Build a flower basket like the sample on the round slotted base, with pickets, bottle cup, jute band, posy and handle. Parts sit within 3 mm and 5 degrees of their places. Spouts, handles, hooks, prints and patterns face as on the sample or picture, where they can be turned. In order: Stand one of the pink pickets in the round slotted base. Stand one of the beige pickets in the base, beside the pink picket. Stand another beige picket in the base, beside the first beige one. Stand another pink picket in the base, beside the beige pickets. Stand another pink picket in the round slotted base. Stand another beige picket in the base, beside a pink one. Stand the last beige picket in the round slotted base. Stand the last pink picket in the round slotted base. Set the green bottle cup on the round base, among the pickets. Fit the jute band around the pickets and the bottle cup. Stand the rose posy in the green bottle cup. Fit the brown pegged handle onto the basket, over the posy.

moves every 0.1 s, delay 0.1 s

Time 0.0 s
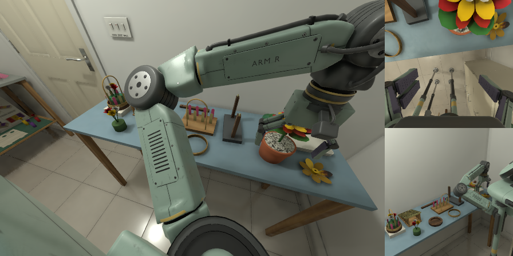C543 R562569303500600500591500458120e478538319 E525543

hold
R500497500
R500491500e500491500
R500482500e500482500
R500476500e500477500
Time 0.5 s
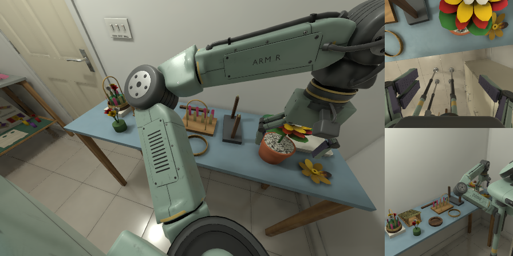C543 R562568303500600500591500458120e478537319 E525543

R500474500e501477499
R500478500e501479500
R500481500e500480500
R500484500e499481501
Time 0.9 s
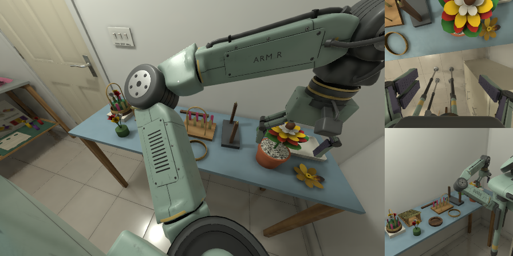C543 R562567303500600500591500458120e479537319 E525543

R500491500e499487501
hold
hold
hold
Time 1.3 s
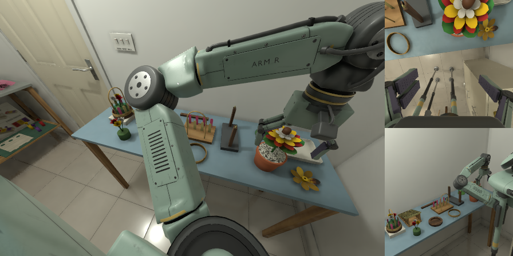C543 R562569303500600500591500458120e478538319 E525543

hold
hold
B502498507
B506492522
B511486540
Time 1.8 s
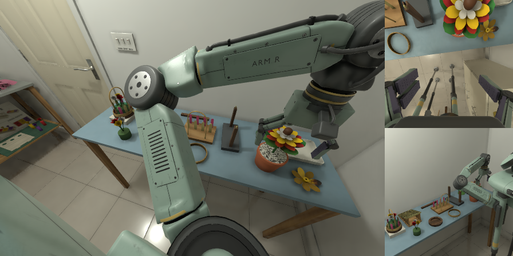C543 R562569303500600500591500458120e479538319 E525543

B514483550
B514483550
B511487539
B506493522
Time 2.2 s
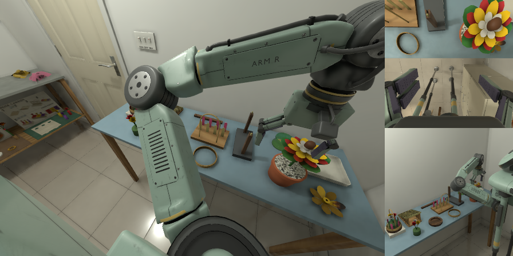C543 R562569303500600500591500458120e478538319 E525543

B501498507
B499500501
B500500502
B501499504
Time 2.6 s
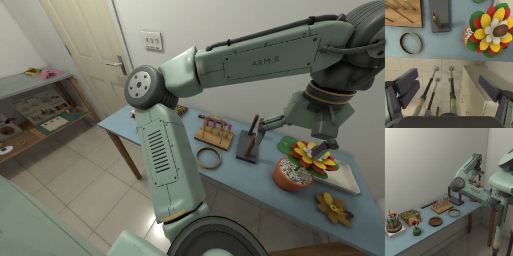C543 R562569303500600500591500458120e478538320 E525543

B502498506
B502497508
B503496509
B503496510
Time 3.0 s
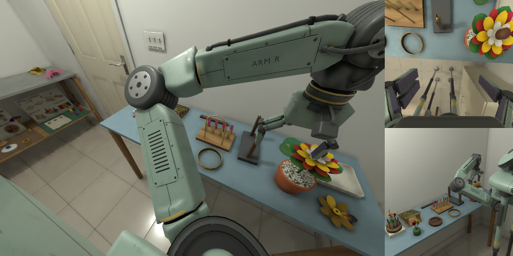C543 R562569303500600500591500458120e479538319 E525543

B503496512
B503496513
B504495514
B504495515
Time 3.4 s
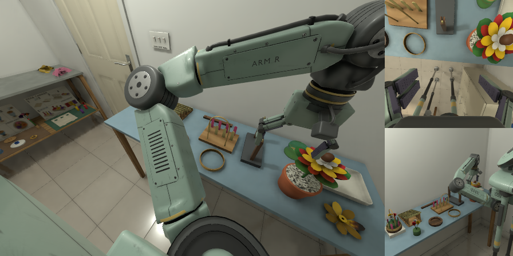C543 R562569303500600500591500458120e478538319 E525543

B504495515
B504495516
B505494517
B505494517
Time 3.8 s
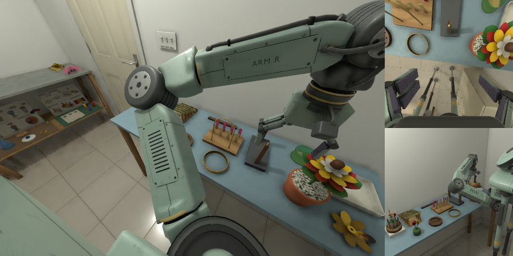C543 R562569303500600500591500458120e478538319 E525543

B505494518
B504494518
B504494518
B505494518
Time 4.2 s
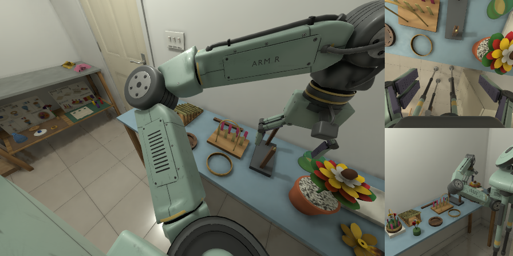C543 R562569303500600500591500458120e478538319 E525543

B505494518
B505494517
B504494517
B504494516
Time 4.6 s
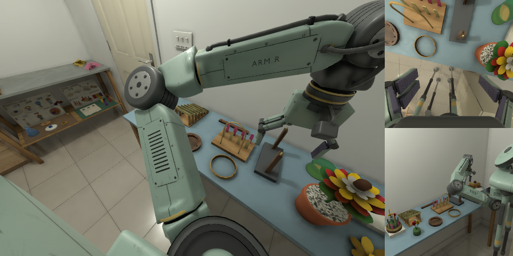C543 R562569303500600500591500458120e478538319 E525543

B504495515
B504495514
B504495514
B503496513
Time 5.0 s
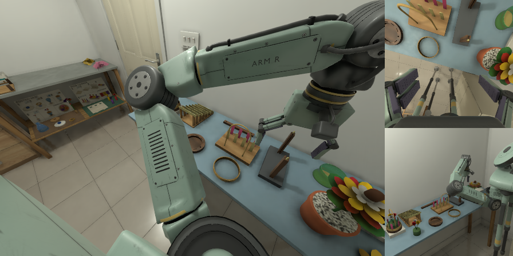C543 R562569303500600500591500458120e478538319 E525543

B503496511
B502497510
B502497509
B502498507
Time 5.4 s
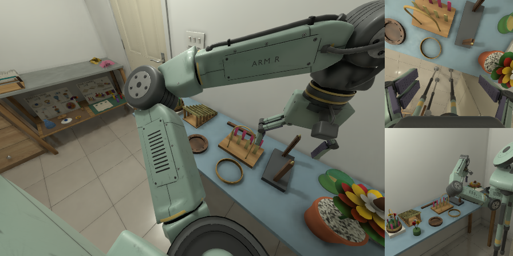C543 R562569303500600500591500458120e478538319 E525543

B502498505
B501498504
hold
hold
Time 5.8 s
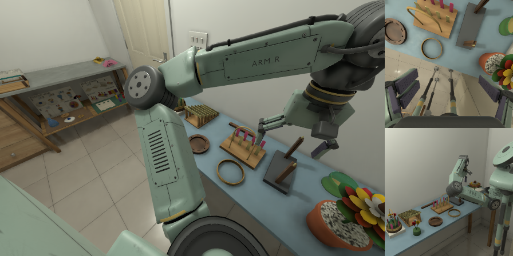C543 R562569303500600500591500458120e478538319 E525543

hold
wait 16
E491500
E468500
E438500
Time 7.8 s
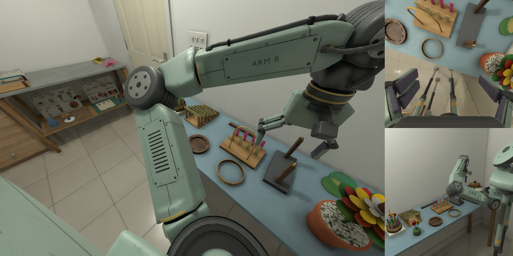C543 R561569304500600500591500459120e477538319 E524543

E415500
E410500
E428500
hold
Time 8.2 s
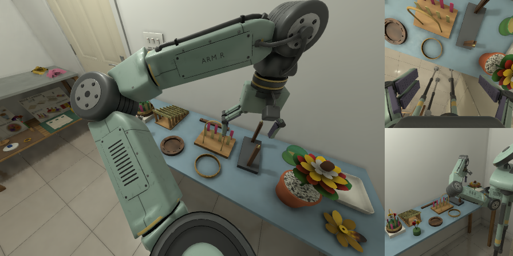C543 R533569320500600500600500492120e449538306 E505543

hold
hold
hold
hold
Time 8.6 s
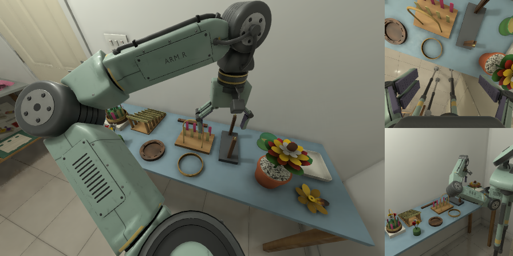C543 R523569323500600500600500502120e441538300 E499543

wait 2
R499496503500500500460
R497492507500499500460
R492491517500496500460
R487494528500492500460
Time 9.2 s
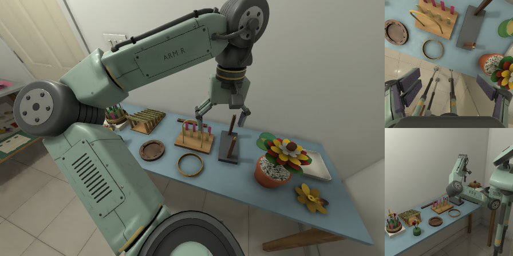C543 R522567325500600500600500503110e441537300 E499543

R483498536500486500460
R481502540500482500460
R481504540501481501460e501497499
R481506541501481501460e502497500
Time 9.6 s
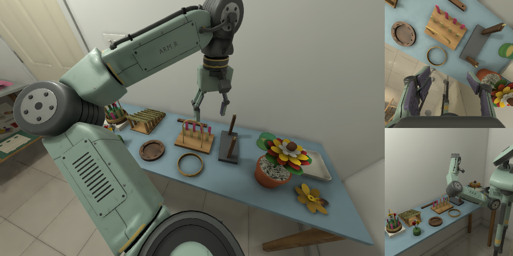C543 R514566342500600499596500528070e441537300 E499543

R482509540501481501460e503499503
R482511541500480500460e504501505
R482513540501480500464
R482515539501481501500
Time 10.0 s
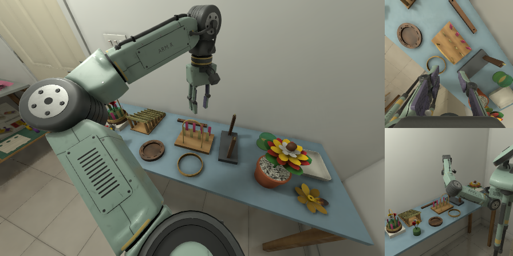C543 R507570358500600499586501551038e442538302 E499543

R484518537501481501500
R484522536501480500500
R485526534501481500500e504508509
R485529532501481500500
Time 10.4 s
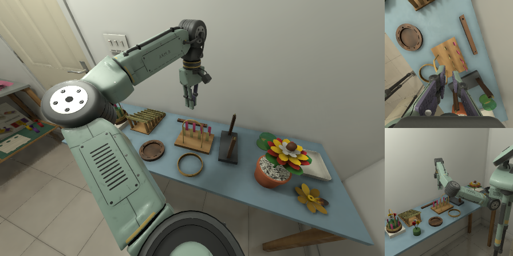C543 R499580375500600499566501575016e445542307 E499543

R488532527501481501500
R490537523500480501500
R493540516500482500500e498516507
R495541511501484500500e495515503
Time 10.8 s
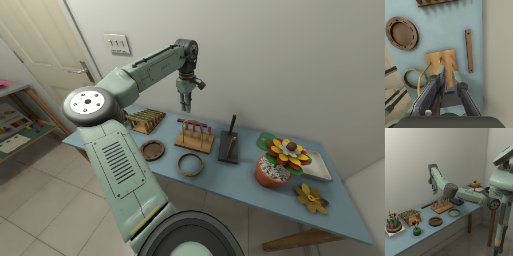C543 R495595385500600498542502591016e446548311 E499543

R497536505501489500500e495513502
R499529502501495500500e495512501
R500519501501498500500e496508500
R500512500
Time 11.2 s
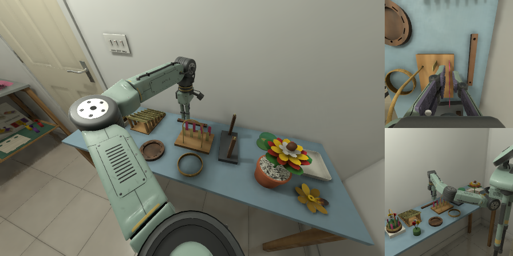C543 R494608386500600499532501595016e444553312 E499543

hold
hold
hold
R500500500
R500501500
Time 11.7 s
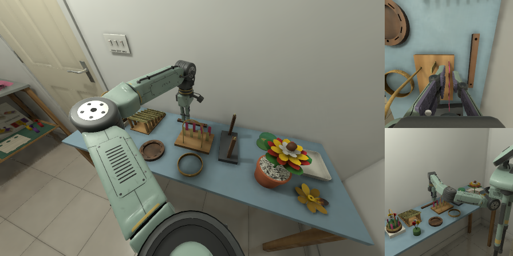C543 R494609386500600499532501595016e444553312 E499543

R500507501
R500513501
R500516501499501500500
R500514500
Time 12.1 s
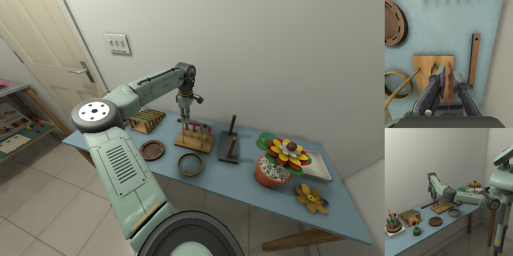C543 R494612387500600499532501595016e443555312 E499543

R500508500500500500500
hold
hold
R500500500500500500484
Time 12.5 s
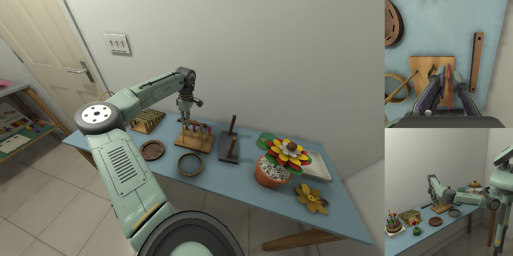C543 R494616387500600499533502594016e443557313 E499543

hold
hold
hold
hold
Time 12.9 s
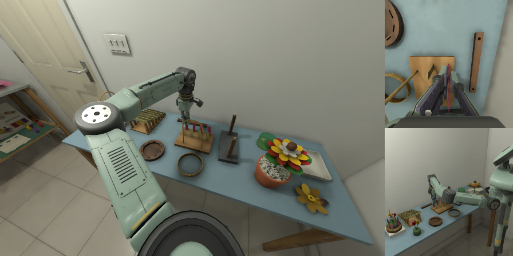C543 R494616387500600499533502594002e443557313 E499543

hold
R500495500
R499489500
R497480501500502500500e502488497
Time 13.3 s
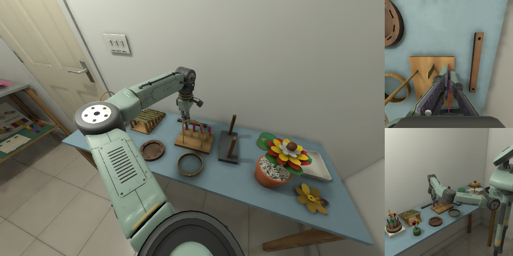C543 R494614387500600498533502594001e443556313 E499543

R493474502500504500500
R486473501500510500500
R478479499500515500500
R474485495500517500500
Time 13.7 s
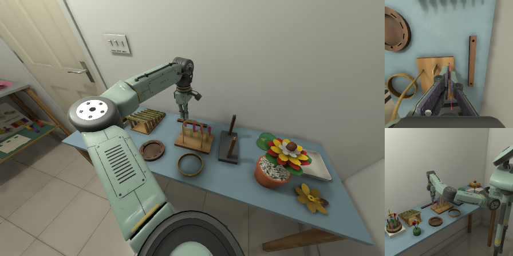C543 R489604387500600499543501590001e442552310 E499543

R473489489500518500500
R475492484500518500500e482497479
R477495480500518500500
R479497477500519500500
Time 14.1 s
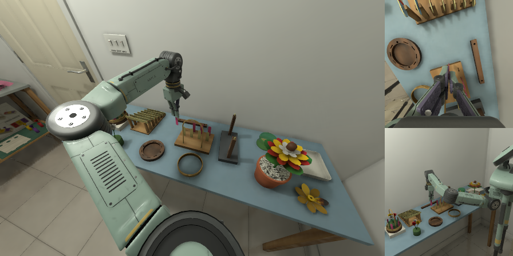C543 R478599382500600500565501576001e435551302 E499543

R481500475500519500500
R482501473500518500500
R485502473499517500500e483503475
R486504472499518500500e484504475
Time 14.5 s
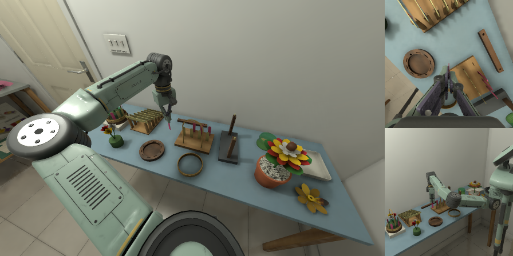C543 R470599371499600501583500555001e426553291 E499543

R487506472499519500500e484507474
R487508473499518499500e484511474
R488511474499515499500e486511476
R491516481500510500500
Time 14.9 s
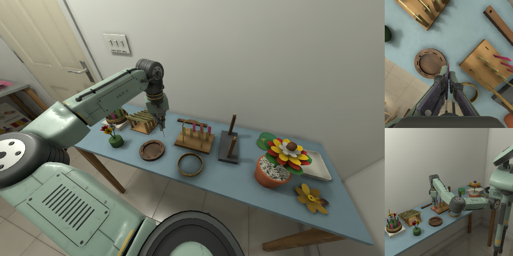C543 R464602359500600500595500531001e420557280 E499543

R494519490500505500500
R497516497
R500511499
R500506500
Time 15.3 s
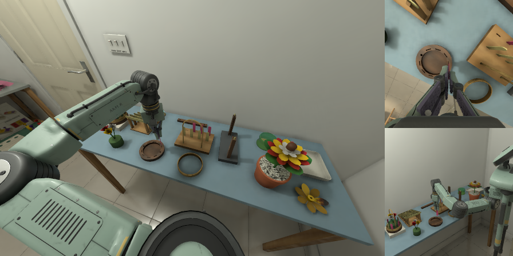C543 R462609355500600500597500524001e417561277 E499543

hold
hold
R500500500
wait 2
R500503500
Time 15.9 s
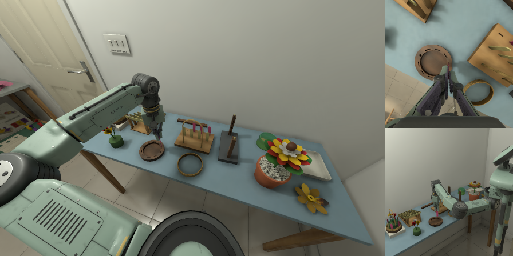C543 R462610355500600500597500524001e417562277 E499543

R500505500500501500500
R500504500
R500502500
hold
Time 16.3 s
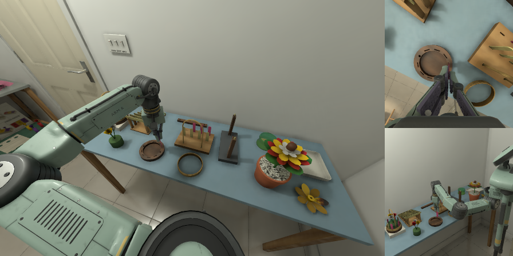C543 R462612355500600500597500523001e417563277 E499543

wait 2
R500503499
R500504499
R499503499
hold
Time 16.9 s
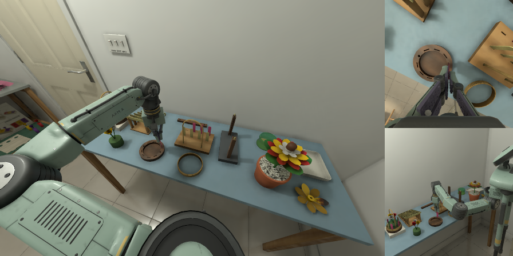C543 R462613355500600500597500523001e417563277 E499543

R498502499
R498502500
hold
hold
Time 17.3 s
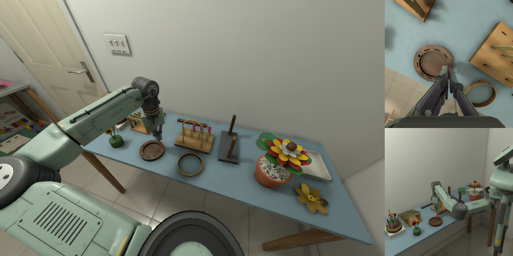C543 R461613355501600500597499523001e417564277 E499543

R500504500
R501505500
hold
hold
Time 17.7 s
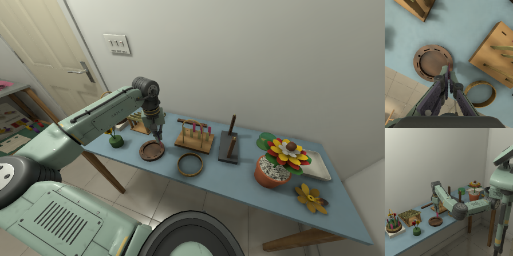C543 R462613355500600501597500523001e417564277 E499543

hold
R500500500
R501496500e502494501
hold
hold
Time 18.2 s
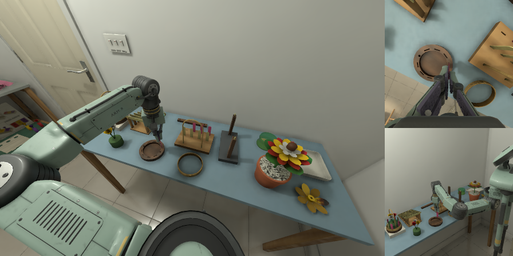C543 R462611354500600500597500523001e417562277 E499543

hold
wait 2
R500502501
R499503502
R500503501
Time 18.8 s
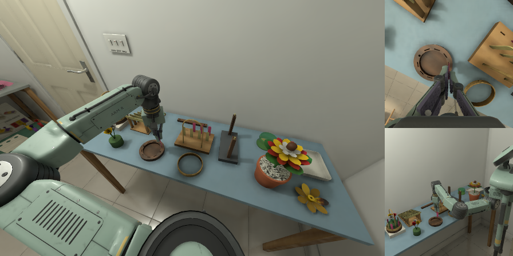C543 R462612355500600500597500523001e417562277 E499543

R500502500
R499501500
R498501500
R498501500
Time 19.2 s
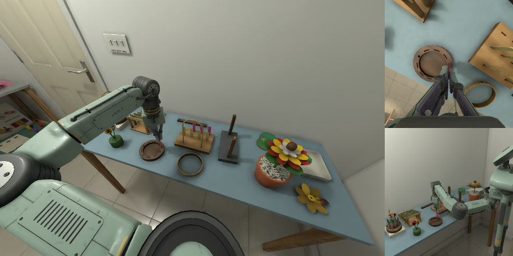C543 R462613355500600500597500523001e417563277 E499543

R498501499
hold
R500502500
R501503501
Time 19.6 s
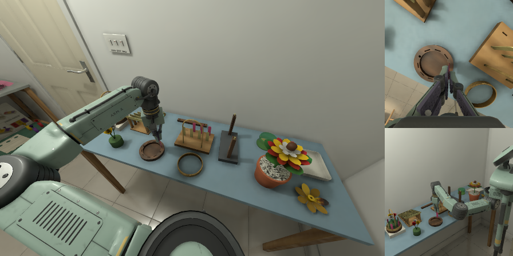C543 R461613355500600500597500523001e417563276 E499543

R501503501
hold
R500502500
hold
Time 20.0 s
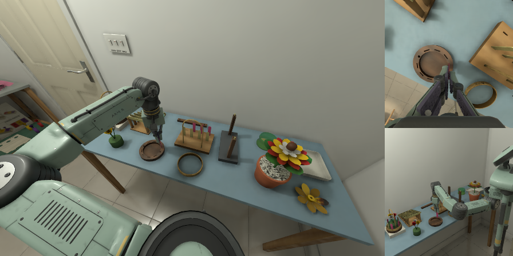C543 R462614355500600500597500523001e417563277 E499543

hold
R500504501
R500507501
R500509500
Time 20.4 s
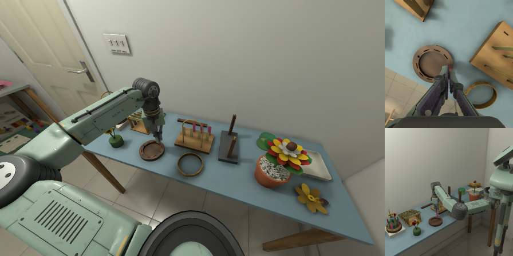C543 R462615355500600500597500523001e417564277 E499543

R500509500
R500507501
R500506501
hold
hold
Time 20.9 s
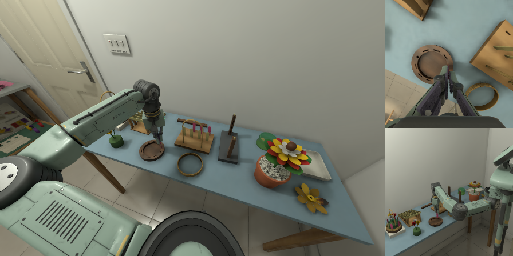C543 R462616355500600500597500523001e417565277 E499543

R500503501500500500510
R500501501500500500507
R500500500
R500497499
R500494500
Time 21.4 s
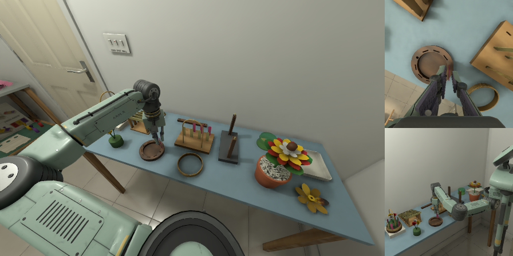C543 R462616355500600500597500523013e417565277 E499543

R500490501500500500503
R501483502500499500500e503488502
R503478504500497500500
R506479510500492501500
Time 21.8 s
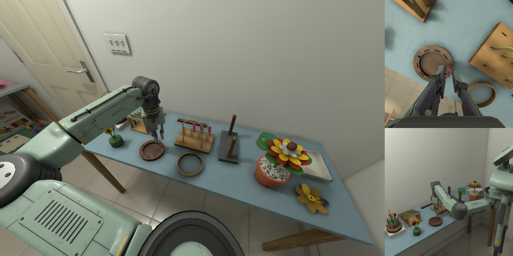C543 R462610355500600500597500524016e418561278 E499543

R509485517500486501500
R511490520500483501500
R511493521499482501500
R511495521500482501500e514490521
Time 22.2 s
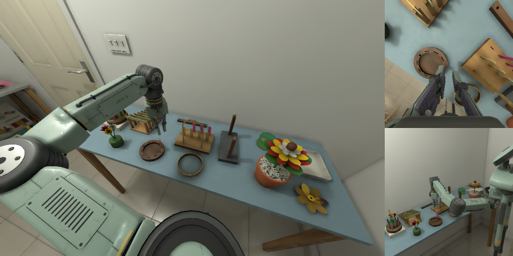C543 R466604362499600500590501544016e423556286 E499543

R512497522500482500500e514490520
R513497520500482500500
R515497520500482501500
R517499518500482501500
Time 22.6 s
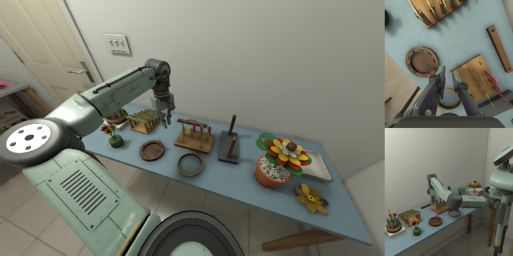C543 R470603370499600498577502564016e428553293 E499543

R519500517500482501500
R519502513500482500500
R522503510500482500500
R523504505500482500500e512495511
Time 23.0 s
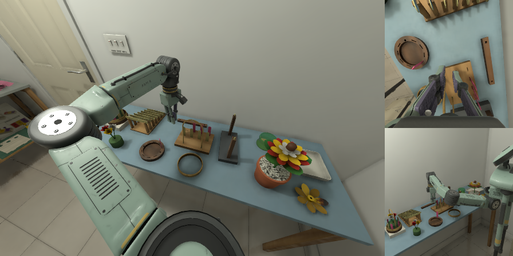C543 R479603378498600497554503584016e435552303 E499543

R523506500500483501500e510494508
R519510496500487500500e505499505
R515513495500492500500e502502503
R508513496500496500500
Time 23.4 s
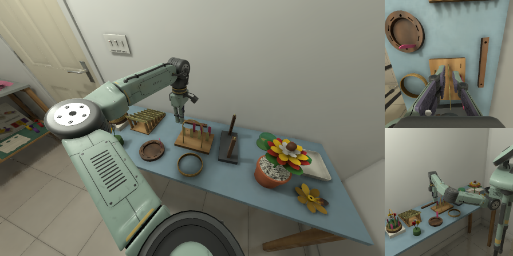C543 R488606378498600496536504593016e438551306 E499543

R503509499
hold
hold
hold
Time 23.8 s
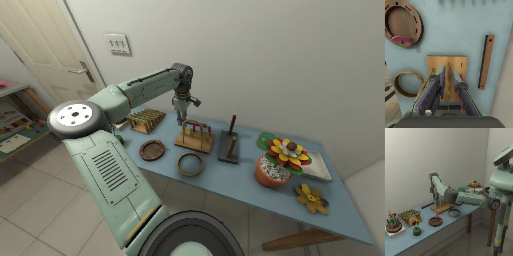C543 R490609377498600496533504594016e438552306 E499543

R499507499
R499514498
R500516499
R500514500
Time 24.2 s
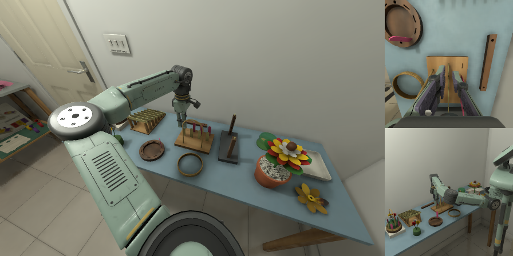C543 R490613377498600496533504594016e437554306 E499543

R500508500
hold
hold
R500500500500500500484
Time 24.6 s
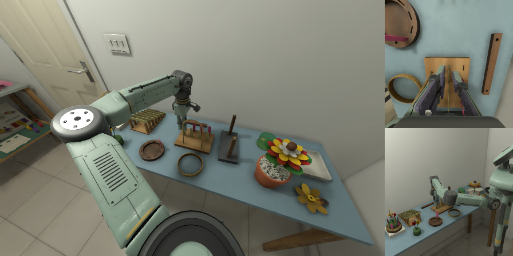C543 R490616377498600496533504594016e437555306 E499543

hold
hold
hold
hold
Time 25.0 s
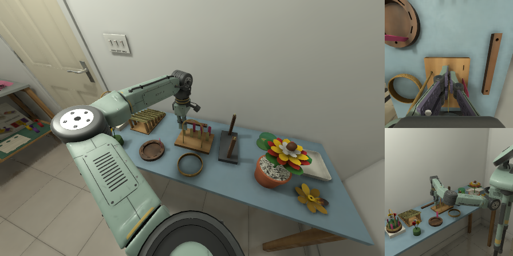C543 R490616377498600496533504594001e437555306 E499543

hold
hold
hold
R500496500
R500490500
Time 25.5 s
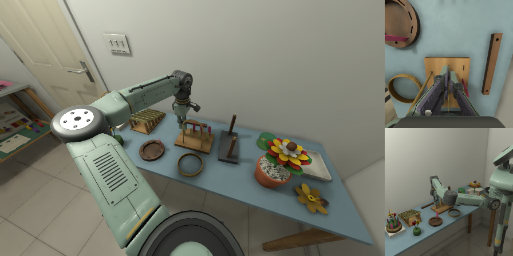C543 R490615377498600496533504594001e437555306 E499543

R499483500e502490498
R496479499500501500500e501488496
R485479494500505500500e494490488
R474483488500509499500e486495481
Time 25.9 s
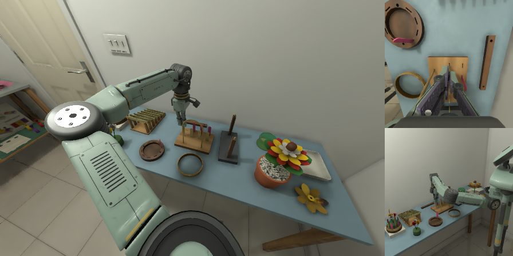C543 R487608376498600497535504593001e436551304 E499543

R464486483501512499500e479498472
R459491481501514499500e476501467
R457496480501515499500e477505467
R459500481501514500500e479507468
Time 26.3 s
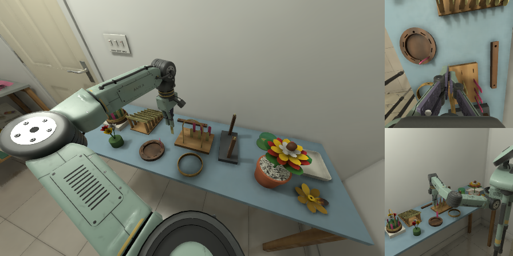C543 R470603368500600499553501585001e427551290 E499543

R465506483501512500500e482509472
R473510487500509500500e487509479
R483515492500505500500
R492518496500502500500
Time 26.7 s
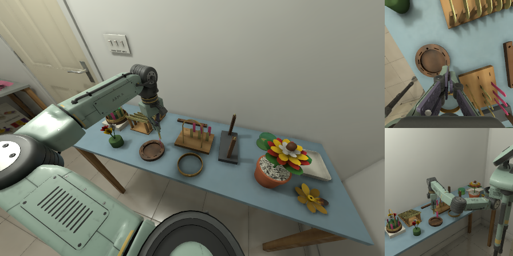C543 R458607362500600500565500576001e420556281 E499543

R497514499
R500509500
R501505500
hold
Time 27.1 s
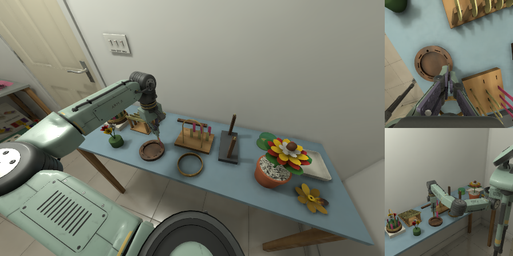C543 R457612362500600500565500576001e419558280 E499543

R500501501
hold
R500500500
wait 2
R500503500
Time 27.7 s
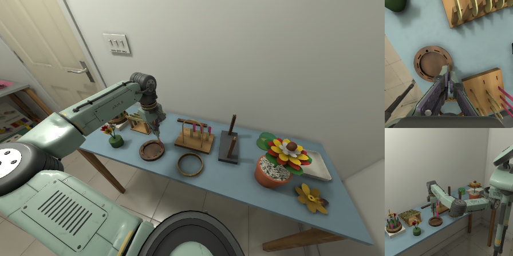C543 R457612362500600500565500576001e419558280 E499543

R500505500
R499504500
R498501499
R498501498
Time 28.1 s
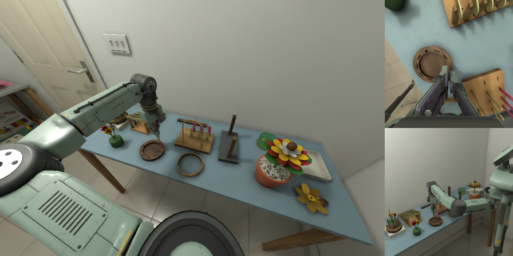C543 R457613362500600500565500576001e419559280 E499543

hold
hold
R500501500
R501503501
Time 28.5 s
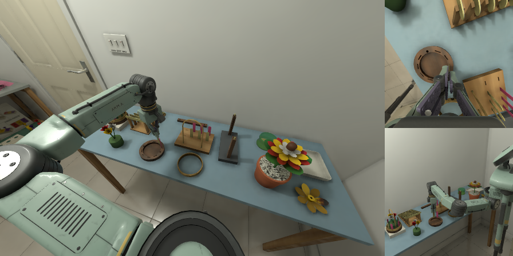C543 R457613362500600500565500576001e419559280 E499543

R501504501
hold
hold
R500504500
R500508500
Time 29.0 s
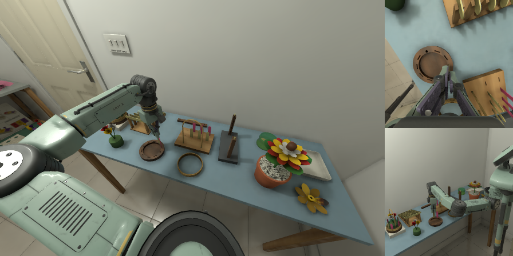C543 R457614362500600500565500576001e419560280 E499543

R500509500
R500509501
R500507501
hold
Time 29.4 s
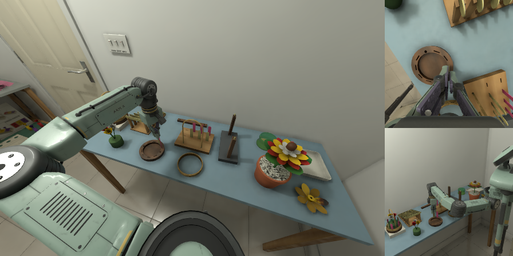C543 R457616362500600500565500576001e419561281 E499543

hold
R500503500500500500510e500498499
R499501500500500500507e500496498
R500499500
R500497500
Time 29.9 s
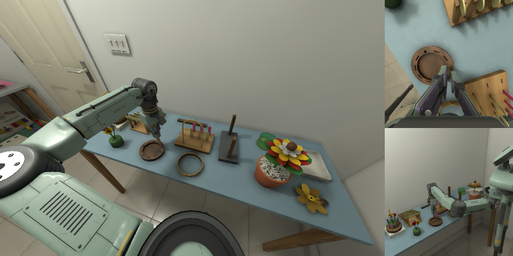C543 R457617362500600500565500576013e419560280 E499543

R500494500
R500490501500500500503
R501480501500499500500
R504472502500497500500
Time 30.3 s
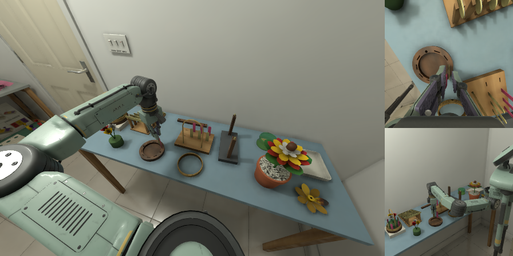C543 R457614362500600500565500576013e419559280 E499543

R512468508499492501500
R523470515498487501500e518478523
R532477522498484501500e524478531
R538483526498482501500e528483536
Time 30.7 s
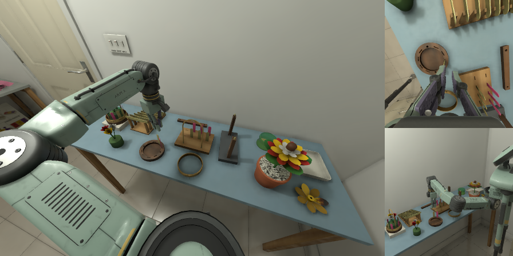C543 R462602365499600499556501583015e424552285 E499543

R542490526499484501500e528490536
R545496522499487501500e528493533
R547503515499492500500e525497528
R549508507e521500523
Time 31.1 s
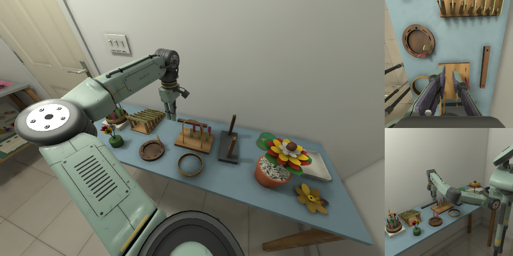C543 R482597376498600495533505594016e439546304 E499543

R541515497
R530519490501500500500
R519522489
R510521492
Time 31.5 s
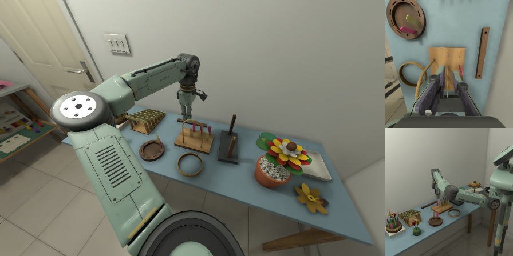C543 R499603375498600496532505595016e442548308 E499543

R503516496
R500510498
R499505500
hold
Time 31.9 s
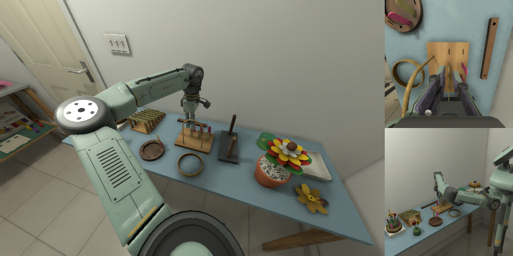C543 R500609373498600496532504595016e441551308 E499543

hold
hold
R501506500
R501513500e499504501
R500516500e499504501
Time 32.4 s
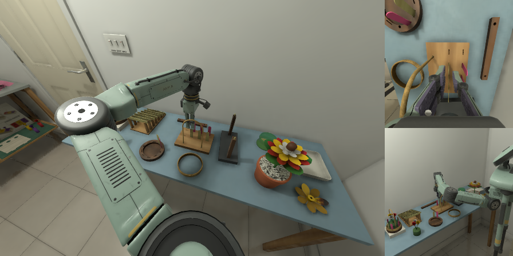C543 R500611373499600496532504595016e441552309 E499543

R500514499
R500508499
hold
hold
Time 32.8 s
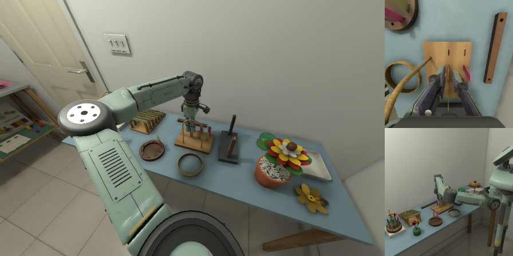C543 R500616373499600496532504595016e440553309 E499543

R500500500500500500484
hold
hold
hold
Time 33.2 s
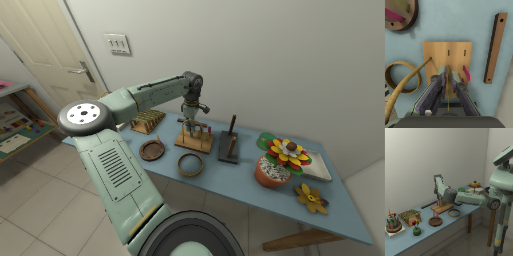C543 R500616373499600496532504595003e440553309 E499543

hold
hold
hold
hold
R500495501
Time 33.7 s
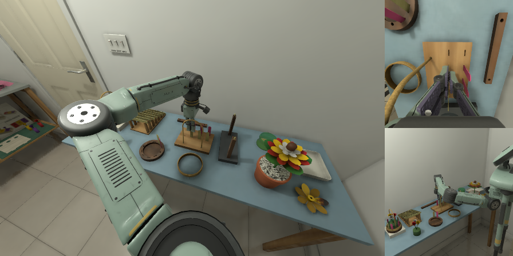C543 R500616373499600496532504595001e440553309 E499543

R500489501
R498480503
R494473506500499500500
R481472512500497500500e501488495
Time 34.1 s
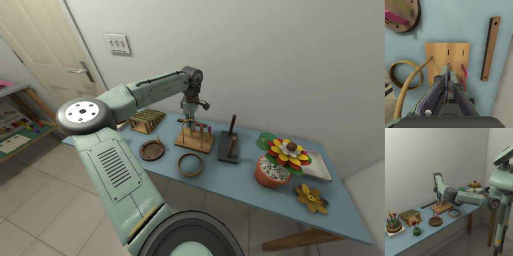C543 R499610374499600496532504595001e441552308 E499543

R468475515501495500500e497489491
R456483509501493500500e488494484
R450490500502493500500e481498478
R447496491502493500500e476500471
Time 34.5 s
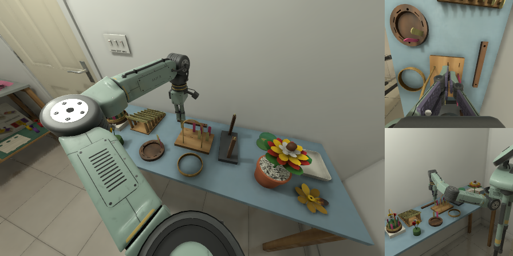C543 R482600378499600498523503597001e436548302 E499543

R449501484501493500500e476501468
R452505479501493500500e476502466
R454508478501493500500e478503466
R460510480500494500500
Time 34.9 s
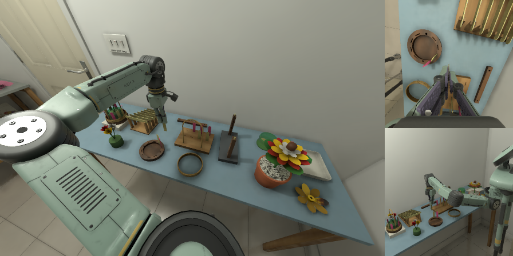C543 R460602370500600500513500599001e426549287 E499543

R468513483500495500500
R478518489
R489519495
R496516498
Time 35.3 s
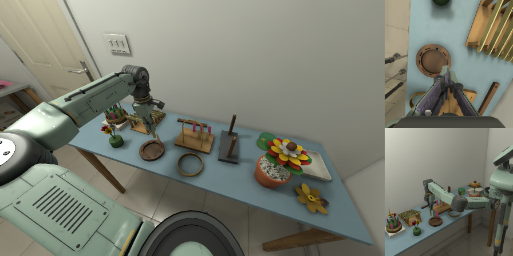C543 R450609365500600500508500600001e421553280 E499543

R499510500
R500505500
R500503500
hold
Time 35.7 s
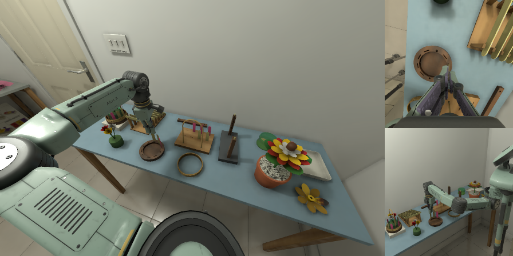C543 R450612365500600500508500600001e420554280 E499543

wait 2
R501501499
R501503499
R501503499e500498499
R500503499500499500500
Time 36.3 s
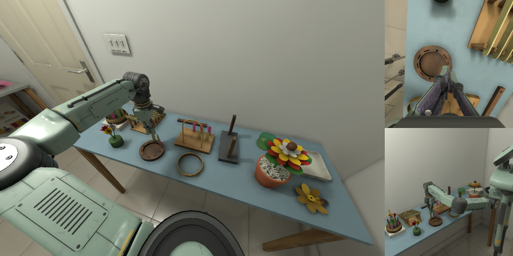C543 R450613365500600500508500600001e420554279 E499543

hold
R500500498
R500500498
R500500498
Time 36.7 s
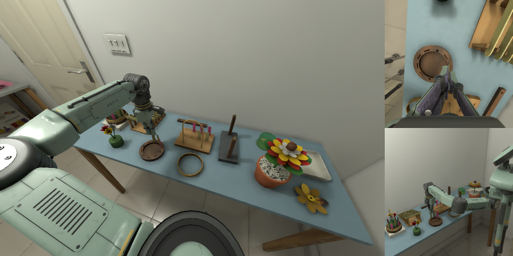C543 R450613364500600500507500600001e420554279 E499543

hold
R500501500
R500502501
R500503502
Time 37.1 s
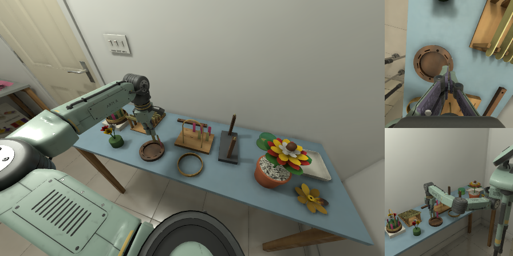C543 R450614364500600500507500600001e420554279 E499543

R500503501
hold
hold
hold
R500504501
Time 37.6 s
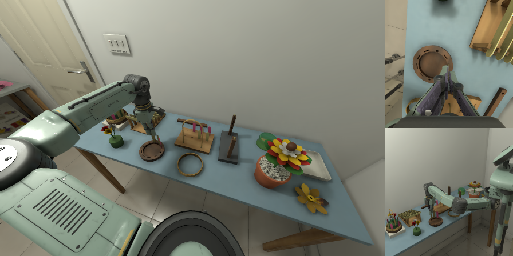C543 R450614364500600500507500600001e420555279 E499543

R500507500
R500509500
R500510500
hold
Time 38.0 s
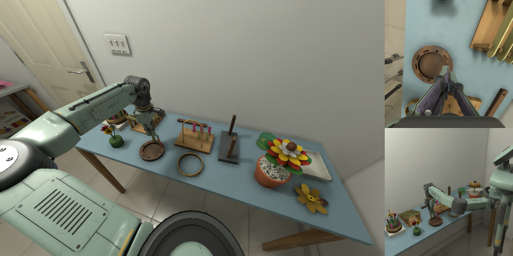C543 R450616364500600500507500600001e420556279 E499543

hold
R501503500500500500510
R501500500500500500507
hold
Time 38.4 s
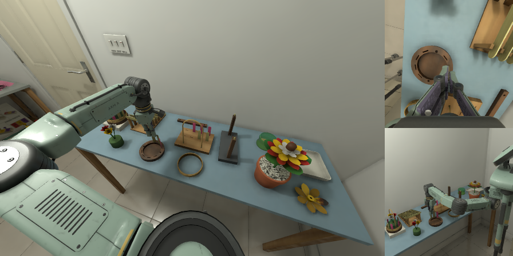C543 R450617364500600500508500600007e420556279 E499543

R500497500
R499494500
R500489501500500500503
R502482501e504489501
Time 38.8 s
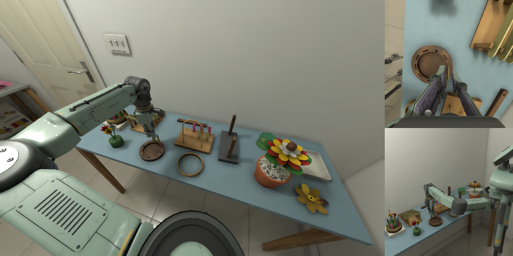C543 R450615364500600500507500600013e420555279 E499543

R507478504500501500500e507487506
R518479512500503500500e511489516
R529484521499504500500e516493529
R538489527499506500500e520496536
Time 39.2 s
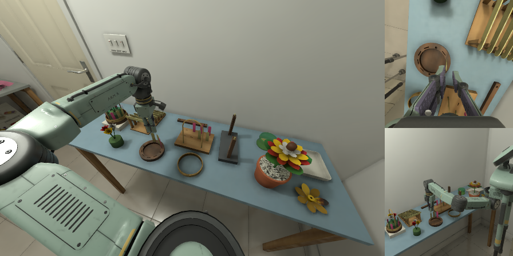C543 R456606368500600500510500599016e424550286 E499543

R544492530500507500500e524497539
R547495530500507500500e527498539
R549497527500507500500e529499537
R551499522500507500500e529500534
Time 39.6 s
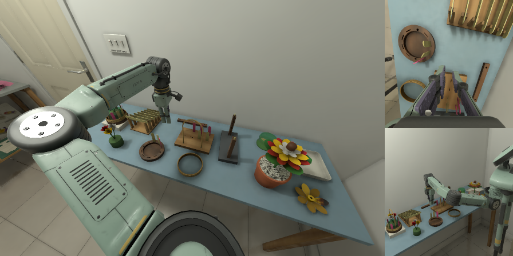C543 R472603379500600499519501598016e433550298 E499543

R552501517500507500500e528501530
R548504508501507500500e522502522
R542507499501506500500e516502515
R530510494
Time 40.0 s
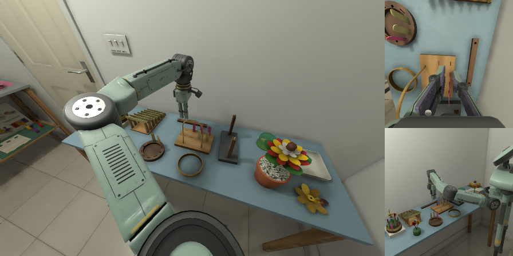C543 R496604386499600499530502595016e446550313 E499543

R521513492500502500500
R510512495
R503510498
hold
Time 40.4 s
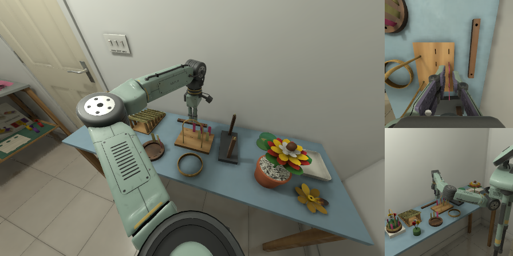C543 R504609383499600499533502595016e447552314 E499543

hold
R500500500
hold
R500501500
R500507500
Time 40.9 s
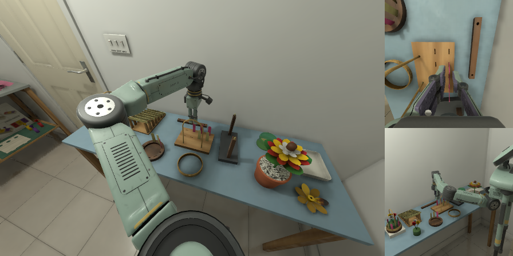C543 R504610383499600499533502595016e447552314 E499543

R499514500
R499516501
R500513500
R501507500
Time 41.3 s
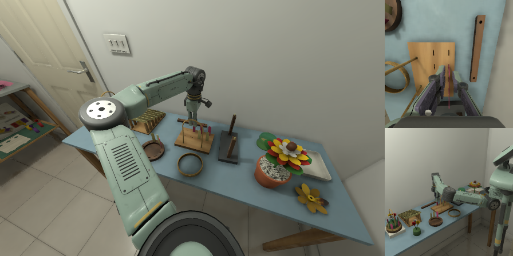C543 R503615383499600499533502595016e446555315 E499543

R500503500
hold
R500500500500500500484
hold
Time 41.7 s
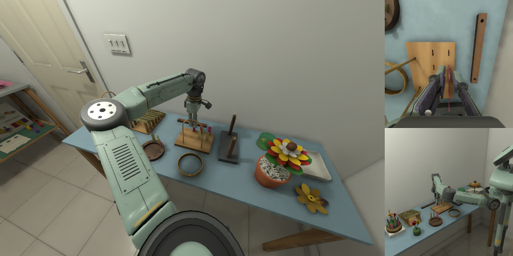C543 R504616383499600499533502595016e446556315 E499543

hold
hold
hold
hold
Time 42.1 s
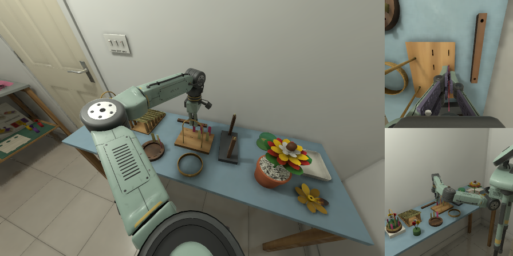C543 R504616383499600499533502595001e446556315 E499543

hold
hold
R500495500e500495498
R499489500e501492498
R498480500e501489496
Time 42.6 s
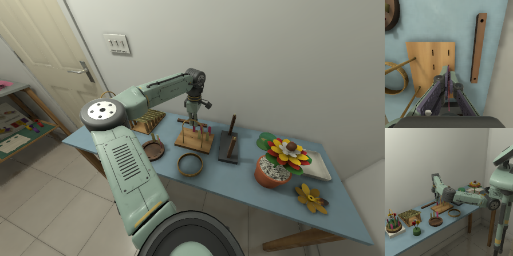C543 R504615383499600499533502595001e446554314 E499543

R494473499500498500500e500487494
R482471498500493500500e494487489
R470473497500488500500e488487483
R460480496500484500500e484489480
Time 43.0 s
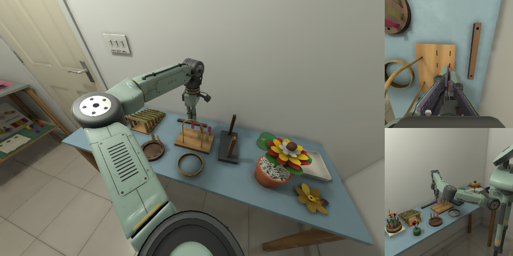C543 R498604383499600499526501597001e444549310 E499543

R456485496500482500500e483492479
R453490495500482500500e483494478
R453494494500483500500e483496478
R453496492500483500500e483497478
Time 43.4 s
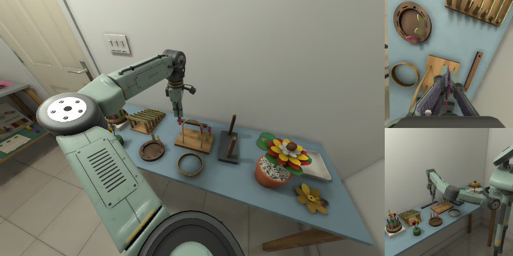C543 R482598381500600499503501600001e438546303 E499543

R454498490500482500500e484497477
R455501487500482500500e483501476
R455503484500482501500e480511476
R458507479500482501500e479513474
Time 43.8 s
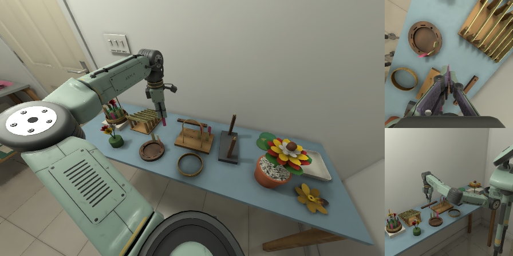C543 R461597377501600500477501597001e431545293 E499543

R461511475500483501500e480509470
R470516474500485500500e483505469
R479521475500488500500
R489523483500493500500
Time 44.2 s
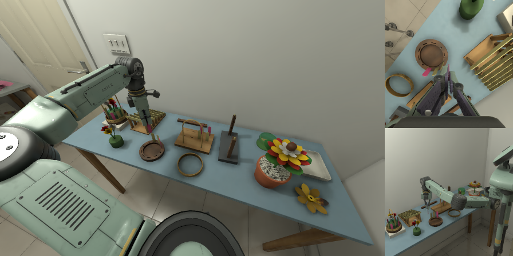C543 R445602367500600500454500589001e422550280 E499543

R495522492500497500500
R499517498
R500511499
R500505500
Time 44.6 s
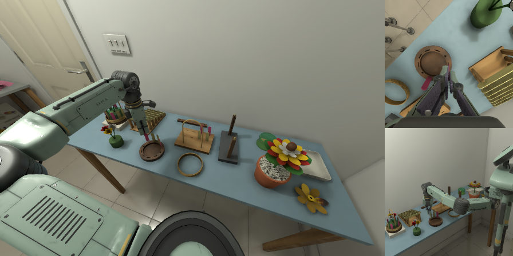C543 R442611362500600500448500585001e419554275 E499543

R500503500
hold
hold
hold
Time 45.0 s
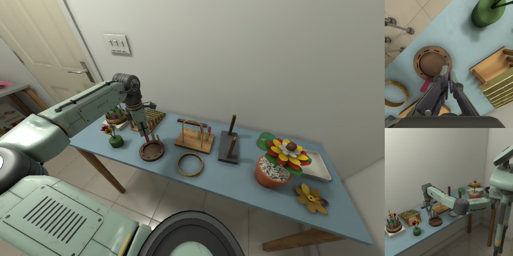C543 R442612362500600500448500585001e418555275 E499543

R500502500
R501504500
R501504499
R501502498
R501501498
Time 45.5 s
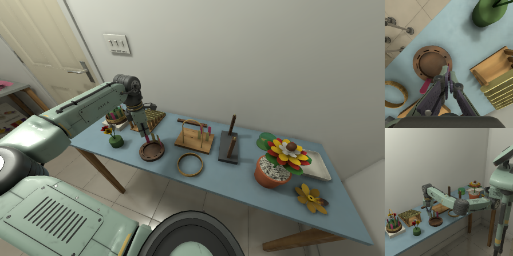C543 R443613362500600501448499585001e418555275 E499543

R501501498
hold
R500501501
R500502501
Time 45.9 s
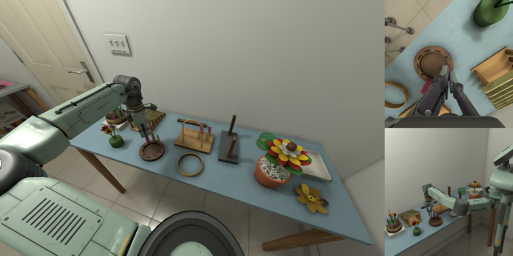C543 R443614362500600501448499585001e418555274 E499543

R499503501
R499503501
hold
hold
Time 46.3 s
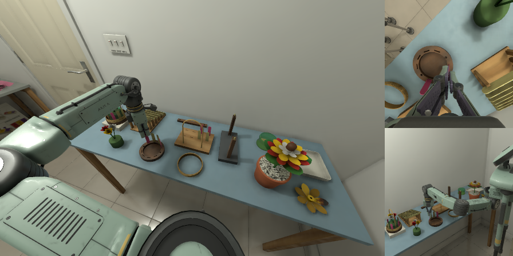C543 R443614362500600500448500585001e418556275 E499543

hold
R500504500
R500507500
R500509500e500501500
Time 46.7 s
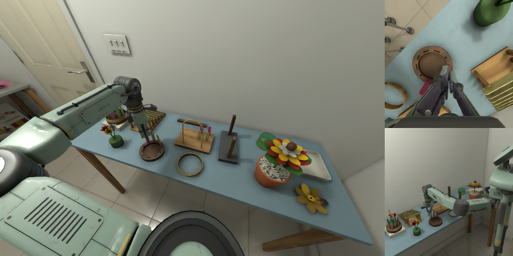C543 R443615362500600500448500585001e418556275 E499543

R500509500e501499502
Re500501501
hold
hold
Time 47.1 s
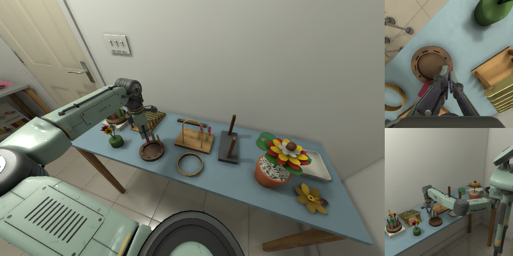C543 R443616362500600500448499585001e418556275 E499543

R500503500499500500510
R500500500499500500507
hold
R500498500
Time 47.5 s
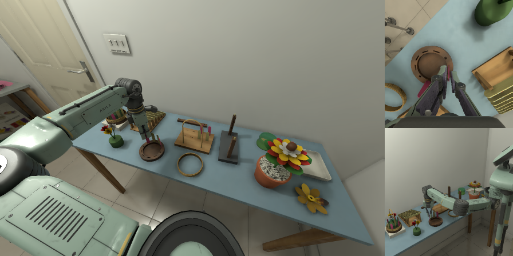C543 R443616362500600500448500585012e418556275 E499543

R500494500
R500489500500500500503
R501482502
R504475505500502500500
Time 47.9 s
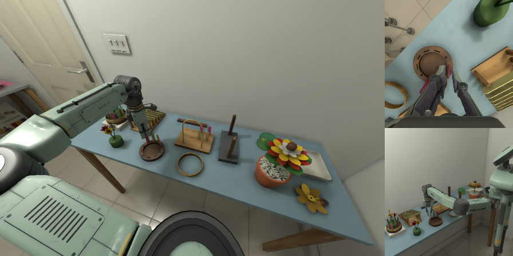C543 R443612362500600500448500585016e419554275 E499543

R513474514500506500500
R523476523500510500500e514489525
R534482525500514500500e518490532
R542489523500517500500e518495531
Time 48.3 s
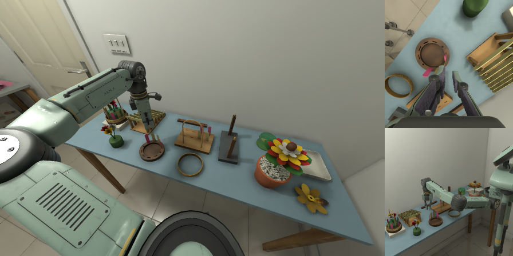C543 R452602370500600500461500592016e424550285 E499543

R547493519500518500500e518499531
R550496515500518500500e518500529
R549499511500518500500e517500525
R551500508500519499500e518501525
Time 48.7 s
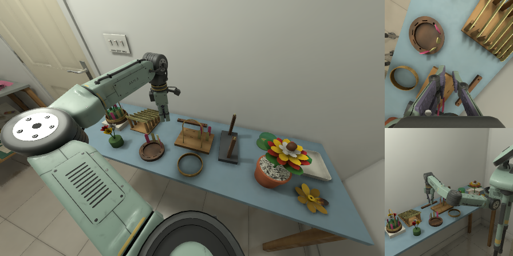C543 R473600377500600499487501599016e432549298 E499543

R552502506500518499500e519501524
R552504504500518500500
R552505503500518500500
R550506502500517500500
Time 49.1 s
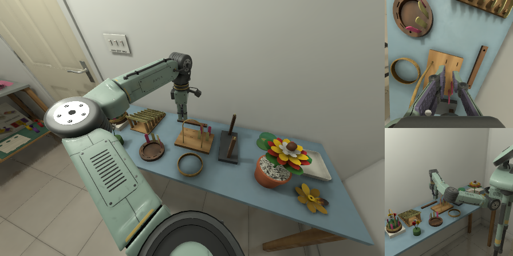C543 R495601379499600499514501599016e441550308 E499543

R546508501500515500500e522502521
R540510501500513499500e520502518
R529513501500508499500
R519516501500504499500
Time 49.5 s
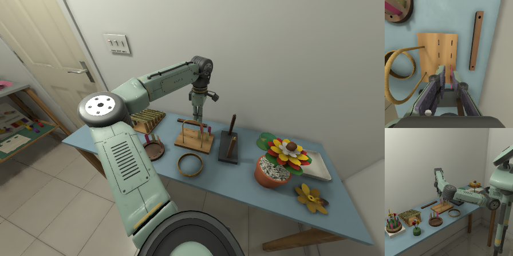C543 R512605379499600498532502595016e449552316 E499543

R509514501
R503509501
R500504500
hold
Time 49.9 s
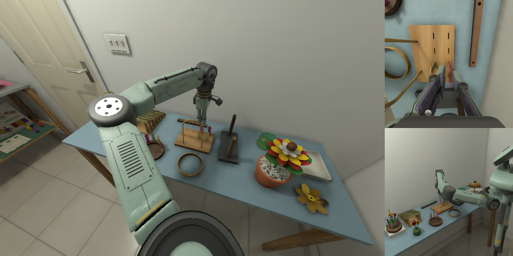C543 R515609380500600499533501594016e450554318 E499543

hold
hold
R500507499
R500514499
R500517500
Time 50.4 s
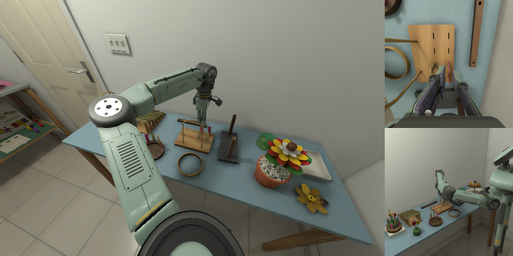C543 R515611379500600499533501594016e449556318 E499543

R500513501
R500507500
hold
hold
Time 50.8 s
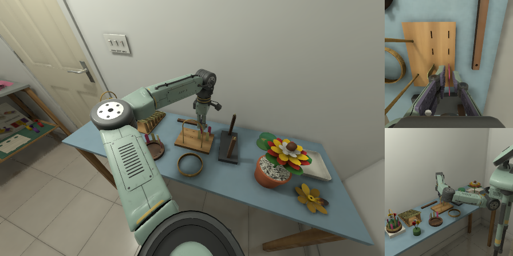C543 R514616379500600499533501594016e449558318 E499543

R500500500500500500484
hold
hold
hold
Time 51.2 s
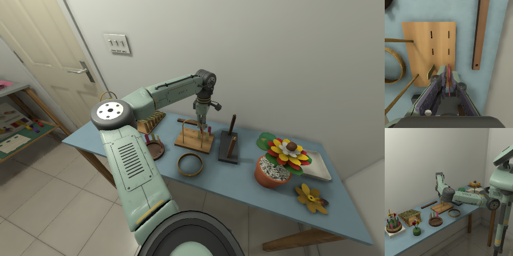C543 R514616379500600499533501594003e449558318 E499543

hold
hold
hold
hold
R500496500
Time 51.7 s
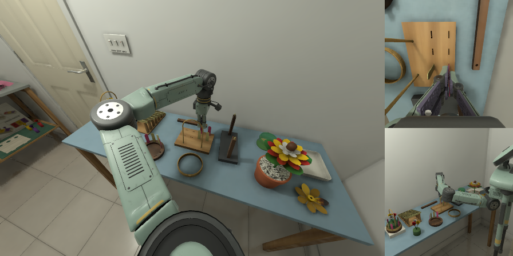C543 R514616379500600499533501594001e449558318 E499543

R500490500
R499480501e503487498
R496471502500501500500
R485465504500506501500
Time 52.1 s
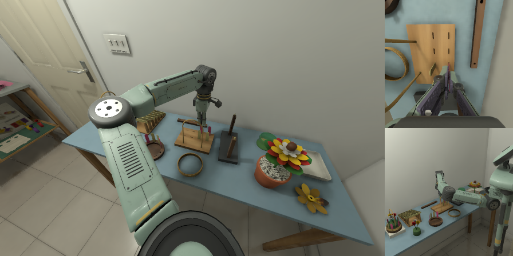C543 R514610380500600499533501594001e450556317 E499543

R473464504500510500500
R462467501500513500500
R456474496500515500500e481492480
R454480491500516500500e478492476
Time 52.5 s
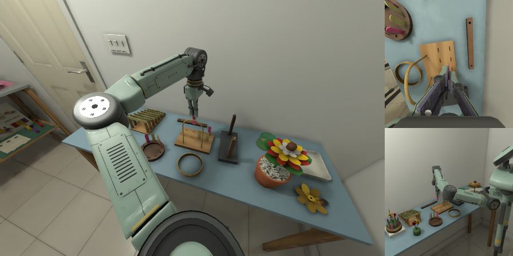C543 R501595381500600499548501588001e446551313 E499543

R453483487500516500500
R453487483500516501500
R452491480500516501500
R454494477499516500500e475504469
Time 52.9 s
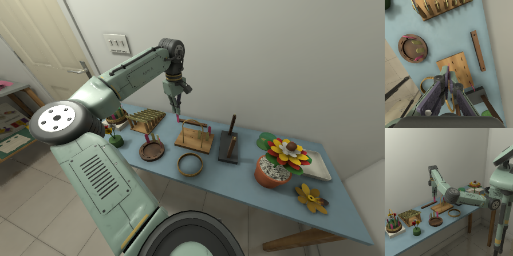C543 R481589374499600500567500574001e436549302 E499543

R455496475499516500500e476504467
R455499473500517500500e476508465
R455502473500517500500e479502461
R456507473499516500500e483498460
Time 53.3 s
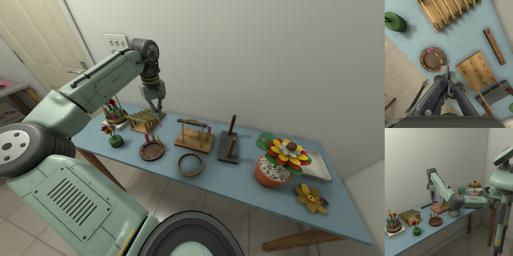C543 R459588362500600501585500552001e423552283 E499543

R458512473499516500500e484504462
R461520474500516500500e485507462
R466527478500515500500e488507465
R475533484500512500500e491511475
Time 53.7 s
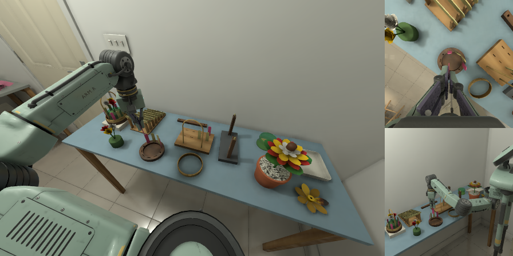C543 R442596351500600500595500531001e416554267 E499543

R485535491500509500500e492518485
R493531496e495515494
R498525499500502501500
R499517500
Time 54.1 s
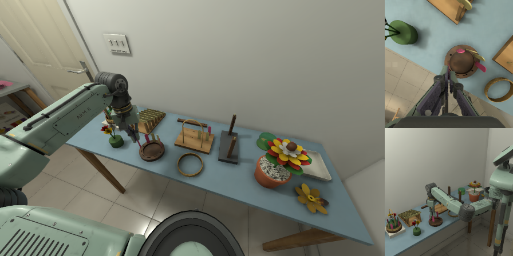C543 R438609349500600500597500523001e414561263 E499543

R500510500500500500500
R500505500
R500503500
hold
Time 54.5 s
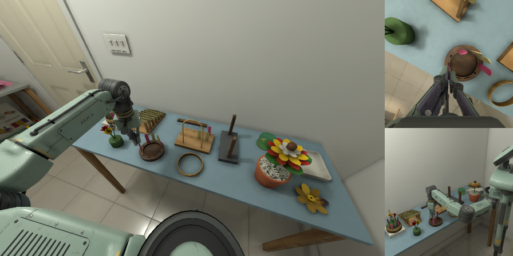C543 R438612349500600500597500523001e413562262 E499543

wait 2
R499501500
R499502499
R499502499
R500502500
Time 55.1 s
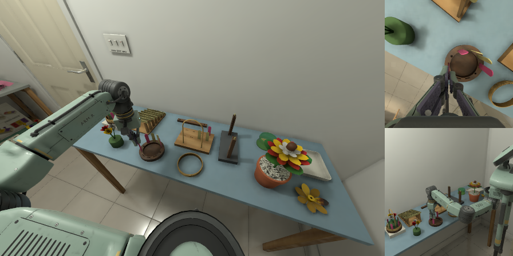C543 R438613349500600500597500523001e413563262 E499543

R499501500
hold
R498500499
R498500500
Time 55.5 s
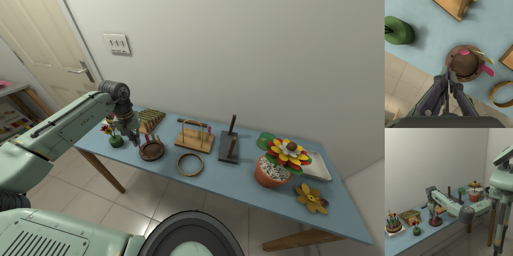C543 R437613348500600500597500523001e413563262 E499543

R499501500
hold
R501503500
R502504500
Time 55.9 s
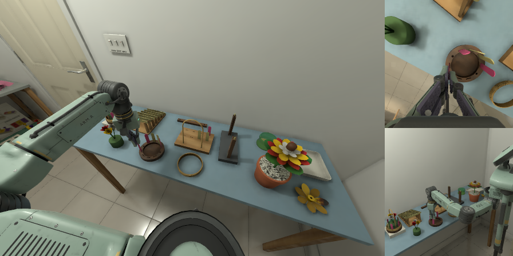C543 R437613348500600500597500523001e413563262 E499543

hold
hold
hold
R501499500
R501495500
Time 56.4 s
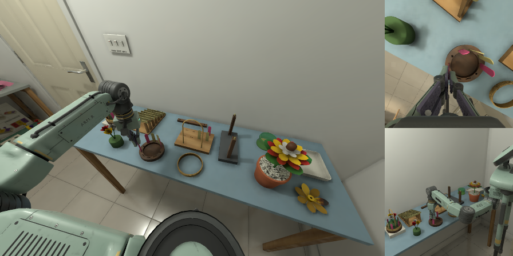C543 R437613349500600500597500523001e413563262 E499543

hold
hold
hold
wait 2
R500503500
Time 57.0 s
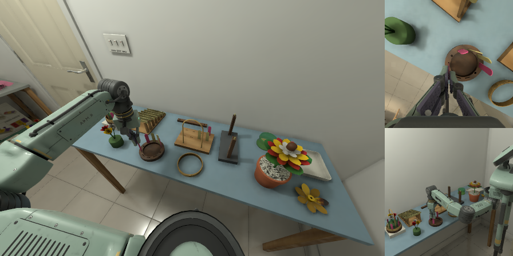C543 R438612348500600500597500523001e413563262 E499543

R500506501
hold
R499501500
R498500499
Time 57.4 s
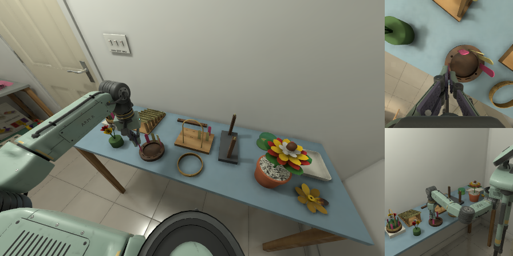C543 R438613349500600500597500523001e413564262 E499543

R498500499
hold
R500501500
R501502500
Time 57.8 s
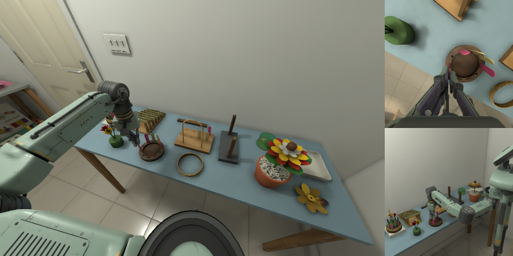C543 R437613348500600500597500523001e413564262 E499543

R501504501
hold
hold
hold
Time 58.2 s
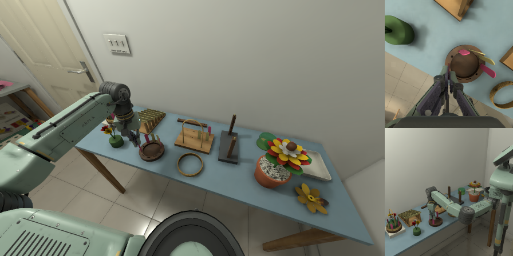C543 R437614349500600500597500523001e413564262 E499543

R500504500
R500507500
R500510500e500501500
R500510500
R500508500
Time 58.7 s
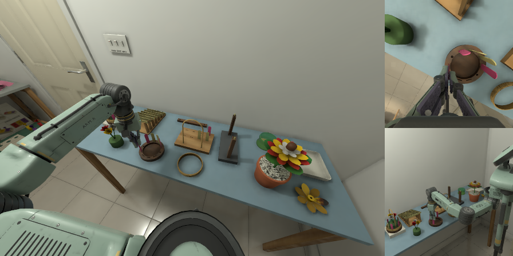C543 R437616349500600500597500523001e413564262 E499543

hold
hold
R500503500500500500510
R500501500500500500507
hold
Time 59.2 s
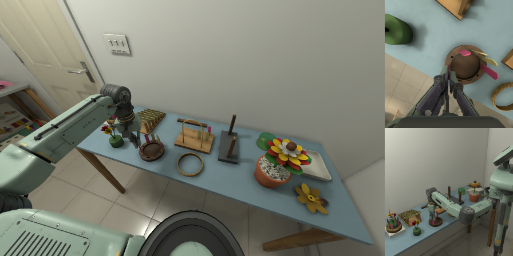C543 R437616349500600500597500523002e413564262 E499543

R500498500
R500494500
R501489501500500500503
R502481501
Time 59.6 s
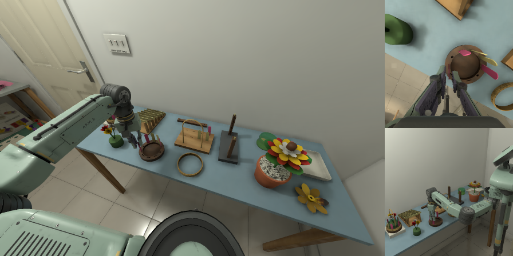C543 R437615348500600500597500523013e413563262 E499543

R505474503500498500500
R514471511500494500500e507481515
R525474520500490500500e511478526
R533480528499486501500
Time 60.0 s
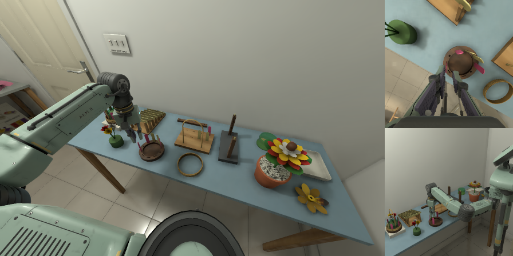C543 R442604352500600500596500529016e416557268 E499543

R537485532499483501500
R538490533500483501500
R540492533500482501500e523487540
R543495532500482501500e525488538
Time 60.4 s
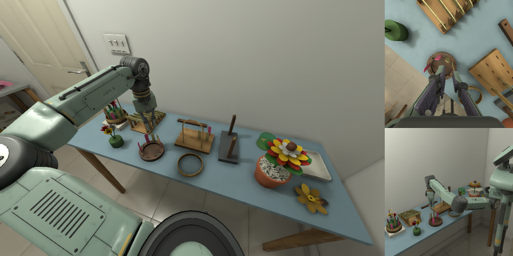C543 R458598365499600499586502551016e425551286 E499543

R544497530500482500500e527489537
R545498525500482500500
R548499522500482500500
R550502515500482501500
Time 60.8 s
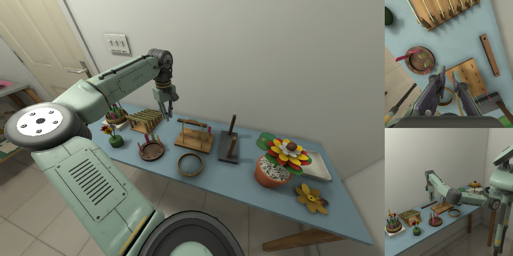C543 R477596377498600497569503573016e437547302 E499543

R550505507500482501500e524495522
R550508497501482500500
R548511488500483500500e511507514
R539514482500485500500e505511511
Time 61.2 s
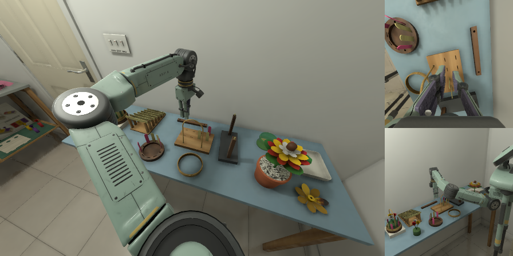C543 R498599379498600497547504588016e445547310 E499543

R531516480500488500500
R520517482500493500500
R511517487499496499500
R504515494
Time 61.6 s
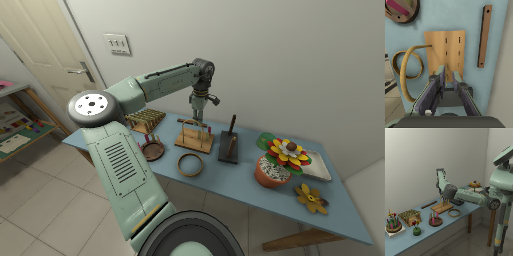C543 R511606371498600496534504594016e445550312 E499543

R501510498
R500505499
hold
hold
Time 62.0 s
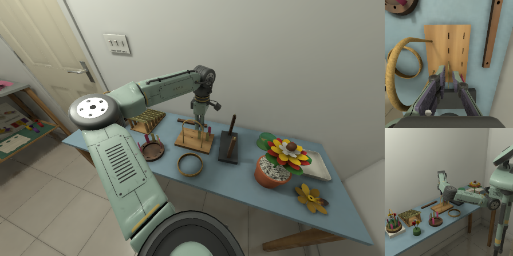C543 R511610370499600495533505594016e445551312 E499543

hold
R500507500
R500513499
R500515499
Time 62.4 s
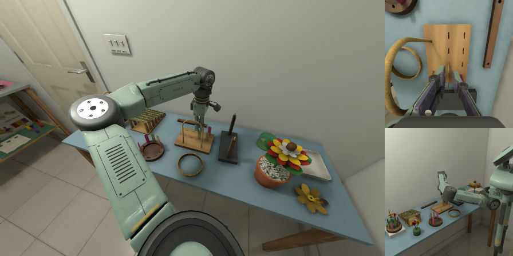C543 R511613370499600495533505594016e444553312 E499543

R500513499e499502500
R500508500
hold
hold
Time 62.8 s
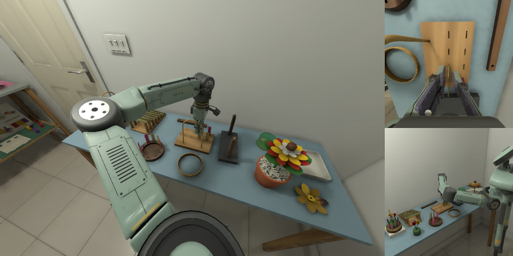C543 R511616370499600495533505594016e444553312 E499543

R500499500501500500484
hold
hold
hold
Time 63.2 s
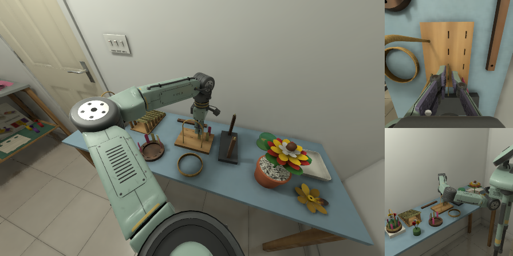C543 R511616370499600496533504594005e444553312 E499543

hold
hold
hold
hold
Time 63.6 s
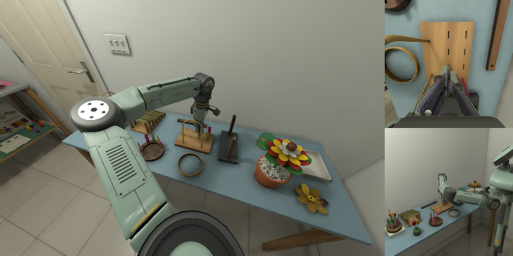C543 R511616369499600496533504594001e444553312 E499543

R500495500
R500489501
R497481504
R493476508500501500500
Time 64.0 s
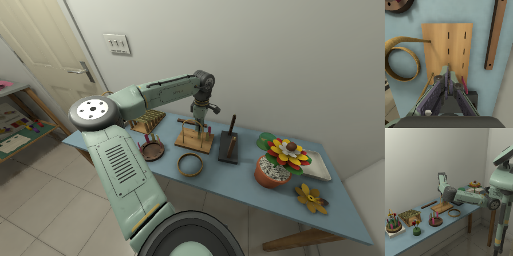C543 R511612370499600496533504594001e444552312 E499543

R482473515500502500500
R470473519500504500500
R459475517500505500500e493493490
R452477511501506500500e488492484
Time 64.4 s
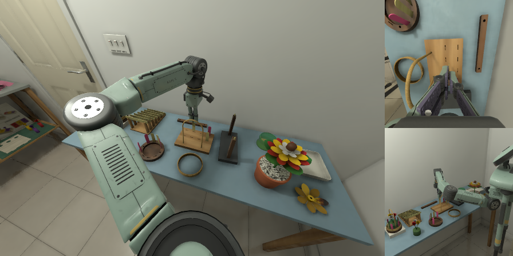C543 R502602376499600496537504593001e444550311 E499543

R449479500501507500500e481494477
R448482490501507500500e477496473
R449485481501507501500e474497467
R453488475501507500500e474499464
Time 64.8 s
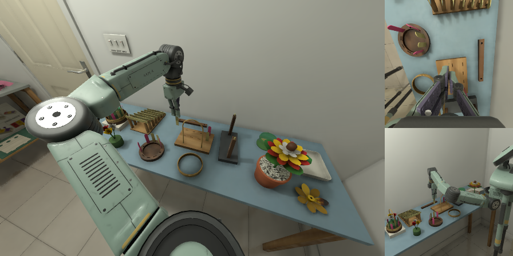C543 R477592374499600498547502588001e433547298 E499543

R456492469500507500500e474501460
R458495465499506500500e476503458
R459499461500506500500e477505455
R461504460500507500500e478509454
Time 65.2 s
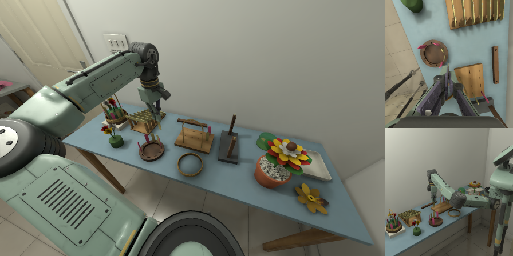C543 R458589359499600500555501583001e422548279 E499543

R463512461500507500500e480514455
R467521465500506499500e483518458
R474531473499506499500
R483535483499505500500
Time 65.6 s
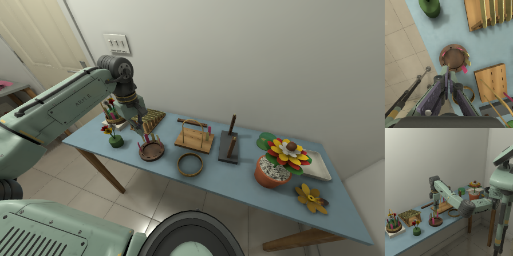C543 R444598344500600500563500577001e415556261 E499543

R491534492
R496530497
R499520500e498507497
R500512500
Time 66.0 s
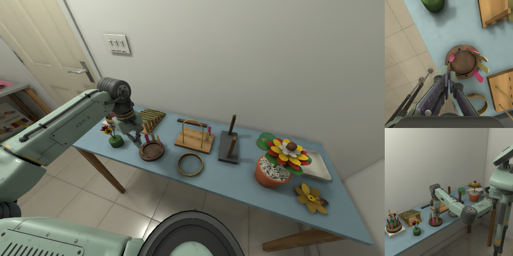C543 R442610342500600499565500576001e413563258 E499543

R500506500
hold
hold
hold
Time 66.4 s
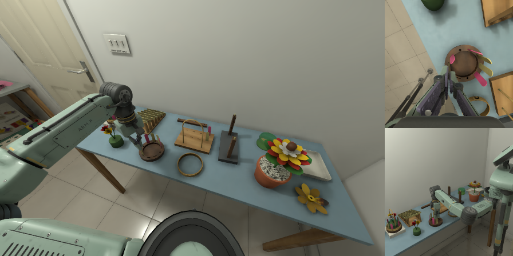C543 R442612342500600500565500576001e412563258 E499543

R500502500
R500504500
R500504499
R499501498
R498501498
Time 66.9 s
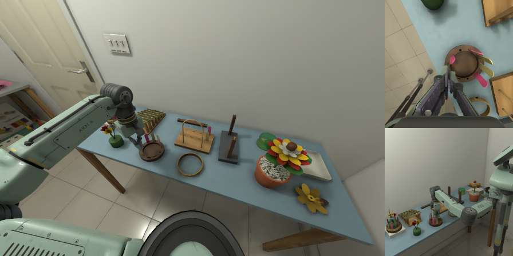C543 R442613342500600500565500576001e412564257 E499543

hold
hold
R500501500
R501502500
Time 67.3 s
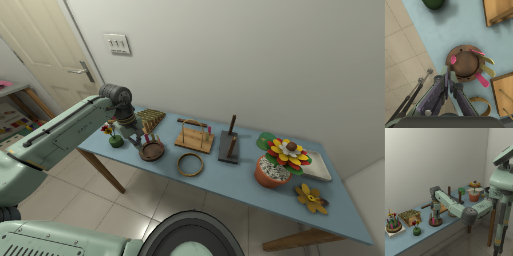C543 R441613342500600500565500576001e412564257 E499543

R501503501
hold
hold
R500502500
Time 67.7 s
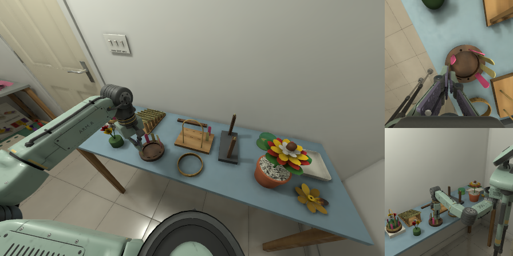C543 R441614342500600500565501576001e412564258 E499543

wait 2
R500504500
R500507500
R500509500
R500510500
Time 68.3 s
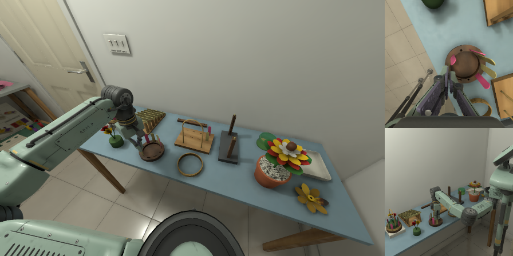C543 R441615342500600500565500576001e412565258 E499543

R500508500
hold
hold
R500503500500500500510
R500500500500500500507
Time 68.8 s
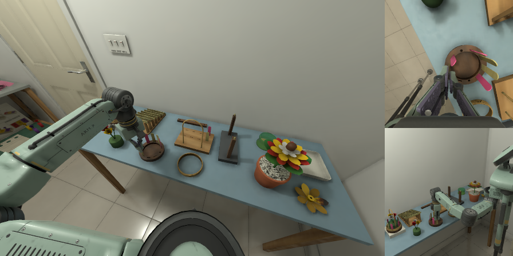C543 R441616342500600500565500576001e412566258 E499543

hold
R500497500
R500494500
R500489500500500500503
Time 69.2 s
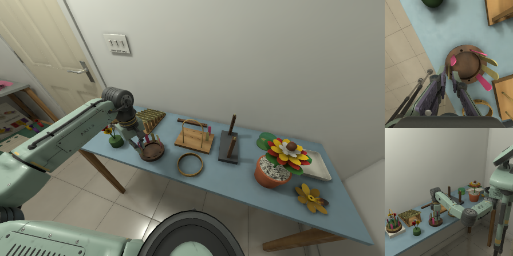C543 R441616342500600500565500576013e412565257 E499543

R502478501e502487500
R505468502500499500500e504482504
R514460505500497500500e507476510
R525458508500496500500e510474518
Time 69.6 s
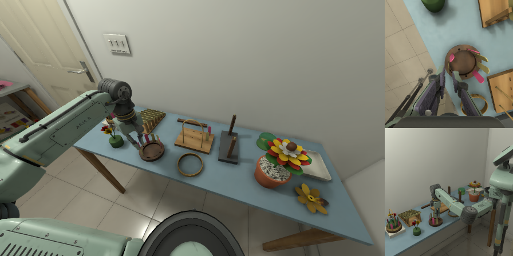C543 R443605342500600500564500577016e414558259 E499543

R535461511499495500500e512474525
R541468513499494500500e515474529
R546473515499493500500
R548477516499493500500
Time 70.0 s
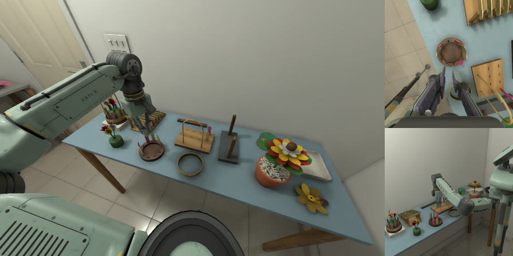C543 R456591347499600499559501581016e418549268 E499543

R549480516500493500500
R550484516500493500500e524479533
R551487517499494500500e526482534
R553490517499494500500e526496541
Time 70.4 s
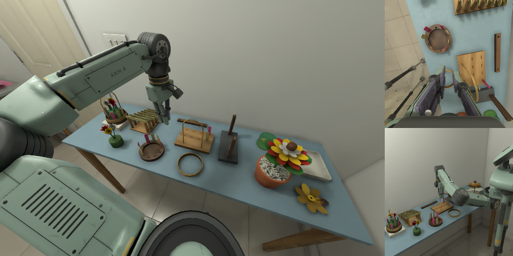C543 R480581354499600498549503587016e431539286 E499543

R552496516500494500500e526502541
R552501517500493500500e529498537
R551508516500493500500e530498534
R549517515500494500500e527513537
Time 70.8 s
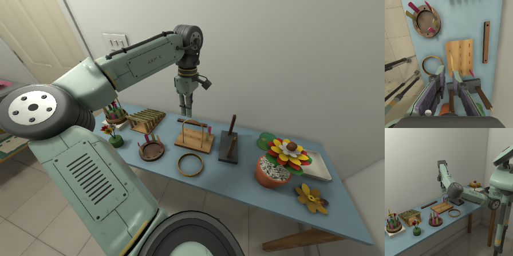C543 R502580361498600496540504592016e443538303 E499543

R543530512500495500500e521521534
R533539509500495500500e515519524
R522542505e507517515
R513542502e501519510
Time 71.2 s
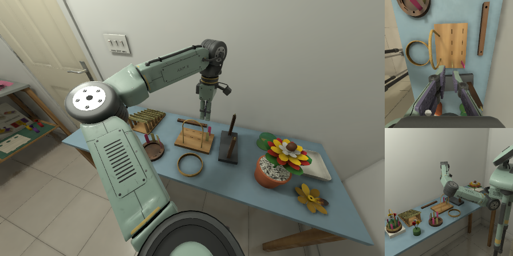C543 R519593366498600495533505594016e450546314 E499543

R505537500e496517505
R501528500e495513502
R500519500e496507500
R500511500e497505500
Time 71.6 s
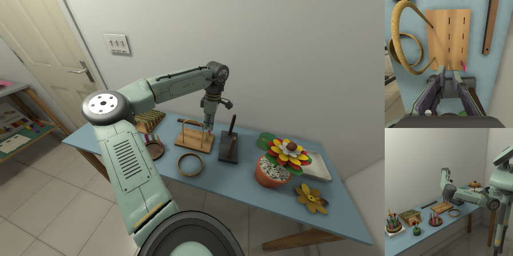C543 R522608366498600496533505594016e450552316 E499543

R499505500
hold
hold
hold
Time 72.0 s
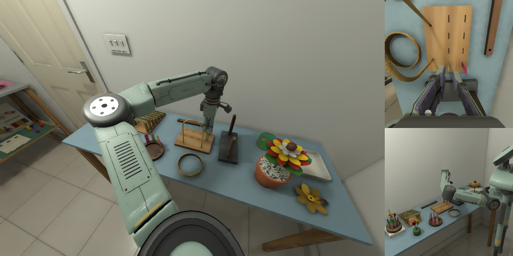C543 R522610366498600496533504594016e449553316 E499543

R499507499
R499514499
R499516500
R500513500
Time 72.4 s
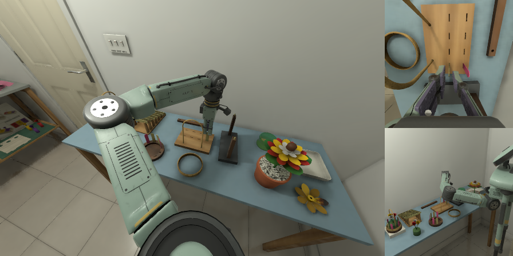C543 R521614366498600496533504594016e448555316 E499543

R501508500
hold
R500500500
R499500500500500500484
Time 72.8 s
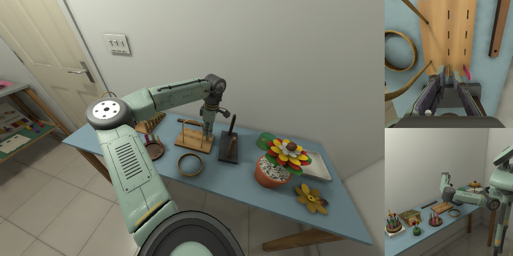C543 R521616366498600496533504594016e448556317 E499543

hold
hold
hold
hold
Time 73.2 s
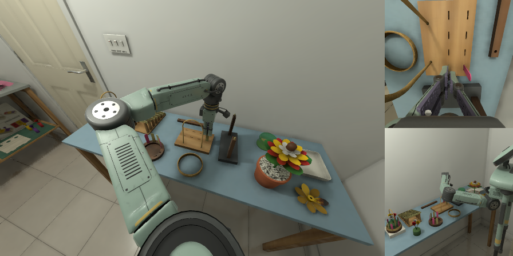C543 R521616366498600496533504594001e448556317 E499543

hold
hold
hold
R501494500
R500488500
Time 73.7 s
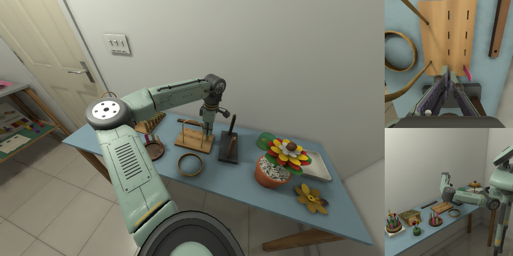C543 R521616366498600496533504594001e448556317 E499543

R499477502e503487497
R496468505500499500500e503484496
R487461510500498500500e501484494
R476461515500497500500e498485492
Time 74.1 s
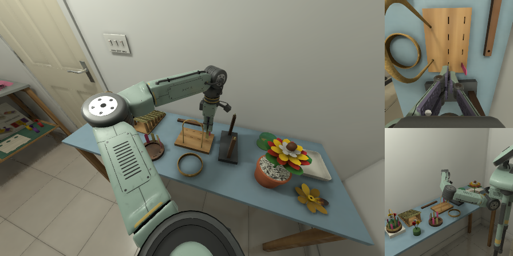C543 R520605367498600496532504595001e449550315 E499543

R466464517500497500500e494487489
R459470516501496500500e490491487
R452476511501496500500e485493483
R448481506501496500500e482495480
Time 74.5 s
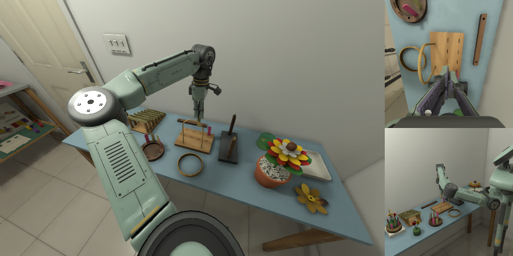C543 R504590374499600497527503596001e444546309 E499543

R447487499501496500500e479497477
R446490494501496500500e477499475
R448494486500496501500e475500470
R449499480500496501500e474502467
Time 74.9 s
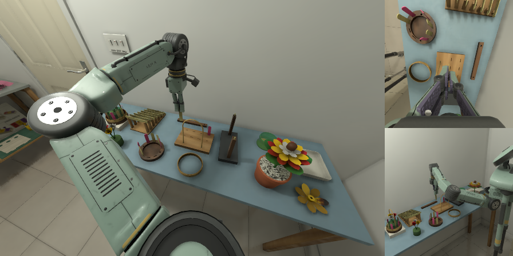C543 R481584373500600498521502598001e434545298 E499543

R453503475500496500500e474504463
R456507470500496500500e475505460
R461511465500496500500
R465515461500496500500
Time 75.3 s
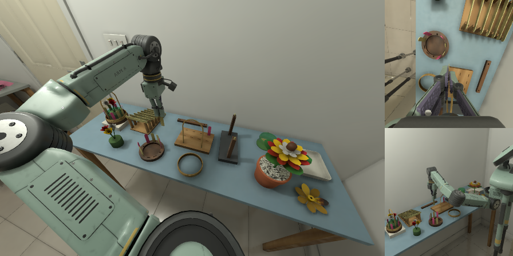C543 R461586362500600499515501599001e423548280 E499543

R471522459500496500500
R478528461500496500500
R485534467500497500500e487516463
R492535476500498500500
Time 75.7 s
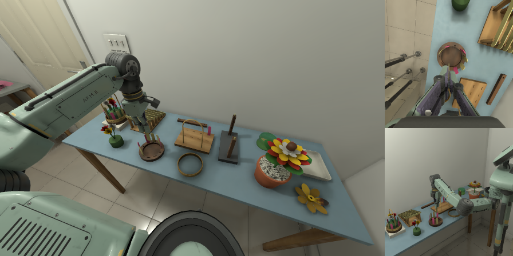C543 R451595346500600500510500600001e416553265 E499543

R496532485
R499527493
R500519499
R500512500
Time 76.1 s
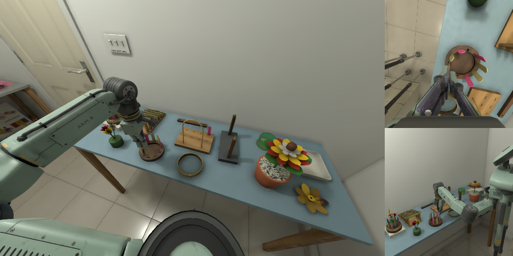C543 R448610339500600500508500600001e413561257 E499543

R500506500
R500503500
hold
hold
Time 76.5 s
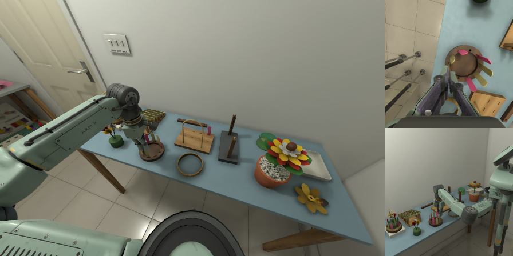C543 R448612339500600500508500600001e413562257 E499543

R500500500
hold
R500501500
R500503500
R499505500
R499504499
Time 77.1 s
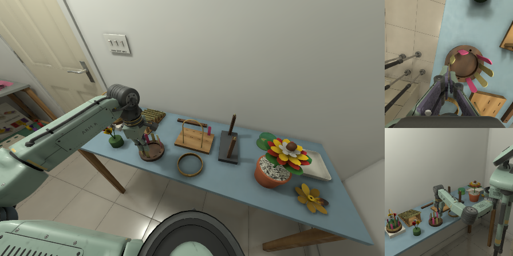C543 R448613339500600500508500600001e412563257 E499543

R500501498
R500501498
R500501498
hold
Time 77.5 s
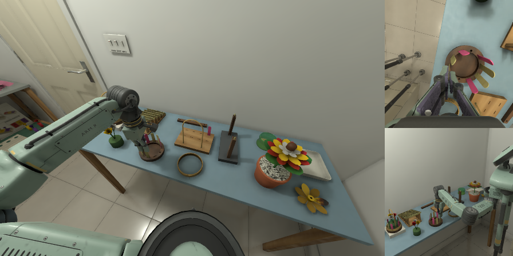C543 R448613339500600501508499600001e412563256 E499543

R500501500
R500502501
R500503502
R500503501
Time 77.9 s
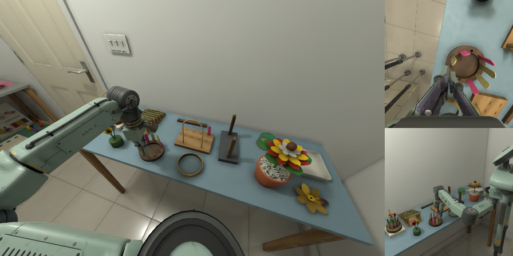C543 R448614339500600500508500600001e412563257 E499543

hold
R500501500
hold
R500501500
R500504500
R500507500e500500499
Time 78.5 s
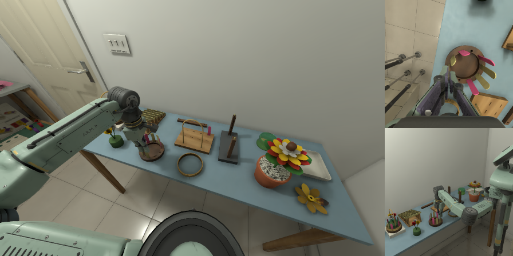C543 R448615339500600500508500600001e412564257 E499543

R500509500
R500509500
R500507500
hold
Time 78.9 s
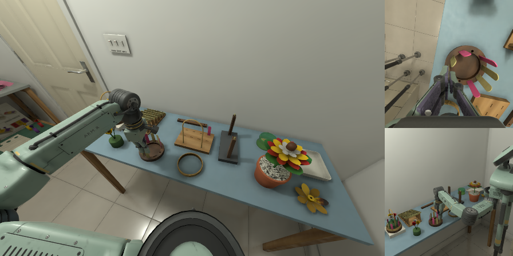C543 R448616339500600500508500600001e412564257 E499543

hold
R500503500499500500510
R500501500499500500507
R500500500500500500500
hold
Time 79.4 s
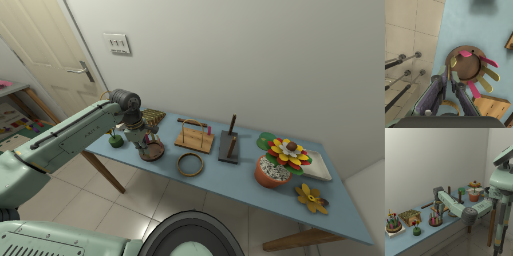C543 R448617339500600499508501600012e412564257 E499543

R500494500
R500490500500500500503
R500482502
R501477506
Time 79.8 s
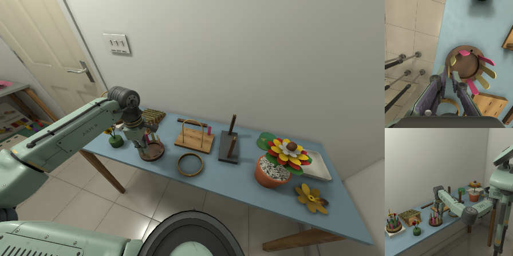C543 R448613339500600500508500600014e412563257 E499543

R504476518500501500500
R509478530500502500500e509485532
R516483540500503500500e513486543
R523488543500503500500e516490547
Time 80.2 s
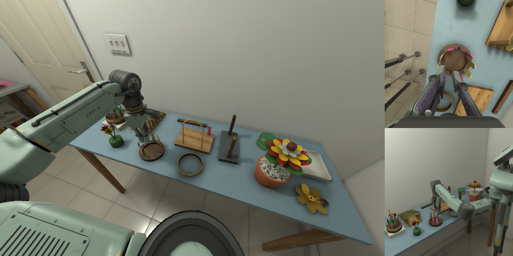C543 R452603351500600500511500599016e416556269 E499543

R529492543500504500500e518493547
R533494540500504500500
R537497536500504501500
R540499533501504501500
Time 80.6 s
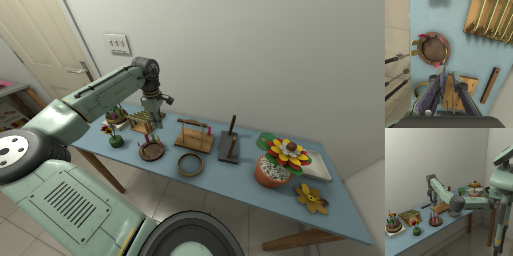C543 R466600368500600498516502599016e425554290 E499543

R544500529501504500500e525497537
R546501525501505500500e526497534
R548502519501505500500e526499531
R549503514500504500500e526500528
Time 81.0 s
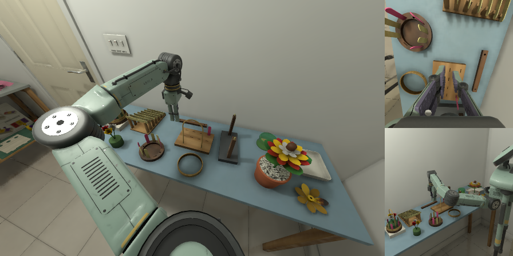C543 R486600379499600499523501597016e437553305 E499543

R551503510500504500500e526501526
R551504505500504500500e526499523
R551507499500504499500e523500519
R548507495501504499500
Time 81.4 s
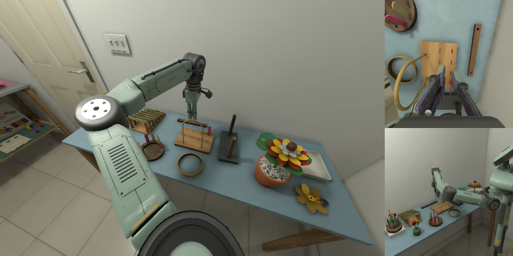C543 R508602381499600498529502596016e448553316 E499543

R541508492501503500500
R534509490500502500500
R524511490
R516511492
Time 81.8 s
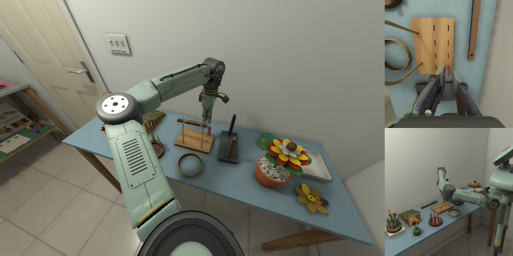C543 R523606377499600499532502595016e454555321 E499543

R507510496
R502508499
R500505500
Re500497499
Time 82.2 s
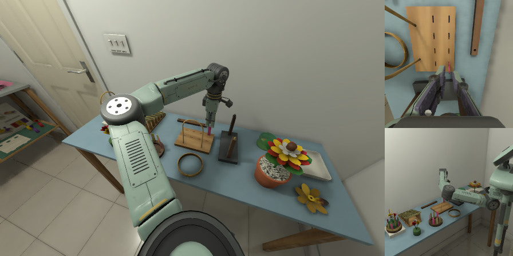C543 R525610376499600499532501595016e455556321 E499543

hold
hold
R500507500
R500513500
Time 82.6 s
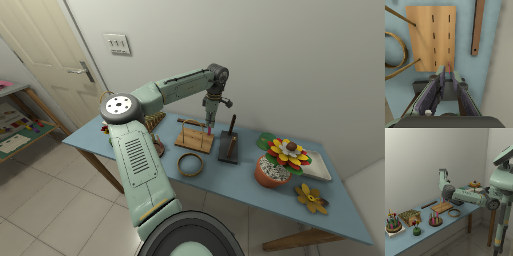C543 R525611376499600499532501595016e455556321 E499543

R500515499
R500513499
R500508500
hold
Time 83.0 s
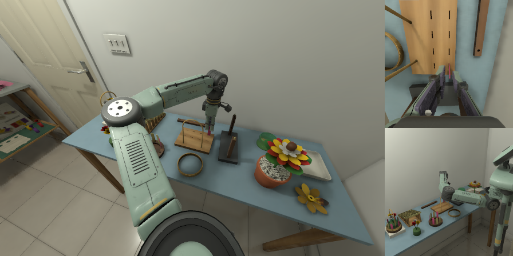C543 R525616376499600499532502595016e454558321 E499543

hold
R500500500500500500484
hold
hold
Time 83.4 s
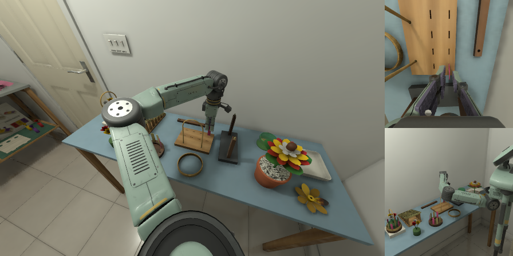C543 R525616376499600499532502595009e454559321 E499543

hold
hold
hold
hold
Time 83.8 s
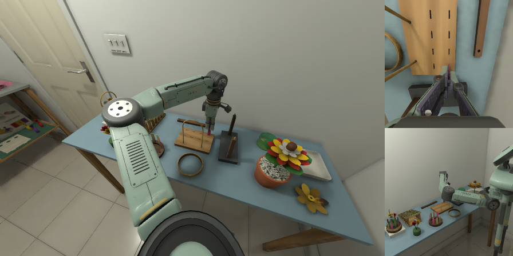C543 R525616376499600499532502595001e454559321 E499543

hold
R500495500
R500488500
R499478501
R496469503500499500500e503485497
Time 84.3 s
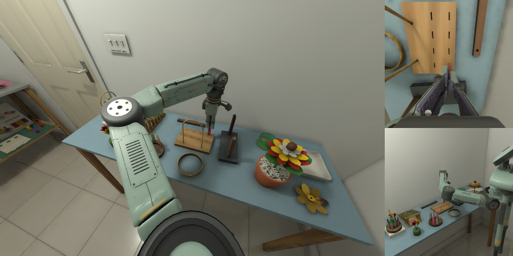C543 R525611376499600499532501595001e454557321 E499543

R489461508500495500500e503480495
R480459513500491500500e501480493
R470460515500488500500e497483491
R462466513500487500500e492485488
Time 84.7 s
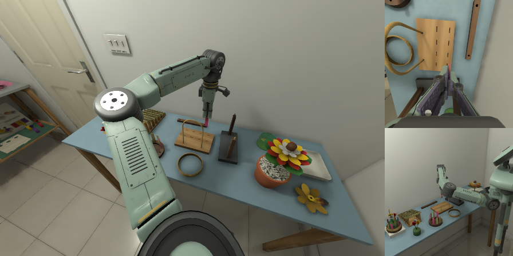C543 R517594381500600499521501598001e454549318 E499543

R455473506500486500500e485487483
R452480497500486501500e479490479
R451487487500486501500e472493473
R452493480500486500500e469495468
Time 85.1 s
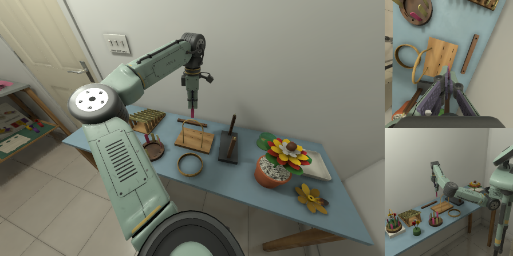C543 R497585380500600499500501600001e446545309 E499543

R454498473500486500500e467497463
R457502468500486500500e468499461
R461506464500486501500e469500458
R463510461499486500500e471502456
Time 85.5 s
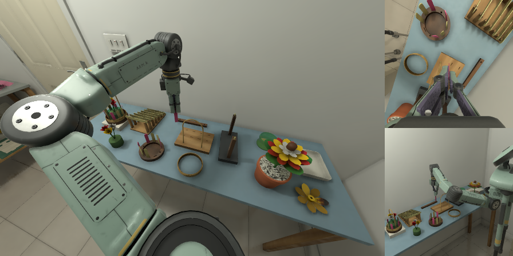C543 R478585367500600500479500598001e431544292 E499543

R465513460499486500500
R467516460499486500500
R470522462499486500500
R472527464499486500500
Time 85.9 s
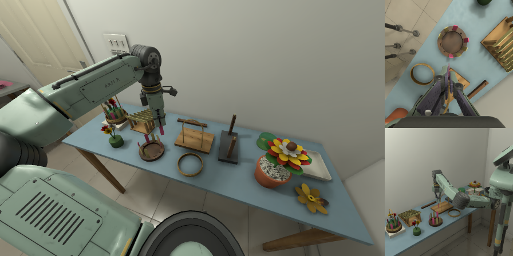C543 R464592350500600500459500591001e420547272 E499543

R478531473500489500500e487511466
R484534482500492500500e490512475
R491531491
R496526497
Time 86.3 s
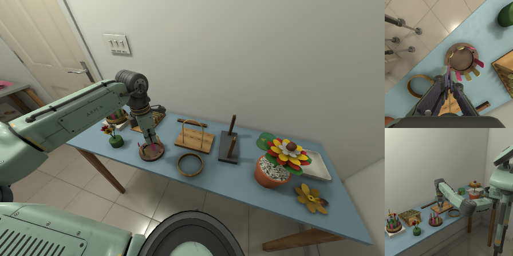C543 R456606341500600500448500585001e416553261 E499543

R499518499
R500511500500499500500
R500506500
R500503500
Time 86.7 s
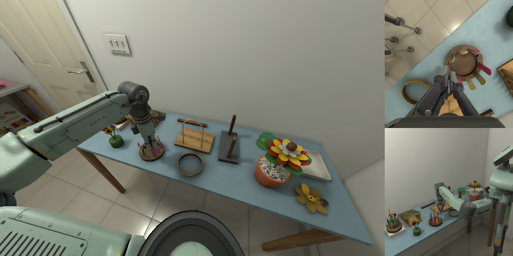C543 R456612341500600500447500585001e415555261 E499543

hold
hold
R500502500
R500505500
R500504499
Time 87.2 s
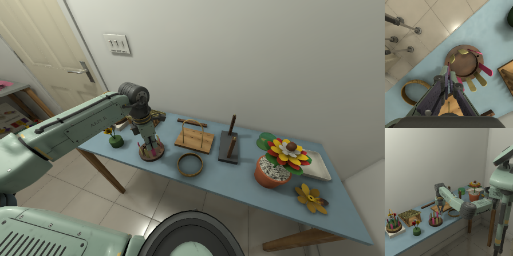C543 R456613341500600500447500585001e415556261 E499543

R501501498
R501501498
hold
hold
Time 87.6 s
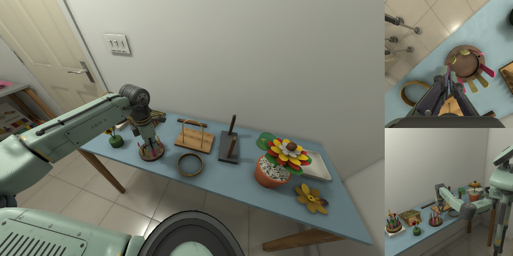C543 R456613341500600500447500585001e414556260 E499543

R500501500
R500502500
R500503501
R500503501
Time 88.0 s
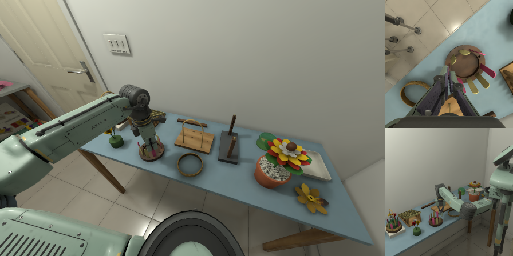C543 R456614341500600500447500585001e414556261 E499543

hold
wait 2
R500504500
R500507500
R500509500
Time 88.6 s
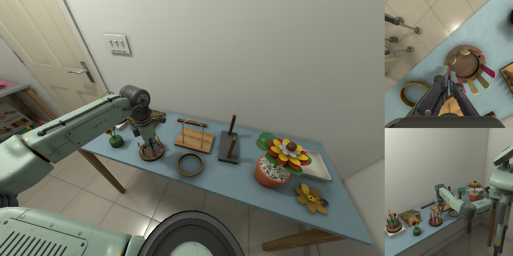C543 R456615341500600500447500585001e414557261 E499543

R500510500
R500508500
hold
hold
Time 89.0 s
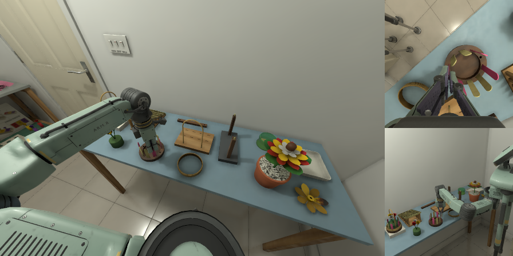C543 R456616341500600500447500585001e414558261 E499543

R500503500500500500510
R500500500500500500507
hold
R500497500
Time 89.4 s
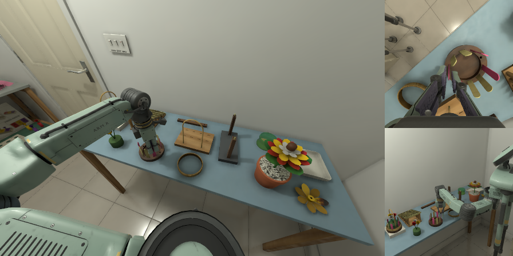C543 R456616341500600500447500585013e414558261 E499543

R500494500e502493500
R500488500500500500511
R501478500500501500500
R505468498
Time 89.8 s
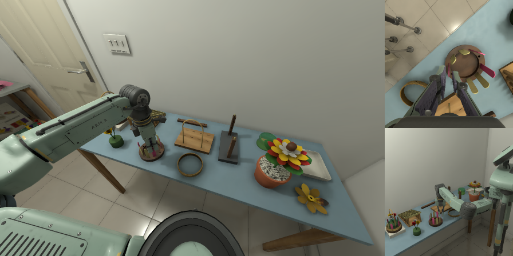C543 R456611341500600500448500585020e415555260 E499543

R517462496499503500500
R531462495499506500500e510478510
R542467497499509500500e512478518
R548475498499511500500e512483524
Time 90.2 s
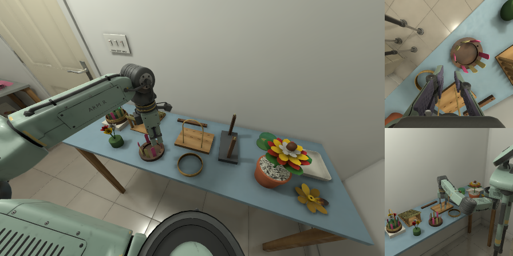C543 R468595339500600499455500589024e419546265 E499543

R552480501499512499500e515485531
R553484503499512499500e517486534
R554487505499512499500e520488537
R555490507499513499500e524489540
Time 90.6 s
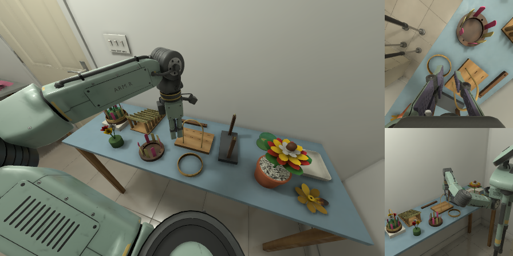C543 R491588340500600498472502596024e427540279 E499543

R554493508499513499500e527490540
R555493509499513499500e530494543
R555494511499513499500e531507549
R554496512500512500500e534509548
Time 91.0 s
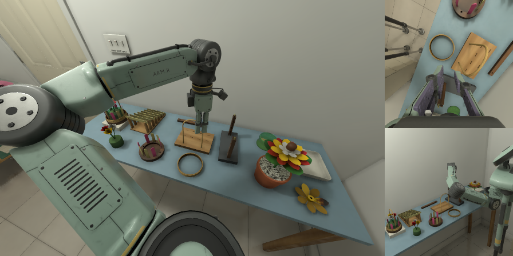C543 R512585343500600497488503599024e436537293 E499543

R555498513500512500500e540503543
R554499512499512500500e542499535
R554500513499513499500e545500532
R554501515500513499500e547501529
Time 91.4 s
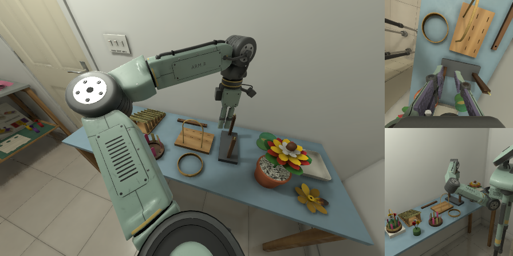C543 R535584348499600495507505600024e453538312 E499543

R554503516500512499500e548503527
R554504515500512500500e550505524
R553506516500513500500e552507521
R553507516500513500500e552509517
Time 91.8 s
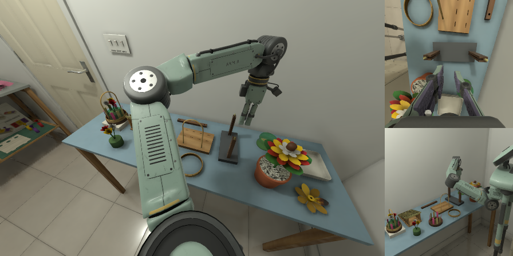C543 R561585355497600493528507596024e481540326 E499543

R553509517500513499500e554511515
R552512517500512499500e554513511
R550515517500512500500e555515507
R550519517500513500500e557517503
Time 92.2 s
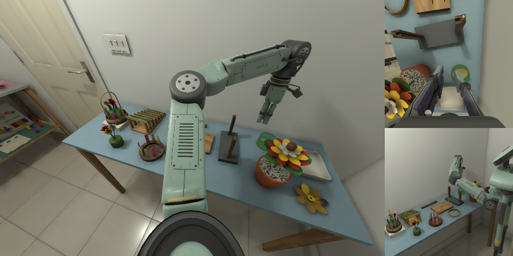C543 R584590362496600492545509589024e505546331 E499543

R547525516500512500500e554518499
R542531514501511500500e549517496
R534535512501509499500e538519497
R524537509501506499500e525520499
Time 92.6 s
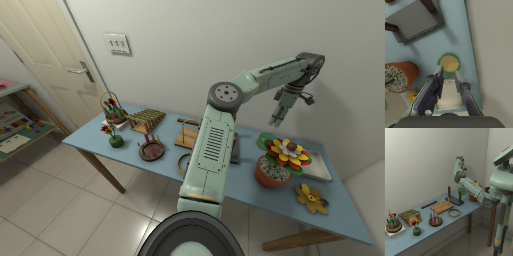C543 R602602367494600492559510580024e527554329 E499543

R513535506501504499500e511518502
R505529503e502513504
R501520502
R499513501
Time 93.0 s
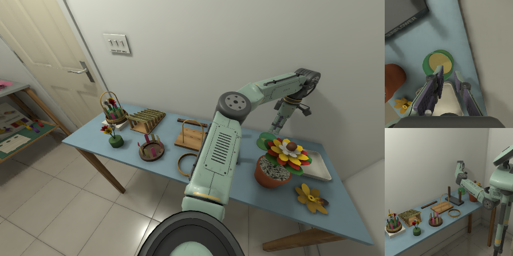C543 R606614368494600493562509578024e530560330 E499543

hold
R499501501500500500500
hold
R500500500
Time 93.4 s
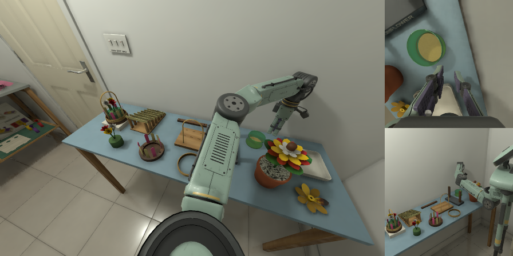C543 R606616369495600493562509578024e530561330 E499543

hold
R498499500
R496498501
R493498503
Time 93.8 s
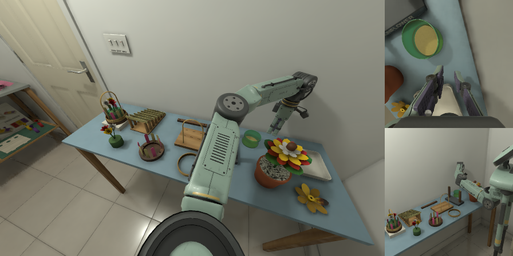C543 R605615369495600493562509578024e529560331 E499543

R491500503
R492501502
R496502502
R499502501
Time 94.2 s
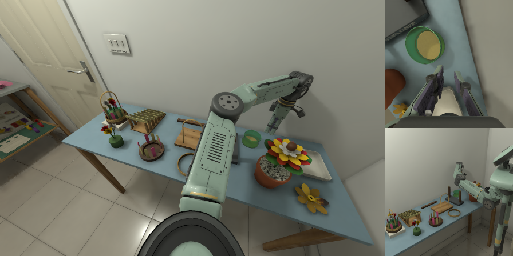C543 R602615370495600493562509578024e526560331 E499543

hold
hold
hold
R496498500500503500500
R493497500500506500500
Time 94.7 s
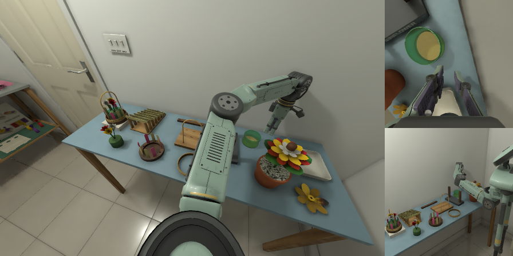C543 R602616370495600493562509578024e525560332 E499543

R489496500500511500500
R487497500500515500500
R486497501500517500500
R487497501500517500500e488496502
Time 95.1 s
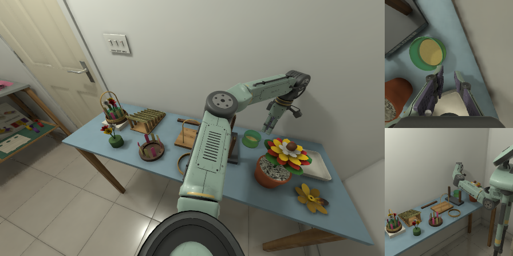C543 R597614370494600494575508565024e520560333 E499543

R487498500500518500500e486494501
R486499500500517500500
R487501500500514500500
R488502500500511501500
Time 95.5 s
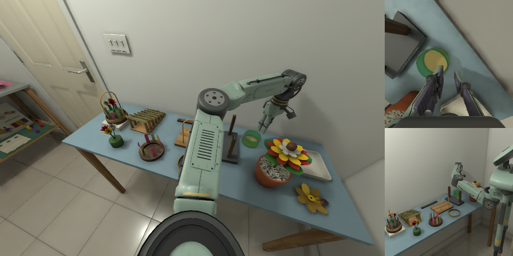C543 R591614370493600497589508544024e514558334 E499543

R493505500499507501500
R498506500
R500505500500500500500
hold
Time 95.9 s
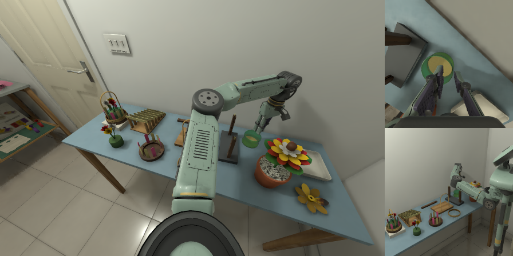C543 R589616370492600497593509536024e512559334 E499543

hold
hold
R501504500
R502508500
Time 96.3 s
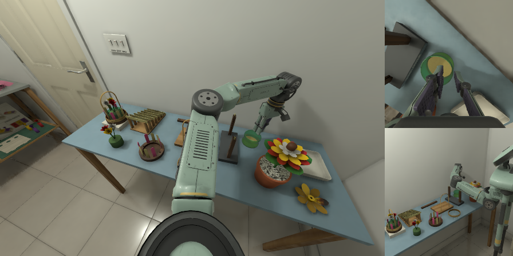C543 R589616370492600497593509537024e512559334 E499543

R502515500
R501518500
R500515500
R500509500
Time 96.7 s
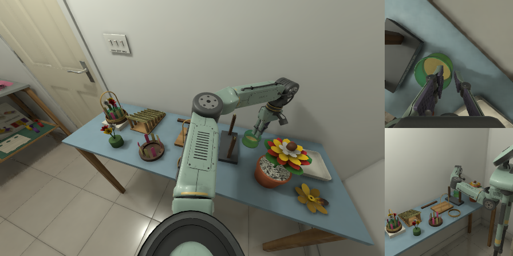C543 R590623370492600497593509537024e512563335 E499543

R500504500e500499500
hold
hold
R500500500500500500486
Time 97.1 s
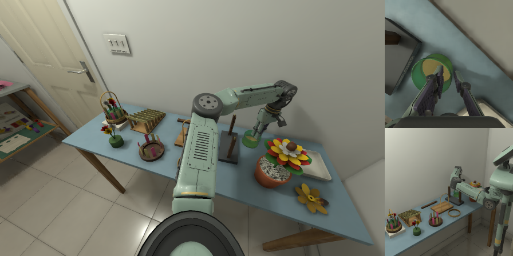C543 R590624370492600497593509537024e512563335 E499543

hold
hold
hold
hold
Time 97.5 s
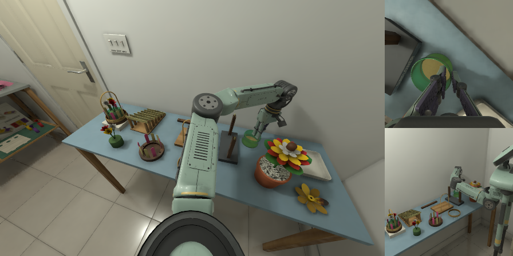C543 R590624370492600497593509537012e512563335 E499543

hold
R500495500
R500488500
R500478500
R499468499500501500500
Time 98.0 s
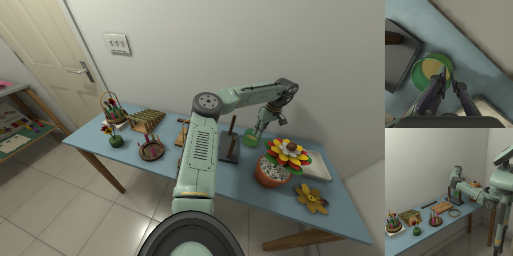C543 R589619370492600497593509537012e512561335 E499543

R498458499500502500500e501479494
R495452499500504500500e501475493
R492449498500506500500e499475493
R488449498500506500500e496476493
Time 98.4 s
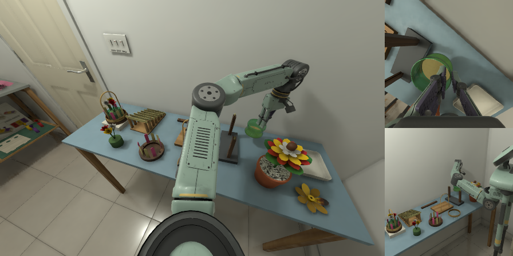C543 R587599370492600498595509531012e512551332 E499543

R483450498500507500500e491476492
R478453497500507500500e487478492
R471456495499507500500e480479492
R465461494499507501500
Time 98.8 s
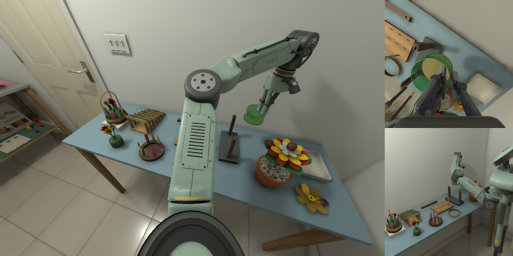C543 R578578368492600498597508521012e506541328 E499543

R460467493500507501500
R456473493500508500500
R452480492499508500500e458489490
R449485492499507501500e455491488
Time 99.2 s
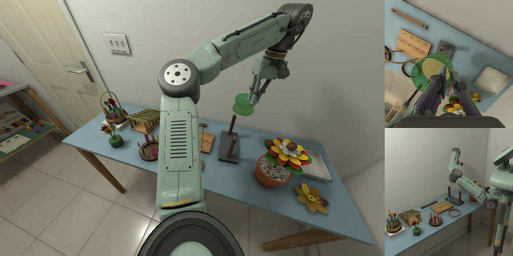C543 R559566365492600500599508510012e489535325 E499543

R447490491500507501500e453496487
R447495491500507500500e453501487
R447499491499507500500e454504485
R446502491499508501500e455506483
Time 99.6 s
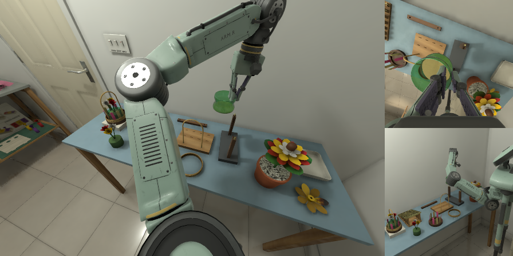C543 R537563361492600501600508500012e469535319 E499543

R446505491499508501500e455510482
R446507491499507500500e456513481
R446509491499507500500e458515479
R448511492499507501500e461514476
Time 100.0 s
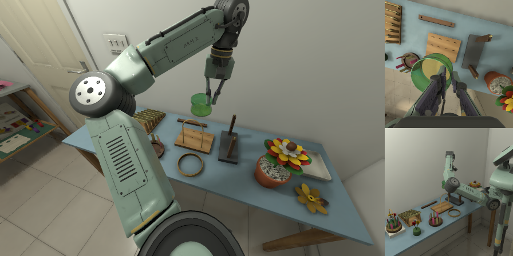C543 R514566357492600502599508488012e450540310 E499543

R448513492500507501500e462505468
R448515491500507500500e464506466
R450516491499508500500e467506464
R450519492499508500500e471506463
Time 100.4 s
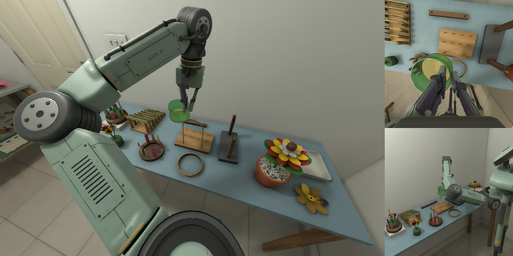C543 R492572354492600502597508477012e434543296 E499543

R451521492500507501500e473509464
R453522492500507501500e477507464
R453526492500507500500e478510464
R457528492500506500500e480518470
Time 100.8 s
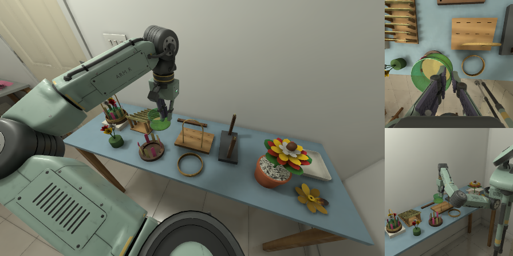C543 R471582350492600503594508467012e423547280 E499543

R465530494500504500500e485517476
R473531496500503501500e491505477
R483528497500502501500e494502483
R491524498e495506491
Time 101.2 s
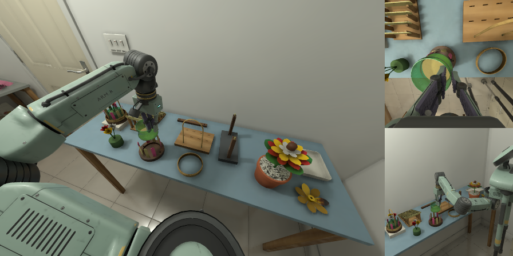C543 R459595348492600504592509462012e418552270 E499543

R497517500
R499511500
R500505500500500500500
R500503500
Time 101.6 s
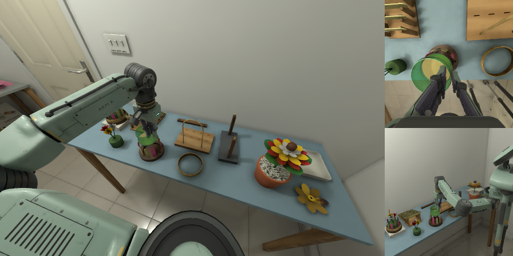C543 R458600348492600504592509462012e417554270 E499543

hold
hold
hold
R500506499
R499515499
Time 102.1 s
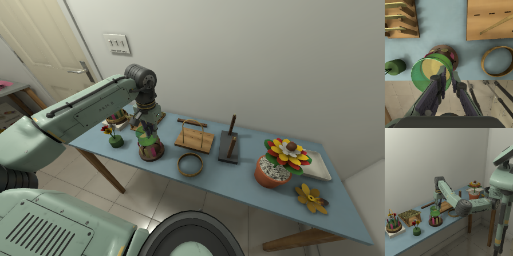C543 R458601348492600503592509462012e417555270 E499543

R499525499
R500530500e496513499
R500532500e497512499
R500529500e497512499
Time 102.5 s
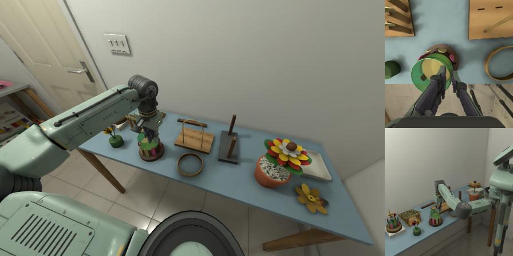C543 R458612348492600503592509462012e415561269 E499543

R500523500
R500518500
R500512500
R500507500
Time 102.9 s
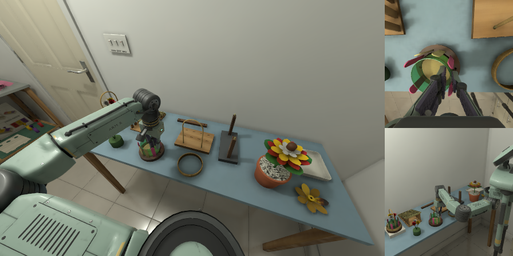C543 R458622348492600503592509462012e414565269 E499543

R500503500
hold
hold
R500500500500500500508
hold
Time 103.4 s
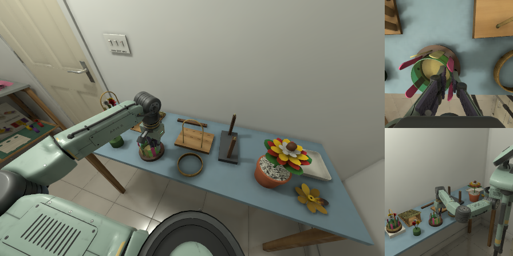C543 R458623348492600503592509462012e414565269 E499543

hold
hold
hold
hold
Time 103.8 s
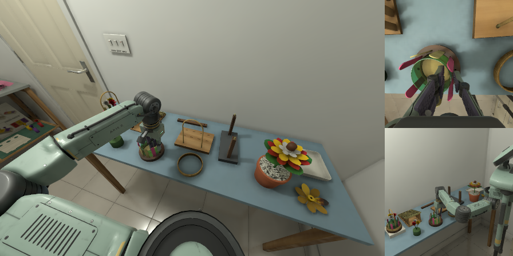C543 R458623348492600503592509462020e414565269 E499543

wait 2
R500497500
R500492500
R500483500
R500474500
R502472499500500500540e503484499
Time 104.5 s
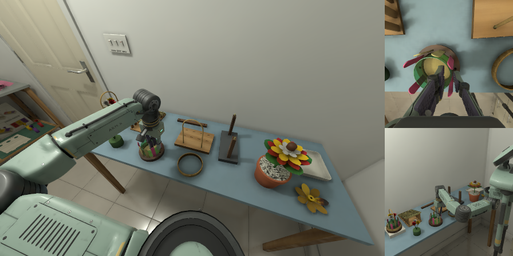C543 R458617348492600504592509462020e415562269 E499543

R507476496500500500540e503485499
R517482490499500499540e503488500
R529492482499499498540e502494501
R538501477499499498540e502496503
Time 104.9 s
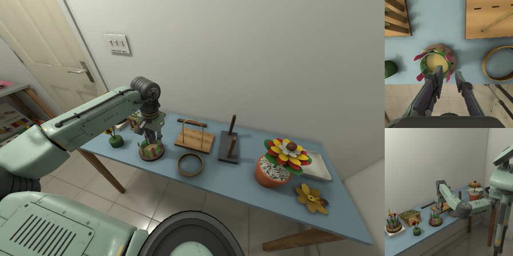C543 R463608345493600503592508462036e416557269 E499543

R544507474499499498540e502498506
R547513472499499497540e502500508
R546518472499499497540e503503512
R541523475498499496540e503506514
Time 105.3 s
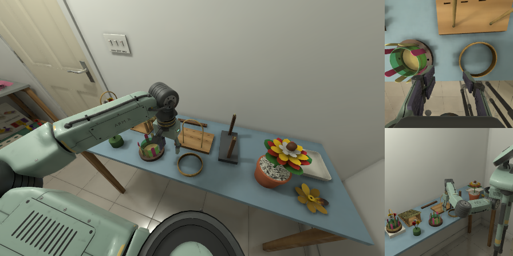C543 R482612333496600502593505464071e417557273 E499543

R534527479498499496540
R525530484499499497536
R515528491
R507523497
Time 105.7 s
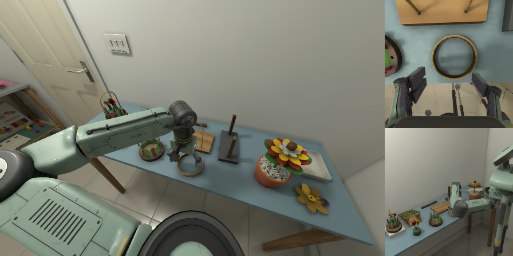C543 R495623325499600501594501465106e418561278 E499543

R502516499
R500508500
R500503500
hold
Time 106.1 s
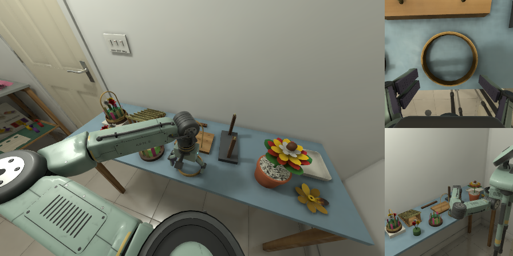C543 R496629324500600500594500465120e418563279 E499543

hold
hold
R499505500
R500511501
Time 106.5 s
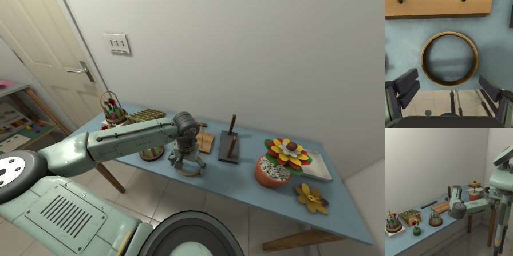C543 R496630325500600501594500465120e418563279 E499543

R501512503e501502504
R502511506
R504508509
R505505512
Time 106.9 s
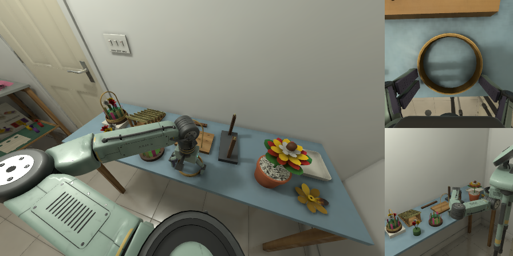C543 R497635327500600500594500465120e419566282 E499543

R505502512
R504501510
R503500506
R501500502
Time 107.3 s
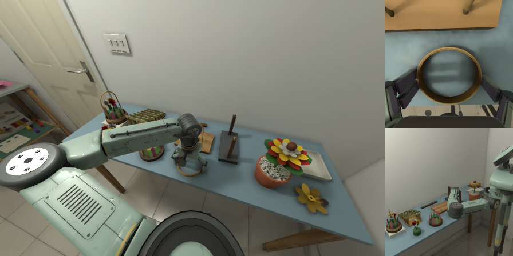C543 R499636331500600500594500465120e420566286 E499543

hold
R500500500500500500491
R500500500
hold
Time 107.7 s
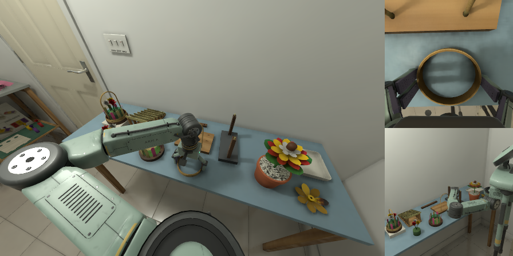C543 R499636331500600500594500465118e420566286 E499543

hold
hold
hold
hold
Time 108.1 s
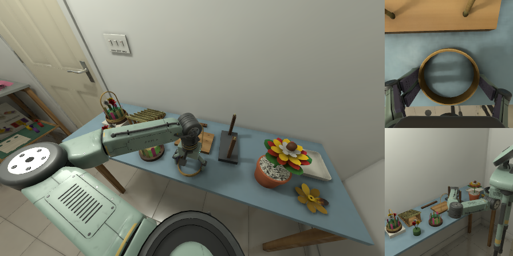C543 R499635331500600500594500465112e420566286 E499543

hold
R500496500
R500489500
R498477501
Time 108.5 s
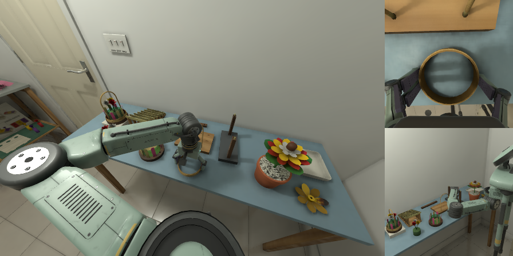C543 R498633331500600500594500465112e420565286 E499543

R496467502500500500497e500483493
R488459505500500500496e499481488
R479455509500501500509e497483483
R468460513499501500490e494489479
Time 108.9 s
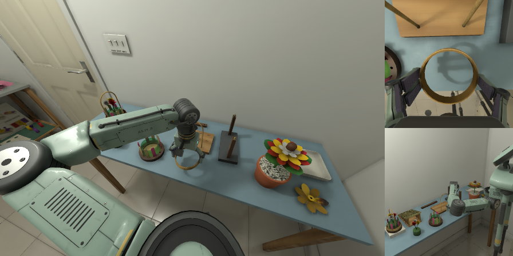C543 R495619333500600501594501465110e420560283 E499543

R460468516e493495479
R455477519500501500500e494499481
R450483521500501500510e494502483
R448490521e495504487
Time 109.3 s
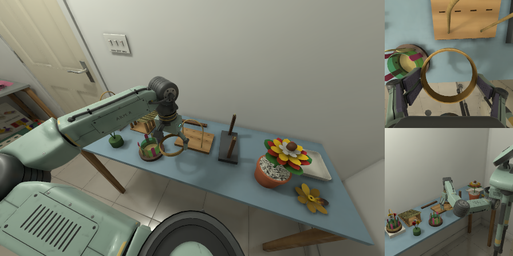C543 R475606341501600500593499463107e417558273 E499543

R449494521500501501504e495505489
R454500519e497505494
R458506517e497507496
R469512513e497509497
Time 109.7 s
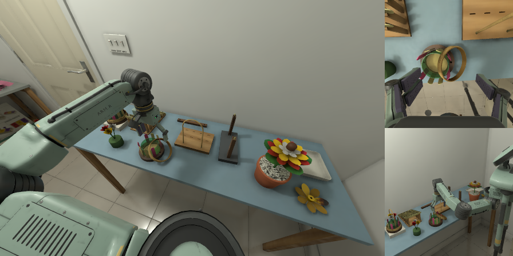C543 R457605348501600499593499462111e416559270 E499543

R479515509
R490514504
R497511502
R500507500
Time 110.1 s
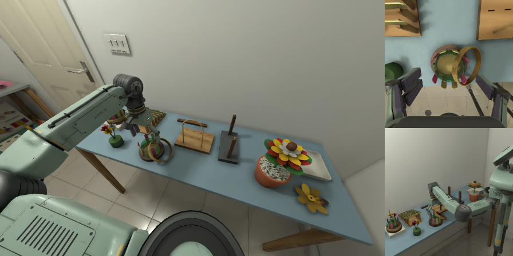C543 R449610351500600500593499462111e415563269 E499543

R500503500
R500501500
hold
hold
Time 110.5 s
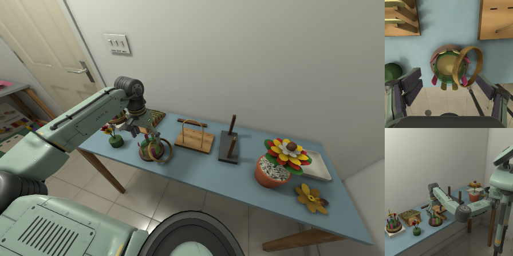C543 R449611352500600500593500462111e414564269 E499543

hold
R502499499503495499509
R504498499505488498500
R505498498506485498500
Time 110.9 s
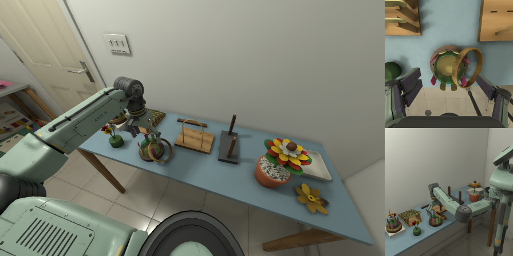C543 R450611351501600504595500470118e414565267 E499543

R506499498506484499500e498497488
R506500498507483499500
R506499498507483499500
R506500498507484499500
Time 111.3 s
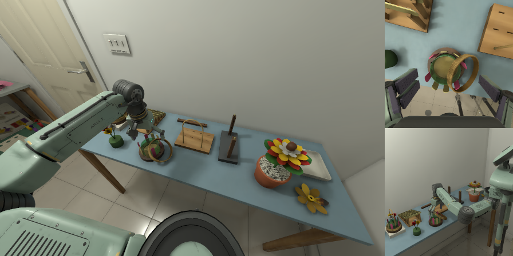C543 R452611351501599513600501491120e413564263 E499543

R506500497507484500500
R506501498507484500500e500494490
R506501498507483501500e500493491
R506501498507483501500
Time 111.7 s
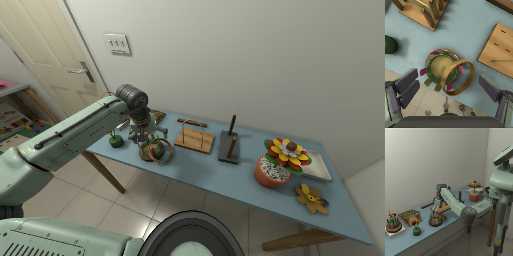C543 R455611350495597524598500519120e412563258 E499543

R506501498507484502500
R505502497506484502500
R505502497506484502500
R505503498506483503500e503489504
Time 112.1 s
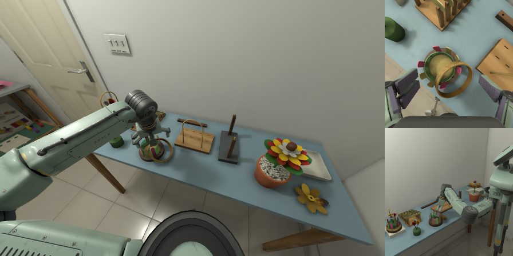C543 R457612348487595530592500540120e413561257 E499543

R505503499506483503500e504487507
R505503498506484504500
R504504498506484504500
R504504498505483504500
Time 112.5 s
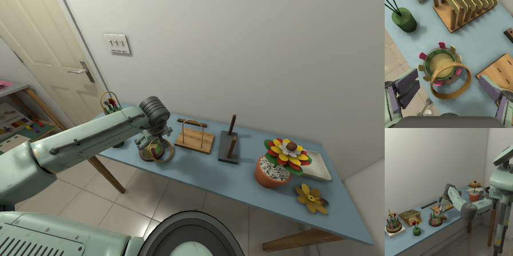C543 R459613348474590534579500561120e414557259 E499543

R503505498504483505500
R503505499504484505500
R502506499505483506500e510489525
R502506499504483506500e511489526
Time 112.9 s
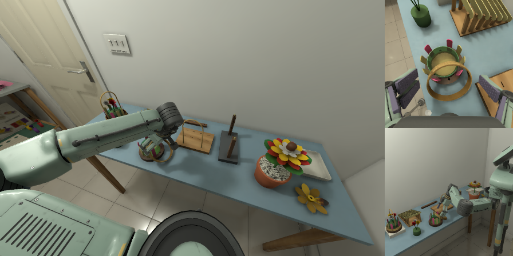C543 R460615347460586532562500579120e417553268 E499543

R502506499504484506500e512491527
R500505499503485505500
R500505499502487505500
R500503499501493503500
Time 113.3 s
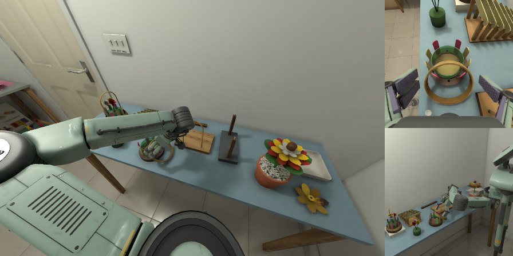C543 R461617347446580525541500591120e422549278 E499543

R500501500
hold
hold
R497505501500499500500
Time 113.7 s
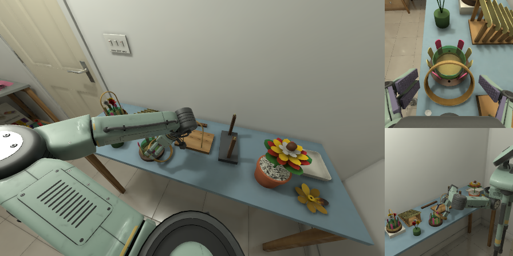C543 R461618347443579523538500592120e423549282 E499543

R494510502
R494513502
R496513501
R502513500
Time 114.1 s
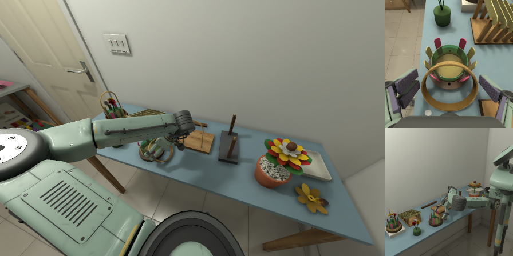C543 R458623347443579523537500593120e422552282 E499543

R507513498
R509511497
R508508497e505501509
R505504498
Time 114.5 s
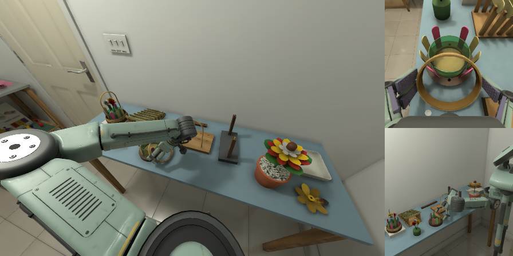C543 R462628346443579523537500593120e423554286 E499543

hold
R500500500
R500500500500500500491
hold
hold
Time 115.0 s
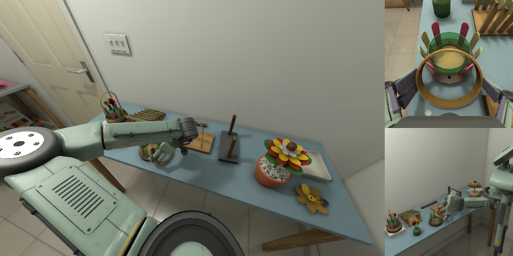C543 R462628346443579523537500593119e423554286 E499543

hold
hold
hold
hold
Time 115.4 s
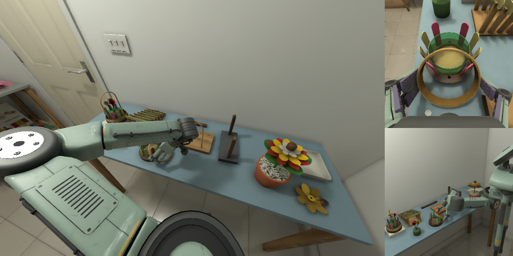C543 R462628346443579523537500593113e423554286 E499543

R500495500
R500489500
R500480500499500499500
R500474500499500498500
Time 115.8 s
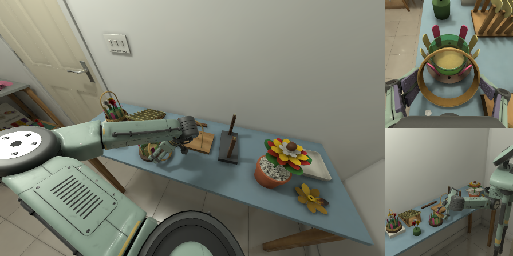C543 R462625346443579523537500593112e423552284 E499543

R500475500497503494500
R500480500495507490500e491497476
R500486501495512490500e489501473
R501489501496515491500
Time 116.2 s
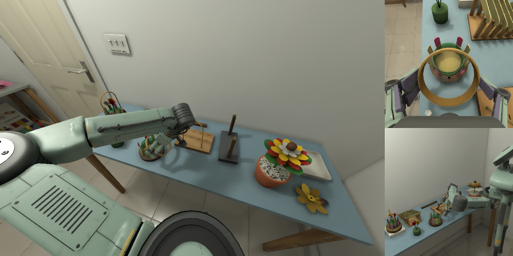C543 R462615346454586522544500590112e420551275 E499543

R501492500496516492500
R501494500495516493500
R501495500494516493500
R500495501494516493500
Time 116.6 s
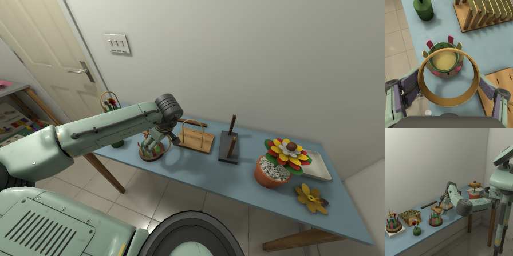C543 R463612346469592525564500577112e416555267 E499543

R497496501494517494500
R495497502494516494500e497508492
R494498503493516495500
R493499503492516495500
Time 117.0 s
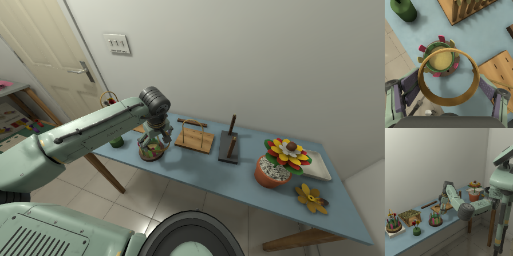C543 R462610347483596523579500561112e414559264 E499543

R493500503492517496500
R493500503492517496500
R493500503492516497500
R492500503492516497500
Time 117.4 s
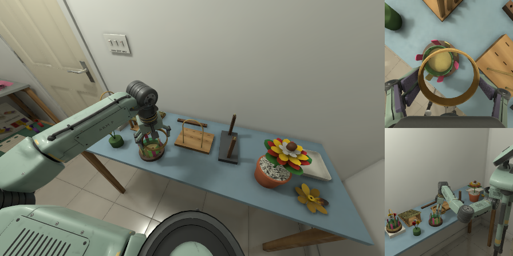C543 R458610348495599513593500537112e414564265 E499543

R491501503492517498500
R492502503492517499500e502501510
R491502503494518500500e502500508
R491502503497518500500e500503503
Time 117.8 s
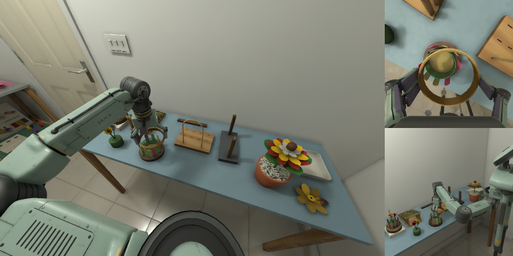C543 R455610349500600503599500515112e414565269 E499543

R491503504499519500500e499505501
R491503504500519500500
R492502503500518500500
R494502503500517500500
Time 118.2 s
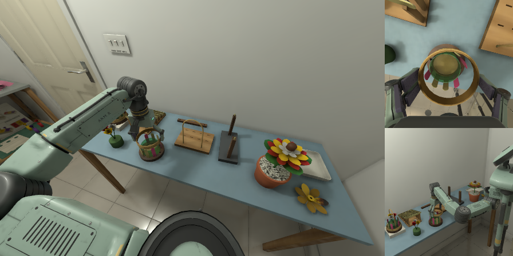C543 R451611351500600500599500487112e414567270 E499543

R496502502501516501500e500495497
R498502501501514501500e501486495
R500500499500508500500
hold
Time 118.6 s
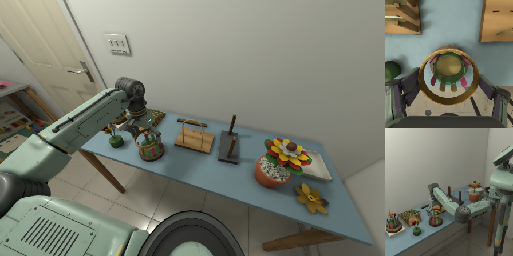C543 R449612352500600501593501464112e414565269 E499543

R500500500
hold
R500501500
R501505500
R501511500e499502498
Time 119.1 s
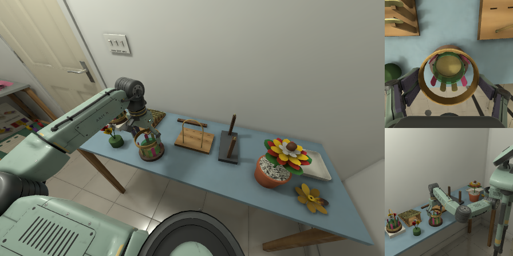C543 R449612351500600500593500462112e414565269 E499543

R501519500
R500526500
R500528500
R500526500
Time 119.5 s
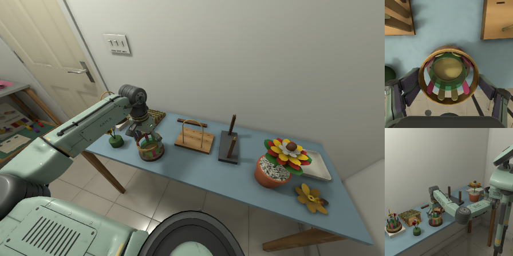C543 R450621351500600500593500462112e413570269 E499543

R500522500e499508499
R500517500
R500511499
R500506500
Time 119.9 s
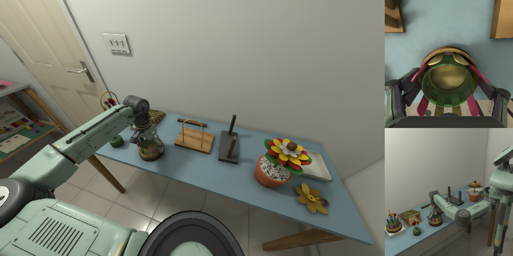C543 R450630351500600500593500462112e413573269 E499543

R500503500
hold
hold
R500500500500500500508
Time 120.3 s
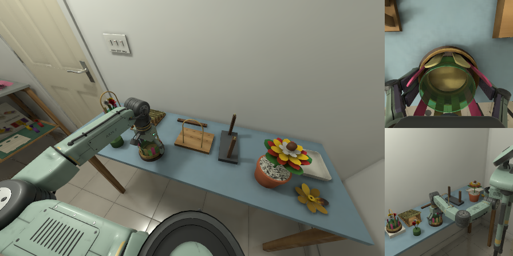C543 R450631351500600500593500462112e413573269 E499543

hold
hold
hold
hold
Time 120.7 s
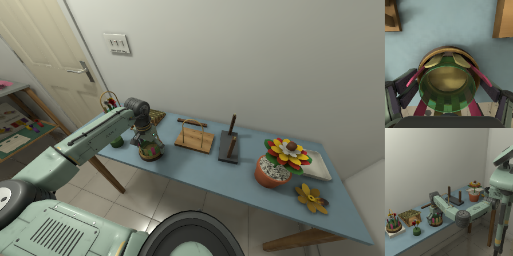C543 R450631351500600500593500462120e413573269 E499543

hold
R500495500
R500488500
R500477500
R500468500500500500470
R499461500500499500500e503478501
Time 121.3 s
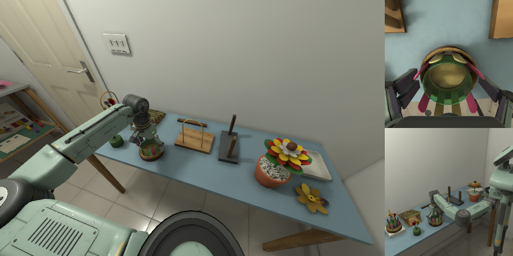C543 R450626351500600500593500462120e413571269 E499543

R498459501500496500500e504476501
R495462502500491500500e504479501
R491471502499486500500e504483501
R486476504499482500500
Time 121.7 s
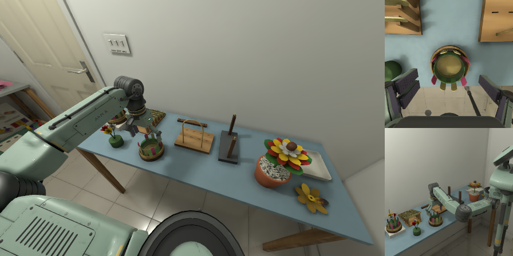C543 R448608352500600501596500471117e415561269 E499543

R482478505500481500500
R480481506500481500500
R477485506500481500500
R476488506500481500500
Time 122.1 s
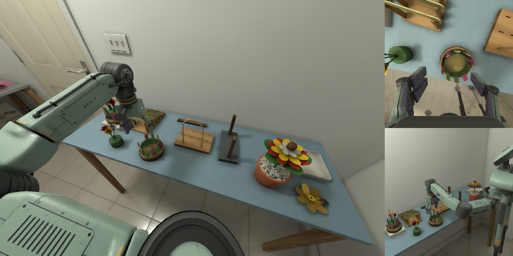C543 R440599354500600500600500499090e416556269 E499543

R475490506500482500500e503490500
R474491507500481501500
R475492507500481501500
R474494507500481500500
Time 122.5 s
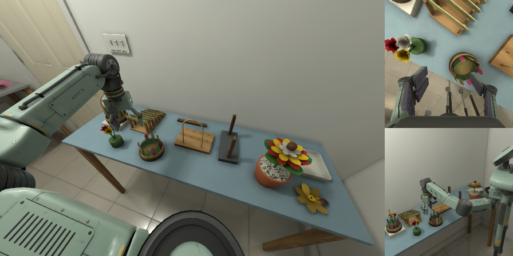C543 R429594357500600500596500527090e417553270 E499543

R473495507500482500500
R473496507500482501500
R473497508500481501500e504494506
R473499508501481501500
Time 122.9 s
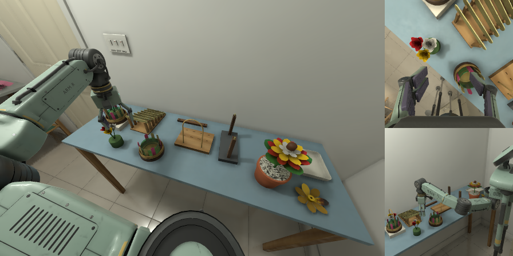C543 R418592360500600499585500552090e419552273 E499543

R472499507501481501500
R473502507500482500500
R473505508500483500500
R477510506500487501500
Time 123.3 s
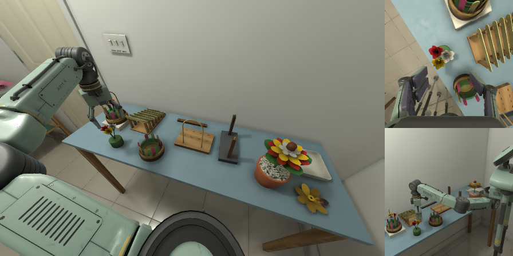C543 R408592363500600500570500571090e420552276 E499543

R482514504500492501500
R490513503
R497510501
R500505500
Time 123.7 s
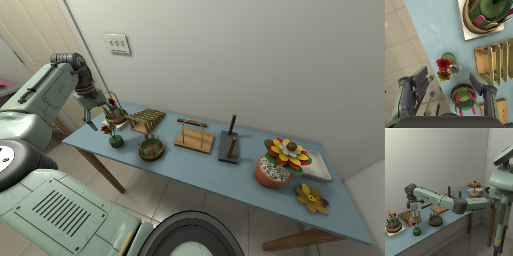C543 R400598365500600500560500580090e420556279 E499543

R500501500e500498499
R500500500500499500500e501496499
hold
hold
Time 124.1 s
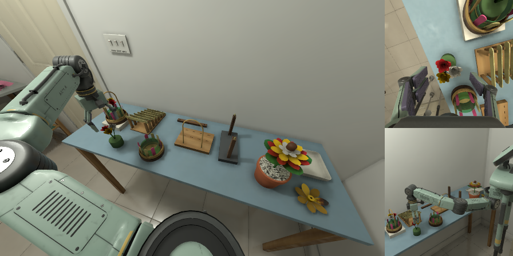C543 R400599365500600500559500581090e420555279 E499543

R501504500
R503509499500499500500
R502516499
R501519499
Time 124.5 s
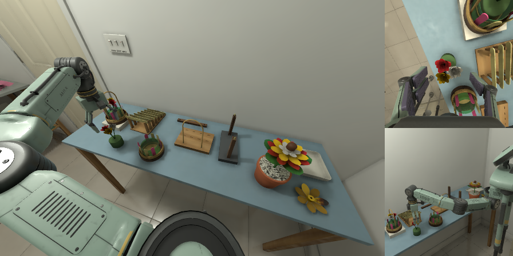C543 R401601365500600500559500581090e419556278 E499543

R500517500
R500511500
R500505500
hold
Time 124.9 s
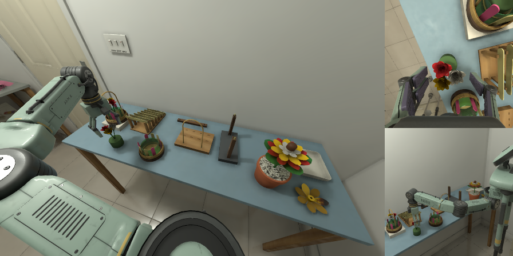C543 R401607365500600500558500581090e418559277 E499543

hold
R500500500500499500469
hold
hold
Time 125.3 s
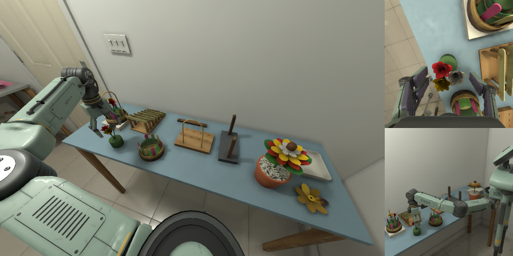C543 R401608364500600500558500582086e418559277 E499543

hold
hold
hold
hold
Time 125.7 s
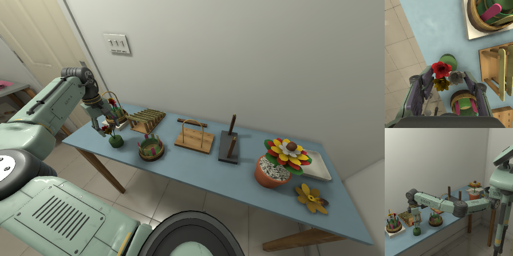C543 R401607365500600500558500582066e418559277 E499543

hold
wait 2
R500495500
R500488500500501500500
R502479500500505500500e504488501
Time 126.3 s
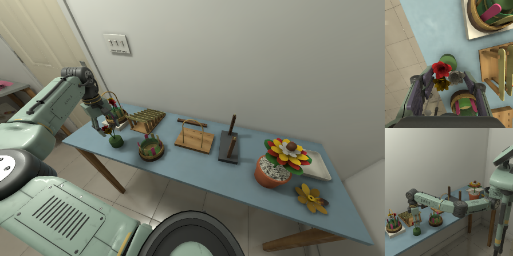C543 R401607364500600500558500582065e418559277 E499543

R504474499500509500500e505485501
R506475499500514500500
R507479498500517500500
R509482497500518500500
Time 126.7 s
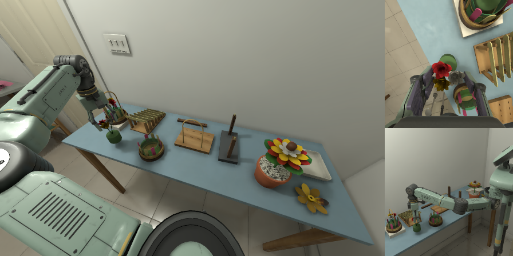C543 R402596364500600500570500571065e420553277 E499543

R512483497500519500500
R514485496500520500500
R515487496500519500500e501492495
R515488495500519500500
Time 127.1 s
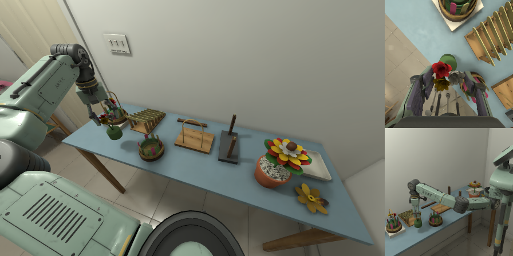C543 R408589363499600500588500548065e420551276 E499543

R517488495500519500500
R518490495499519499500
R518491495499519499500
R518492495500519500500e500496496
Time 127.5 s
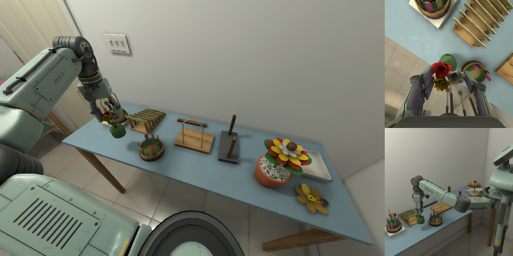C543 R415584360500600500598500521065e420549274 E499543

R518493495500519500500e500496495
R519493495500519500500e500498496
R519494494500519499500e499500497
R519495494500519499500e499500498
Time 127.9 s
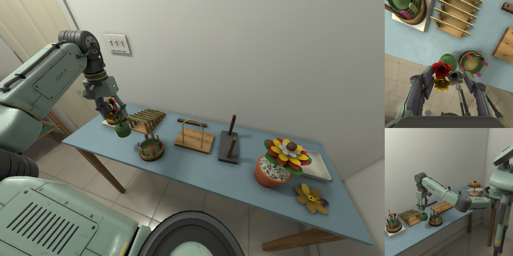C543 R423581358499600500600501493065e420548272 E499543

R519495495500519500500e499500499
R520496495499519500500
R520496494499519500500
R519497494500519500500
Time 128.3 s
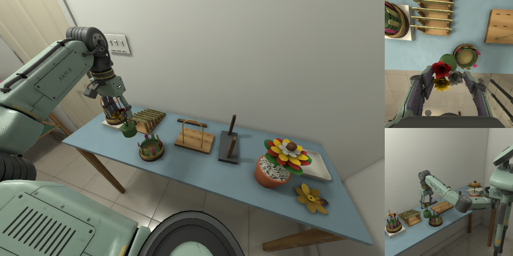C543 R431579356500600500595500468065e419549272 E499543

R519497495500519500500e500501499
R520498495500519499500
R521499494500519499500e501495497
R520500494500519500500e503488494
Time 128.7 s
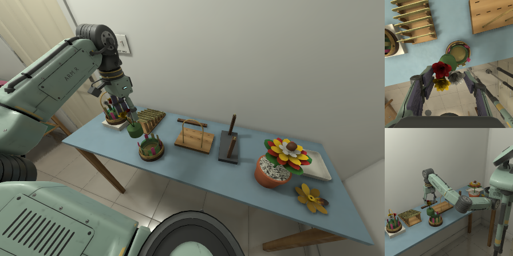C543 R440578353500600501580500439065e419548271 E499543

R520502494500518500500e502492497
R520507494499515500500e499502500
R517512495500510499500e497507500
R510513498500505499500
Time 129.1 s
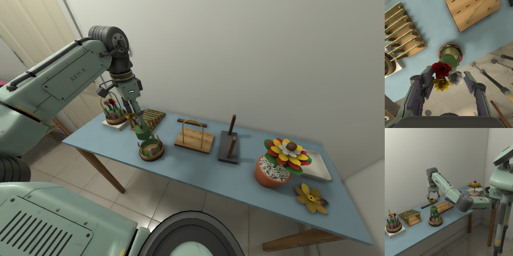C543 R449580351500600500563500422065e419548270 E499543

R503510499
R500506500
R500503500
R500501500
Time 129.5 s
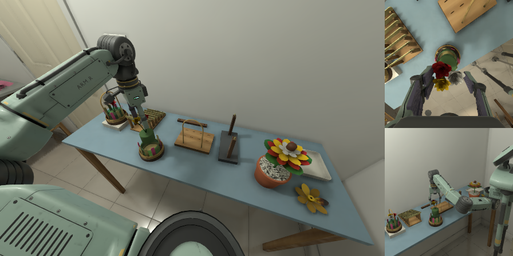C543 R450584350500600500561500420065e419550270 E499543

hold
hold
R499505500
R499512500500499500500
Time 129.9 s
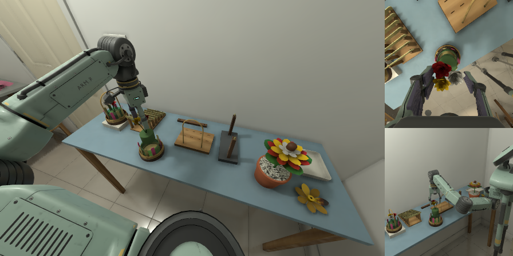C543 R450585350500600500561500421065e418550270 E499543

R498522500
R498529500500499500500e496510497
R499532500
R500529500
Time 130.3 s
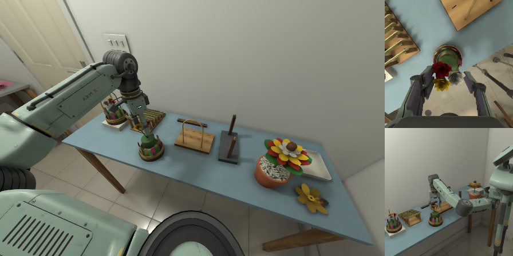C543 R450596350500600500562500421065e416555269 E499543

R501524500
R500518500
R500511500
R500507500
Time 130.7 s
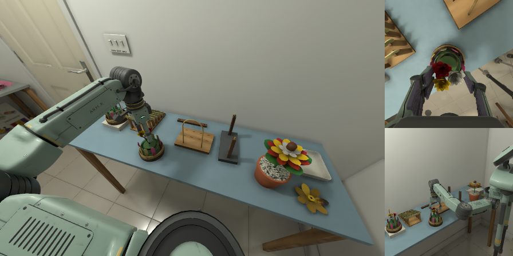C543 R450604350500600500562500421065e415560268 E499543

hold
R500501500
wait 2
R500501500500500500518
R500500500
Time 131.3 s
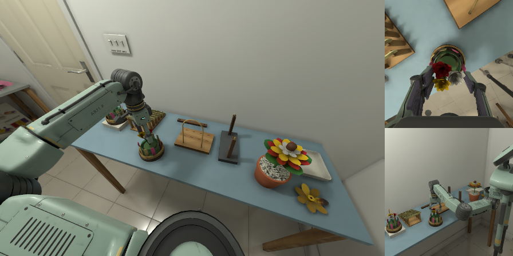C543 R450605350500600500562500421066e415560268 E499543

hold
hold
hold
hold
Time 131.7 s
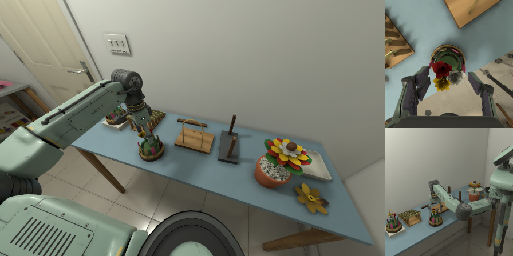C543 R450605350500600500562500421083e415560268 E499543

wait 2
R500495500
R500488500500500500460e502491500
R501478500500500500460e504486501
R503470501500502500460e505485503
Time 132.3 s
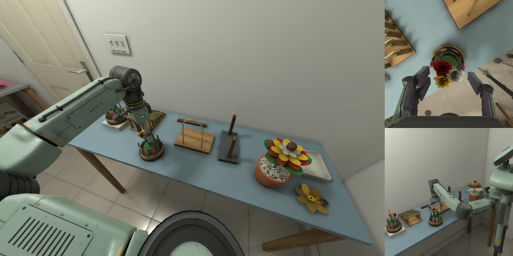C543 R450602350500600500562500421080e415559268 E499543

R510468503499508500460e507485509
R518471504499514500460
R525476506499518500460
R528481507499518499500
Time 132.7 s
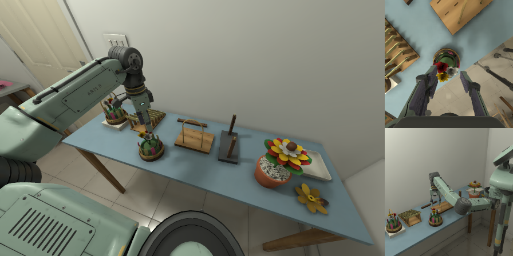C543 R457587352500600499546499411042e419552274 E499543

R530486507499518499500e511492522
R532488507499519500500
R533490508499519500500
R532492508499518499500
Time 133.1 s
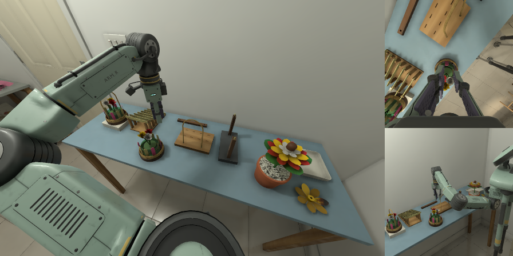C543 R470582355500600497521497402020e424549284 E499543

R533493508499518499500e515496525
R534493508499519500500e517495525
R534495508499519500500e518496525
R533497507499518500500e518498525
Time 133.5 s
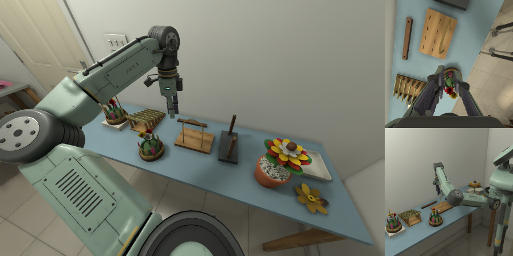C543 R485579358500600495493495400020e431548295 E499543

R534499507499518500500e519499525
R533502507499517500500e518501523
R527508506499512500500e514504518
R517513504500506500500e507506511
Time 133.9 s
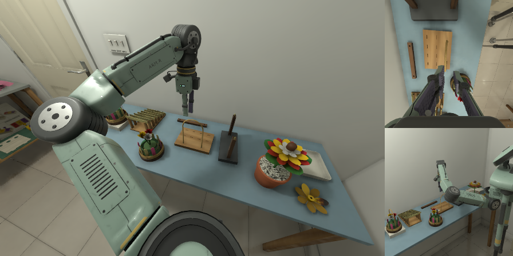C543 R498580361498600494470493405020e439548305 E499543

R509512501e501507505
R503509500500501500500e499504501
hold
R499502500
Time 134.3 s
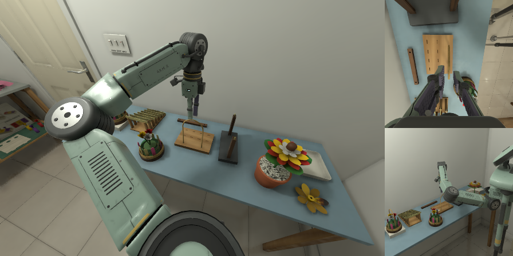C543 R500584362498600494467493406020e439550306 E499543

hold
hold
R500504500
R499508499501500499500
R499513499
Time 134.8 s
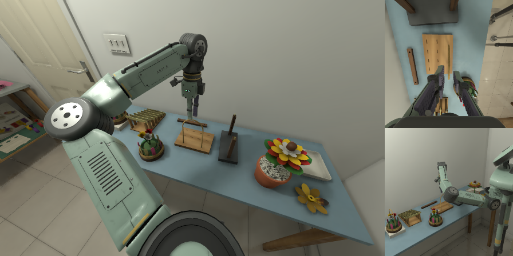C543 R500585361498600494468494406020e438551306 E499543

R499516499e496500496
R499514499e498493494
R499508500e499492495
R500504500e500496498
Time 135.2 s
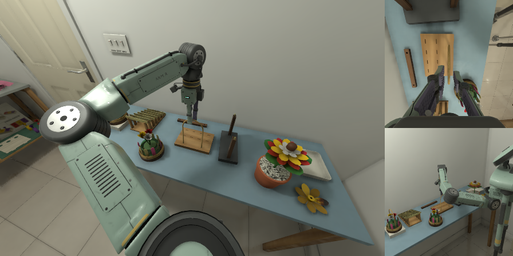C543 R500591361498600495468494406020e437550304 E499543

hold
hold
R500499500500500500488
hold
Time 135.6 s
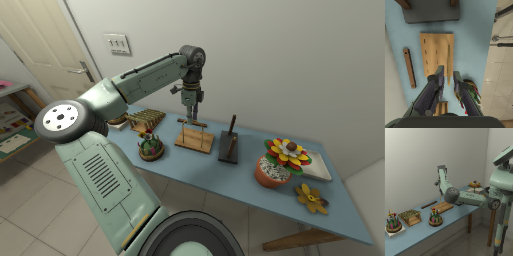C543 R500592361498600495468494406020e437550303 E499543

hold
hold
hold
hold
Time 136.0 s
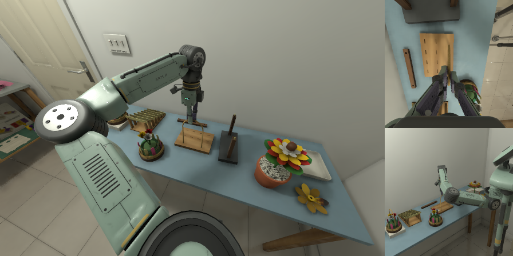C543 R500592361498600495468494406006e437550303 E499543

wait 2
R500495500
R500489501
R500479501
R498470501e507485499
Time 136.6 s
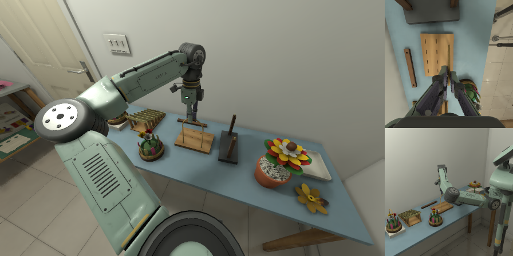C543 R500589361498600495468494406005e437549303 E499543

R491460502e506481495
R482455503501501500500e504481492
R472458504e500485489
R465462505501501500500e498488489
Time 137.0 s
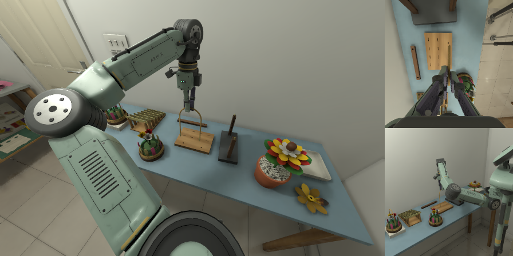C543 R494571362499600495467495406005e439540300 E499543

R460466505501501500500e497490488
R456470503501501500500e496486483
R452475501501502500500e496483478
R452481498e495484476
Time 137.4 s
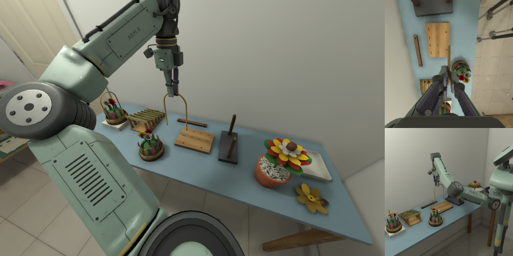C543 R477557364499600497465497406005e438535293 E499543

R451490492501501500500e489492474
R452499487502501500500e483500473
R459513482e478509471
R468526479501501500500e475516469
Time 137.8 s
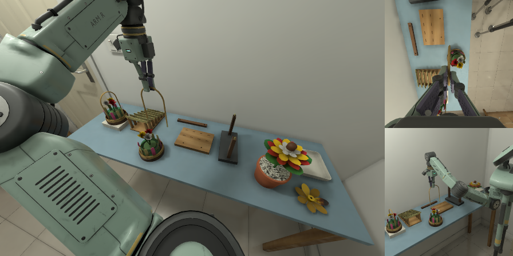C543 R456554360500600499463499407005e431534282 E499543

R479539481e475522472
R488546485500501500500e478524477
R495546491500501500500e483523485
R499541497e488520491
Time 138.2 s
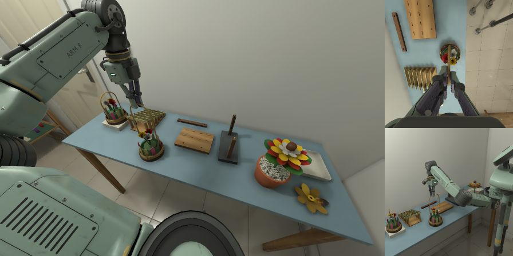C543 R448571353500600500462500408005e422544272 E499543

R500534499e492516496
R500527500e494513497
R500518500
R500511500
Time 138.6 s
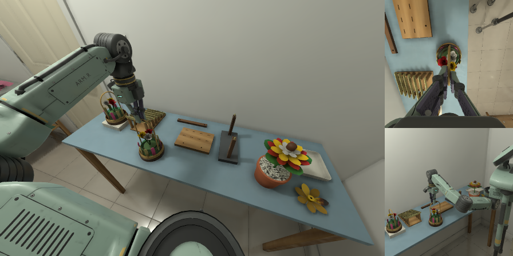C543 R448585352500600500462500408005e419550270 E499543

R500505500
R500503500
hold
hold
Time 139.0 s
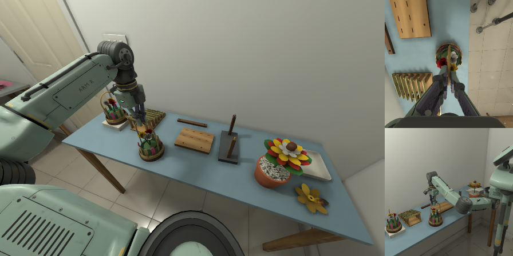C543 R448587352500600500462500408005e418551270 E499543

hold
R500500500501500500500
R500502501502500499500
R500503501502500499500
R500503500
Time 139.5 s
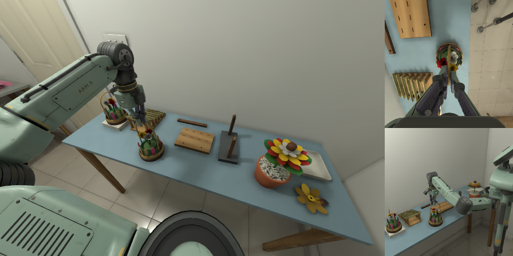C543 R448588352501600502462502408005e418552269 E499543

R500503500
R500503500
R500502500
R500502500
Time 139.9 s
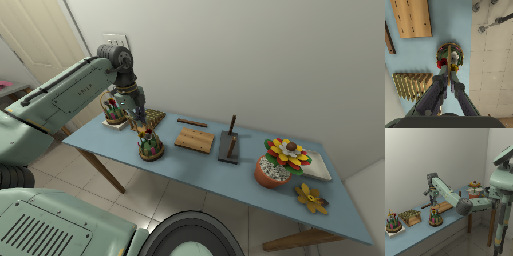C543 R448589352501600502462502408005e417552269 E499543

hold
hold
hold
R500499500500500500508
hold
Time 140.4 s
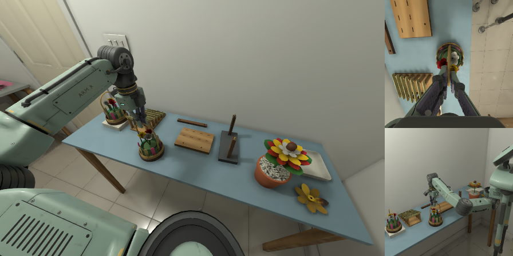C543 R448589352501600502462502408006e417553269 E499543

hold
hold
R500499500
R500494500499500500500
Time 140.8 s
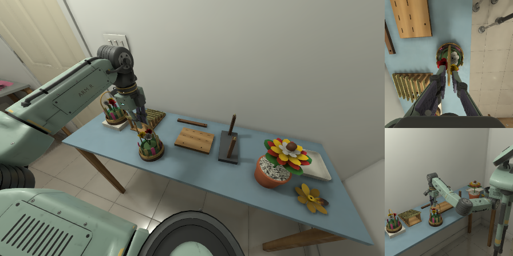C543 R448589352501600502462502408014e417553269 E499543

R501489499
R502487499499500501500
R501487499e505489503
R501491500499500500500
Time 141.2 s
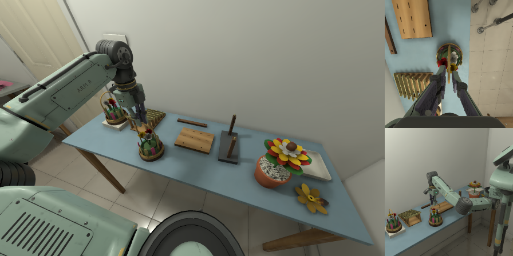C543 R448586352500600501462501408014e418551270 E499543

R500497500499500500500
hold
R500501500500500500486
hold
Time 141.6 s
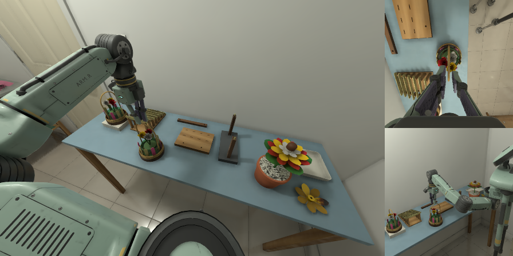C543 R448583352500600500462500408014e419549271 E499543

R500500500
hold
hold
hold
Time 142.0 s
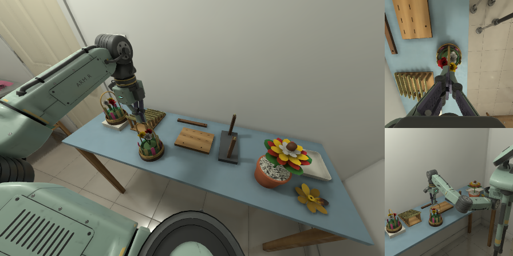C543 R448583352500600500462500408000e419549271 E499543

hold
R500503500
R500506500
R500507500
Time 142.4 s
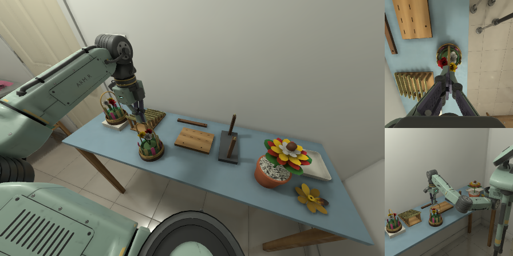C543 R448584352500600500462500408000e419549271 E499543

R500507500
R500507500
R500509500
R500510500
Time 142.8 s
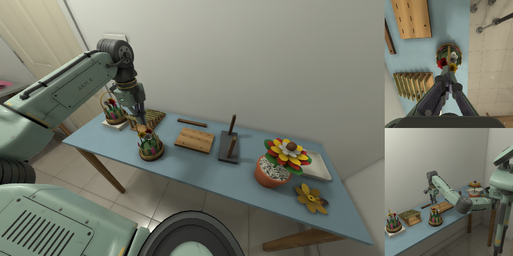C543 R448586352500600500462500408000e418551271 E499543

R500510500
hold
hold
R500503500
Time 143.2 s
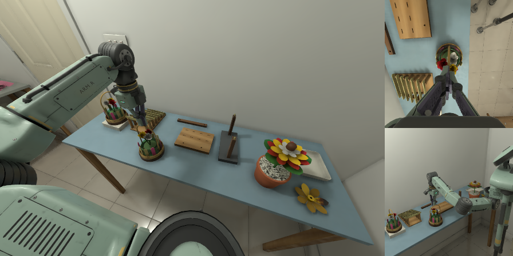C543 R448588352500600500462501408000e418552271 E499543

R500499500e501496499
R500498500
hold
hold
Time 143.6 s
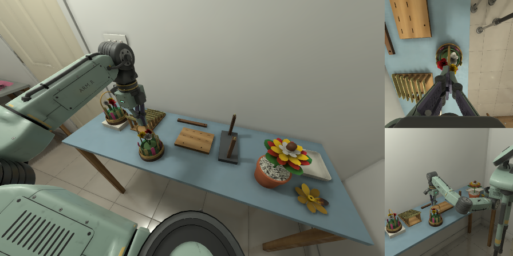C543 R448587352500600500462500408000e418550270 E499543

hold
R500495500
R500489500500500500540
R501479499500500500540
R502471497500500500540e506485500
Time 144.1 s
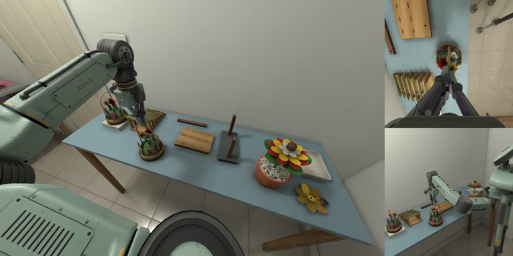C543 R448585352500600500462500408000e419550271 E499543

R505467490500500500540e506482495
R509471483500500500540e504485490
R510480479500500500539e502489487
R510491480
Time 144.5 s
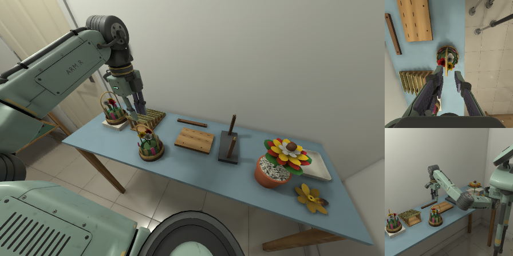C543 R450572348500600500462500408030e421543268 E499543

R508497485
R505499490
hold
hold
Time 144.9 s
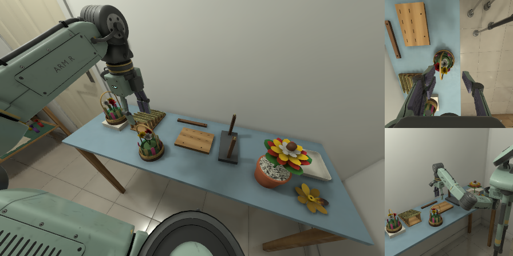C543 R454570341500600501462501408060e420542264 E499543

hold
hold
hold
hold
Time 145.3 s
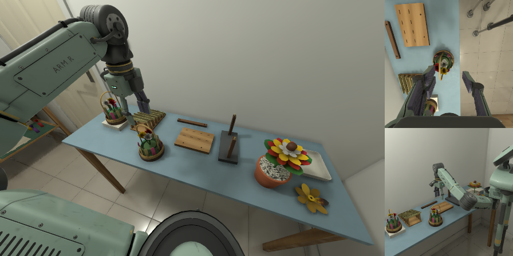C543 R454570341500600500462500408060e420542264 E499543

hold
hold
hold
hold
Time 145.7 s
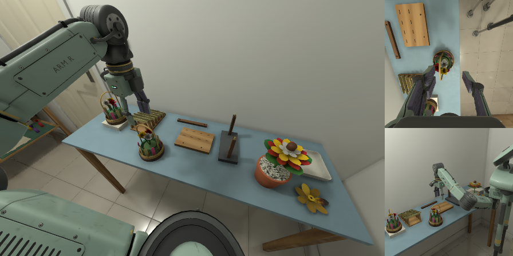C543 R454570341500600500462500408060e420542264 E499543

hold
hold
hold
hold
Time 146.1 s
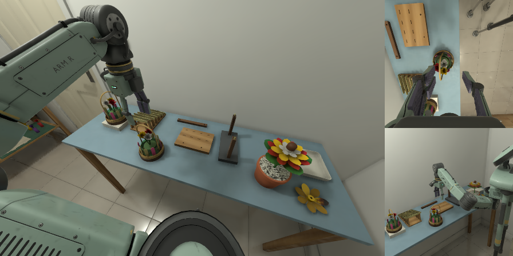C543 R454570341500600500462500408060e420542264 E499543

done
